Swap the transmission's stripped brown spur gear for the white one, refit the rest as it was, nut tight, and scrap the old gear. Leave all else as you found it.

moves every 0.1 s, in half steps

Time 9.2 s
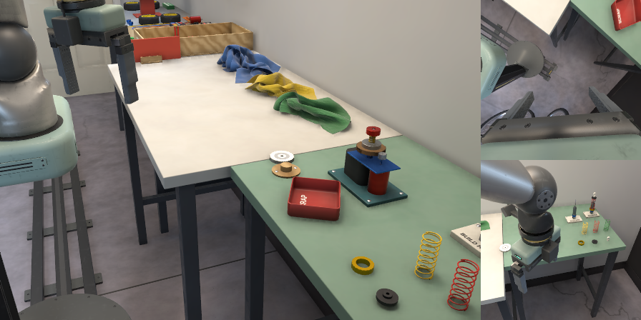C527 R447557414506600502588496452110e387459472

hold
B500495500
B500483500
B500468500
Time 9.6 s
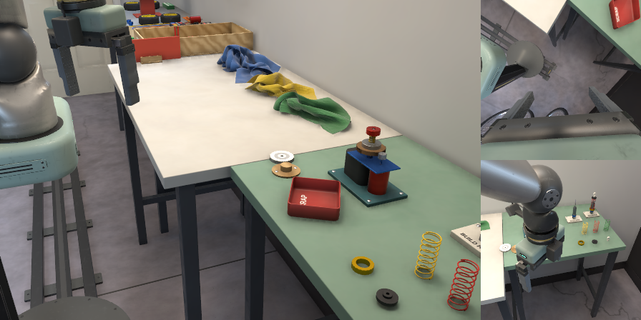C527 R448557410506600502588496452110e388459469

B500455500
B500447500
B500445501
B500448501
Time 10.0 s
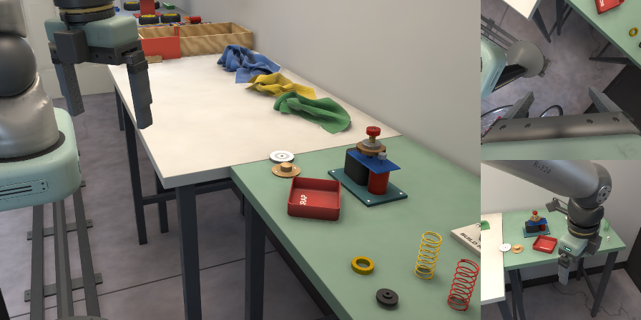C527 R457557389506600502588496452110e396459449

B500457500
B500469500
B500485500
hold
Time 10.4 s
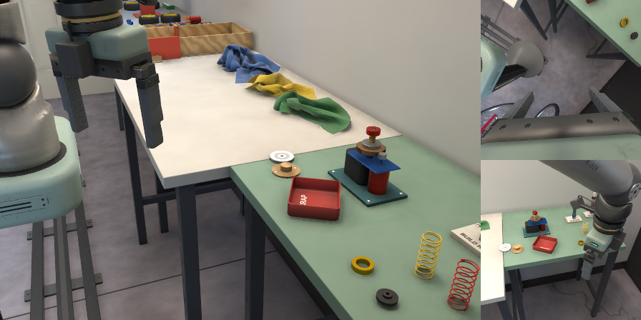C527 R461557378506600502588496452110e401459436

hold
hold
hold
hold
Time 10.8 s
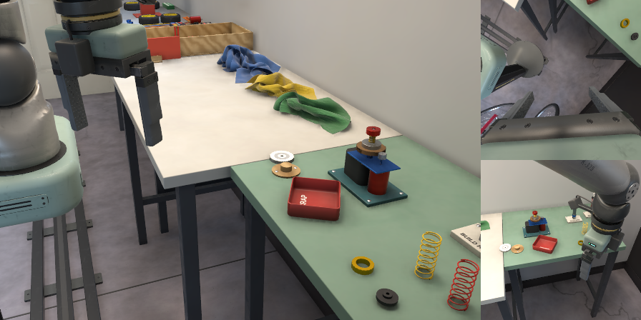C527 R461557379506600502588496452110e401459436

R519500513500502500460
R539502526500506500460
R560504540501518502460
R576504550501528502476
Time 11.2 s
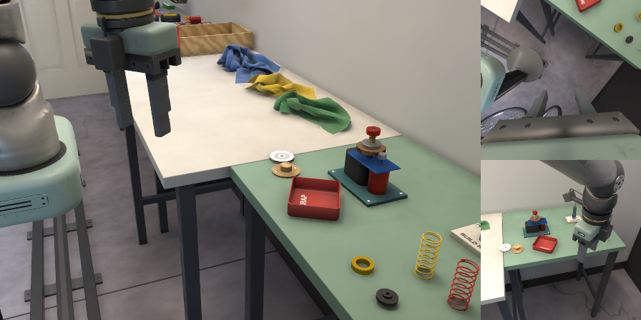C527 R471558385505600502583497444046e403459435

R584506556501532502500
R584504556502532501500
R581506555502532501500
R581506555500532500500
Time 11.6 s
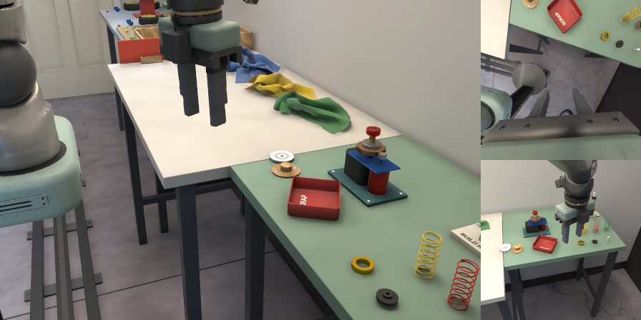C527 R489559397504600501567499426046e411461431

R582506557500532500500
R584508556501532502500
R584508556501532502500
R584508556502534499500
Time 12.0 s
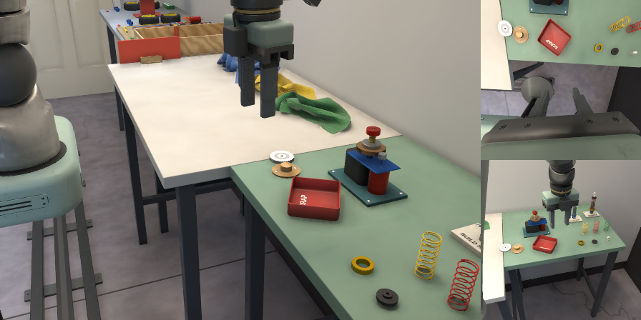C527 R508560410503600501547499412046e424464427

R581508555502534499500e564524489
R581510555501532502500e567528492
R581510555501532502500e569532500
R581510555500532500500e569534508
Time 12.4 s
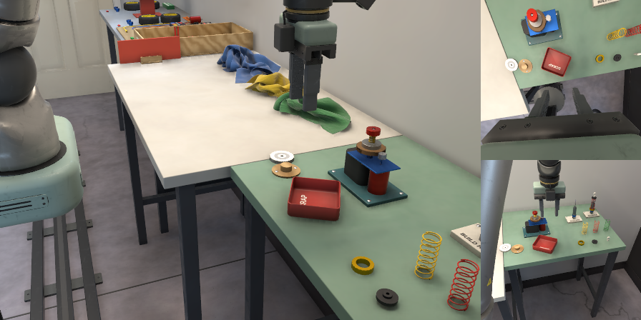C527 R526562422501600501523501403046e439470426

R575510548500530500500e564534518
R565512543500526500500e560530547
R561512542500524500500e558532581
R563512543500526500500e561542603
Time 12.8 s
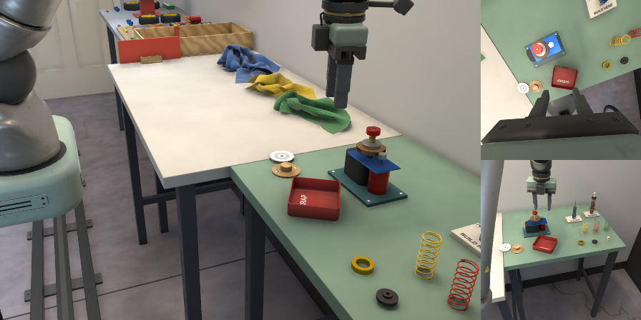C527 R541565432501600501503501400046e453478436

R568514544500526500500e563558610
R567516542498526501500e564572608
R565520541498526501500e563588604
R557522537500518500500e555590586
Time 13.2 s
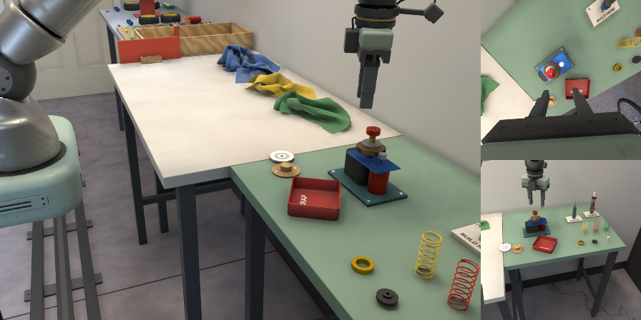C527 R555569442500600500484500401046e467493460

R545524532499508498500e543572552
R529522518e526546523
R512512505
R502504499500500500500
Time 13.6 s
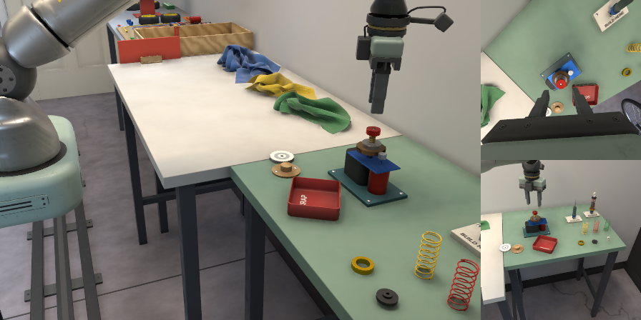C527 R561572445500600500482500402046e473505467

hold
hold
R501520498
R501542498
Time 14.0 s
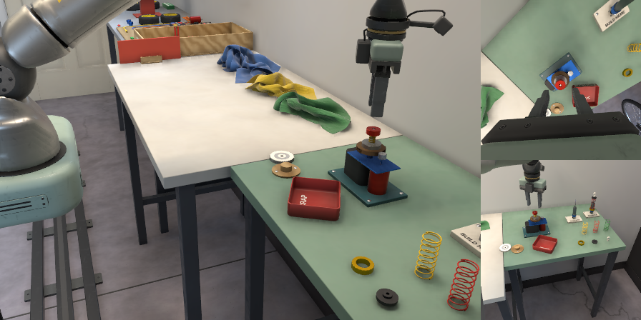C527 R561575445500600500482500402046e473505467

R502554499
R502550501
R501536502
R500522500
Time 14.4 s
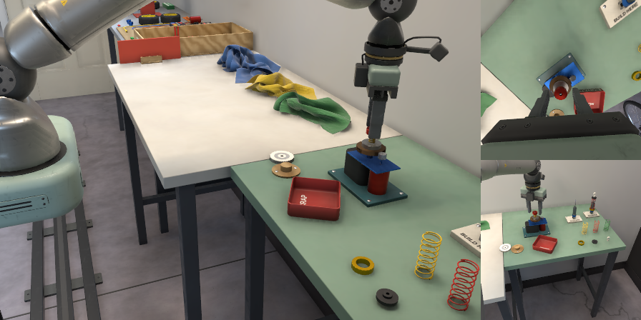C527 R561585445500600500482500402046e475508468

R500508500
hold
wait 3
R500500500500500500460
R500500500500500500460
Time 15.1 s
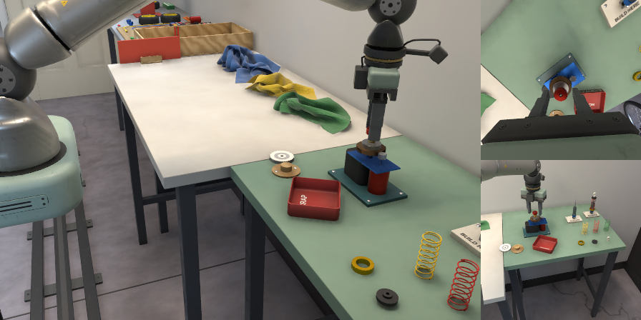C527 R561585445500600500482500402035e475509468

R500500500500500500465
hold
R500500500500476500500
R500500500500432500500
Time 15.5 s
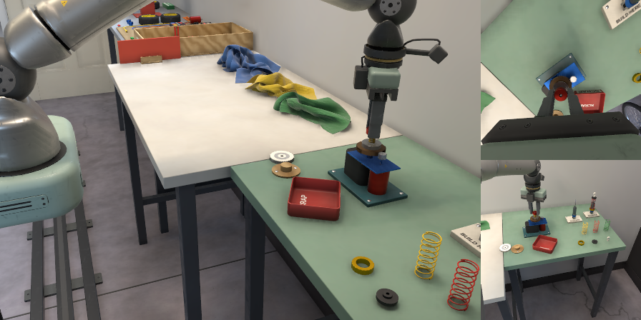C527 R561585445500600500489500401025e475508468

R500500500500400500500
R500500500500390500500
R500500500500392500500
R500500500500392500500
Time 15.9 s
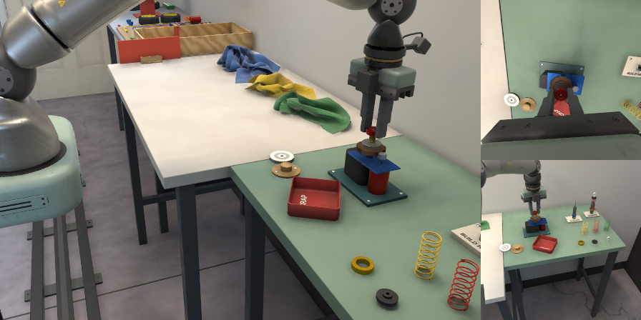C527 R561585445500600500563500422025e475505464

R500498500500390500500
R500498500500390500500
R500498500500390500500
R498498501501390502500
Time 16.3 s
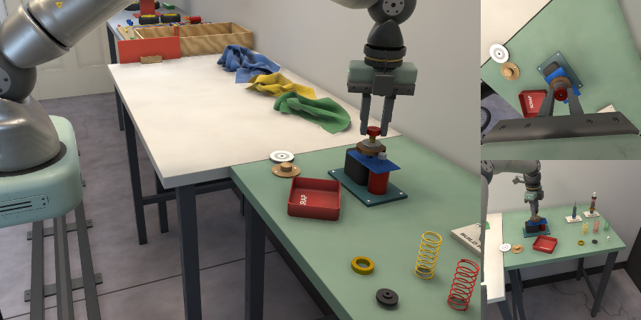C527 R561585445500600499600500494025e474503458

R498498501501390502500e501492481
R498498501501390502500
R498498501501392502500
R498498501501392502500
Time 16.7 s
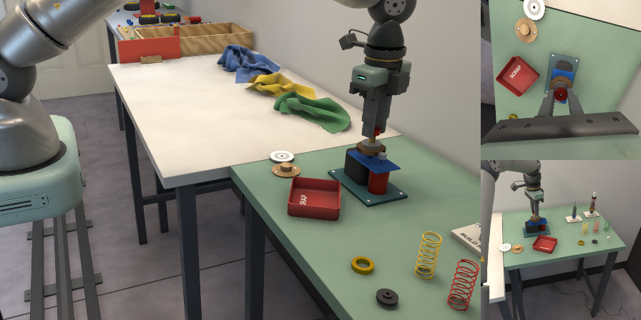C527 R561585445500600500571500570025e474501454

R498498501501390502500
R498498501501390502500
R498498501500390500500
R498498499500392500500
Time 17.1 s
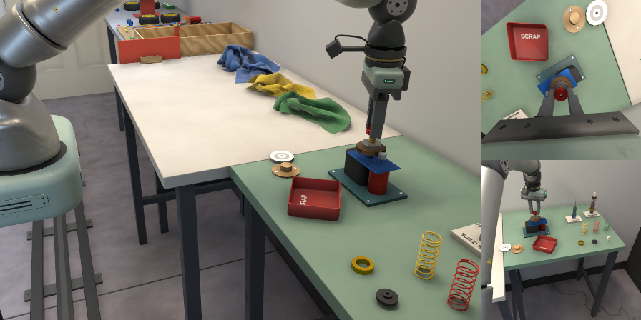C527 R561585445500600500496500600025e474500448

R498498499500392500500
R498498499501390502500
R498498499501390502500
R498498499500392500500
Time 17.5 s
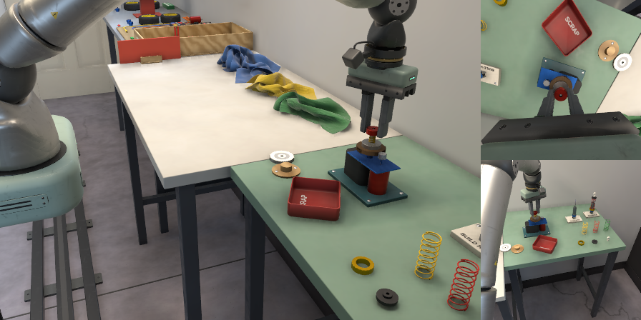C527 R561585445500600500423500564025e475500442

R498498499500392500500
R498498499500390500500
R499498498500390500500
R499498498500390500500
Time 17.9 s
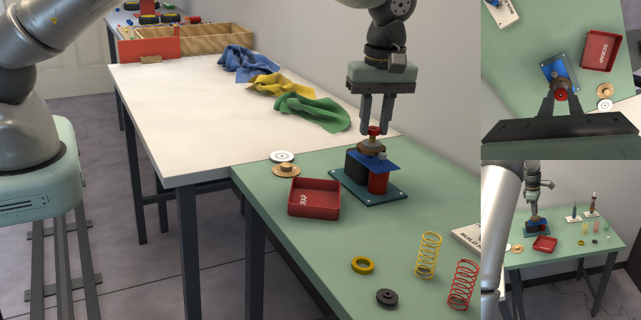C527 R561585445500600500401500486025e475500437

R499498498500392500500
R499496498500392500500
R499496498500392500500
R499496498500390500500
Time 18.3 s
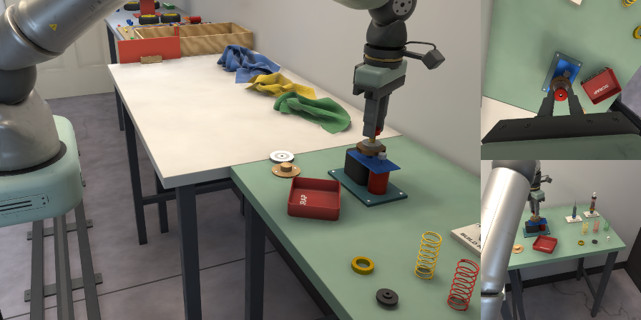C527 R561585445500600500443500418025e475501431

R499496498500406500500
R499496498500434500500
R500496500500454500500
R500496500500462500500
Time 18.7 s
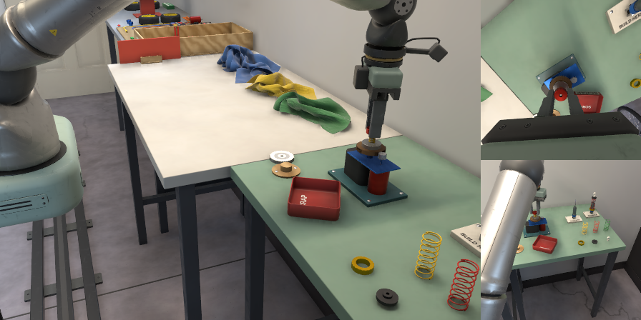C527 R561585445500600500495500400025e475502428

R500498500500462500500
R500498500500464500500e504520459
R500496500500478500500
hold
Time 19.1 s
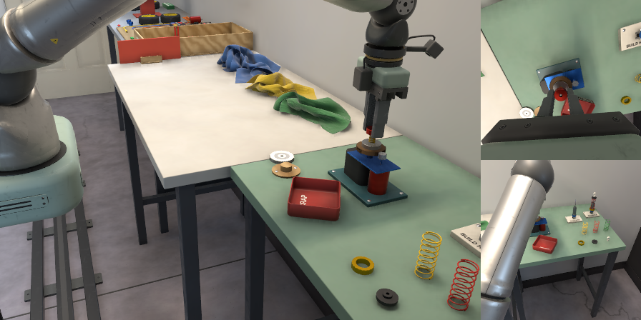C527 R561585445500600500520500402025e476505422

hold
R500496500500500500510
R500496500500500500509
hold
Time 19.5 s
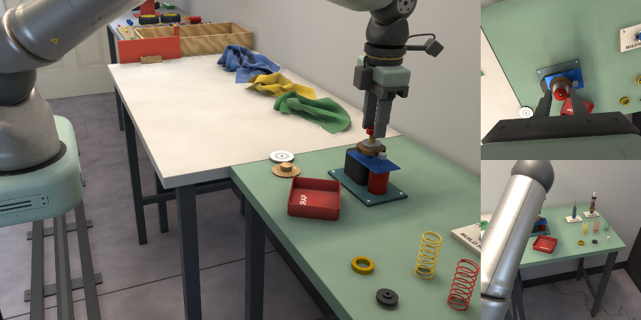C527 R561585445500600500520500402034e476505422

R500502500
R500502500500508500500
R500502500500546500500e499498502
R498502501500586500500
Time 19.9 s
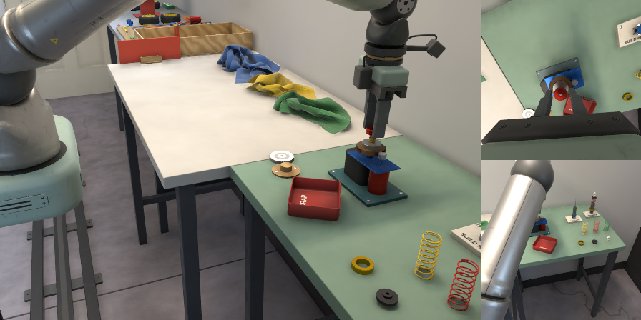C527 R561585445500600500505500400034e476505423

R500500500500606500500
R501498502500610500500
R500500500500610500500
R500502500500610500500
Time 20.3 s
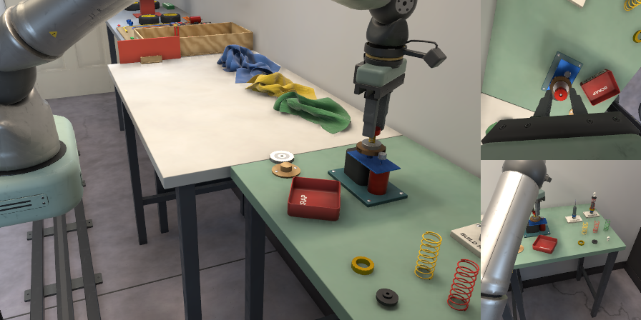C527 R561585445500600500430500428034e476502427

R500500500500608500500
R500498500500608500500
R500500500500610500500
R500500500500610500500
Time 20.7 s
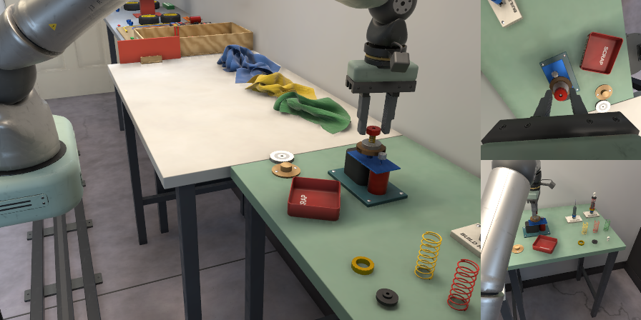C527 R561585445500600500400500503034e475501433

R500500500500608500500
R500500500500608500500
R500500500500610500500
R500500500500610500500
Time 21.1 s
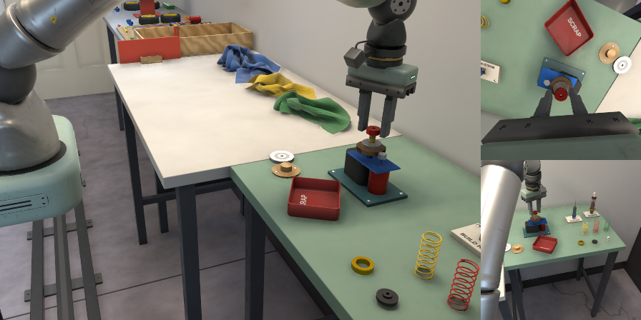C527 R561585445500600500435500576034e475499438

R500500500500610500500
R500500500501608502500
R500500500501608502500
R500502500500610500500
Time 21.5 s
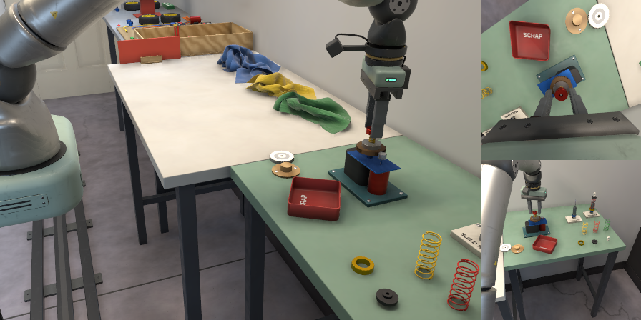C527 R561585445500600500512500599034e475500444

R498502501500610500500
R498500501500608500500
R500500500500608500500
R500500500500610500500
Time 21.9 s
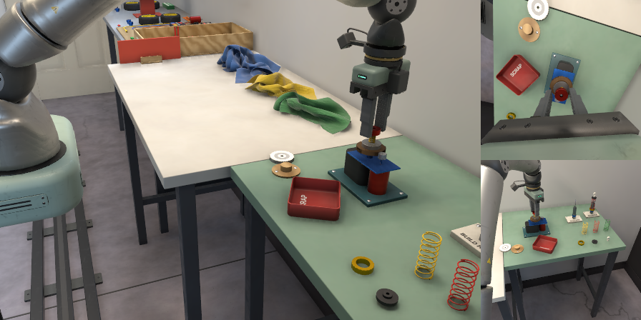C527 R561585445500600500582500558034e474500449

R500500500500610500500
R500500500500608500500
R500500500500608500500
R500500500500610500500
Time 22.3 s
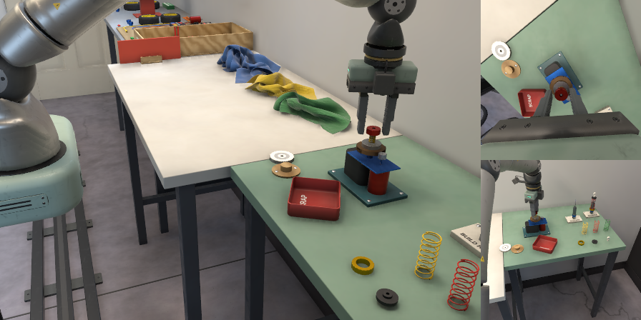C527 R561585445500600500598500478034e474501455

R500500500500610500500
R500500500500608500500
R500500500500608500500
R500500500500606500500
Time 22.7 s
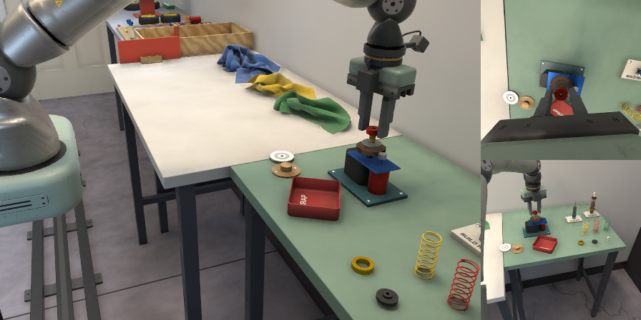C527 R561585445500600500549500413034e474503460

R500500500500584500500
R500502500500562500500
R500500500500550500500
R500500500501548502500e503516518
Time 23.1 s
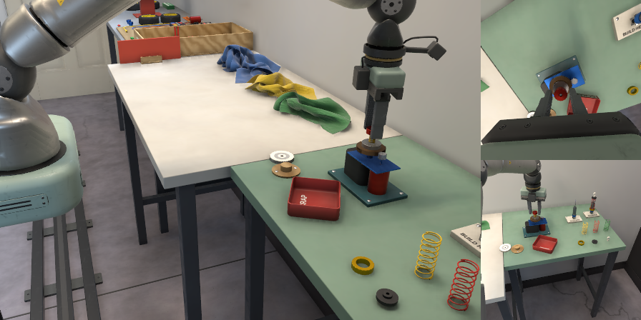C527 R561585445500600500498500400034e475505463

R500500500501536502500e504522526
R500502500498516501500
hold
R500500500
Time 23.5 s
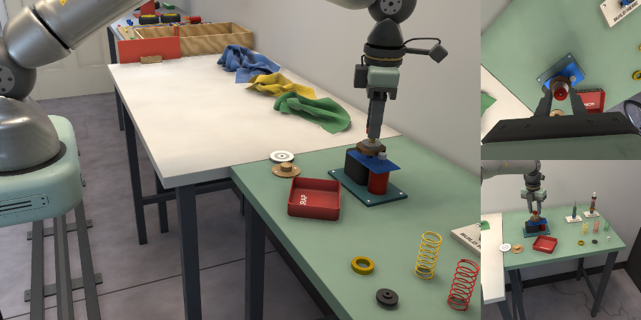C527 R561585445500600500481500402034e475507467

R501500502500498500466
R500500500
hold
hold
hold
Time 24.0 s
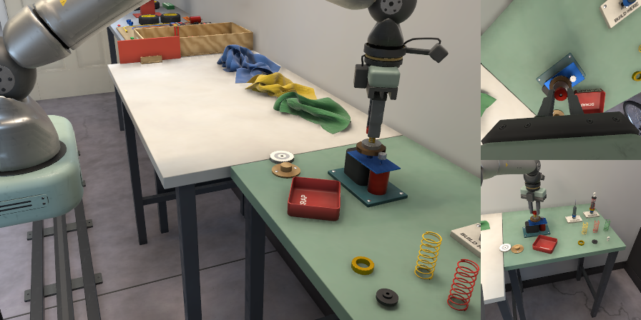C527 R561585445500600500482500402025e475507467

R500500500500472500500
R500500500500428500500
R500500500500400500500
R500500500500392500500
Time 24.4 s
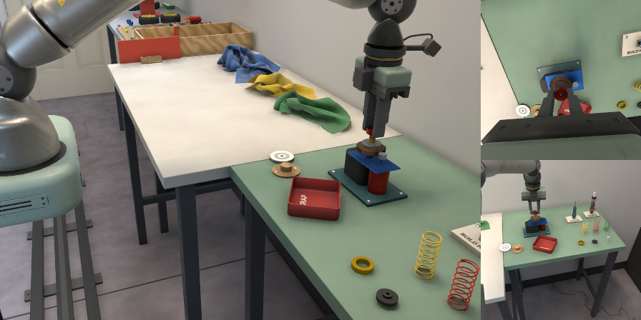C527 R561585445500600499537499407025e475506464

R500500500500390500500
R500500500502390499500
R500500500502390501500
R500500500501390502500
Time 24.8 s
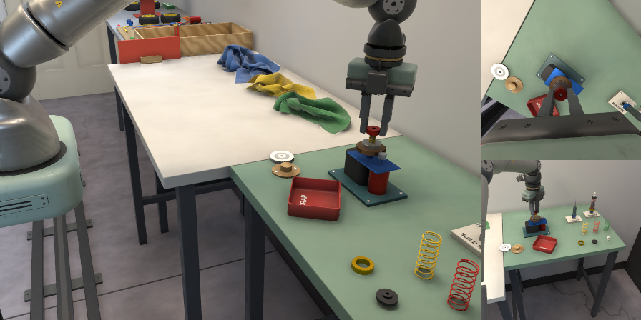C527 R561585445500600500594500466025e475503459

R500500500500390500500
R498500501500392500500
R498498501500392500500
R498498501500390500500
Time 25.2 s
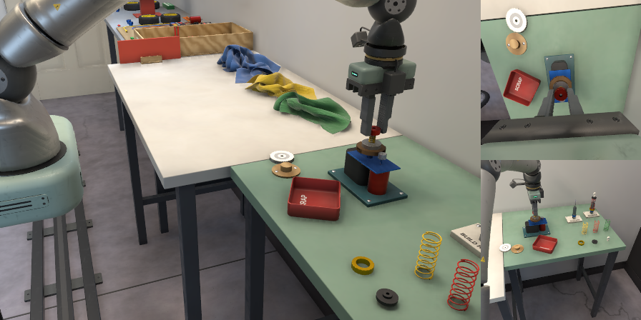C527 R561585445500600499588500547025e474501454

R498498501501390502500
R498498501501390502500
R498498501501392502500
R498498501500392500500
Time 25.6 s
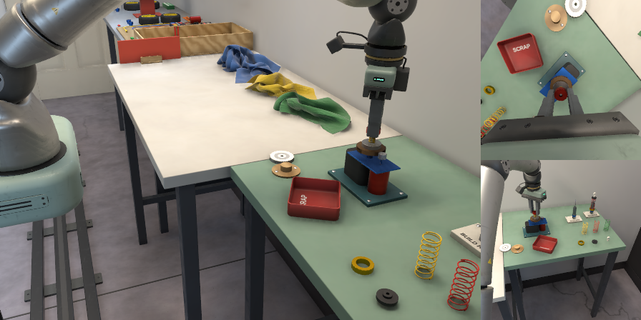C527 R561585445500600500525500597025e474500448

R498498501500390500500
R498498499501390502500
R498498499501390502500
R498498499500392500500
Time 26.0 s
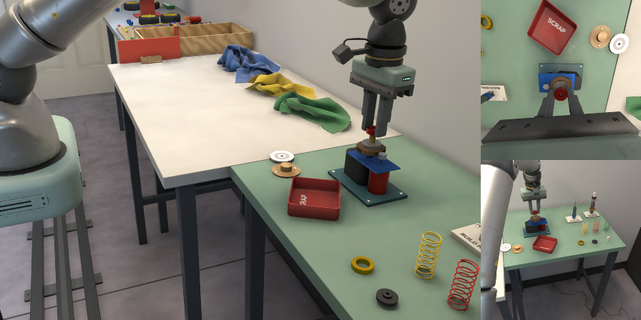C527 R561585445500600500445500584025e474500443

R498498499500392500500
R498498499500390500500
R498498499500390500500
R499498498500392500500
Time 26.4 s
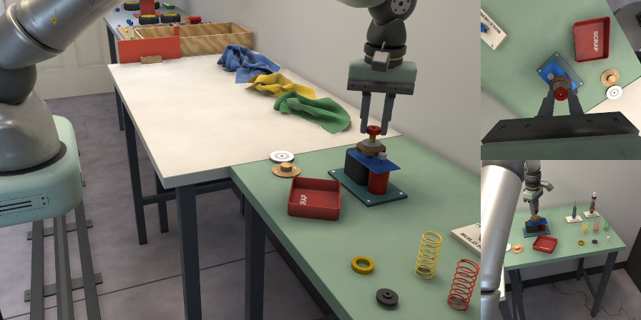C527 R561585445500600500401500515025e475500437

R499498498500392500500
R499498498500390500500
R499498498500390500500
R499498498500390500500
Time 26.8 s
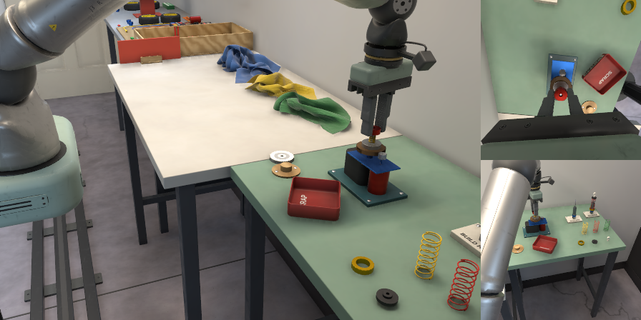C527 R561585445500600500422500437025e475501432

R499498498500390500500
R499498498500392500500
R499498498500410500500
R499498498500434500500
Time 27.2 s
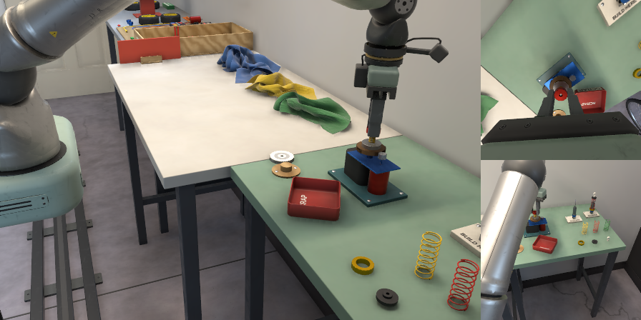C527 R561585445500600500478500402025e475503427

R499496498500448500500
R500498500500454500500
R500498500500456500500e503512476
R500498500500470500500e503516470
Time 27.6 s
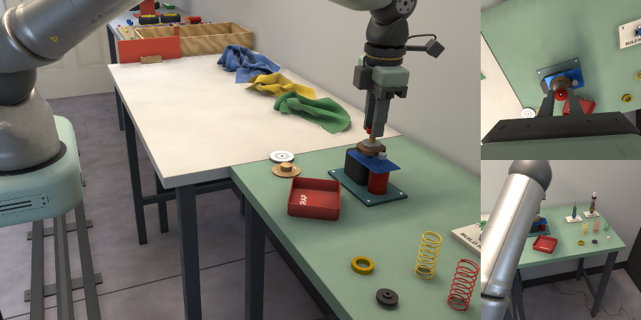C527 R561585445500600500518500402025e476504423

hold
hold
R500496500500502500510
R500496500500500500509
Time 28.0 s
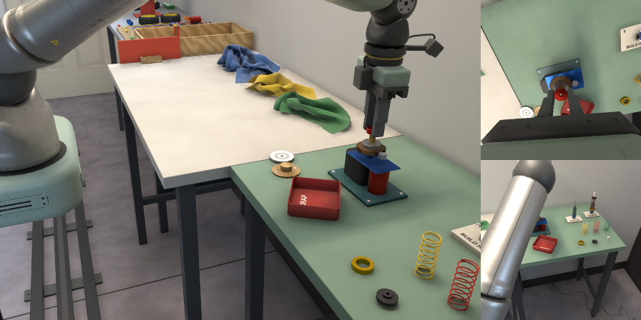C527 R561585445500600500520500402035e476505422

hold
R500502500
R500502500500504500500
R500502500500538500500
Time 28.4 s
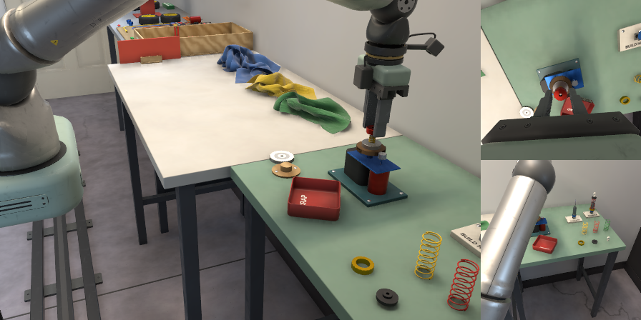C527 R561585445500600500516500401034e476505422

R500500500500582500500
R500500500500604500500
R498500501500608500500
R500500500500608500500
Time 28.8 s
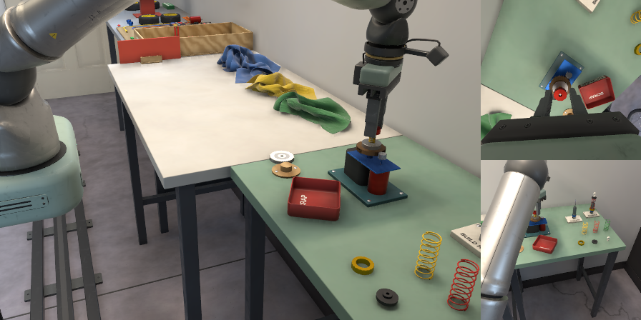C527 R561585445500600500442500418034e476503426

R501500502500610500500
R500498500500610500500
R500500500500610500500
R500500500500610500500
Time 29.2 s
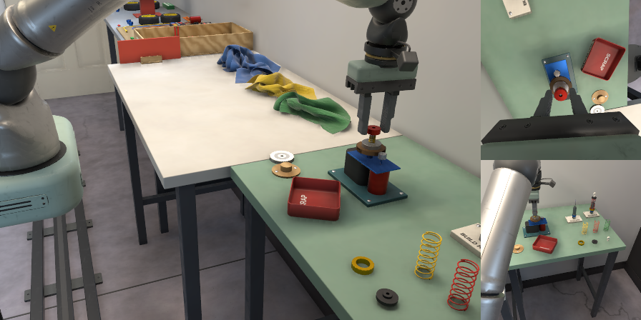C527 R561585445500600500401500489034e475501431

R500500500500608500500
R500500500500608500500
R500500500500610500500
R500500500500610500500
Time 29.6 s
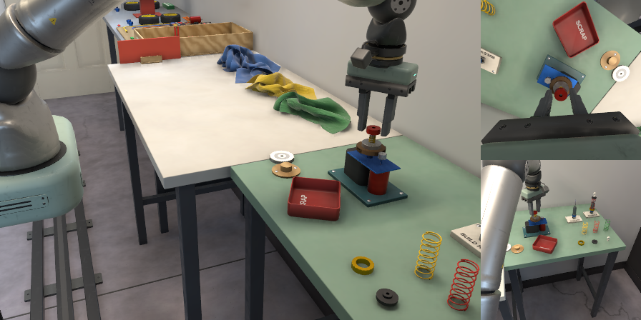C527 R561585445501600500425500566034e474500437

R500500500501608502500
R500500500501608502500
R500500500500608500500
R498500501500608500500
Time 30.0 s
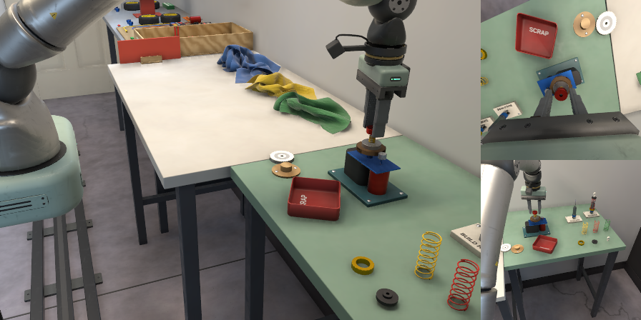C527 R561584445500600500498500600034e474499442

R500502500500610500500
R500500500500610500500
R500500500500608500500
R500500500500608500500
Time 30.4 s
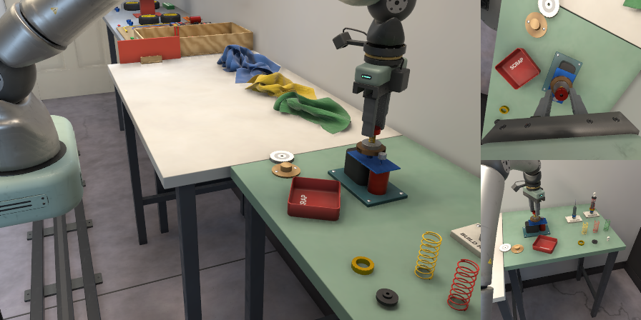C527 R561585445500600500572500569034e474499448

R500500500501608502500
R500500500500610500500
R500502500500610500500
R500500500500608500500
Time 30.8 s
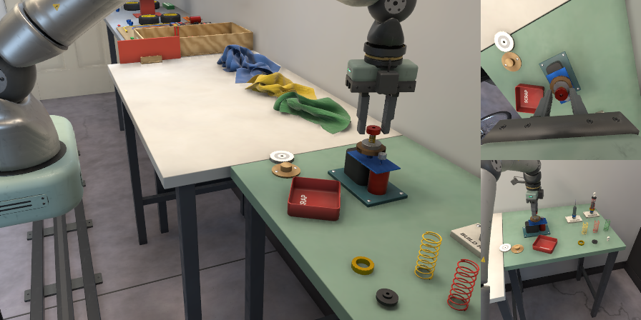C527 R561585445500600500600500492034e474501453

R500500500500608500500
R501500502500610500500e501506516
R500500500500610500500
R499500498500610500500
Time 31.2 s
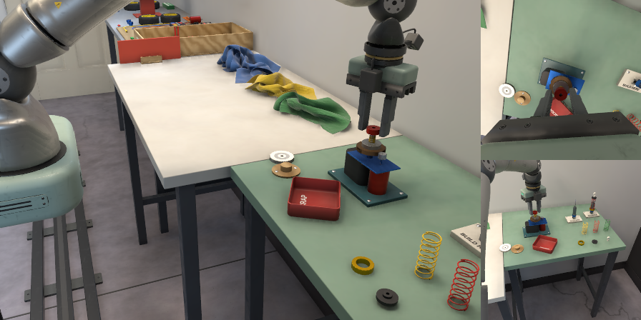C527 R561584445500600500561500421034e474502458

R498500501500608500500
R500500500500588500500
R500500500500564500500
R500502500500552500500
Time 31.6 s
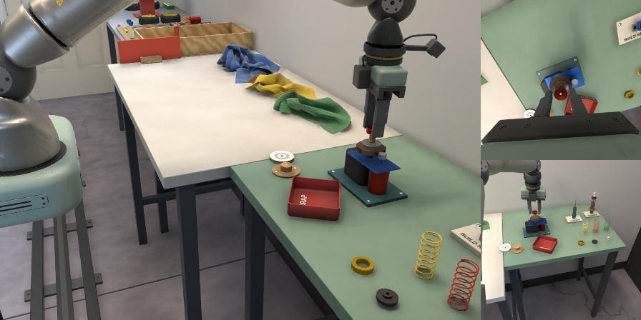C527 R561584445500600500505500400034e474504462

R500502500501550502500e504514520
R500500500501540502500e504524534
R501500502498518501500
R500500500
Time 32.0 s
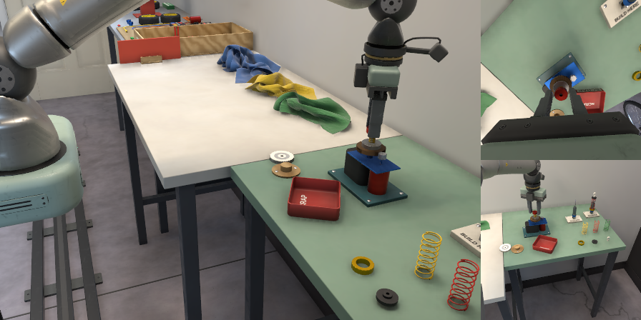C527 R561585445500600500482500402034e475507467

R499500498500500500500
R500500500
R500500500500500500466
R500500500
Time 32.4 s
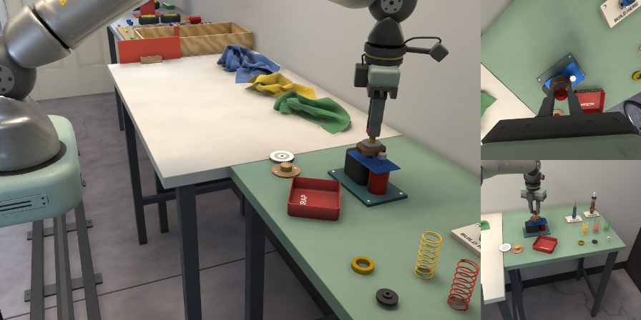C527 R561584445500600500482500402025e475507467

hold
hold
R500500500500478500500
R500500500500436500500
R500500500500404500500
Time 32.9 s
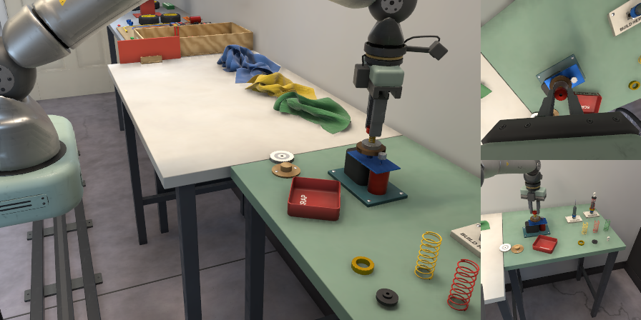C527 R561584445500600500504500400025e475506465

R500500500500392500500
R500500500500390500500
R500500500500390500500
R500500500502390499500
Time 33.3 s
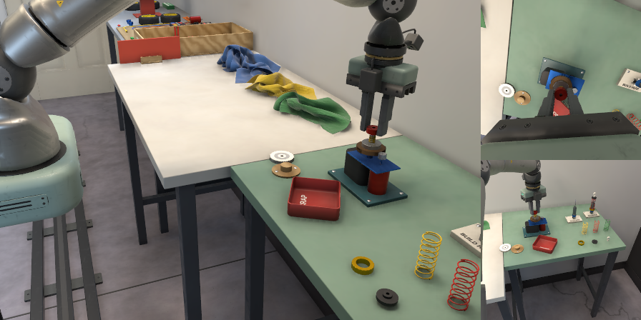C527 R561585445500600499577500436025e475503461

R500500500502390499500
R500500500500392500500
R498500501500392500500
R498500501500390500500
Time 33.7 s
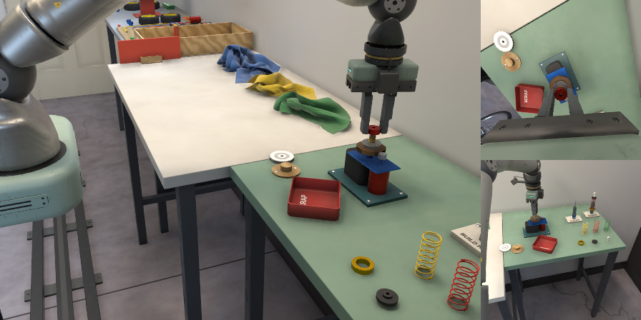C527 R561585445500600500599500513025e474501455

R498500501501390502500
R498500501501390502500
R498500501500392500500
R498498501500392500500
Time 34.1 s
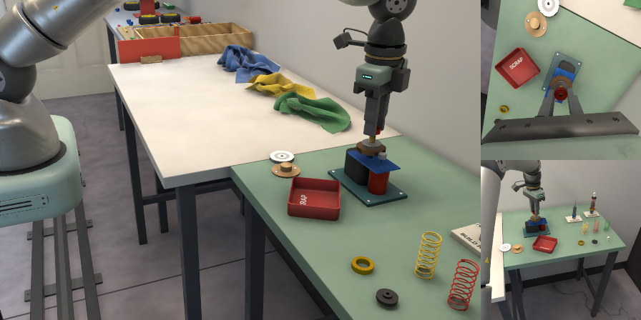C527 R561585445501600500557500582025e474500450

R498498501501390502500
R498498501501390502500
R498498499500392500500
R498498499500390500500
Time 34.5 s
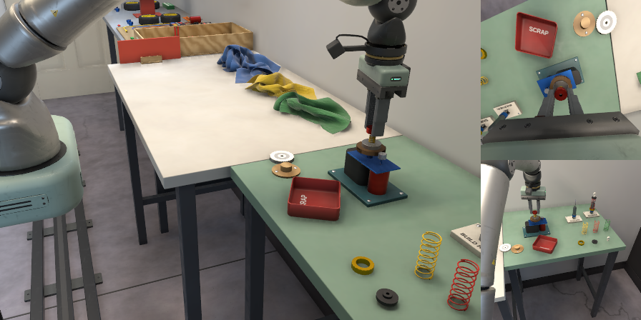C527 R561585445501600500477500597025e474499444

R498498499498390501500
R498498499498390501500
R498498499500392500500
R498498499500392500500
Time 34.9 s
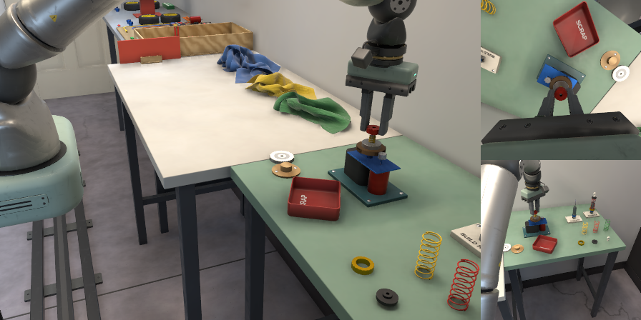C527 R561585445500600500413500549025e474499439

R498498499498392501500
R499498498498390501500
R499498498500390500500
R499498498500392500500
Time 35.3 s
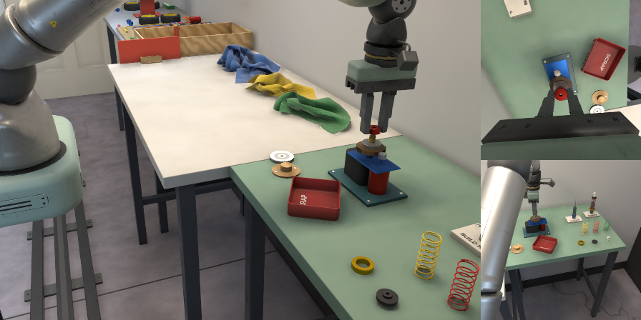C527 R561584445500600500405500468025e475500433

R499498498500392500500
R499498498500390500500
R499498498500390500500
R499498498500404500500
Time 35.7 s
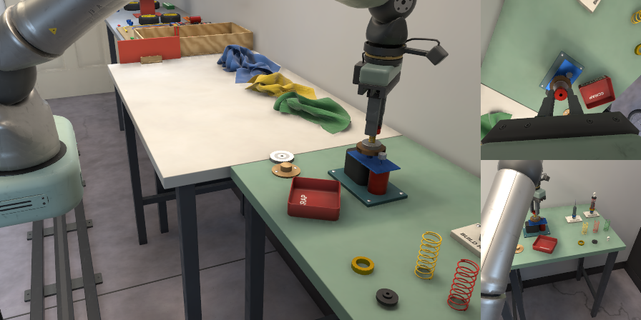C527 R561584445500600500460500408025e475502428

R499498498500430500500
R499498498500448500500
R500498500500454500500
R500498500500456500500e503510482
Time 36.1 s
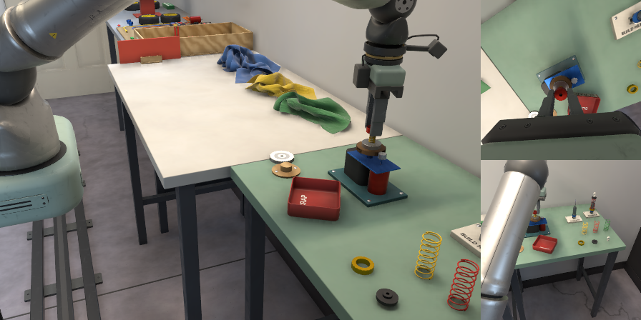C527 R561584445500600500505500400025e475503425

R500498500500466500500e503518470
R499498498500484500500
hold
hold
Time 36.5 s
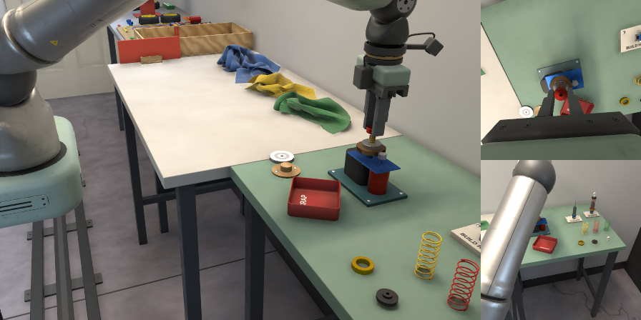C527 R561585445500600500521500402025e476505421

R500498500500502500510
hold
R500498500
hold
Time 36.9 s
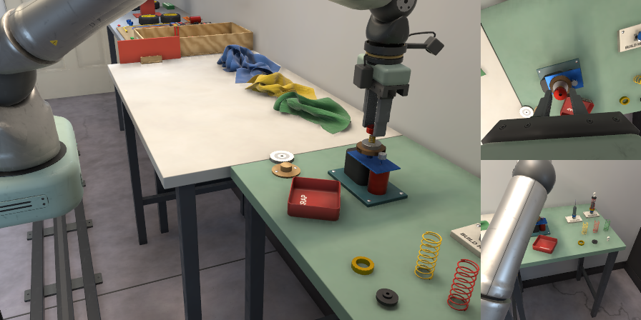C527 R561584445500600500520500402035e476505421

R500500500500524500500
R500502500500568500500
R501502502500600500500
R499500502500608500500
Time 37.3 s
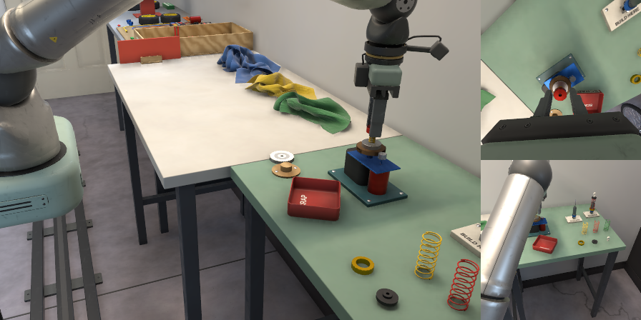C527 R561584445500600500476500403035e476504424

R500500500500610500500
R500500500500610500500
R500500500500608500500
R500500500500608500500
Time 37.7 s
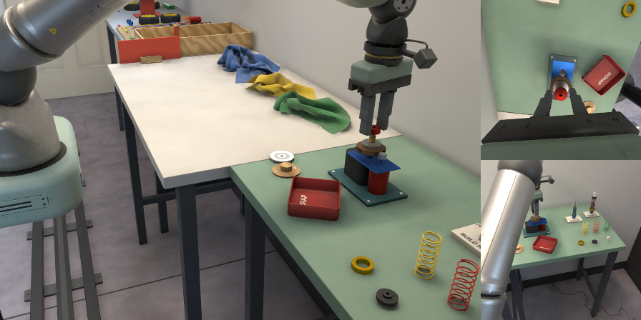C527 R561584445500600500412500453035e475501429

R500500500500610500500
R500500500500610500500e499494517
R500500500500608500500
R500500500501610502500
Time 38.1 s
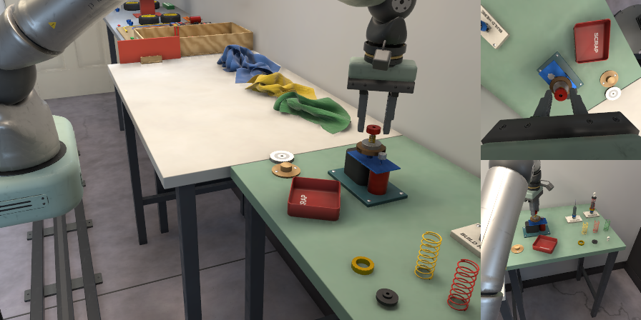C527 R561584445500600500406500533035e475500434

R501500502500610500500
R500500500500608500500
R498500501500608500500
R500500500500610500500
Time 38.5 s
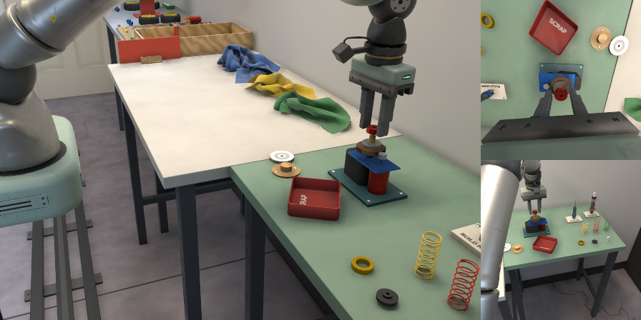C527 R561584445500600500461500592035e474499440

R500500500500610500500
R500502500500608500500
R500502500500608500500
R500500500500610500500
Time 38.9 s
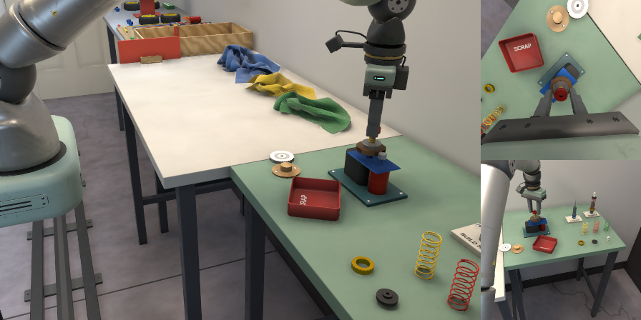C527 R561584445500600500542500591035e474499445

R500500500500610500500
R500500500500608500500
R500500500500608500500
R500500500500610500500
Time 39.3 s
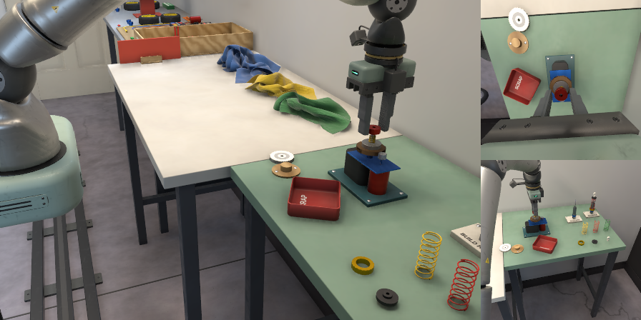C527 R561584445500600500595500530035e474500451

R500502500500610500500
R500502500500608500500
R500500500500610500500
R500500500500610500500
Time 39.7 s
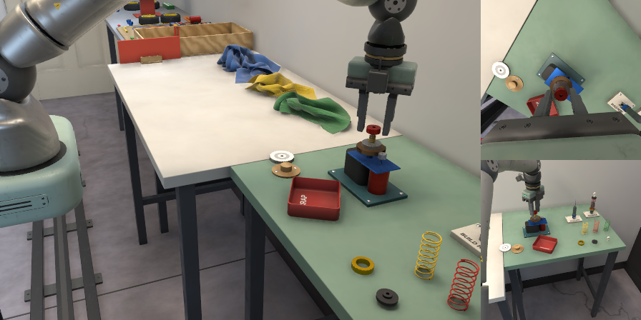C527 R561584445500600500586500449035e474502456

R500500500500608500500
R500500500500608500500
R500500500500594500500
R499502498500570500500
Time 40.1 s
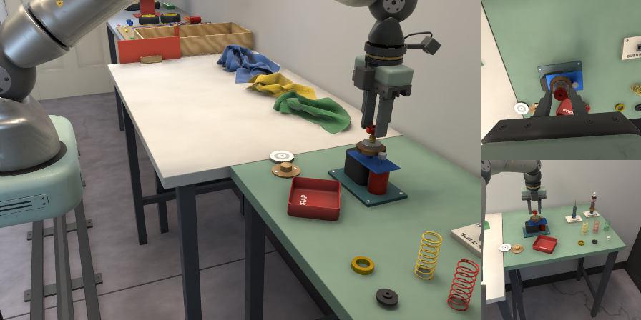C527 R561584445500600500525500403035e475504461

R500502500500552500500
R500500500500546500500
R500500500498544501500e502516529
R500500500498530501500e502520533
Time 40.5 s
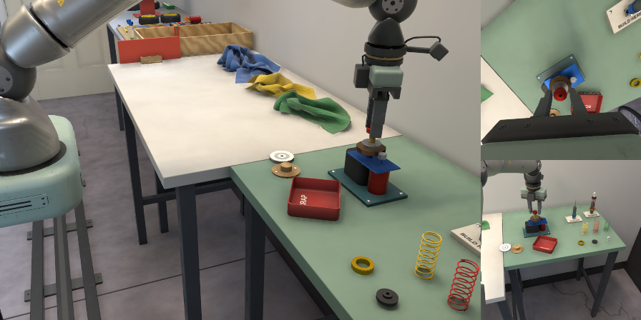C527 R561584445500600500487500401035e475506465

R501500502500512500500
hold
hold
hold
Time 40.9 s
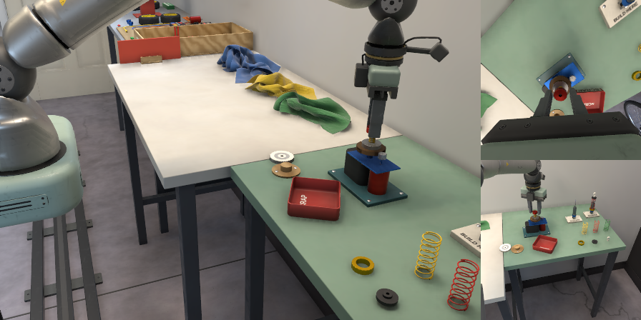C527 R561584445500600500482500402035e475507466

hold
R500500500500500500466
hold
hold
hold
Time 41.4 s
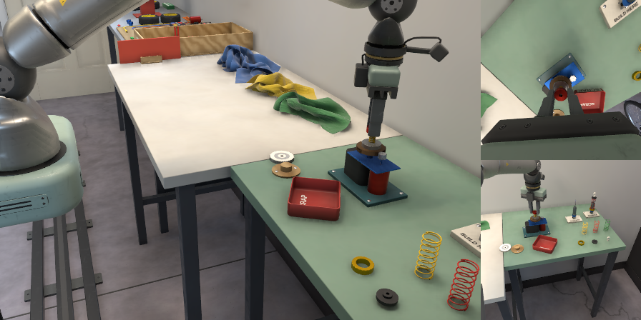C527 R561584445500600500482500402025e475507466

R500500500500482500500
R500500500500442500500
R500500500500410500500
R500500500500398500500
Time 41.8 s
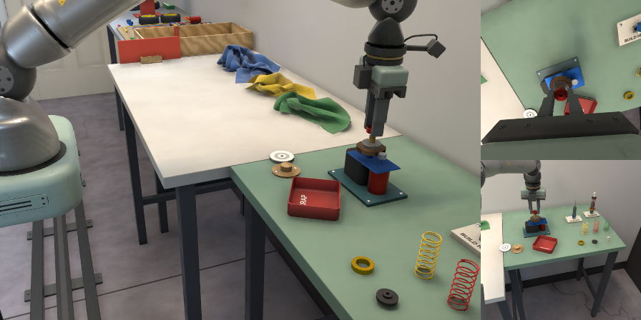C527 R561584445500600500521500402025e475506464

R500500500500396500500
R500500500500396500500
R500500500500396500500
R500500500500396500500
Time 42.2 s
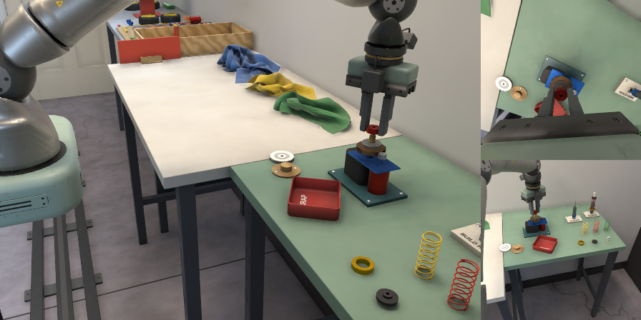C527 R561584445500600500584500446025e475503460

R500500500500396500500
R498500501502396499500
R498500501502396499500
R498500501500396500500
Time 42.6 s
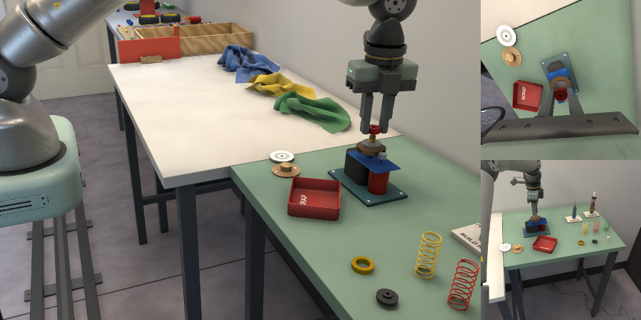C527 R561584445500600500598500522025e474501454

R498500501500396500500
R498500501500396500500
R498500501500396500500
R498500501501396502500
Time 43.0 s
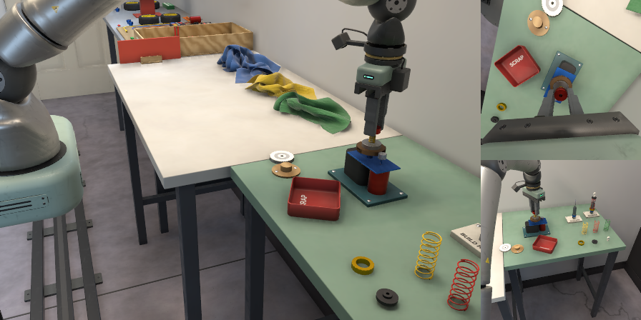C527 R561584445501600500553500585025e474500449

R498498501501396502500
R498498501500396500500
R498498499500396500500
R498498499500396500500
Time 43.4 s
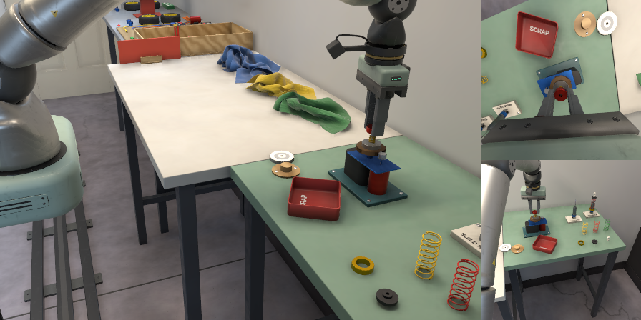C527 R561584445500600500476500597025e474499444

R498498499500396500500
R498498499498396501500
R498498499498396501500
R498498499500396500500
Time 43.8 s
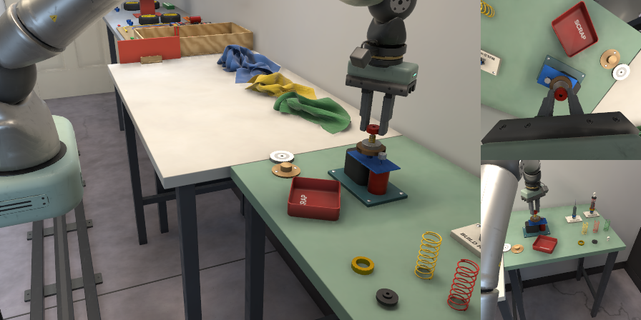C527 R561584445500600500414500551025e474499439

R499498498500396500500
R499498498500396500500
R499498498500396500500
R499498498500396500500
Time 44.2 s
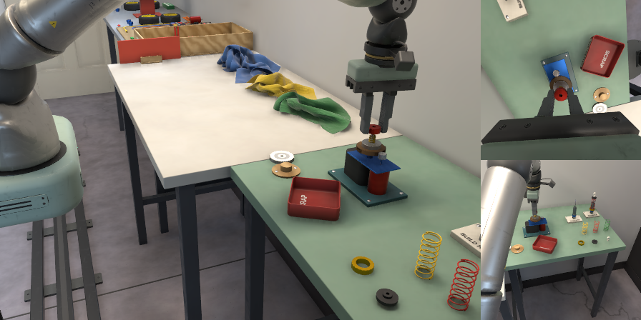C527 R561584445500600500403500475025e475500434

R499498498500396500500
R500498500500396500500
R500500500500396500500
R500500500500396500500
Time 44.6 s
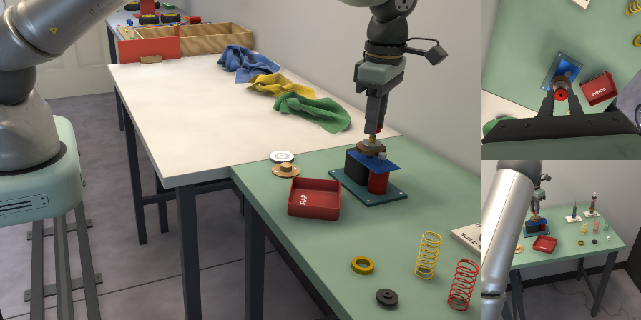C527 R561584445500600500451500413025e475502429

R500500500500414500500
R500494500500454500500
R500490500
hold
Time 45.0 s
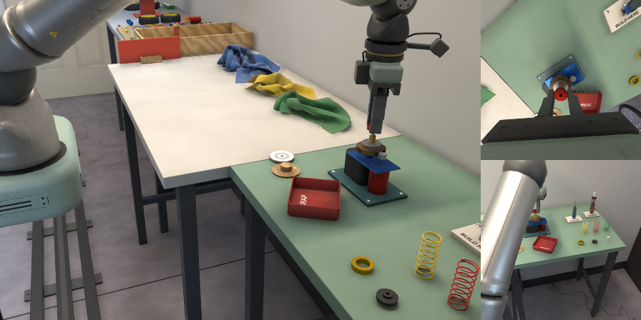C527 R561583445500600500489500401025e475502426

hold
hold
R500490500
R498478501500504500500
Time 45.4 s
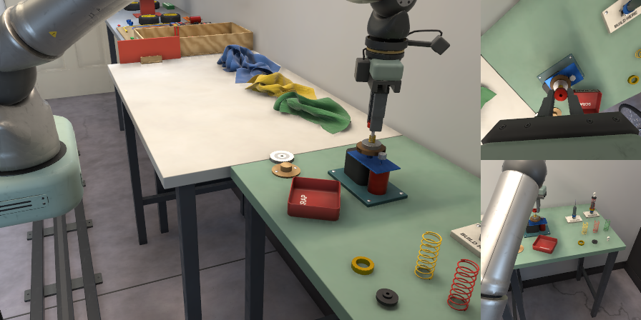C527 R561581445500600500488500401025e475502426

R495470510500520500500
R491474519500540500500
R486492529500556500500
R483512534500566500500
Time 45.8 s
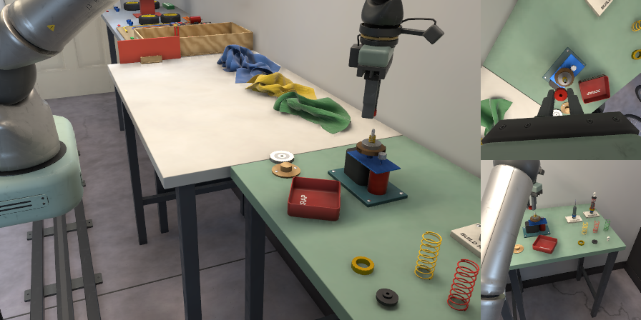C527 R558578450500600500456500410025e473498430

R483524534500570500500
R483528534500570500500
R483530532500570500500
R486532529500570500500
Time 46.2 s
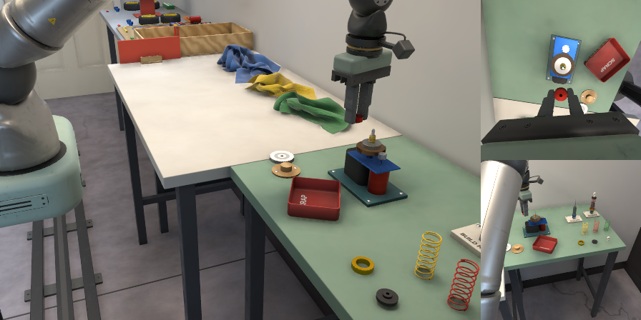C527 R555584457500600500416500446025e472496436

R486532529500570500500
R486534529500570500500
R486534529500570500500
R487534527500570500500
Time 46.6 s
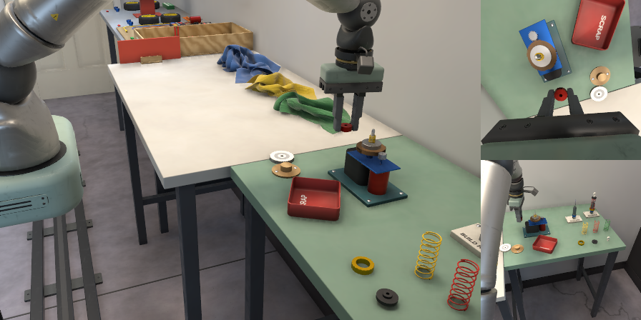C527 R552592464500600500400500496025e472496443

R487534527500572500500
R487536527500572500500
R487536527500570500500
R487536525500570500500
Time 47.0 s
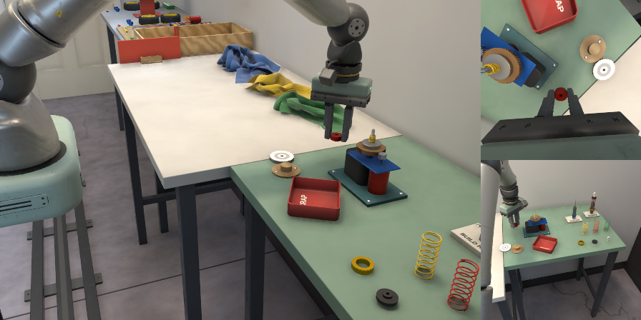C527 R549600470500600500413500549025e472497450

R488538522500570500500
R488540522500566500500
R489540520500554500500
R493538517502538499500
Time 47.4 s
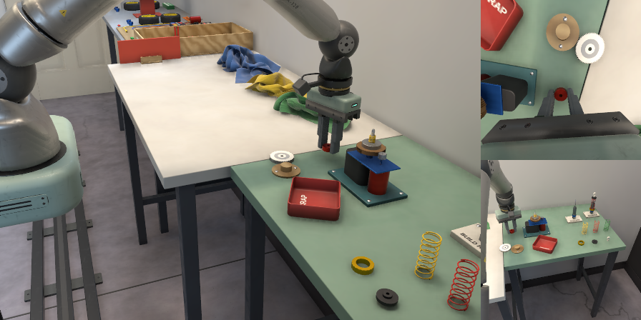C527 R547608474500600500443500582025e473499457

R497532509502520499500
R499524502
hold
R499502498500500500500
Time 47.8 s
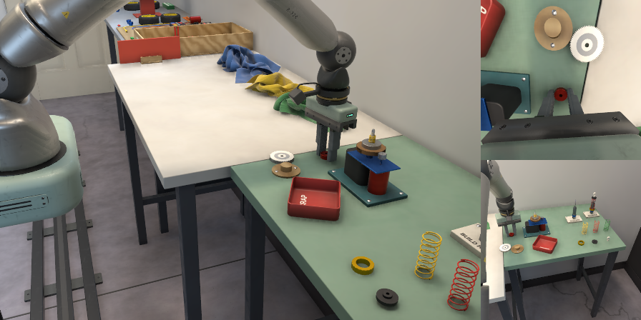C527 R546613475500600500448500585025e474502458

R500500500
hold
hold
hold
R500500500500500500511
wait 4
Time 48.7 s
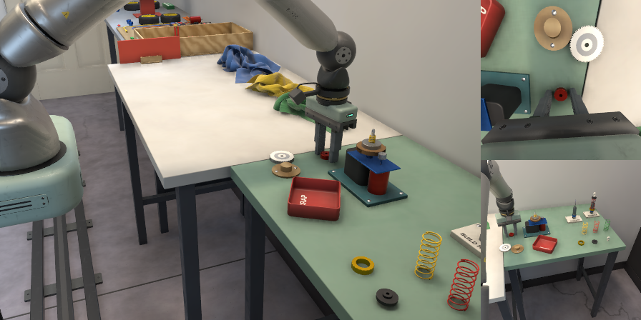C527 R546613475500600500448500585036e474502458

hold
R502488499498506499500
R501468498496514495500
R505446494496524487500
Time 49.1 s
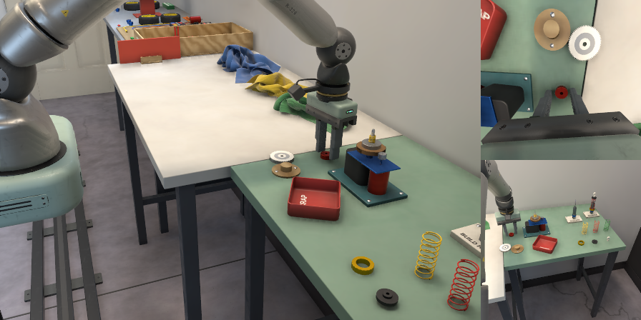C527 R547609474502600499452502588036e472500459

R507432489494536481500
R511426482493544477500e450454534
R513426475492548475500e449458532
R517428468496548474500e456462522
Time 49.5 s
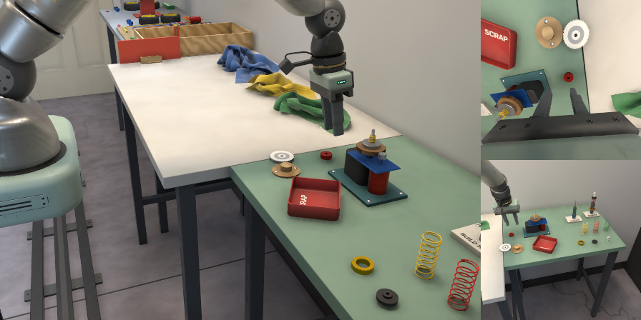C527 R549594471517598491483512598036e462490465

R522436456498546473500
R525448446500544473500
R529460439501542470500
R533476431503542470500
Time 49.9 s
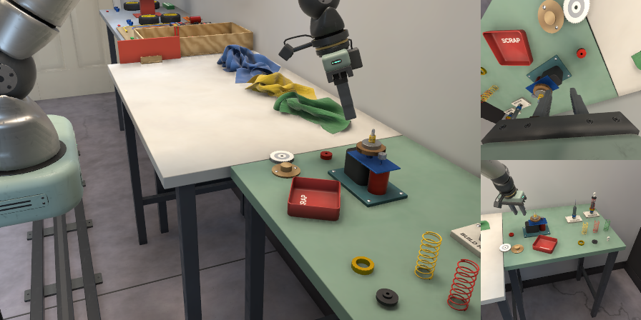C527 R555582459533593483519511597036e455484468

R535494429505542469500
R531516438504536474500
R523530458504524480500
R516534476503514489500
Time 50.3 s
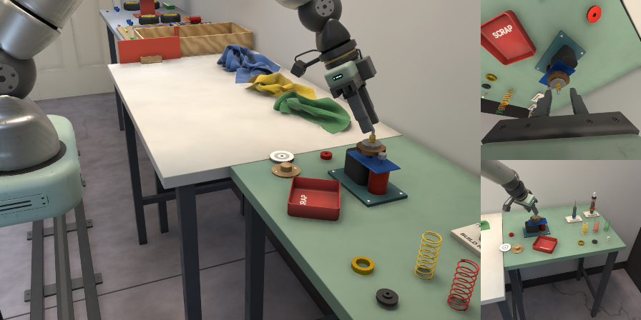C527 R561584446545586476545501589036e457487470

R509524489
R503514497
R500506500
hold
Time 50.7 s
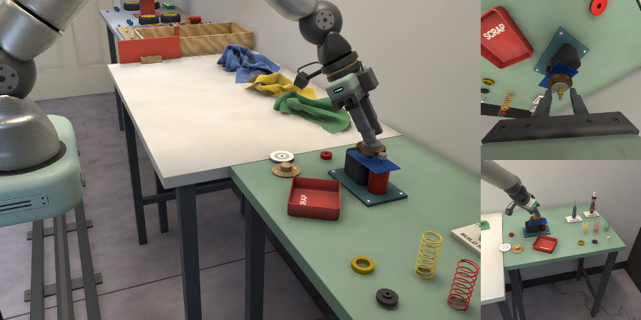C527 R562588445546585475548500588036e459489471

hold
hold
R500500500500500500464
hold
hold
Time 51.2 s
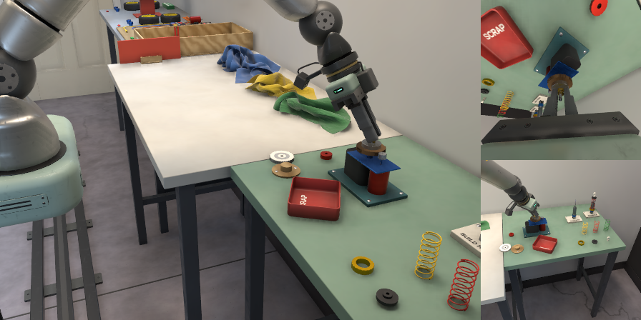C527 R562588445546585475548500588012e459489471

hold
R500492500
R500480500
R500466500
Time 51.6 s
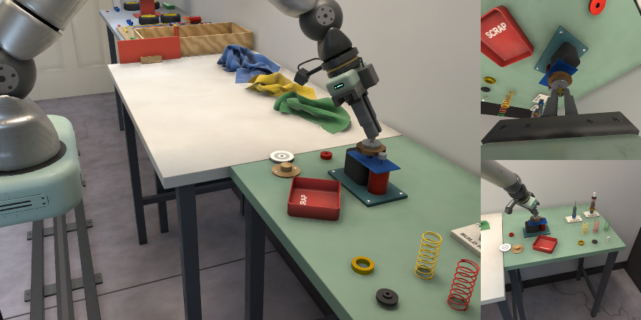C527 R562585445546585475548500588012e459488470

R500456500
R492464502500498500500
R481486508500496500500
R466514512500492500500
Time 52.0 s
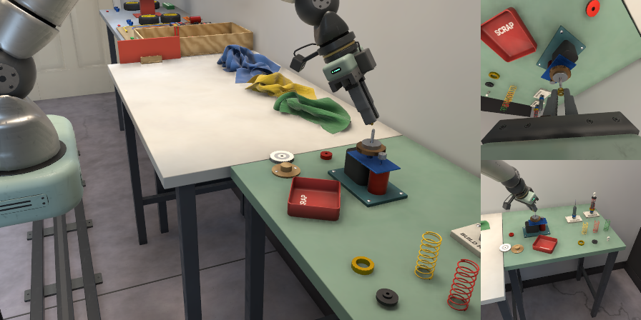C527 R559579446547585476546500589012e455484469

R451542519500488500500
R442560522500484500500
R438570523501482502500
R439574521501482502500
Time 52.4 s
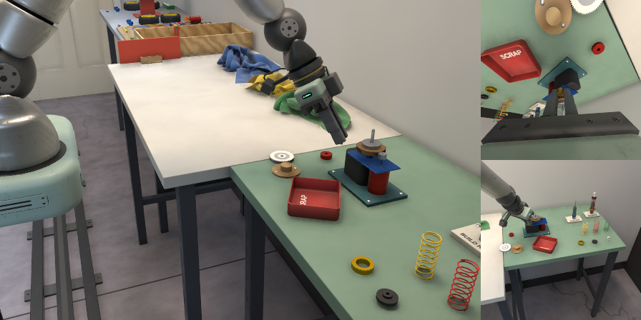C527 R547593451549585482534500594012e451482470

R443576519500482500500
R451572519500484500500
R464564513500488500500
R479550506500492500500
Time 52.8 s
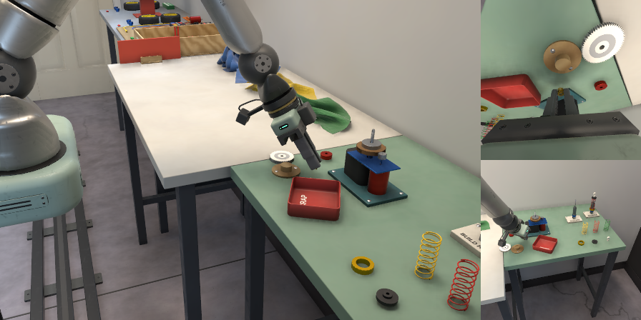C527 R537608454551585487524500597012e454484471

R492534502
R498518501
hold
R500502500
hold
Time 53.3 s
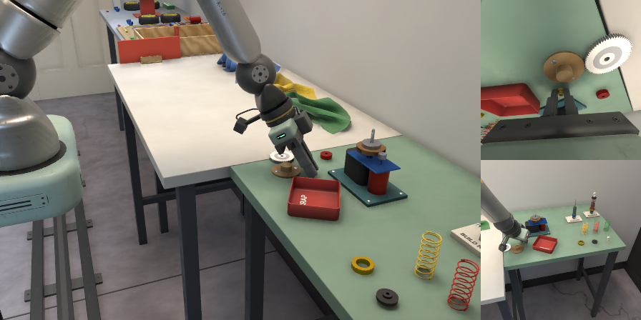C527 R537611454551585488523500597012e456487471

hold
R500502500500500500540
R500502500500500500540
R500500500500500500531
hold
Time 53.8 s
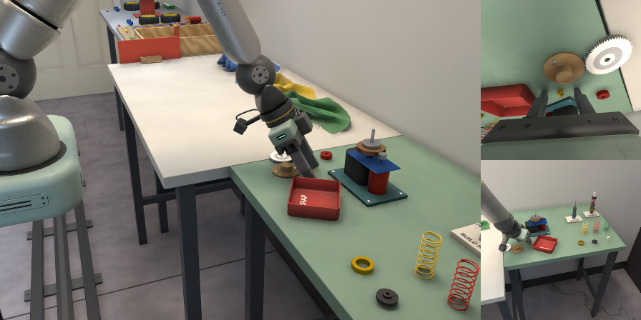C527 R537611454551585488523500597053e457487471

R504488499500502500500
R508468498500506500500
R519448492500510500500
R534436488501514502500
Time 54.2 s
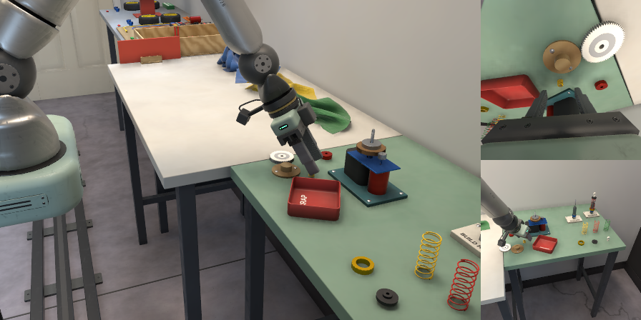C527 R539605453551585486527500596054e453484471

R549434481500518500500
R558440478500520500500
R566450478500518500500
R572460474500518500500
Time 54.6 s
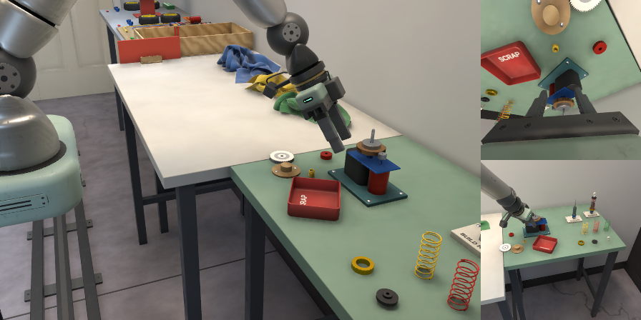C527 R551592449548585479540500592054e454484471

R562472477499514498500
R547488484499510498500
R530502489
R515512493
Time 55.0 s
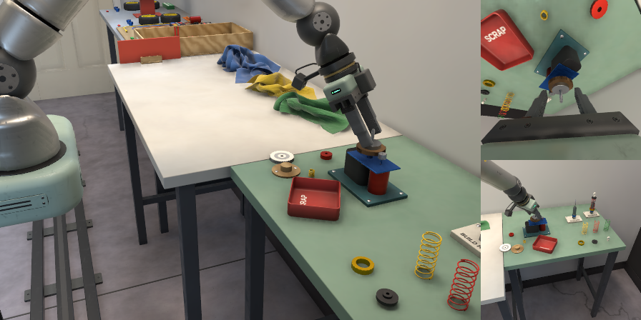C527 R562588445547585475548500588054e459489471

R504514499
hold
hold
hold
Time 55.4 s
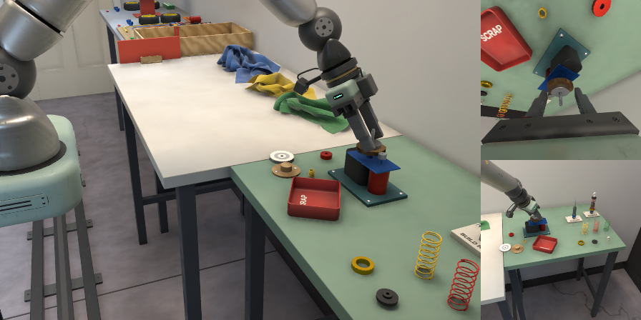C527 R562590445547585475547500588054e460490471

hold
R500500500500500500460
R500500500500500500460
R500500500500500500460
hold
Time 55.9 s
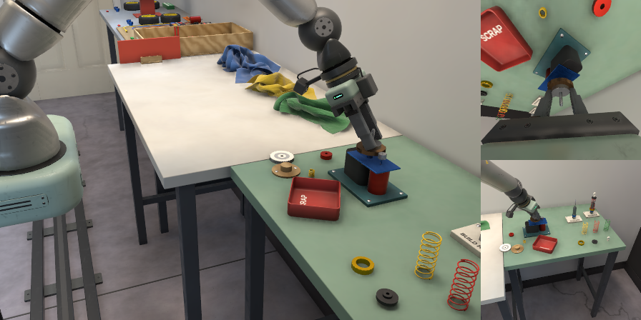C527 R562590445547585475547500588035e460490471

R500496500
R500484500
R500466500
R500452500
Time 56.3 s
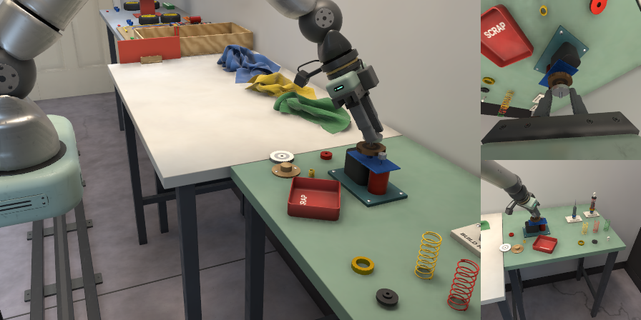C527 R562585445547585475547500588035e459489471

R499448498
R500460485
R498480471
R493508450
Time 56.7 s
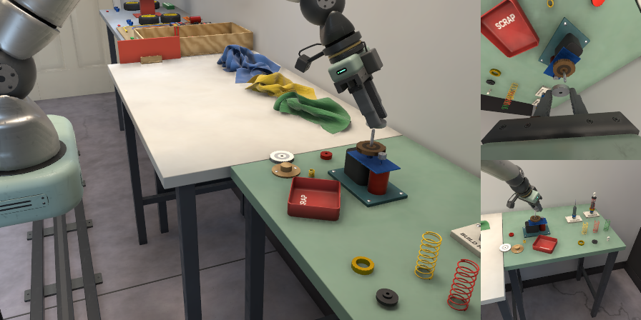C527 R562578440547585475547500588035e456485468

R490532432
R492548425
R492554425
R491560430
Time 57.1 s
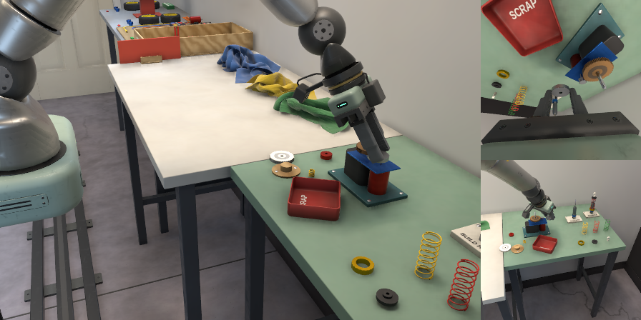C527 R560589424547585475547500588035e461486459

R490564432
R491568436
R491570442
R495564457
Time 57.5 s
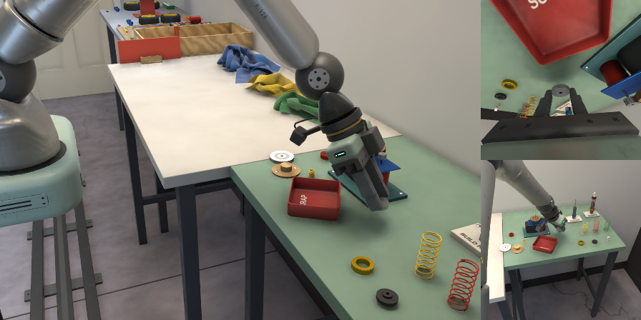C527 R558604410547585475548500588035e468491449

R496554472
R498538488
R499524498
R500512500
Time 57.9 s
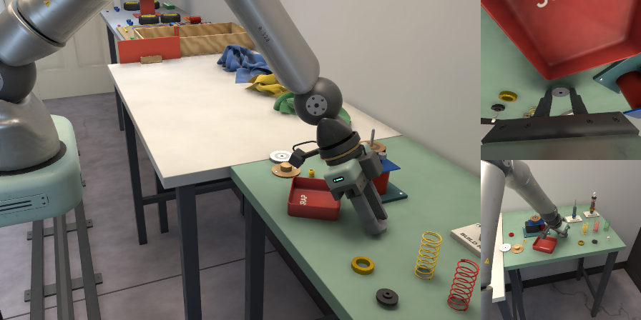C527 R558612408547585475547500588035e472496446

hold
hold
hold
R500500500500500500536
hold
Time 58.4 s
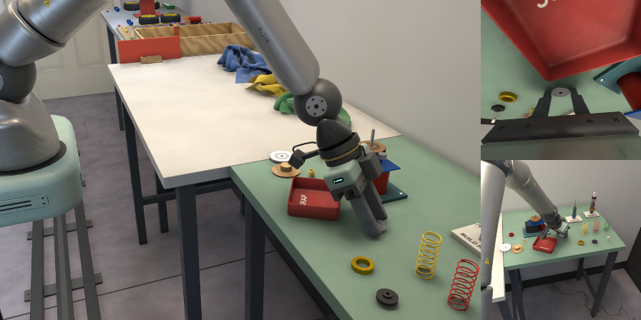C527 R558612408547585475547500588055e472496446

hold
hold
R501484502
R501456502
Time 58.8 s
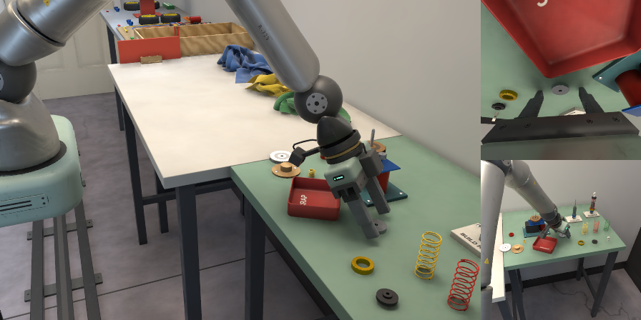C527 R558609408547585475547500588071e472496446

R499430511
R498412521
R500406534
R501408544
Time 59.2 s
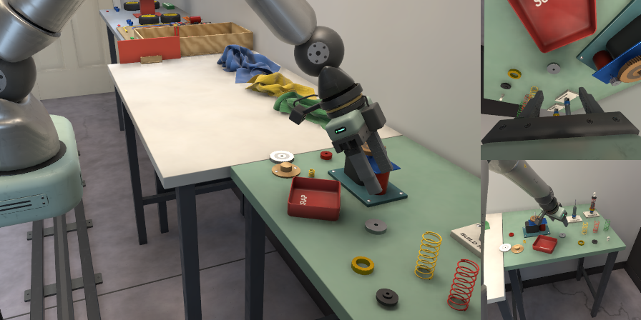C527 R557590414547585475547500588071e463486450

R501418558
R501428573
R505446584
R507470592
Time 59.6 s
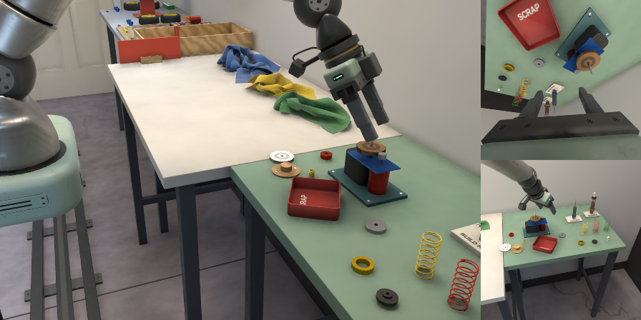C527 R558576430547585475547500588071e454481460

R510504587
R514540573
R517564549
R515568523
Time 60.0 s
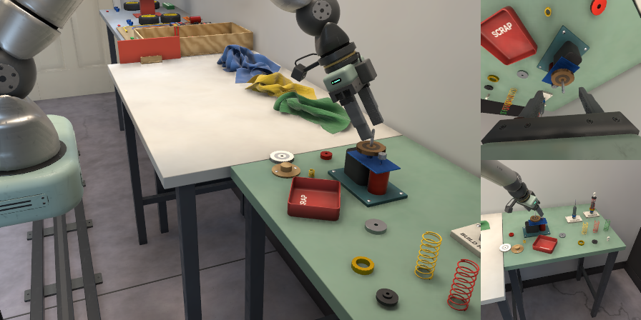C527 R561585444547585475548500588071e457486470

R510556505500500500500
R506536498
R504516499
hold
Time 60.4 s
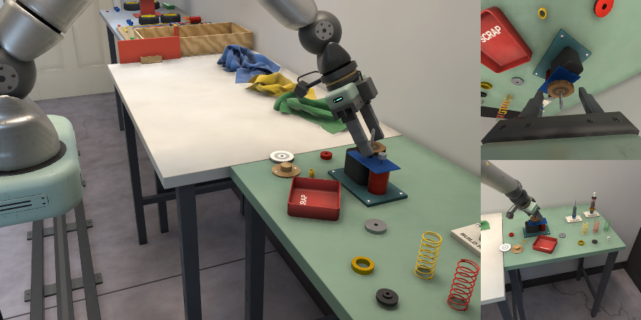C527 R562592444547585475548500588071e461491471

R500502500
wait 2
R500500500500500500460
R500500500500500500460
R500500500500500500460
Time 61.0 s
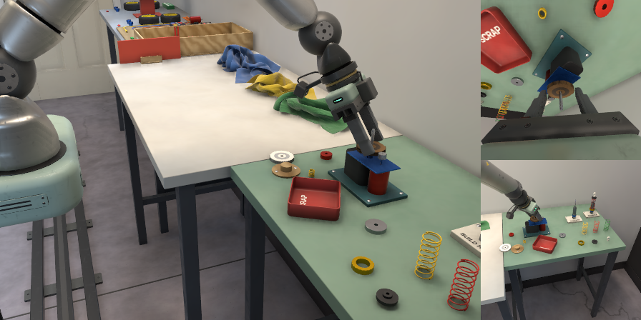C527 R562592444547585475548500588053e461491471

R500500500500500500490
R500500500500500500490
R500500500500500500490
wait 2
R500496500
R500486500
R499474498
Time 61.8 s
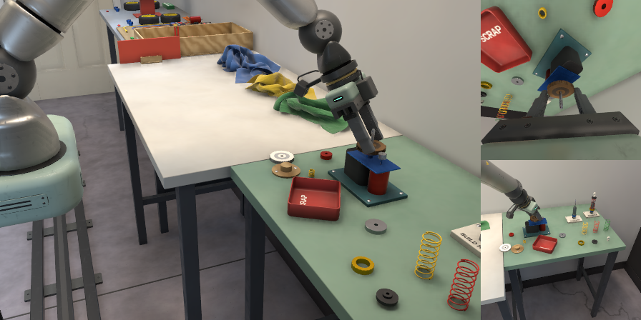C527 R562591444547585475548500588052e461491471

R500464500
R500456500
R500452500
R493458496500504500500
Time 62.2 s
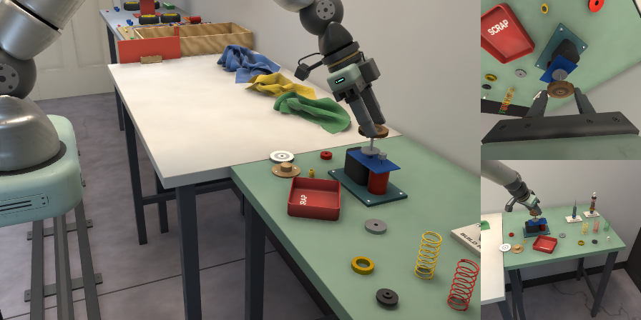C527 R562582444547585475548500588052e457487470

R477476486501510502500
R456498474501518502500
R437518458501530502500
R425534454501536502500
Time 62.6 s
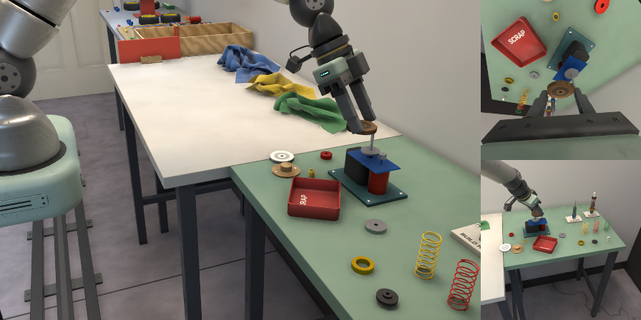C527 R553580439542585469559500580052e453484472

R423544452501538502500
R427550453500540500500
R430558456498540499500
R445558464498532499500
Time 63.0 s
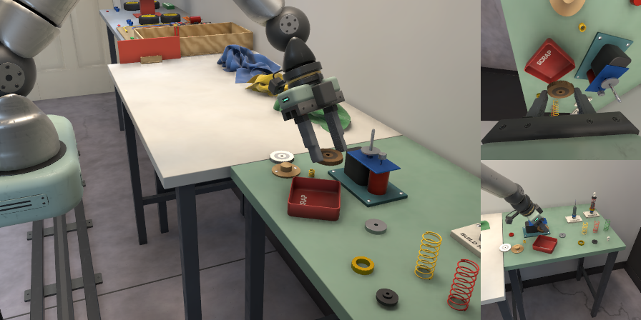C527 R537591428531585458580500559052e451487480

R466552477498522499500
R482536489498512501500
hold
R500502500
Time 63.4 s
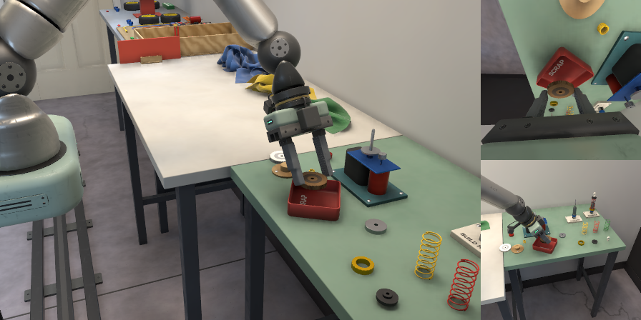C527 R532599425527585454586500550052e454492484

hold
R500500500
R501500504500502500500
R505504509500504500500
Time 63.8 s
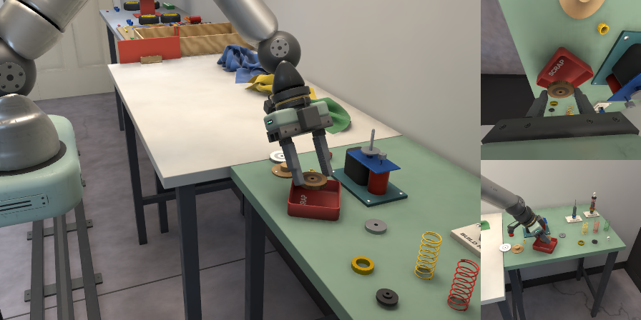C527 R532599425527585454587500550052e454492485

R508514514500504500500
R508522514500506500500
R505526511
R502530506500502500500
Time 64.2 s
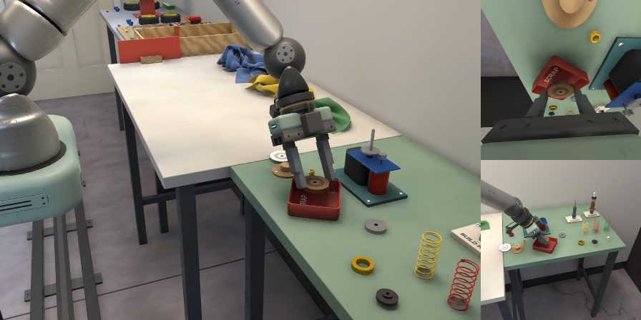C527 R534603428525585453588500547052e456497487

R501530502
R500528500
R500522500
R500518500
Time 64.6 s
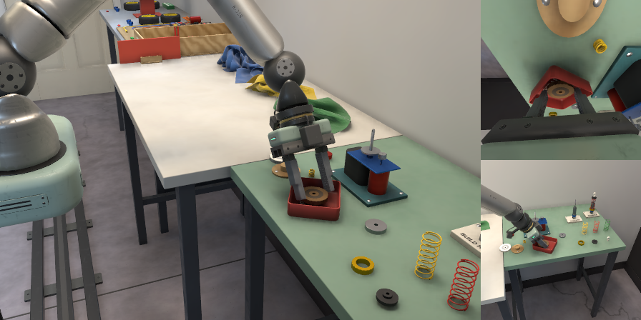C527 R534609428525585453589500546052e459500488

R500514500
hold
hold
R500502494
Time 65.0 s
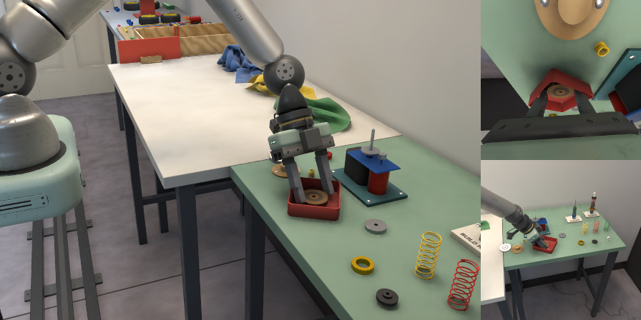C527 R534610428525585453589500546053e459501489

R502498487
R503502482
R502504487
R500504494
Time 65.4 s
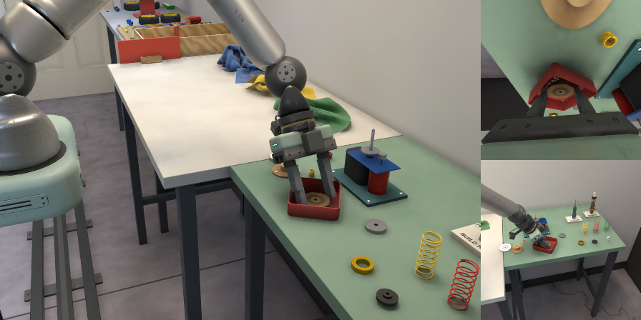C527 R534610426525585453589500546053e461501487

hold
hold
R499504498500500500510
R499504498500500500505
hold
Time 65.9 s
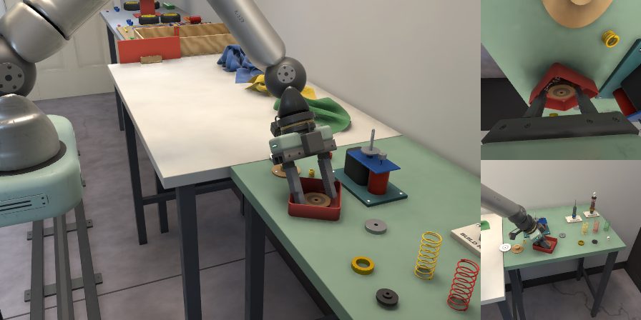C527 R534611425525585453589500546057e461501486

hold
R502498499
R502488499
R500474500
R498462501
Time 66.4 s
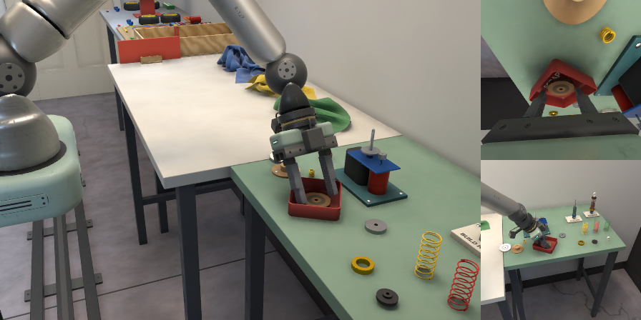C527 R535609425525585453589500546057e460499486

R497460509500498500500
R494466527502494501500
R486478550503486503500
R480484573503478503500
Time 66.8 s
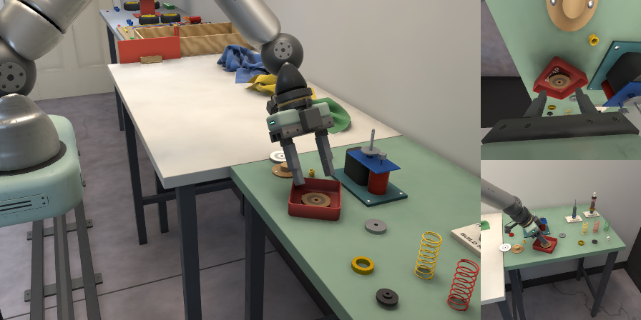C527 R533601431526586456586500551057e453493486

R477490589503474503500
R475494591503474503500
R477498591503474503500
R478500592502474501500
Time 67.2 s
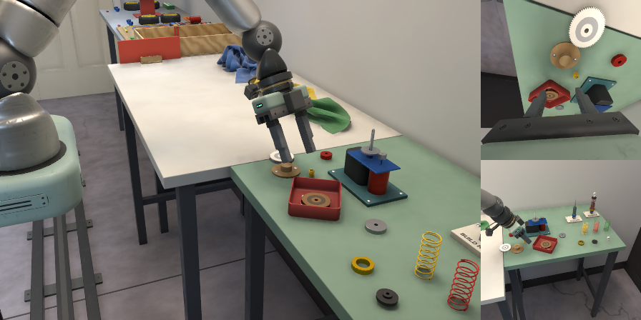C527 R528599451533587464574500567057e443488490

R475504591502474501500
R477506591502474501500
R482510577500478500500
R486514557500486500500
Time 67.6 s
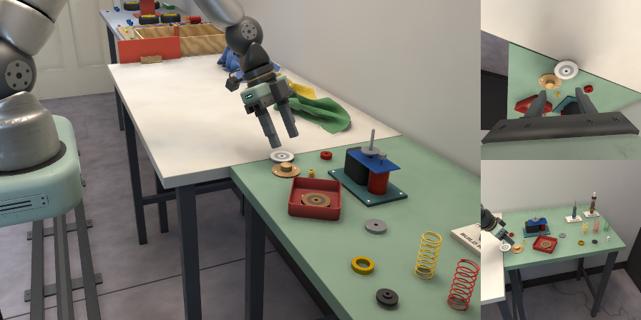C527 R523600470539588471560500580057e436486495

R492512534
R498506513
hold
hold
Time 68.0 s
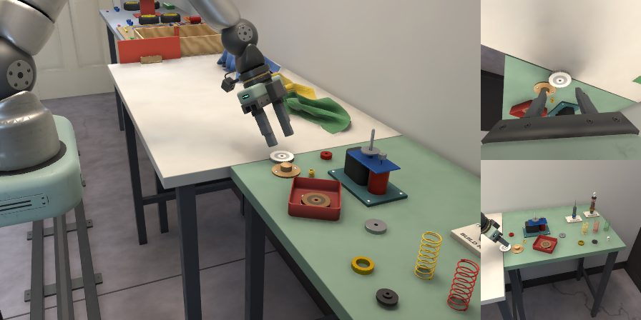C527 R522602474539588472558500581057e434487497

R500500500500498500500
hold
hold
R503514497500500500513
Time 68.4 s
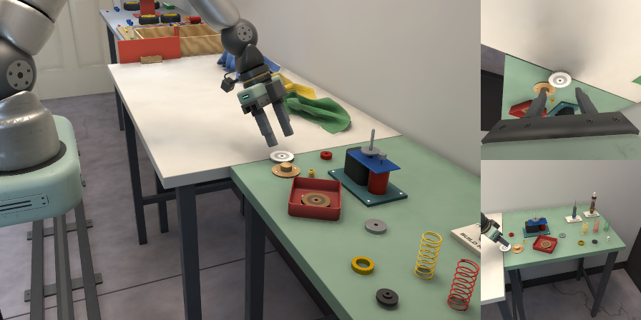C527 R522602474539588472557500582057e434487496

R505530496
R507536496
R506536494
R505528494
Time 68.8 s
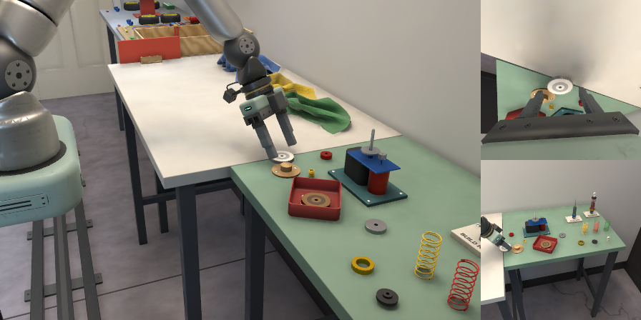C527 R523609473539588472557500582070e439491498

R501518498
R500508500
hold
hold
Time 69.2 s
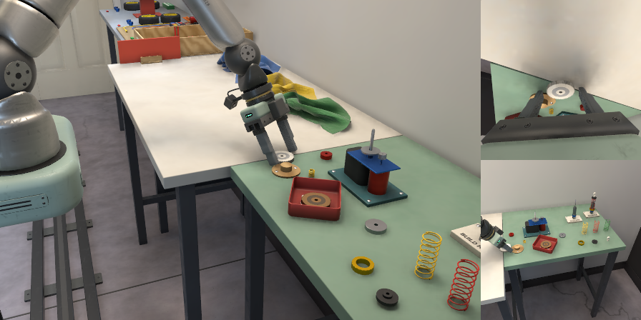C527 R523612473539588472557500582070e441493498

R500500500
R500500500500500500460
R500500500500500500460
R500500500500500500460
R500500500500500500490
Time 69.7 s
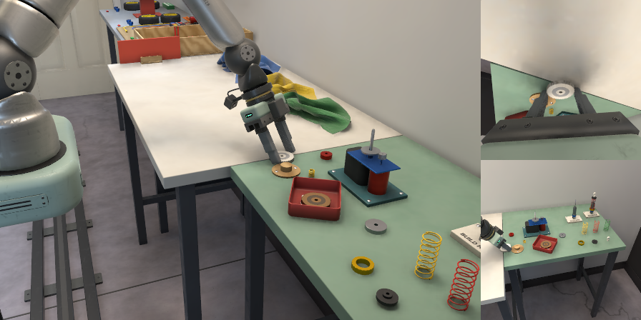C527 R523612473539588472557500582053e441493498

R502496499500500500490
R509480495500500500490
R517460487
R532446476500496500500
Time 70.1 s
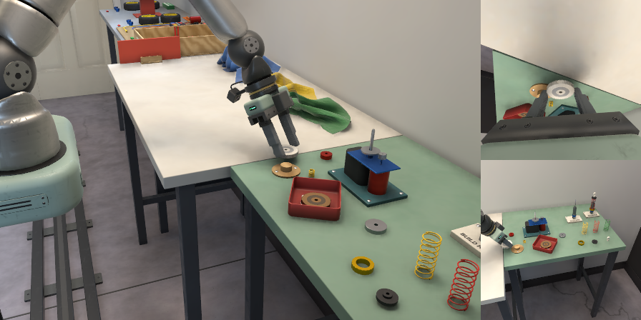C527 R526606471539588473557500582053e440490496

R548438465500494500500
R558436457500494500500
R562438456500494500500
R563444454500494500500
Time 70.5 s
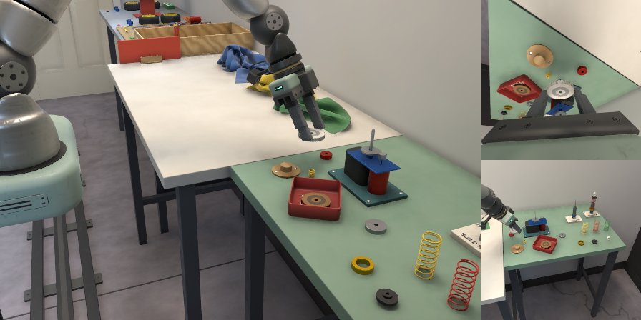C527 R539592462540588474553500585053e444484485

R565446451
R566448451502496499500
R567454452501494498500
R566462451499494498500
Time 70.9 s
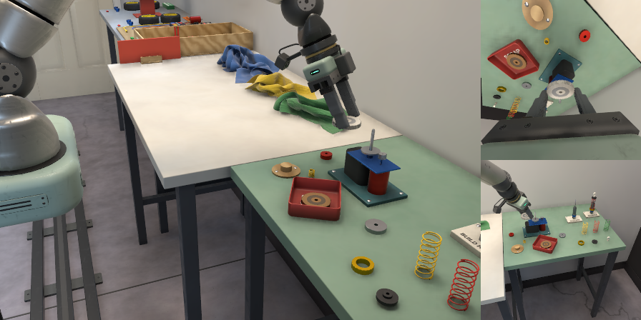C527 R553581451542588476550500587053e451483474

R563472454500494500500
R548492465500496500500
R529508479
R513510494
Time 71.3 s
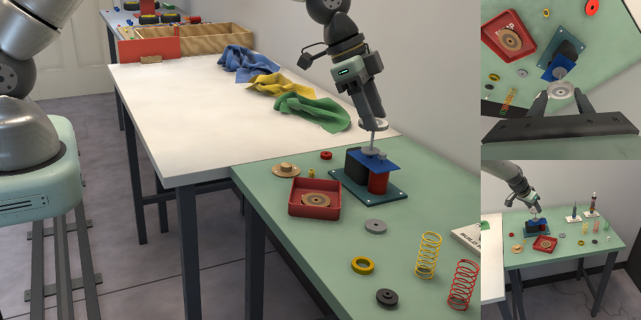C527 R562580444542588477548500588053e458486467

hold
hold
hold
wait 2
R499504498
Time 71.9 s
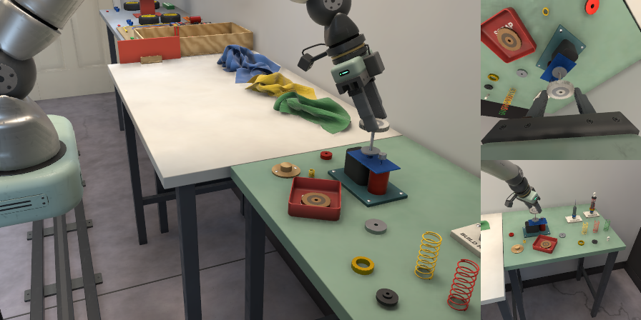C527 R562580444542588477548500588053e458487467

R499508498
R500510500
R500512500
R500508500
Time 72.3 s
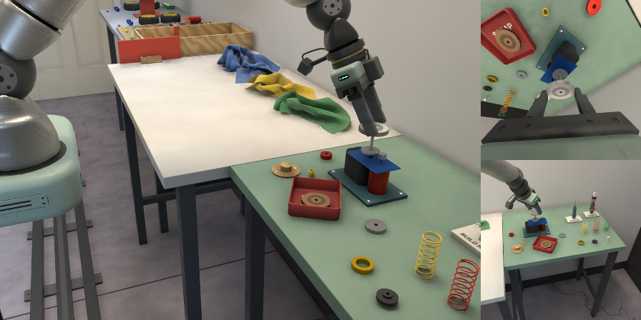C527 R562582444542588477548500588053e459487467

hold
hold
R500514500
R500530500
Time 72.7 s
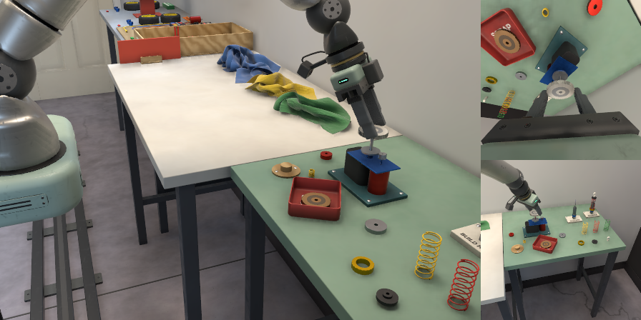C527 R562584444542588477548500588053e459488468

R500538500
R500536500
R500528500
R500520500
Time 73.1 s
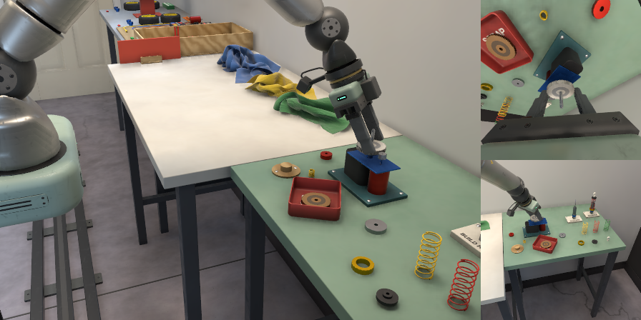C527 R562592444542588477548500588053e462491468

hold
R500504500
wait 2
R500504500500500500514
hold
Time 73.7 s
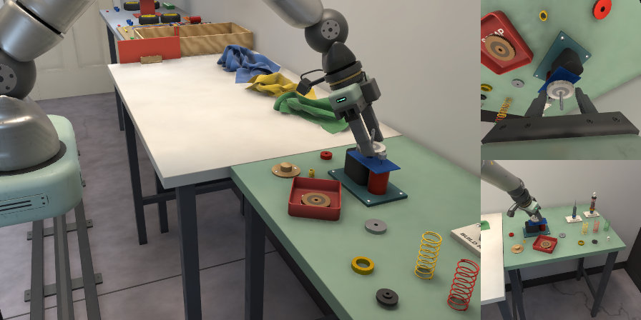C527 R562593444542588477548500588067e463492469

hold
hold
R499482498
R499454496
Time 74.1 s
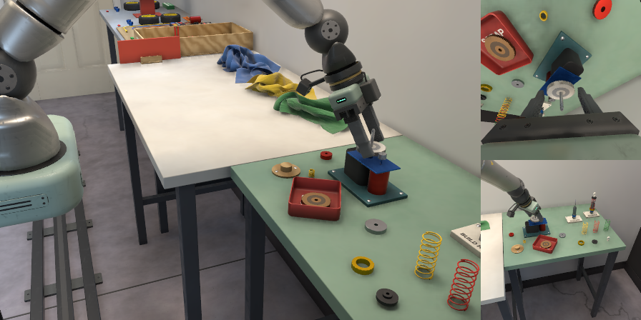C527 R562593444542588477548500588067e462491468

R495434485499500498500
R494430466
R489452445499500498500
R484490426
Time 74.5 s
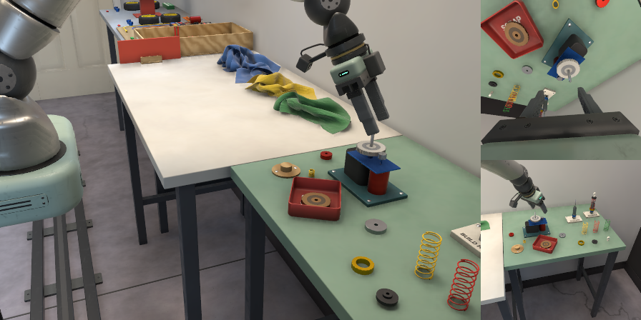C527 R561578437544587477548500588067e457484463

R481528416498500499500
R485552415497500497500
R485568423499500496500
R486576427
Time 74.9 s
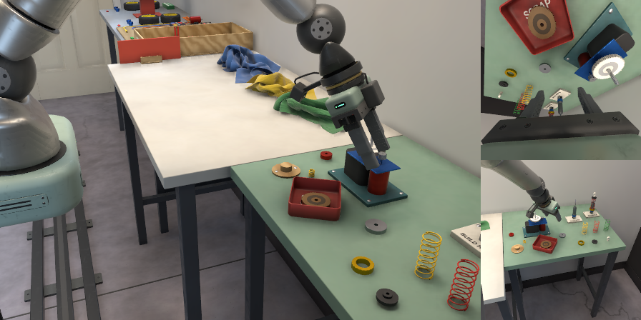C527 R557588419545586476548500588067e460485454

R490572440499500498500
R496562459
R497540478499500498500
R499516490
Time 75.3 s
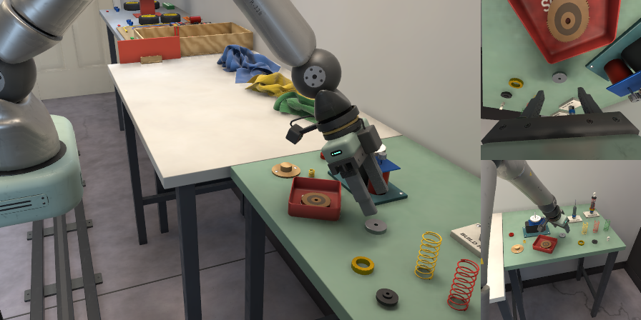C527 R556601409546585475548500588067e466490447

R499504498
hold
hold
R502514499500500500488
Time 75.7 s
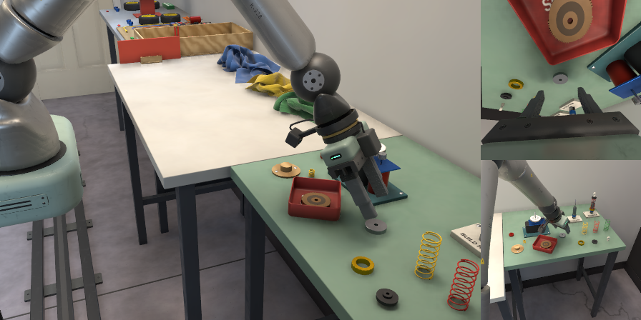C527 R556602409546585475548500588067e467490447

R506530498
R508536498
R506534498
R504528499
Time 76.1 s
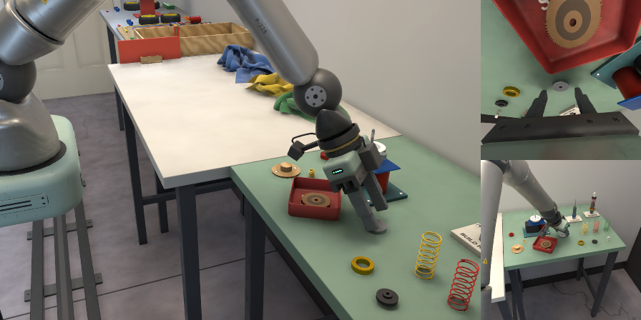C527 R557609408546585475548500588055e471494446

R504520499
hold
R499502498
hold
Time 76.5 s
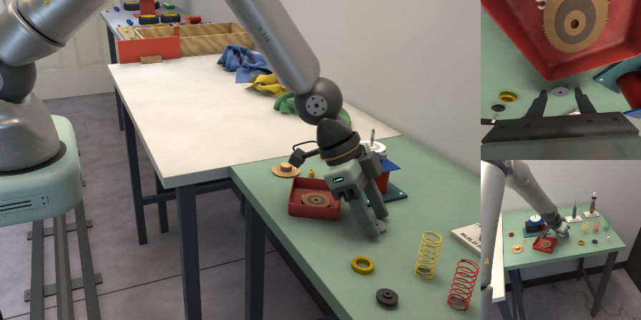C527 R557612408546585475548500588055e472496446

R500500500
hold
hold
R500500500500500500460
R500500500500500500460
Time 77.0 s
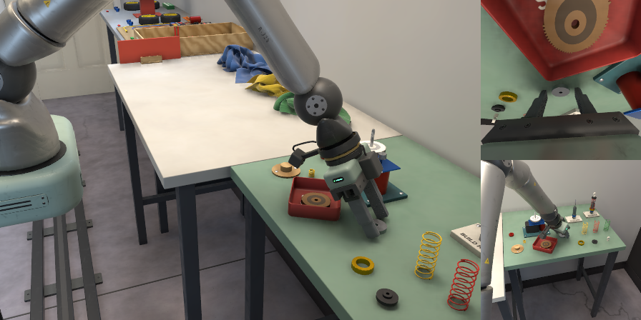C527 R557612408546585475548500588053e472496446

R500500500500500500460
R500500500500500500490
R501488502500500500490
R501466504500500500490
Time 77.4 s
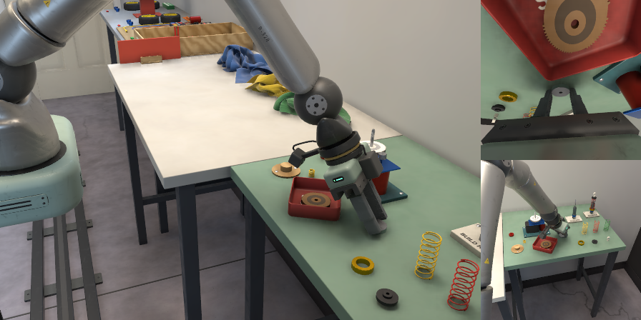C527 R558611408546585475548500588035e472496446

R501442516
R504426534
R507420550
R508424562
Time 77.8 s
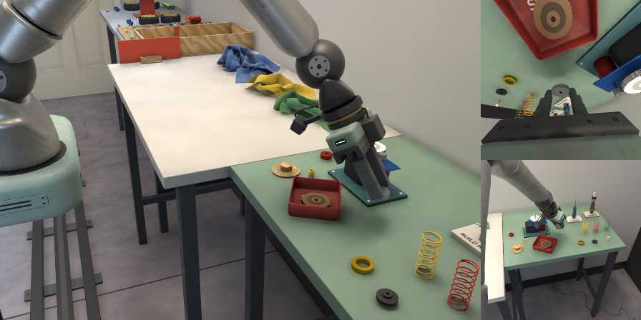C527 R558596415547585475547499588035e465488452

R509432572
R509442579
R510452583
R513460584
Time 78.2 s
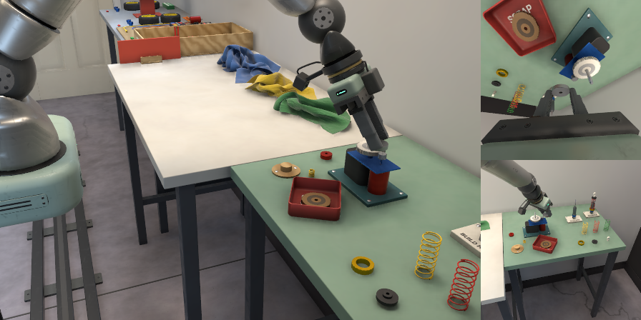C527 R560582432546585475548499588035e458485463

R510476574
R507496552
R505506530
hold
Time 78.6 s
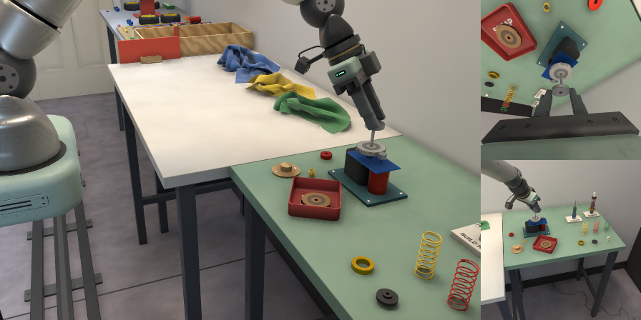C527 R562580444546585475548500588035e456486470

hold
hold
hold
R500504500
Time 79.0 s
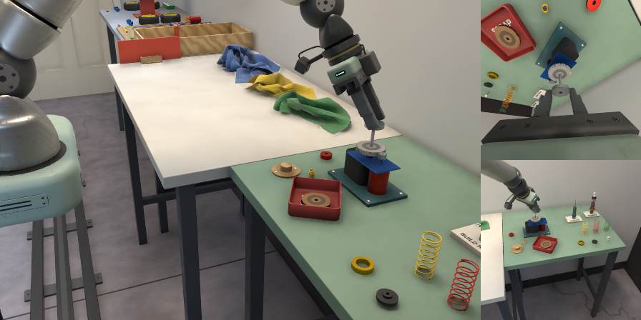C527 R562580444546585475548500588035e456486470

R500508500
R500512500
R500512500
R500508500
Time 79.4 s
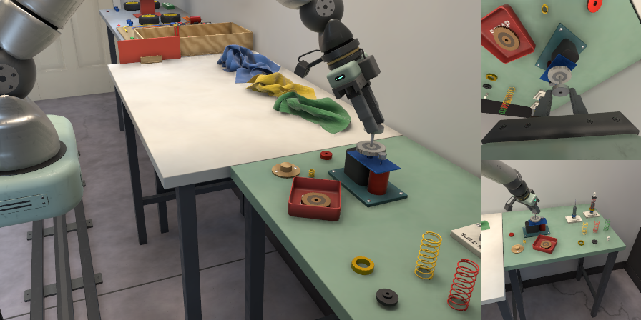C527 R562582444546585475548499588035e457487470

hold
hold
R500510500
R500522500
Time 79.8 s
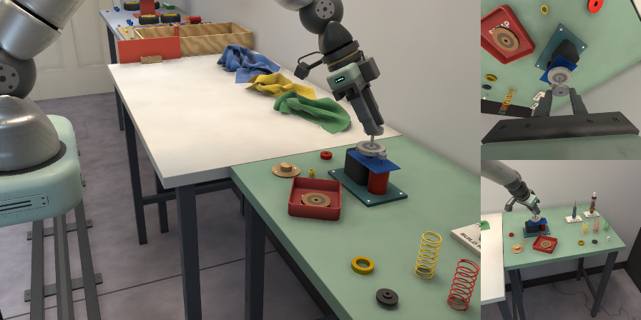C527 R562583444547585475548499588035e458488471

R500530500
R500528500
R500524500
R500518500
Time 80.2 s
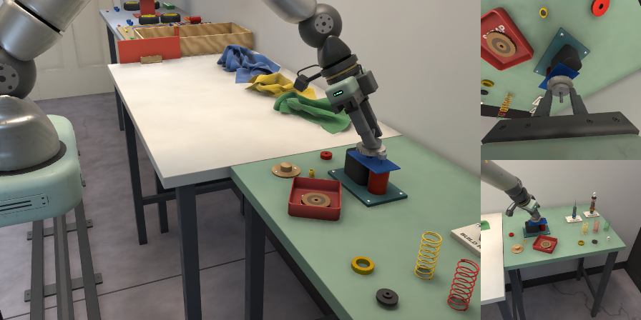C527 R562589444546585475548500588035e460490471

hold
hold
R500504500500500500514
hold
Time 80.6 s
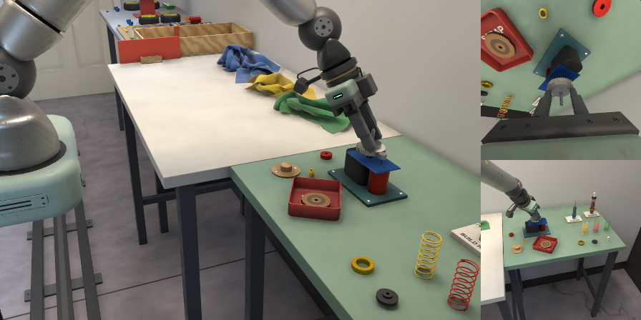C527 R562590444547585475548500588049e460491472

hold
hold
R496500501
R483500505501496502500
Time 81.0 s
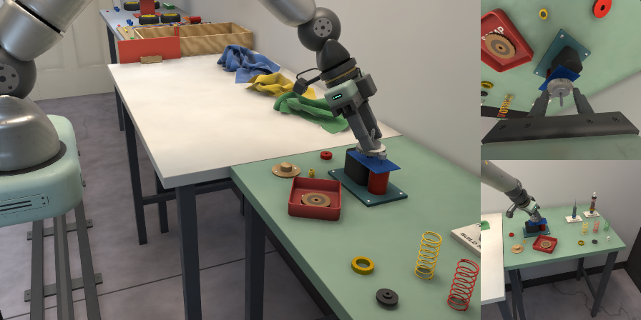C527 R561590445547585475547500588048e460490472

R464500513501492502500
R440508522501484502500
R421518530501478504500
R415528530501476504500
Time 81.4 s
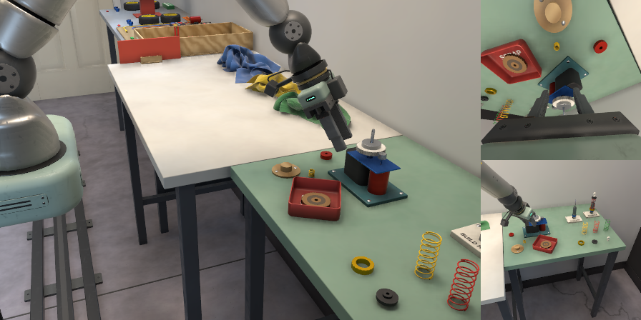C527 R547593450548586482535500594048e453483470

R419534531501476504500
R439532525501482504500
R460528514501488502500
R481518506
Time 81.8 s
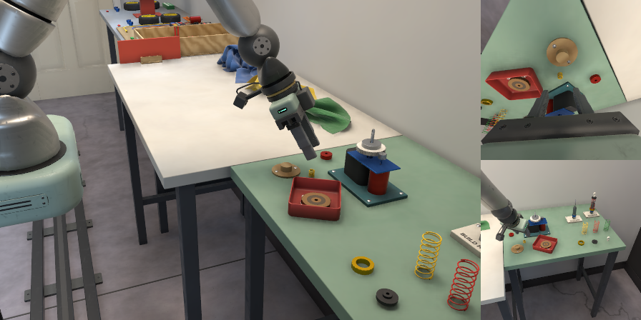C527 R535600454548587488523500597048e449479468

R492506502
hold
hold
R506518498500500500488
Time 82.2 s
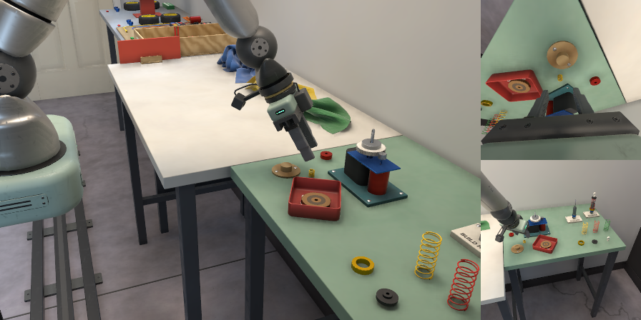C527 R535600454548587488523500597046e449479468

R508538498
R510546497
R508542498
R506532500
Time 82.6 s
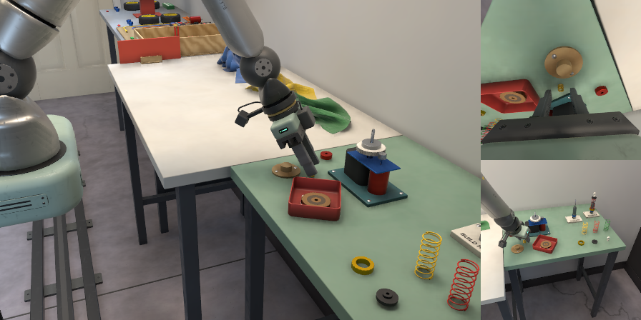C527 R537610454548587488523500597036e456485468

R504520501
R502510499
hold
hold
hold
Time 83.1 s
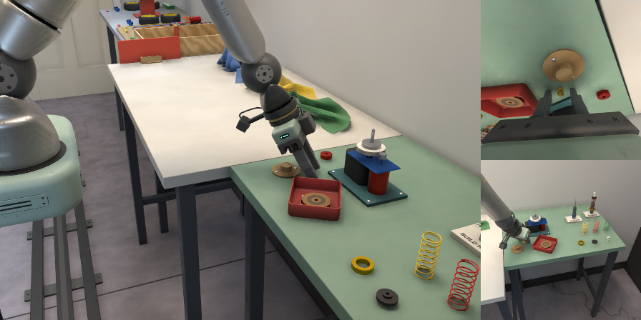C527 R537612454548587488523500597036e458487469

R500500500500500500464
hold
hold
hold
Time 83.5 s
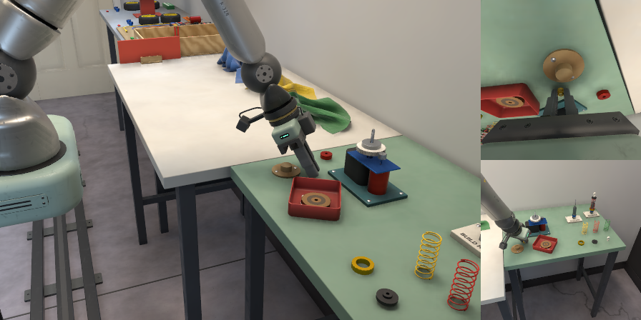C527 R537612454548587488523500597012e458487469

R502486499501502502500
R503462497501506502500
R515438493500510500500
R530420489500514500500
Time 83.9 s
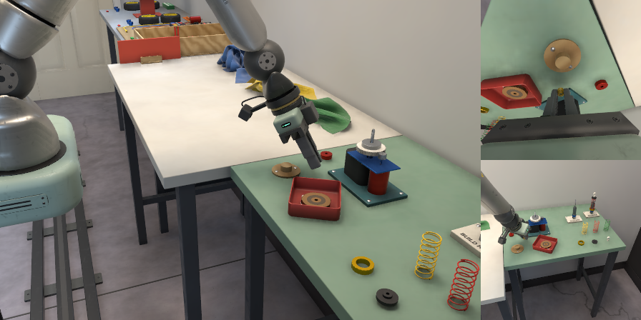C527 R539604453547587487527500596012e454483469

R545414482500518500500
R558418476500520500500
R567430473498520501500
R575440471498518499500e524518495
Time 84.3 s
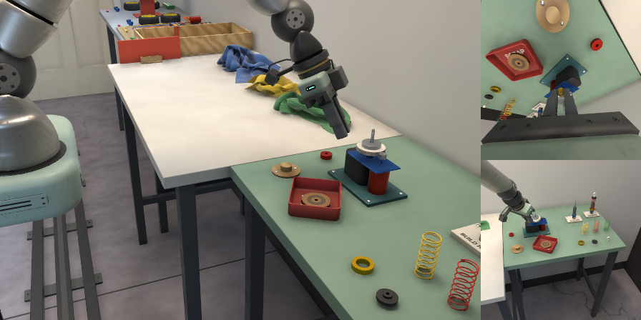C527 R551586448544587480541500591012e452482470

R568456475499514498500e530522489
R552478480499508498500
R534492490499504498500
hold
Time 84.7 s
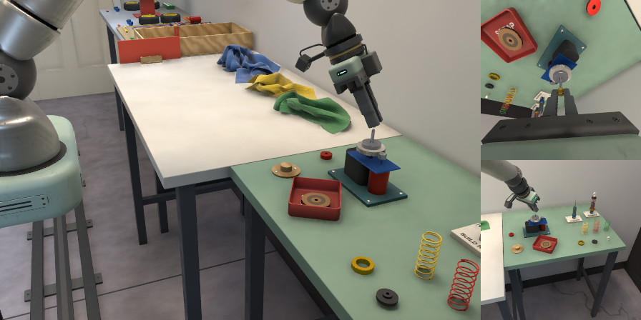C527 R562580444543587476548500588012e458487468

hold
hold
hold
R500504500
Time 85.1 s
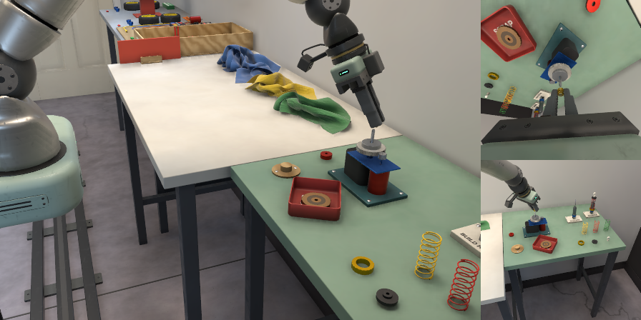C527 R563580444544587476548500588012e458487468

R500508500
R500512500
R500512500
R500508500
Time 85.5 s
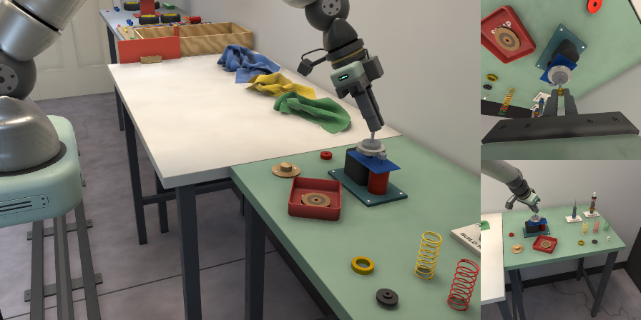C527 R563582444544587476548500588012e458488468

hold
hold
R500516500
R500530500
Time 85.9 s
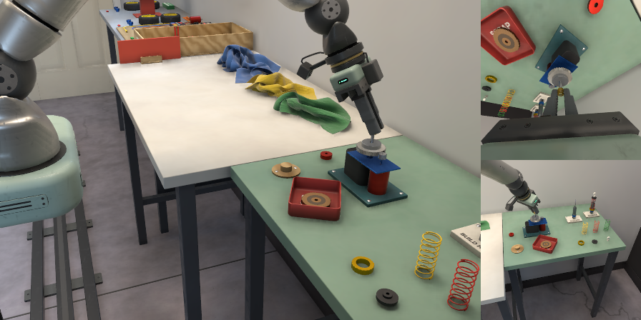C527 R563585444543587476548500588012e459488469

R500530500
R500518500
R500510500
hold
hold
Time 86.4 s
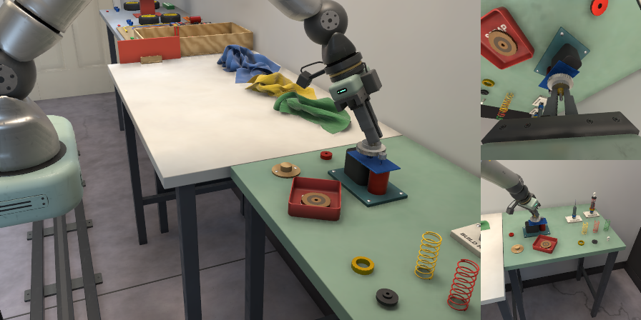C527 R563588444544587476548500588012e461490469

R500504500501500502536
hold
R500502500500500500500
hold
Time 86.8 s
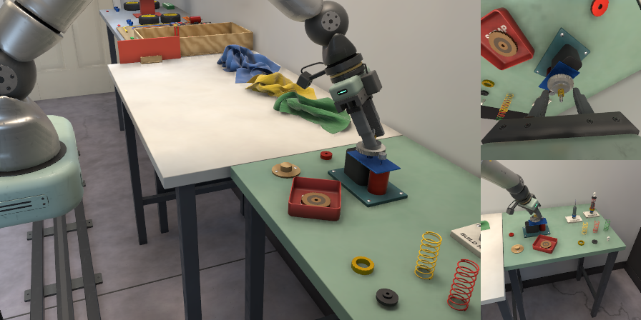C527 R563589444543587476548500588048e461490469

R499488502499496502500
R497468505497486509500
R491458517497476518500
R481458533495466525500
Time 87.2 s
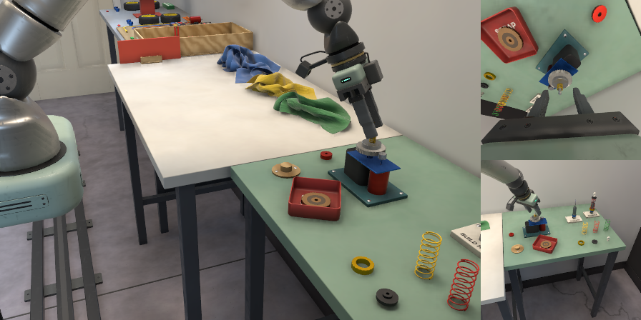C527 R562583446539590479538505592048e459487466

R475472549494458529500
R471494561496456528500
R469518562498456528500
R469530562500454527500
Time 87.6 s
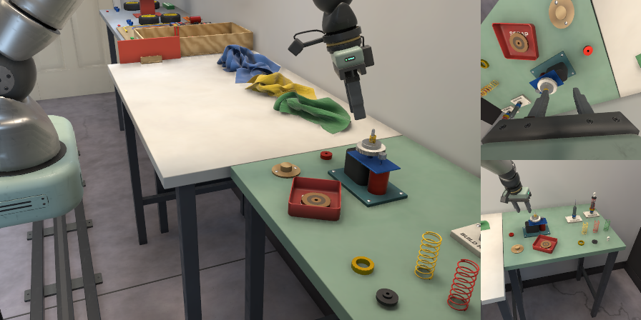C527 R555581458525596486504513599048e459486463

R469540557502454527500
R473544554504454526500
R475550547507454523500
R479556540509454522500
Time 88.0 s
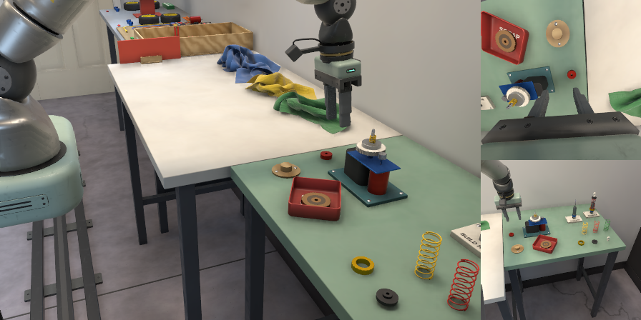C527 R549591470509599495467508594048e464491461

R483554528508462519500
R491548517505474511500
R494532508504486505500
hold
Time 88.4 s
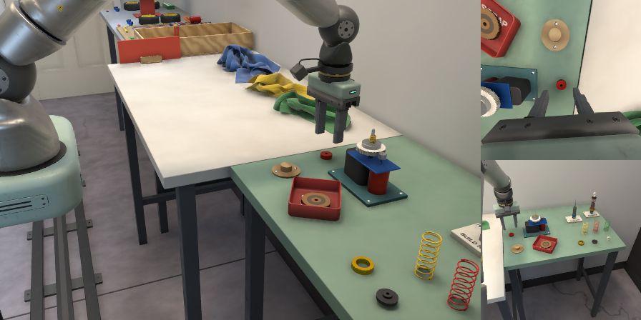C527 R547601475500600500448500585048e470497459

R500502500
hold
hold
R500518500498500501497
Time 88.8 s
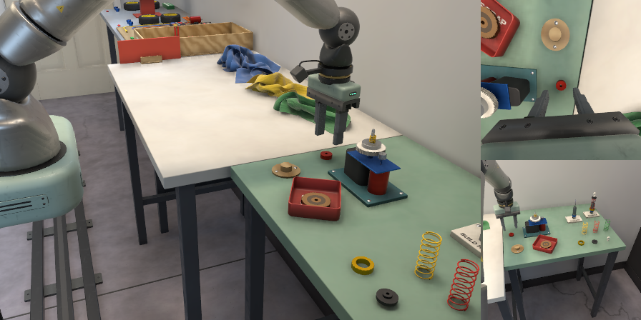C527 R547602475500600500447500585047e470497459

R500536500498500501497
R500544500
R500542500
R498532501
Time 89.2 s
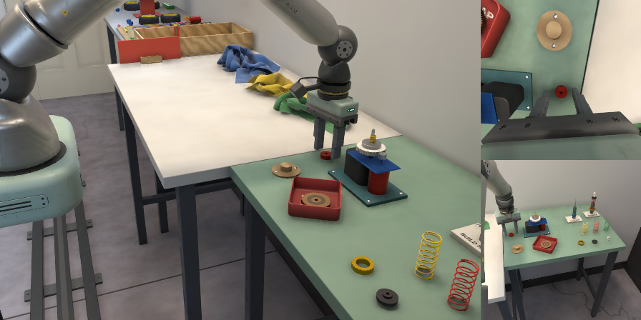C527 R547611475500600500447500585045e473501460

R500520500
R500508500
hold
hold
hold
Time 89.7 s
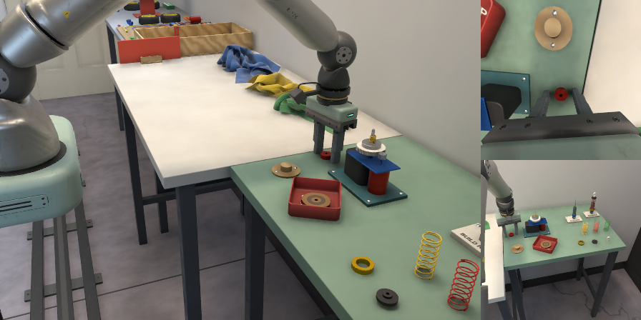C527 R546613475500600500447500585045e474502460

R500500500500500500460
R500500500500500500460
R500500500500500500460
hold
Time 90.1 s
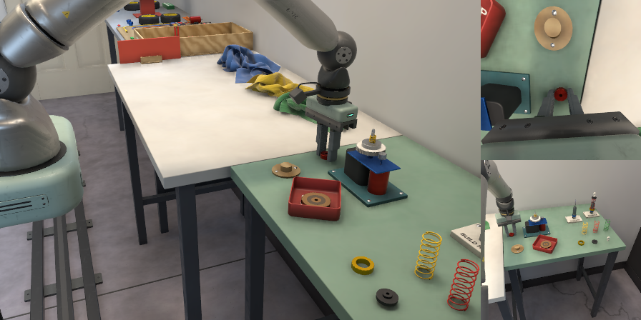C527 R547613475500600500447500585025e474502460

R500492500500494500500
R500480500500482500500
R501468498500464500500
R503462495500448500500
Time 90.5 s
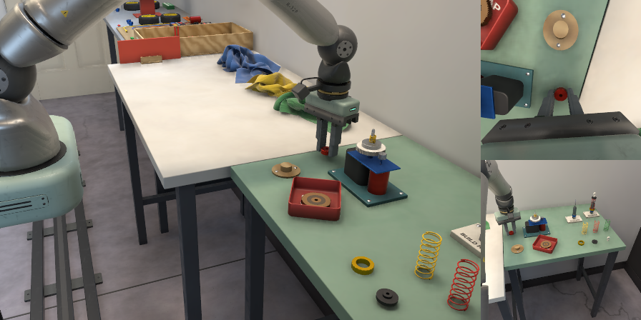C527 R547609475500600500436500576025e473500458

R504460493500438500500
R503462491500434500500
R507462488500432500500
R508464485501432502500
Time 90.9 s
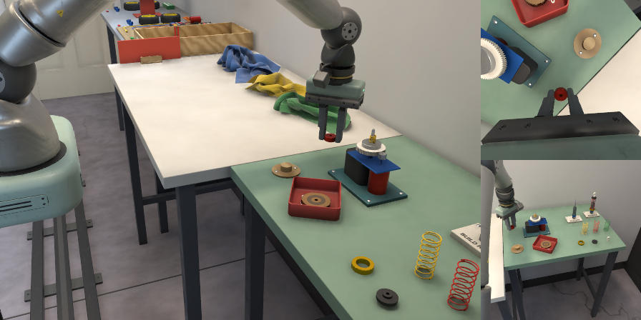C527 R548600472500600500407500536025e471497452

R509464483501432502500
R509466481502432499500
R510466478502434499500
R511468476500434500500
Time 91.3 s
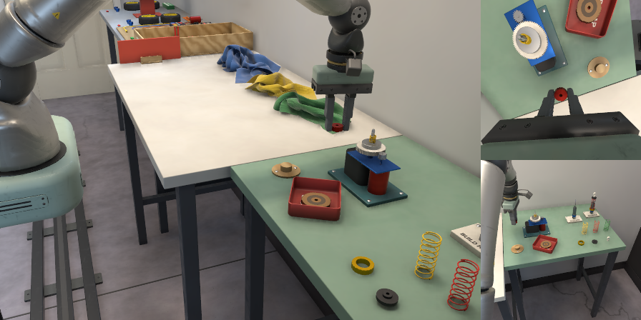C527 R550592468500600500401500486025e471495445

R513472475500432500500
R515474473500432500500
R514476471500432500500
R514478471500432500500
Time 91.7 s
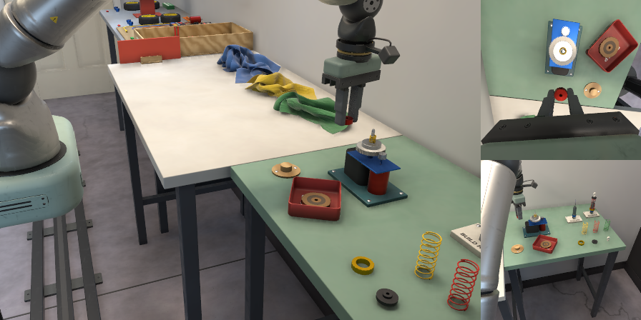C527 R553587462499600500421500439025e472496439

R516480470500432500500
R515482468500432500500
R517484466502434499500
R517486466502434499500
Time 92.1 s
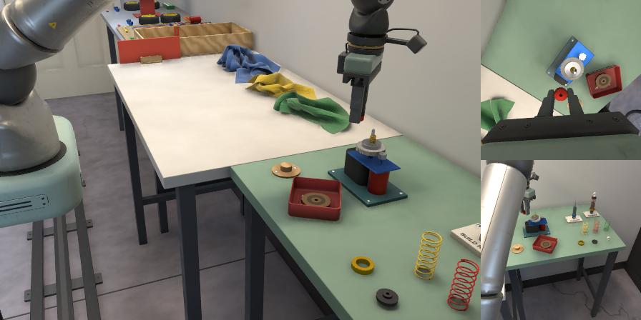C527 R556582455500600500462500408025e473498432

R517490466500432500500
R517492466499434498500
R515498468500446500500
R514502471500466500500
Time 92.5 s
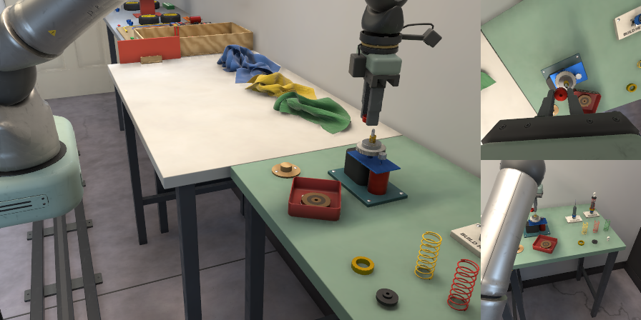C527 R560581448500600500508500400025e474501426

R513506479500484500500e508518479
R505502490500494500500e505512484
R501500498
hold
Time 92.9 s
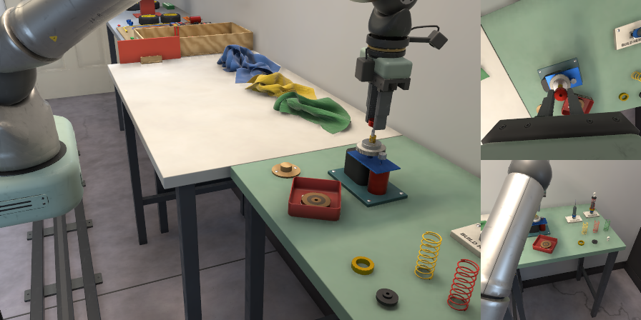C527 R561581445500600500516500401025e475504424

hold
R498504501
R497508503
R498512501
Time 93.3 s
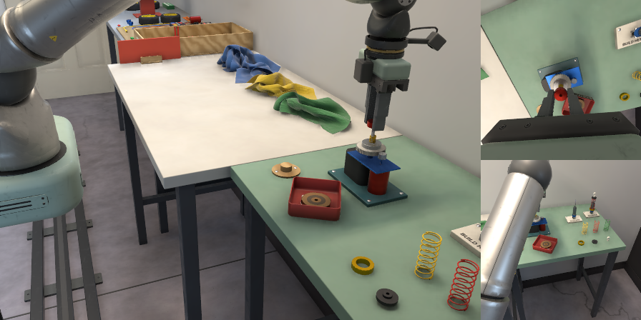C527 R561582445500600500516500401025e475503424

R500512500
R500508500
hold
hold
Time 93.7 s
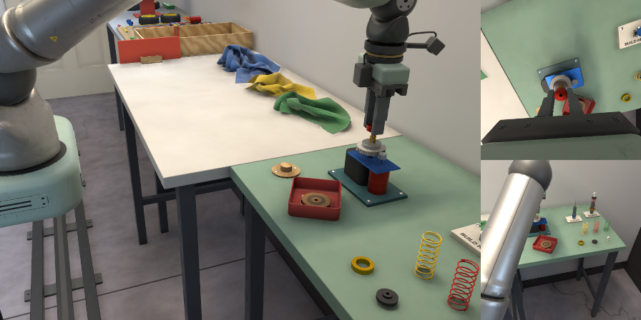C527 R561584445500600500516500401025e476504423

hold
R500506500
R500510500500506500500
R500508500500546500500
R500506500500588500500
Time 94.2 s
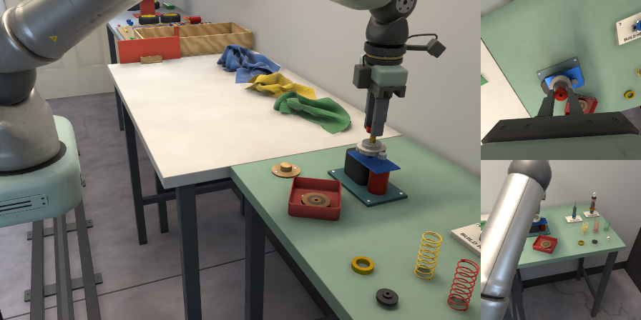C527 R561585445500600500502500400025e476504424

R500506500500606500500
R500506500500610500500
R500506500500610500500
R500506500501610502500
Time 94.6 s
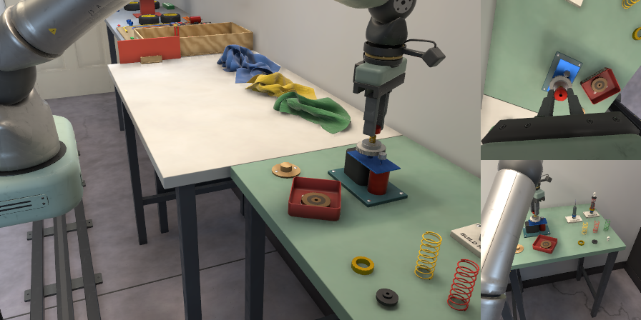C527 R561585445500600500429500430025e475501429

R499506498501612502500
R498506499500612500500
R498506499498610501500
R498506499499610502500
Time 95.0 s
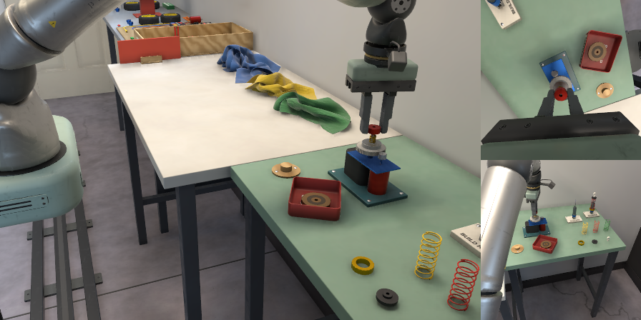C527 R561585445501600500400501506025e475500435

R498506499501610502500
R498506499501612502500
R498506499501612502500
R498506499501610502500
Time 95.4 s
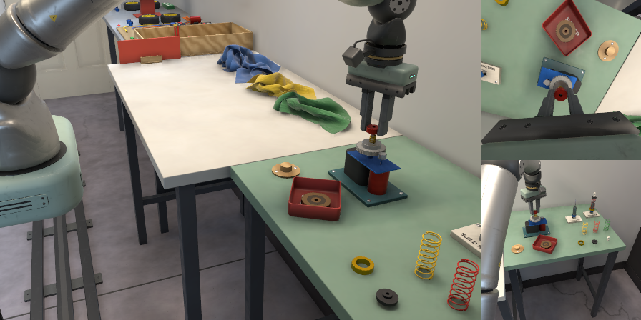C527 R561585445501600500437500578025e474499440

R498506499501610502500
R498506499499612502500
R496506501499612502500
R496506501501610502500
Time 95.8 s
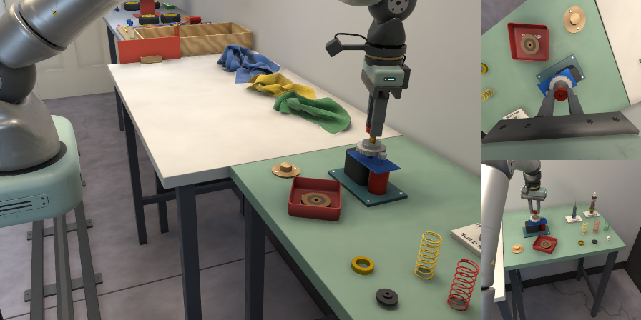C527 R561585445501600500516500599025e474499446

R496506501501610502500
R498506501501610502500
R498506501501610502500
R498506501501612502500
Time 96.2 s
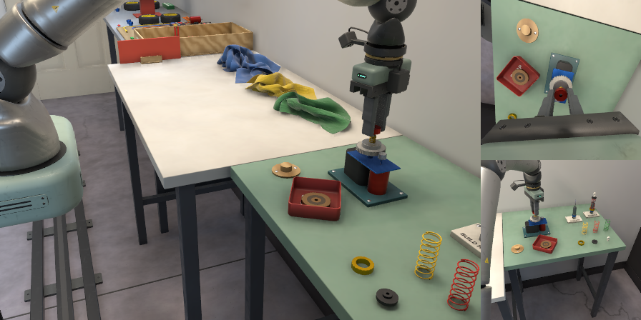C527 R561585445500600500583500555025e474500451

R498506501501612502500
R498506501501610502500
R498506501501610502500
R498506501499610502500
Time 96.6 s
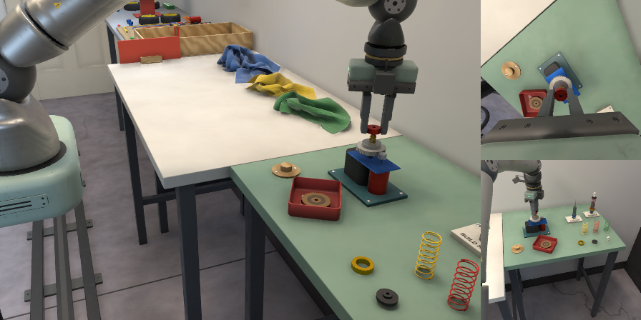C527 R561585445500600501597500475025e474502456

R498506501499612502500
R498506501500612500500
R498506501500610500500
R498506501501606502500
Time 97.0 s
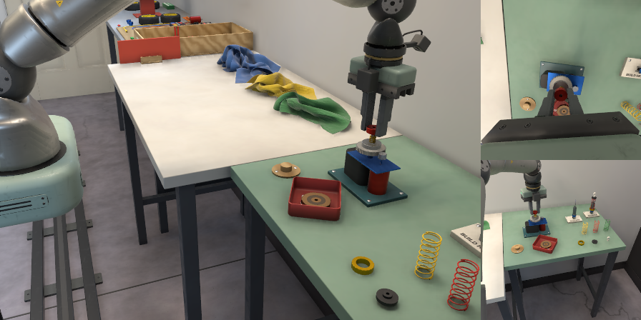C527 R561585445501600500547500412025e474504462

R498506501501584502500
R498506501499560502500
R498504501499548502500
R498506501501546502500
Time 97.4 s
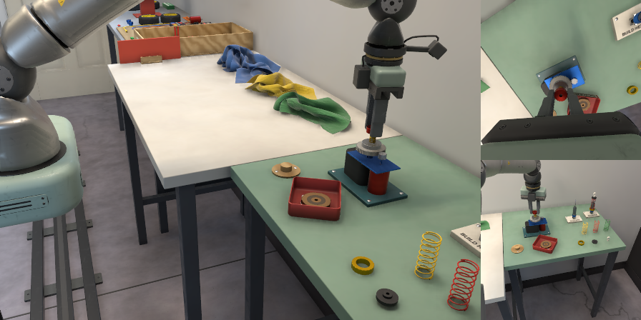C527 R561585445500600500498500400025e475506465

R498506499501540502500e504526532
R498506501501524502500
hold
hold
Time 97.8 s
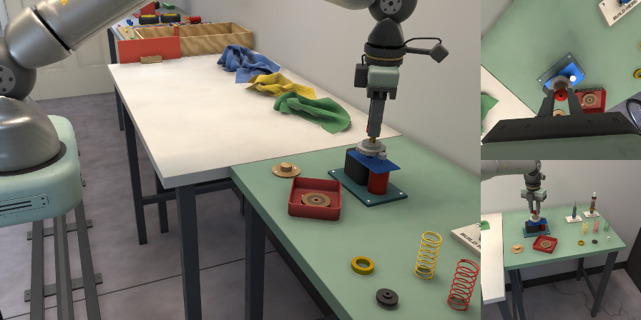C527 R561585445500600501479501402025e475509469

R498506501498500501510
hold
hold
hold
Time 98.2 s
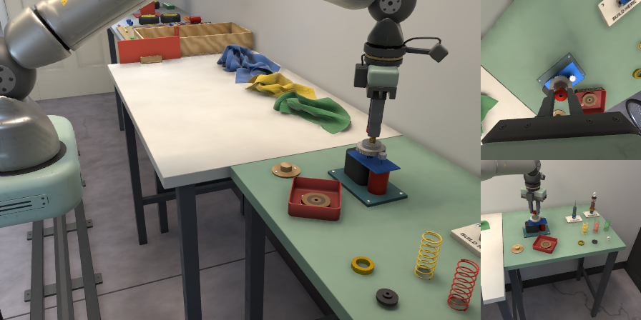C527 R561585445500600500479500402025e475509469

hold
hold
R500498500500490500500
R500498500500452500500
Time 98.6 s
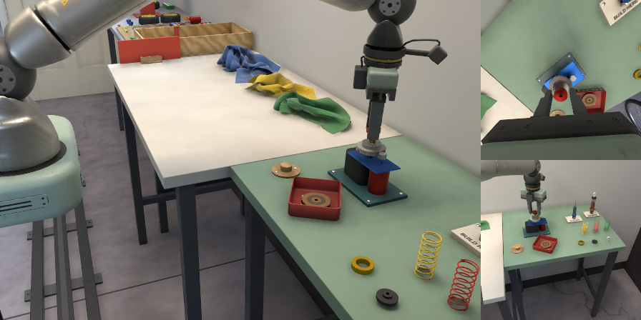C527 R561585445500600500482500402035e475509469

R500500500502416499500
R500500500502400499500e500490485
R500500500500396500500
R500498500500396500500
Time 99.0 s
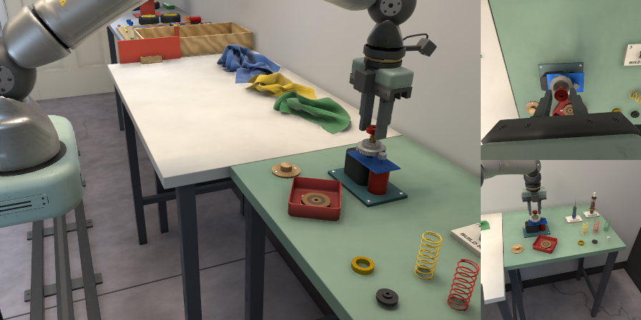C527 R561585445500600500550500413035e475507466

R501498498500396500500
R500500500500396500500
R501500502500396500500
R500498500502398499500
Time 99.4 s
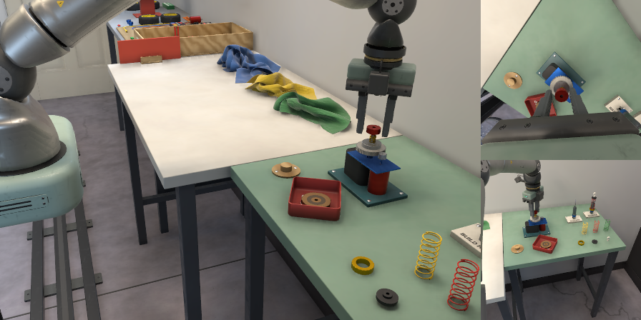C527 R561585445500600500597500475035e475504461

R500500500502398499500
R500502500500396500500
R500500500500396500500
R500498500500398500500
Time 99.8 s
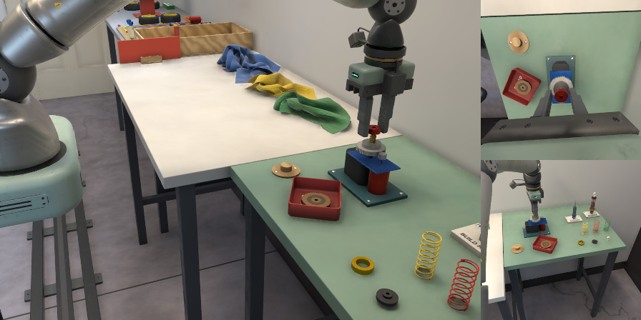C527 R561585445500600500586500551035e475502456

R500500500500398500500
R500500500500396500500
R500500500500396500500
R500498500500398500500
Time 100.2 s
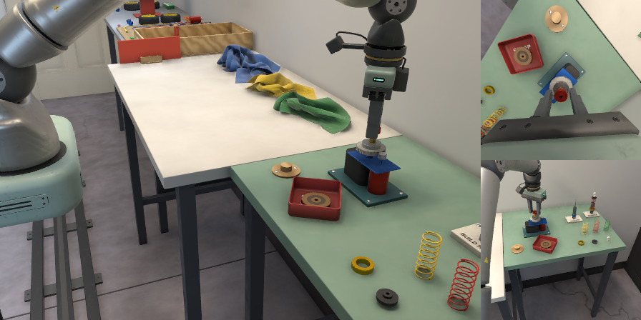C527 R561585445500600500525500597035e474500451

R500500500500398500500
R500500500502396499500
R500500500500396500500
R499500498500398500500
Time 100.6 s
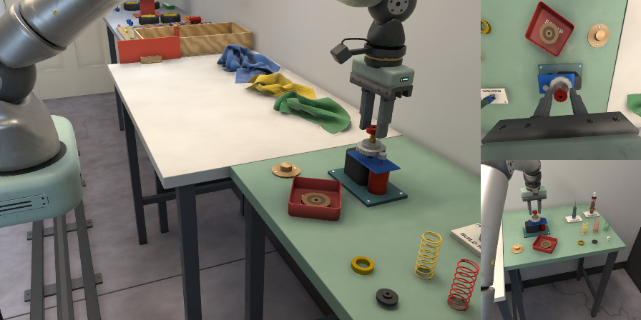C527 R561585445500600500449500586035e474500445

R500500500500398500500
R500500500500396500500
R500500500500396500500
R500500500500396500500
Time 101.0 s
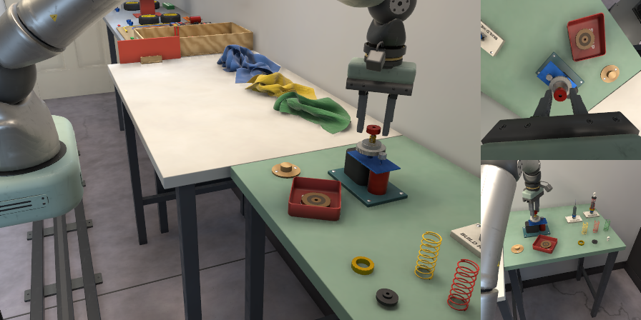C527 R561585445500600500403500524035e475500440

R500500500500396500500
R500500500500398500500
R500500500502398499500
R500500500502398499500e501502483
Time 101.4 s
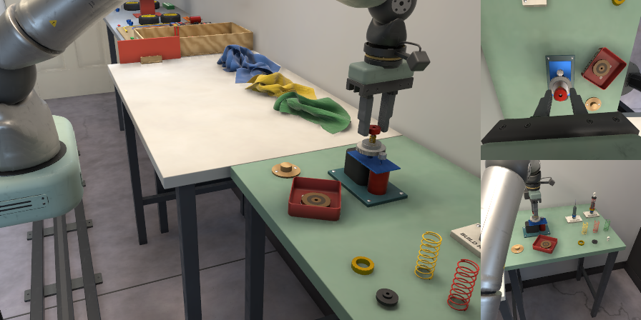C527 R561585445500600500414500448035e475500435

R500500500500396500500
R500500500500396500500
R499500498500404500500
R500500500500428500500
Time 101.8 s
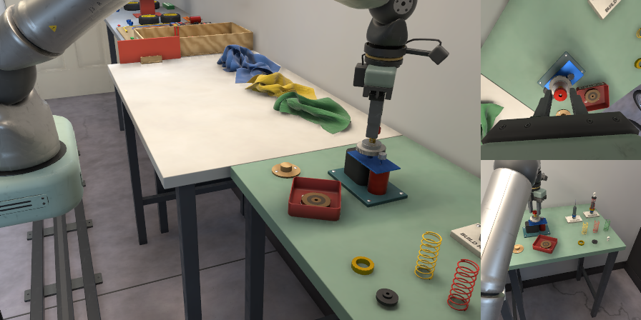C527 R561585445500600500474500403035e475501431

R501500502500450500500
R500500500500458500500
R500500500500460500500e501508477
R500502500500462500500e505524448
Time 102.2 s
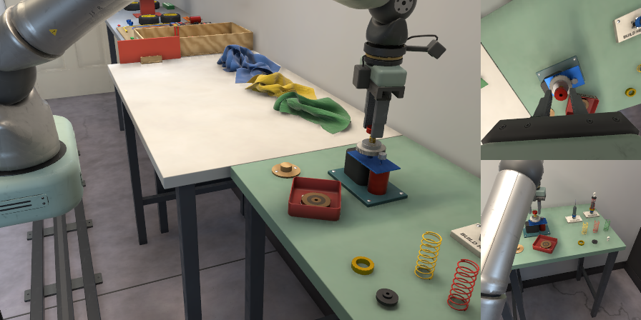C527 R561585446500600500510500400035e476503427

R499500498502478499500e504522453
hold
R501498502500498500500
hold
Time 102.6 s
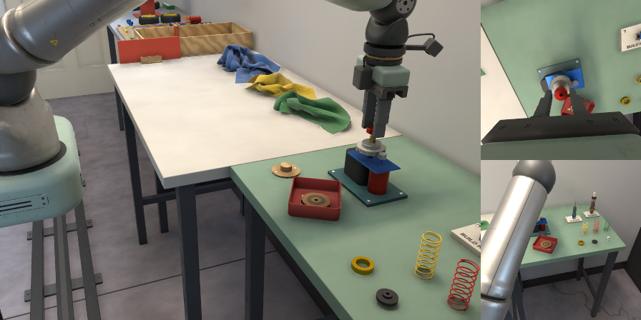C527 R561585445500600500521500402035e476505421

hold
R498500501500502500466
hold
R500500500
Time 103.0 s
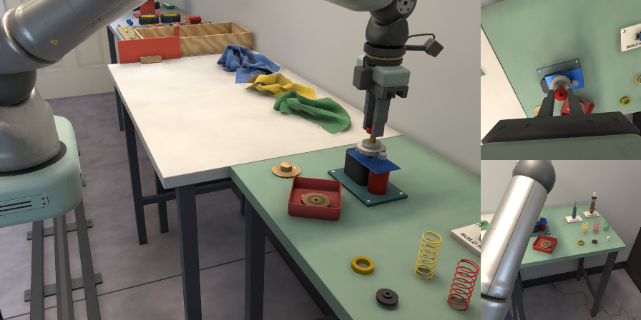C527 R561585445500600500520500402025e476505421

hold
R500500500500504500500
R500500500500538500500
R500500500500580500500
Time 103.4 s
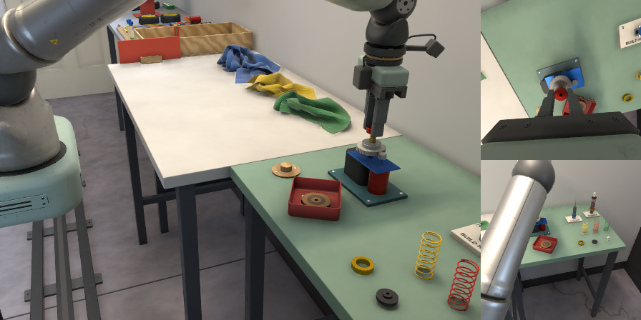C527 R561585445500600500508500400025e476505422

R500500500500600500500
R500500500500602500500
R500500500500604500500
R500500500500604500500
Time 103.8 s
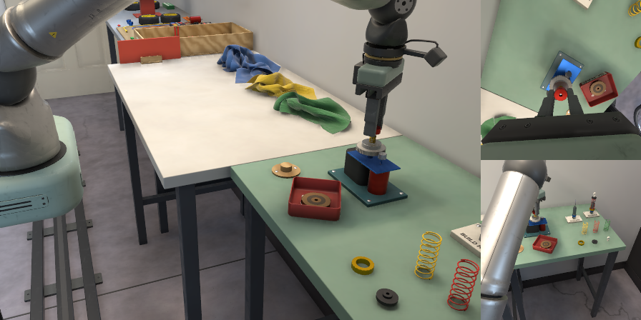C527 R561585445500600500436500423025e475502427

R499500498498604501500
R499500498500604500500
R499500498500602500500
R499500498499602502500
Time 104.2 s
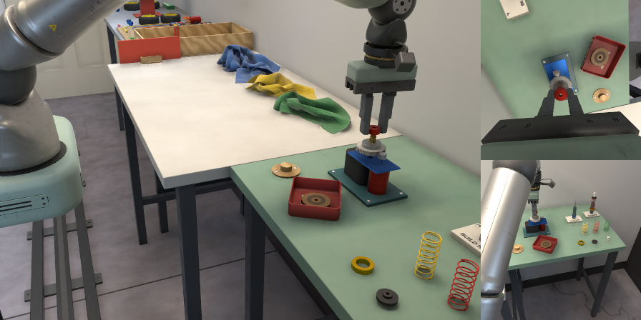C527 R561585446501600500400501491025e475501432

R498500499499604502500
R498500499500604500500
R498500499501604502500
R498500499501604502500
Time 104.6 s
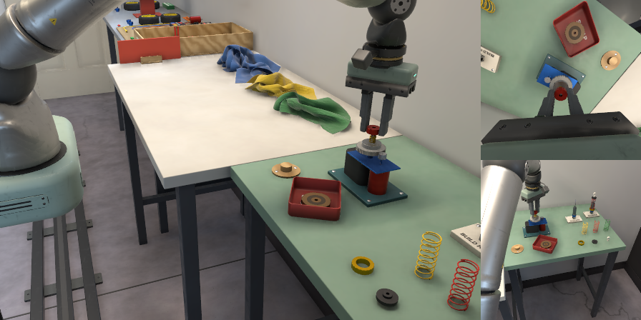C527 R561585445501600501424500565025e475500437

R498500499499602502500
R496500499499602502500e501500516
R496500499501604502500
R496500499501604502500
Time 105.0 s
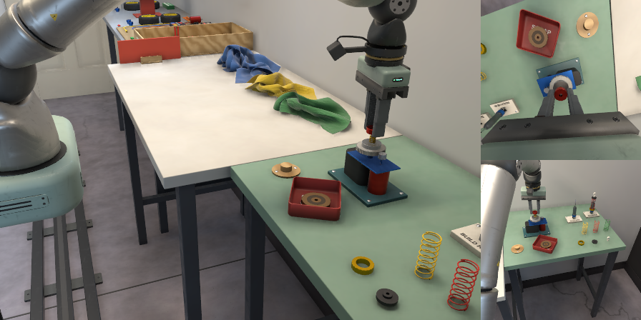C527 R561585445501600500492500600025e474499442

R496500499501604502500
R496500501501604502500
R496500501501602502500
R496500501501602502500
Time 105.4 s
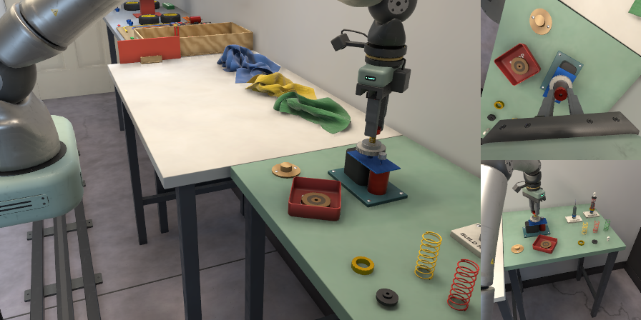C527 R561585445501600500565500576025e474500447

R496500501501604502500
R496500501501604502500
R496500501501602502500
R497500503501602502500
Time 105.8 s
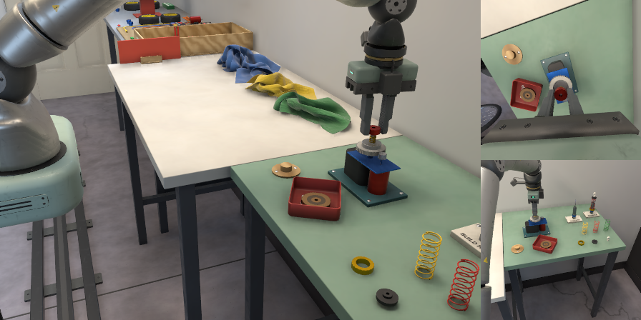C527 R561585445501600500600499508025e474500452

R497500503501604502500
R499500502501604502500
R499500502501602502500
R499500502501602502500
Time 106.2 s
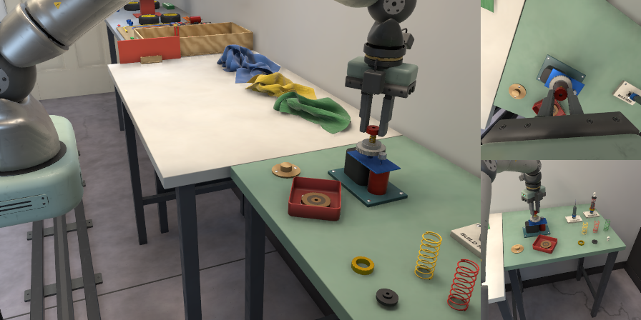C527 R561585445500600500576500435025e474502457

R499500502501604502500
R499500502501602502500
R500500500501578502500
R500500500500552500500
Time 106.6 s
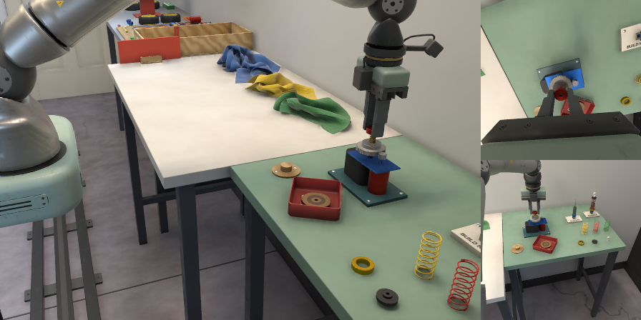C527 R561585445500600500515500401025e475504461

R500500500500540500500
R500500500500538500500
R498502499501538502500e504522532
R500502500500530500500e504534549
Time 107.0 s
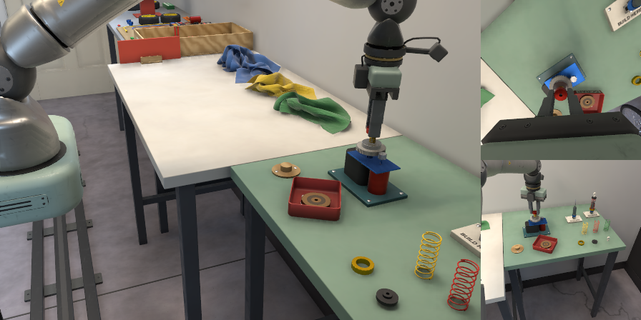C527 R561585445500600501484501401025e475506465

R500500500
R500500500498502501500
hold
hold
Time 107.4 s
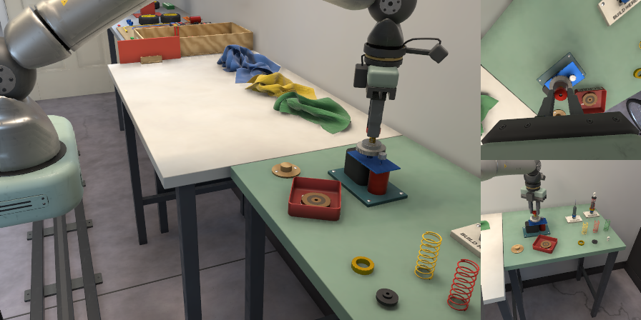C527 R561585445500600500478500402025e475509469

R500500500500500500510
hold
hold
hold
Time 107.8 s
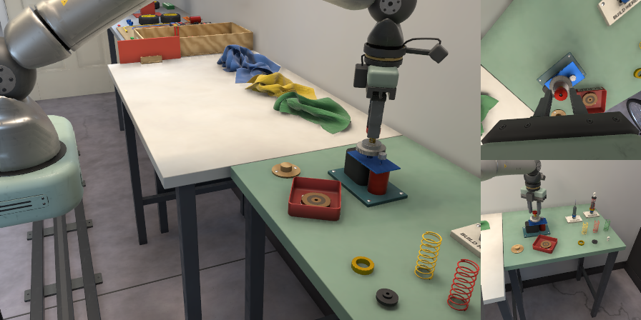C527 R561585445500600500478501402035e475509469

R500500500498480501500
R500500500500438500500
R500500500500408500500
R499500498500398500500
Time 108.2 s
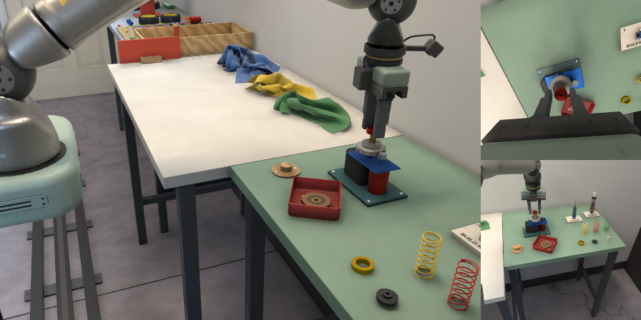C527 R561585445500600500528500404035e475507467

R500502500500398500500e498490486
R499500498502398499500
R500500500502396499500
R500500500500396500500
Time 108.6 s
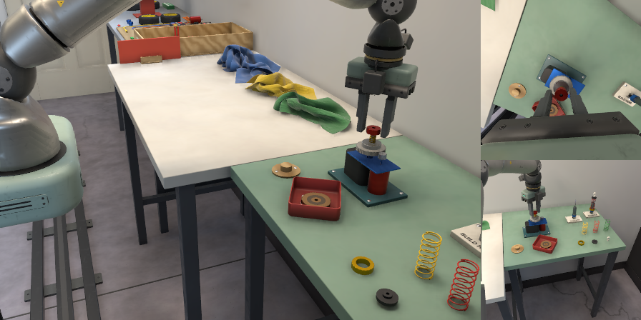C527 R561585445500600500588500452035e475505463

R500500500500396500500
R500498500500396500500
R500500500500398500500
R500500500500398500500
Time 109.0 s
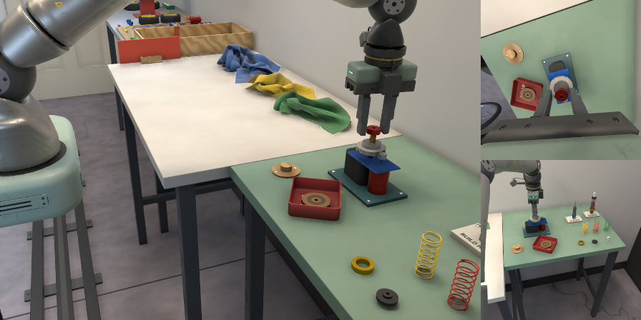C527 R561585445500600500596500528035e475502458

R500500500500396500500
R500500500502396499500
R500500500502398499500
R500500500500398500500
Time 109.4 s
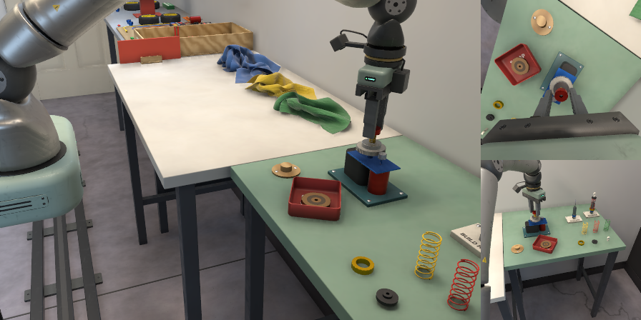C527 R561585445500600500547500588035e474501452

R500500500500396500500
R500500500500396500500
R499500498500396500500
R500500500500398500500
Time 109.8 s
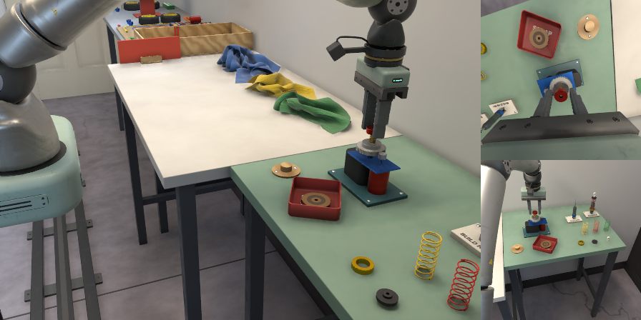C527 R561585445500600500470500596035e474500447

R502500499500398500500
R500500500500396500500e500498485
R500502500500396500500
R501500502500398500500
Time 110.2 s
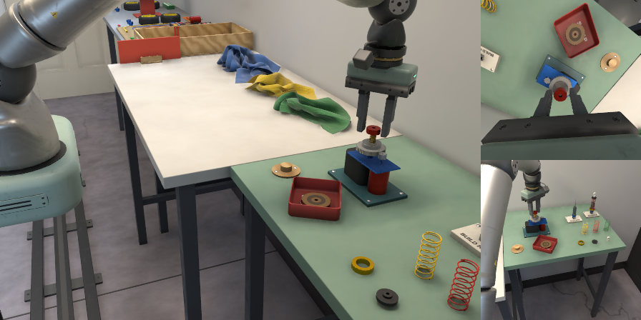C527 R561585445500600500416500555035e475500443

R499500498500398500500
R500500500502396499500
R500500500502396499500
R500500500500398500500
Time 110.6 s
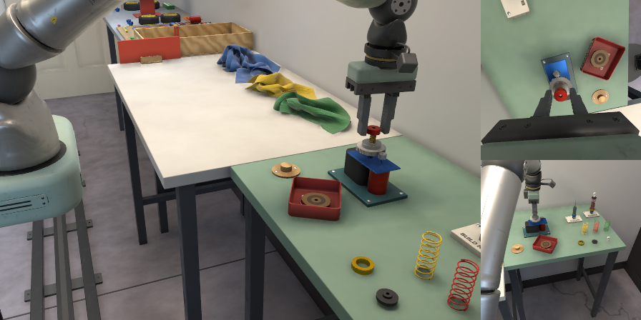C527 R561585445500600500405500470035e475500438

R500500500500398500500
R500500500500398500500
R499500498500396500500
R500500500500396500500
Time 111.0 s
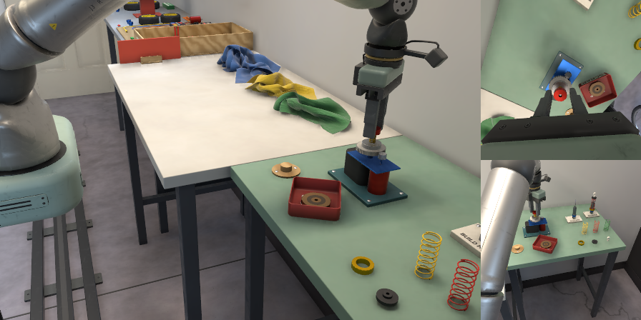C527 R561585445500600500454500411035e475501433

R500500500502410499500
R500500500502434499500
R500502500500454500500
R501502502500460500500
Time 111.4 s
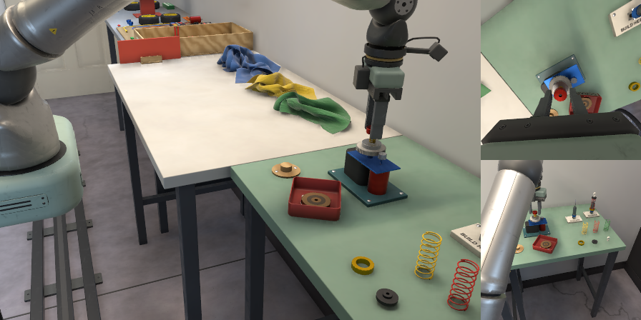C527 R561585445500600500500500400035e475502429

R500502500500462500500e502512472
R500500500500466500500e505524448
R501498498500482500500
hold
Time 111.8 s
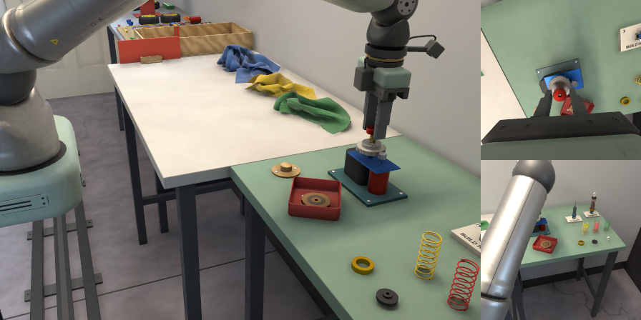C527 R561585445500600500520500402035e476505422

hold
R500502500500500500500
R500500500500500500466
hold
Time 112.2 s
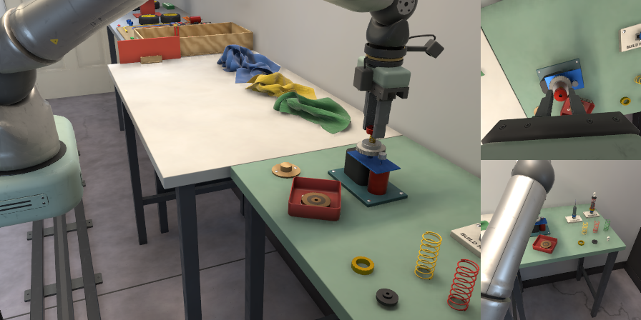C527 R561585445500600500520500402025e476505422

R500500500
hold
R499500498500512500500
R499500498500552500500
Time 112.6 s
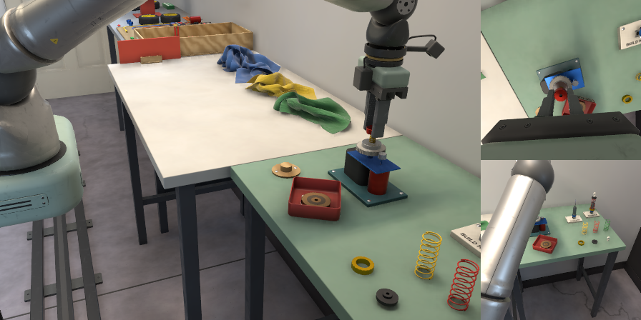C527 R561585445500600500511500401025e476505422

R499500498500588500500
R499500498500602500500e496492516
R499500498500604500500
R499500498500606500500
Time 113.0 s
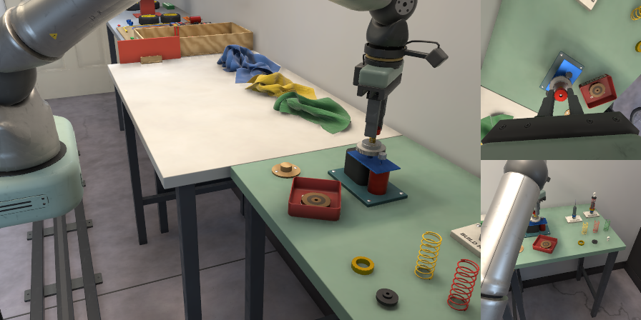C527 R561585445500600500440500420025e476503426

R499500498500606500500
R499500498498604501500
R499500498498604501500
R499500498500604500500
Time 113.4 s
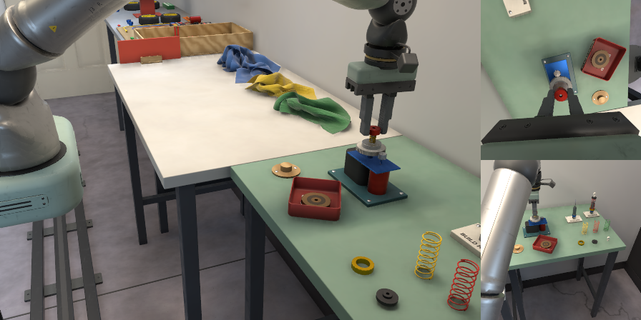C527 R561585445500600500401500487025e475501431

R499500498500604500500
R499500498499604502500
R499500498499604502500
R499500498500604500500
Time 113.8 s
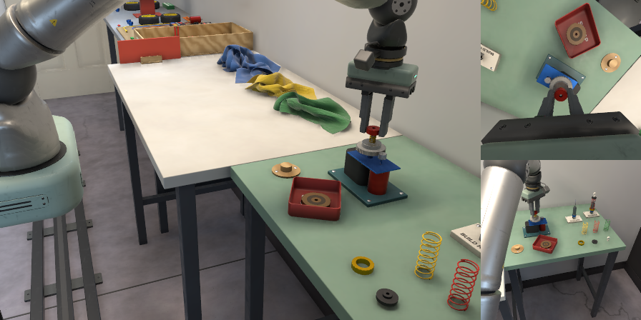C527 R561585445500600500421500562025e475500436

R499500498500604500500
R499500498500602500500
R499500498501602502500
R499500498501604502500
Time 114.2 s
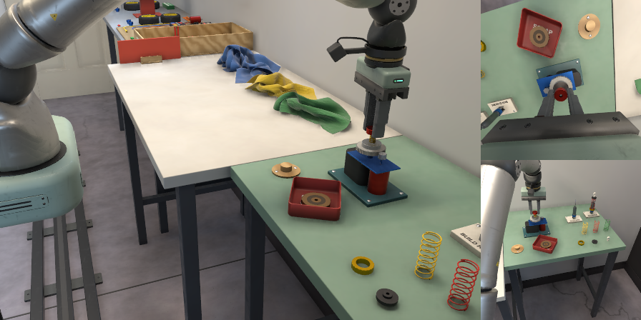C527 R561585445500600501488499599025e474500441

R499500498498604501500
R499500498498604501500
R499500498500602500500
R499500498501602502500
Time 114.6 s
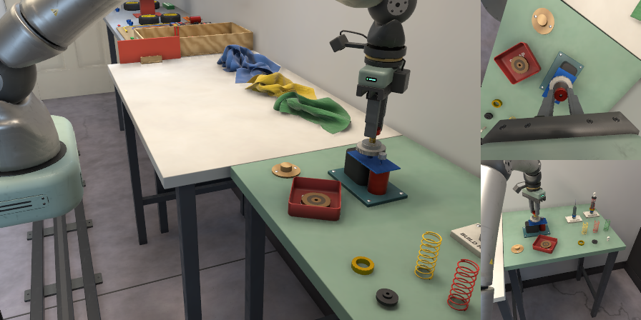C527 R561585445500600500562500579025e474500447

R499500498501604502500
R499500498498604501500
R499500498498604501500
R499500498498602501500
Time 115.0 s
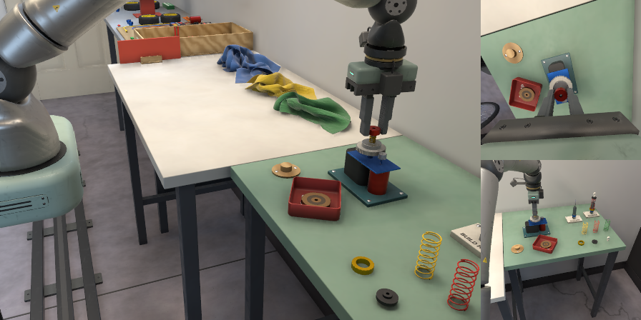C527 R561585445500600501599500511025e474501452

R499500498499602502500
R498500499499604502500
R500500500500604500500
R500500500500604500500
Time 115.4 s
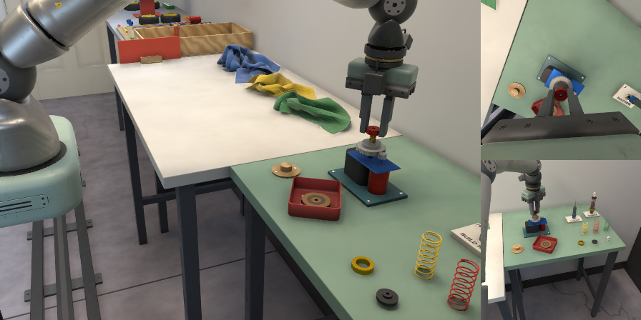C527 R561585445500600501578500437025e475502457

R499500498498604501500
R499500498498602501500
R499500498500594500500
R500500500500570500500
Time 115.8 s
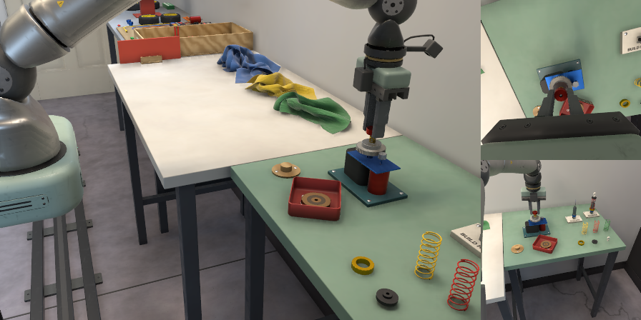C527 R561585445500600500516500401025e475504462

R499500498500548500500
R499500498500538500500
R499500498499538502500
R498502499499538502500e505526536
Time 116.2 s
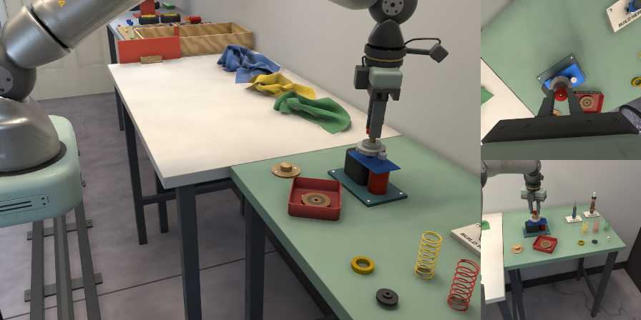C527 R561585445500600501486501401025e475506464

R499502498500526500500e503530545
hold
R499500498
hold
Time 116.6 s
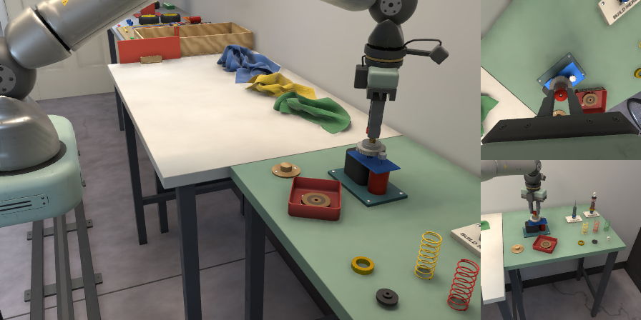C527 R561585445500600501478501403025e476509469

R499500498498498501510
hold
R499502502500498500500
R499502502500468500500
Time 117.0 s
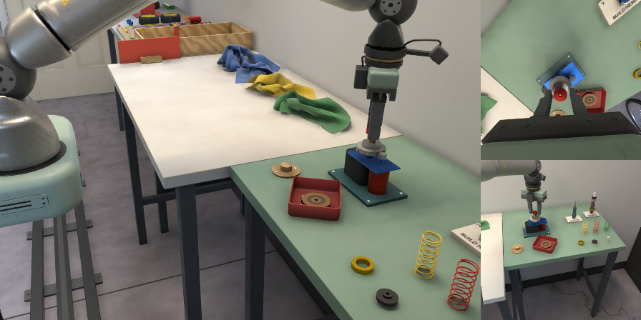C527 R561585445500600500482500402035e476509469

R500500500500424500500
R502498499502398499500
R500498500502392499500
R499500502500392500500
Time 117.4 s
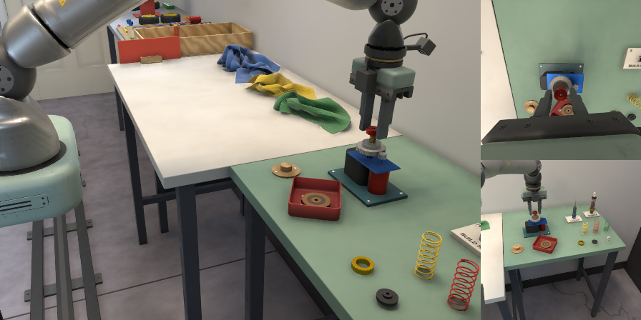C527 R561585445500600500554500416035e475507465

R500500500500392500500
R500500500500392500500
R500500500500392500500e497492484
R501500502502392499500
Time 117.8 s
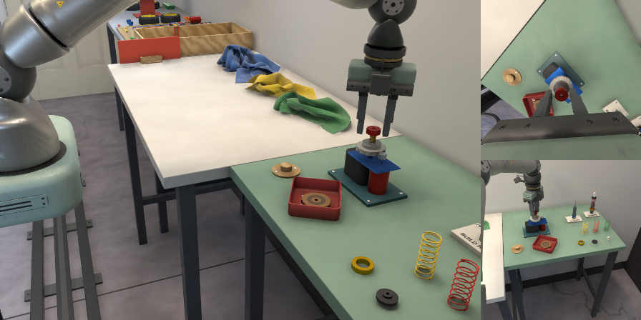C527 R561585445500600500598500482035e475504461

R500500500502394499500
R499500498500394500500
R500500500500392500500
R501498502500392500500
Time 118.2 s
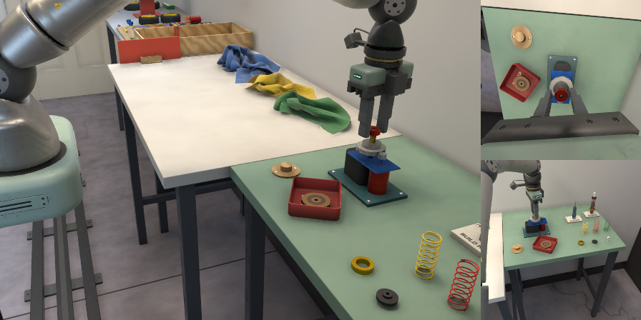C527 R561585445500600500580500560035e475502456

R500498500500392500500
R500500500500392500500
R500500500502392499500
R498500501502394499500
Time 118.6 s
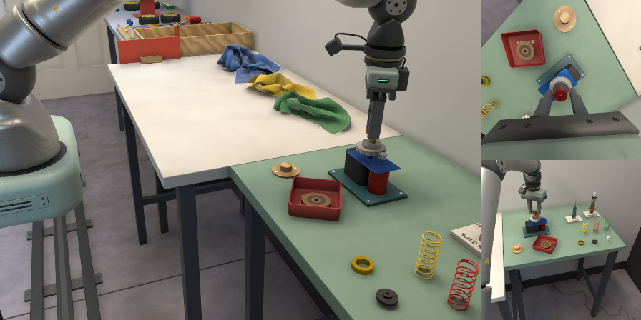C527 R561585445500600500511500599035e474500450

R500500500500394500500
R500500500500392500500
R500500500500392500500
R500500500500392500500
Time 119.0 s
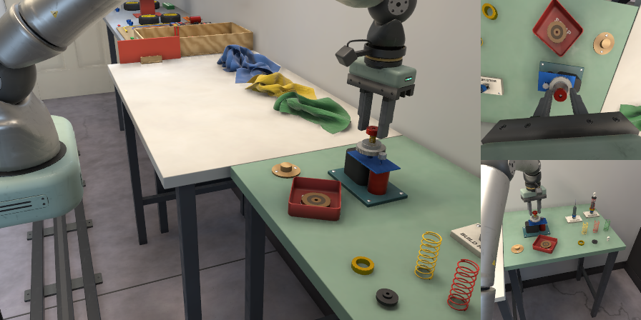C527 R561585445500600500435500576035e474500445

R501500502500392500500
R500500500500394500500
R500500500500394500500
R500502500500392500500
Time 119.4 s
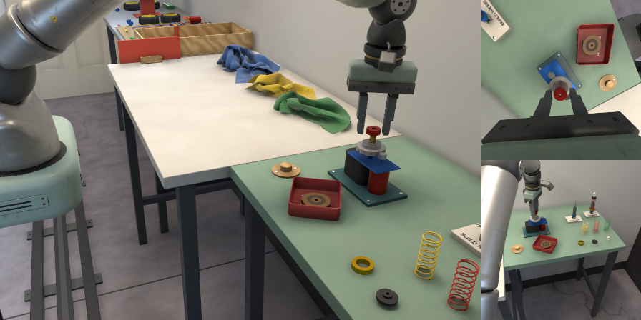C527 R561585446500600500400500504035e475500440

R500502500502392499500
R500500500502392499500
R500500500500392500500
R500500500500392500500e499502484
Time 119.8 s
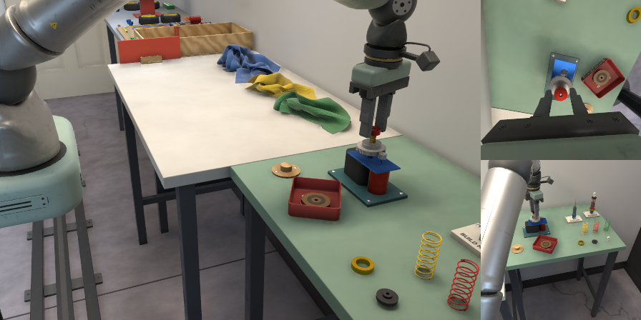C527 R561585446499600500429500429035e475501434

R500498500500394500500
R498498501500394500500
R500500500502394499500
R500502500502424499500
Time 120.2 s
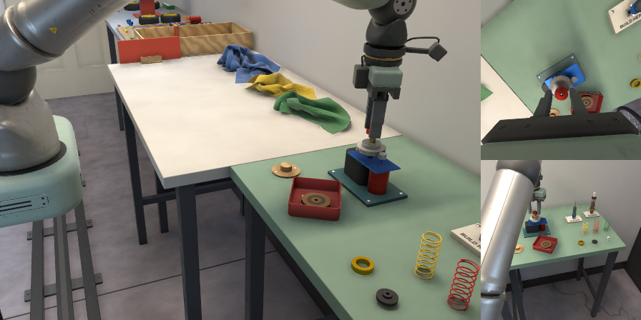C527 R561585445500600500500500400035e475502430

R500500500500468500500
hold
hold
R500500500500502500465
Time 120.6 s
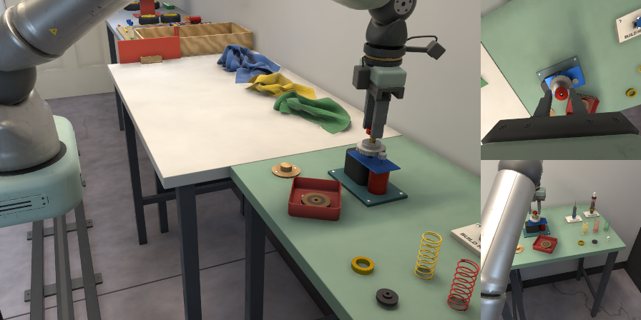C527 R561585446499600500507500400033e475502429

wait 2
R501500502
hold
R501500502500532500500
R501500502500578500500
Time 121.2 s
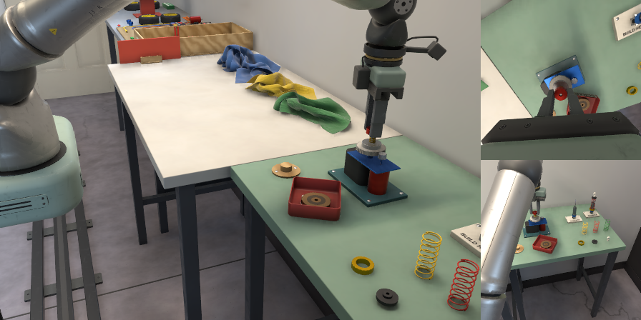C527 R561585445499600500497500400025e475502430

R501500502500602500500
R501500502500608500500
R501500502500608500500
R500500500500608500500
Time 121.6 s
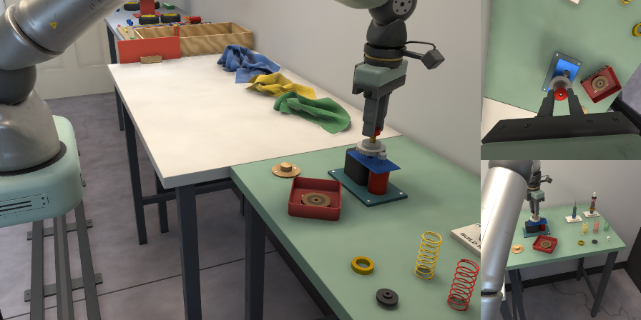C527 R561585445500600500426500433025e475501434

R500500500500608500500
R498500501500608500500
R498500501498606501500
R498500501498606501500
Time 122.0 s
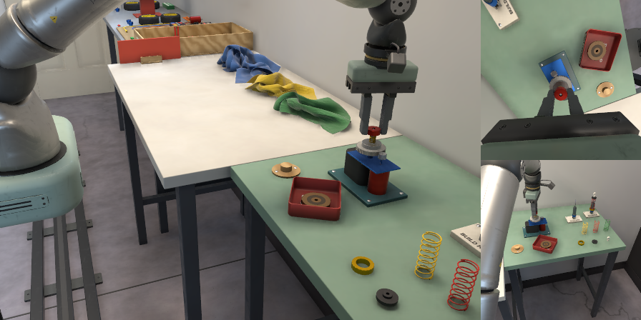C527 R561585446500600500400500508025e475500440

R498500501500608500500
R496500499501608502500
R496500499501608502500
R496500501501608502500
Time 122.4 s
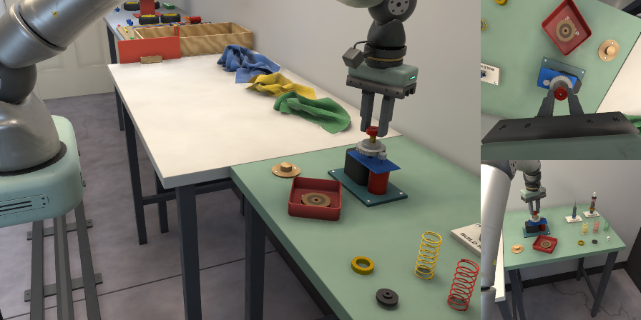C527 R561585445501600500438500578025e474499445

R496500501501608502500
R494500502501608502500
R494500502501608502500
R494500502501608502500
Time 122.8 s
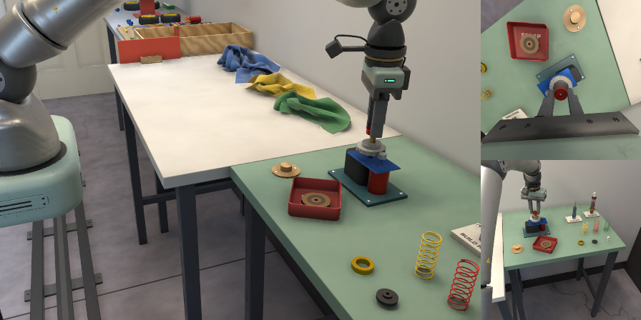C527 R561585445501600500515500599025e474500450

R494500502501606502500
R495500504501606502500
R495500504501608502500
R495500504501608502500
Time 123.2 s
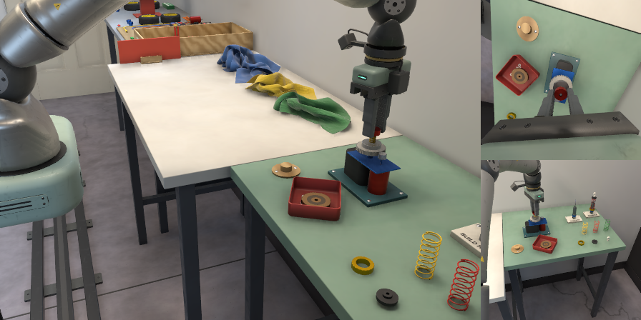C527 R561585445501600499583500556025e474501455

R495500506502608501500
R495500506502608501500
R497500505501608502500e502514529
R497502503501608502500
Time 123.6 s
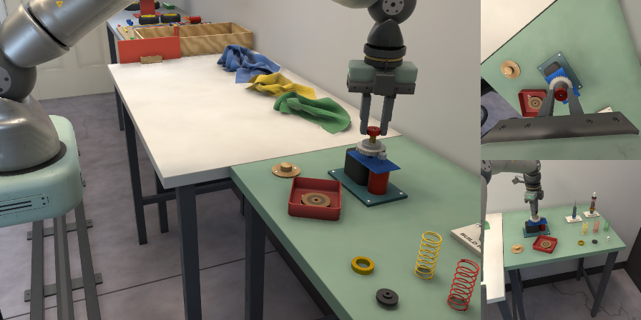C527 R561585445500600500598500478025e475504461

R496502501501608502500
R496502501501608502500
R496502499501610502500
R496502501501610502500
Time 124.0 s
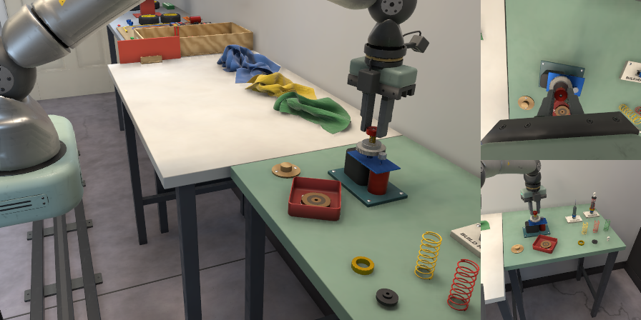C527 R561585445500600500551500414025e475506465

R497502503501608502500
R497502503501608502500
R497502503501576502500
R499502502501532502500
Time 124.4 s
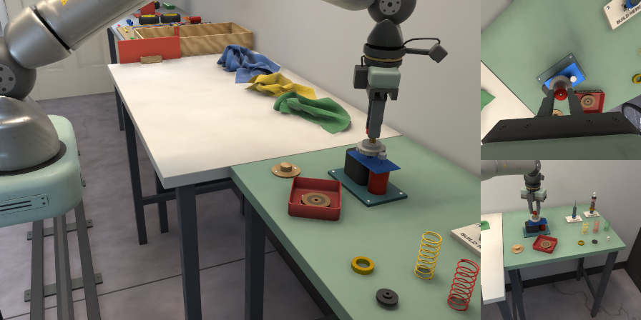C527 R561585445500600500482500402026e475509469

R501502502500508500500
hold
R499502502500500500540
R499502502500500500540
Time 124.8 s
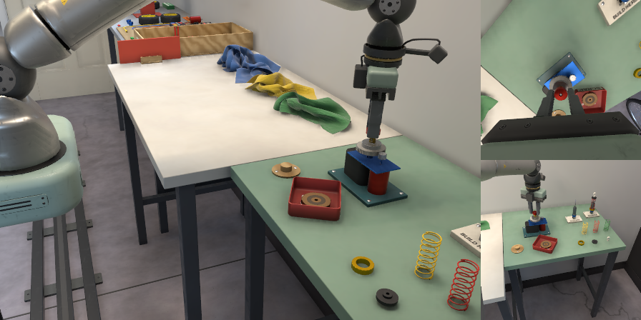C527 R561585446500600500478500402042e475509469

R500500500500500500540
R501500498500500500540
R500500500500500500528
R500500500
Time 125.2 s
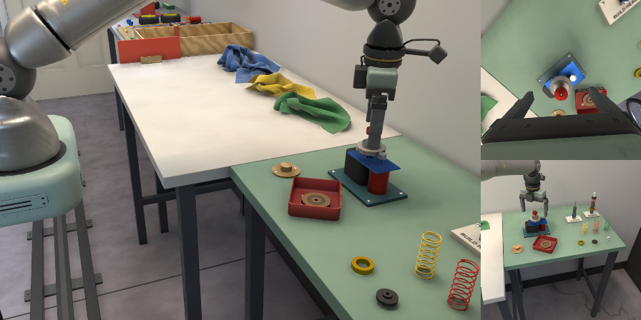C527 R561585446500600500478500402110e475509469

hold
R496484499e497498505
R492462500
R485440500
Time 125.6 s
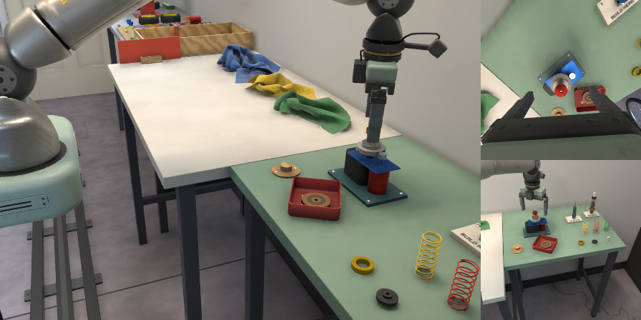C527 R560581446500600500478500402110e474508470

R480428498
R481434499
R485452500
R491474499e493492504
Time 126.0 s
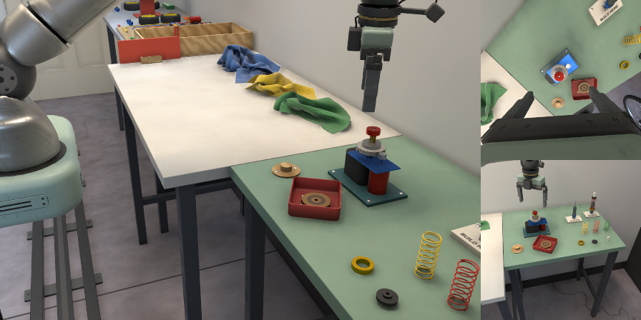C527 R556568446500600500478500402110e469500470

R496490499
hold
hold
hold
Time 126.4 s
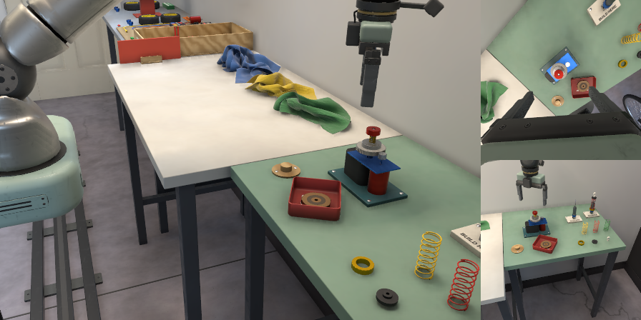C527 R556566445500600500478500402110e469500471

hold
hold
hold
hold
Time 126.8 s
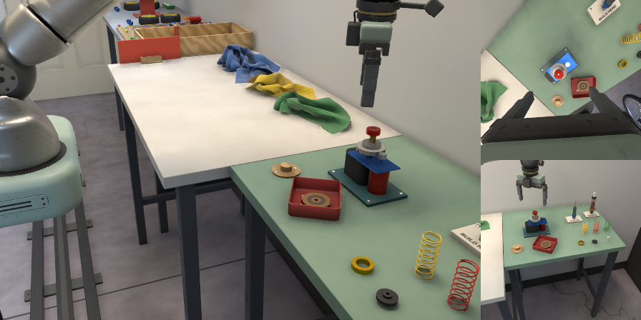C527 R556566445500600500478500402110e469500471

hold
hold
hold
hold
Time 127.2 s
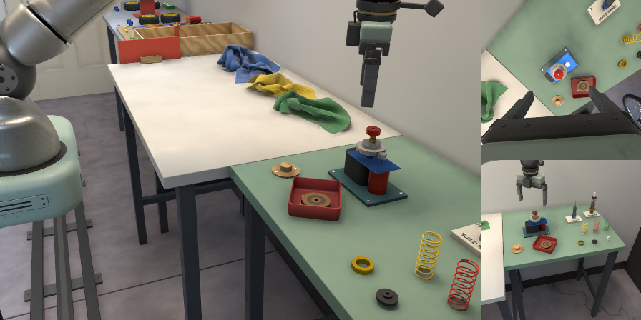C527 R556566445500600500478500402110e469500471

done
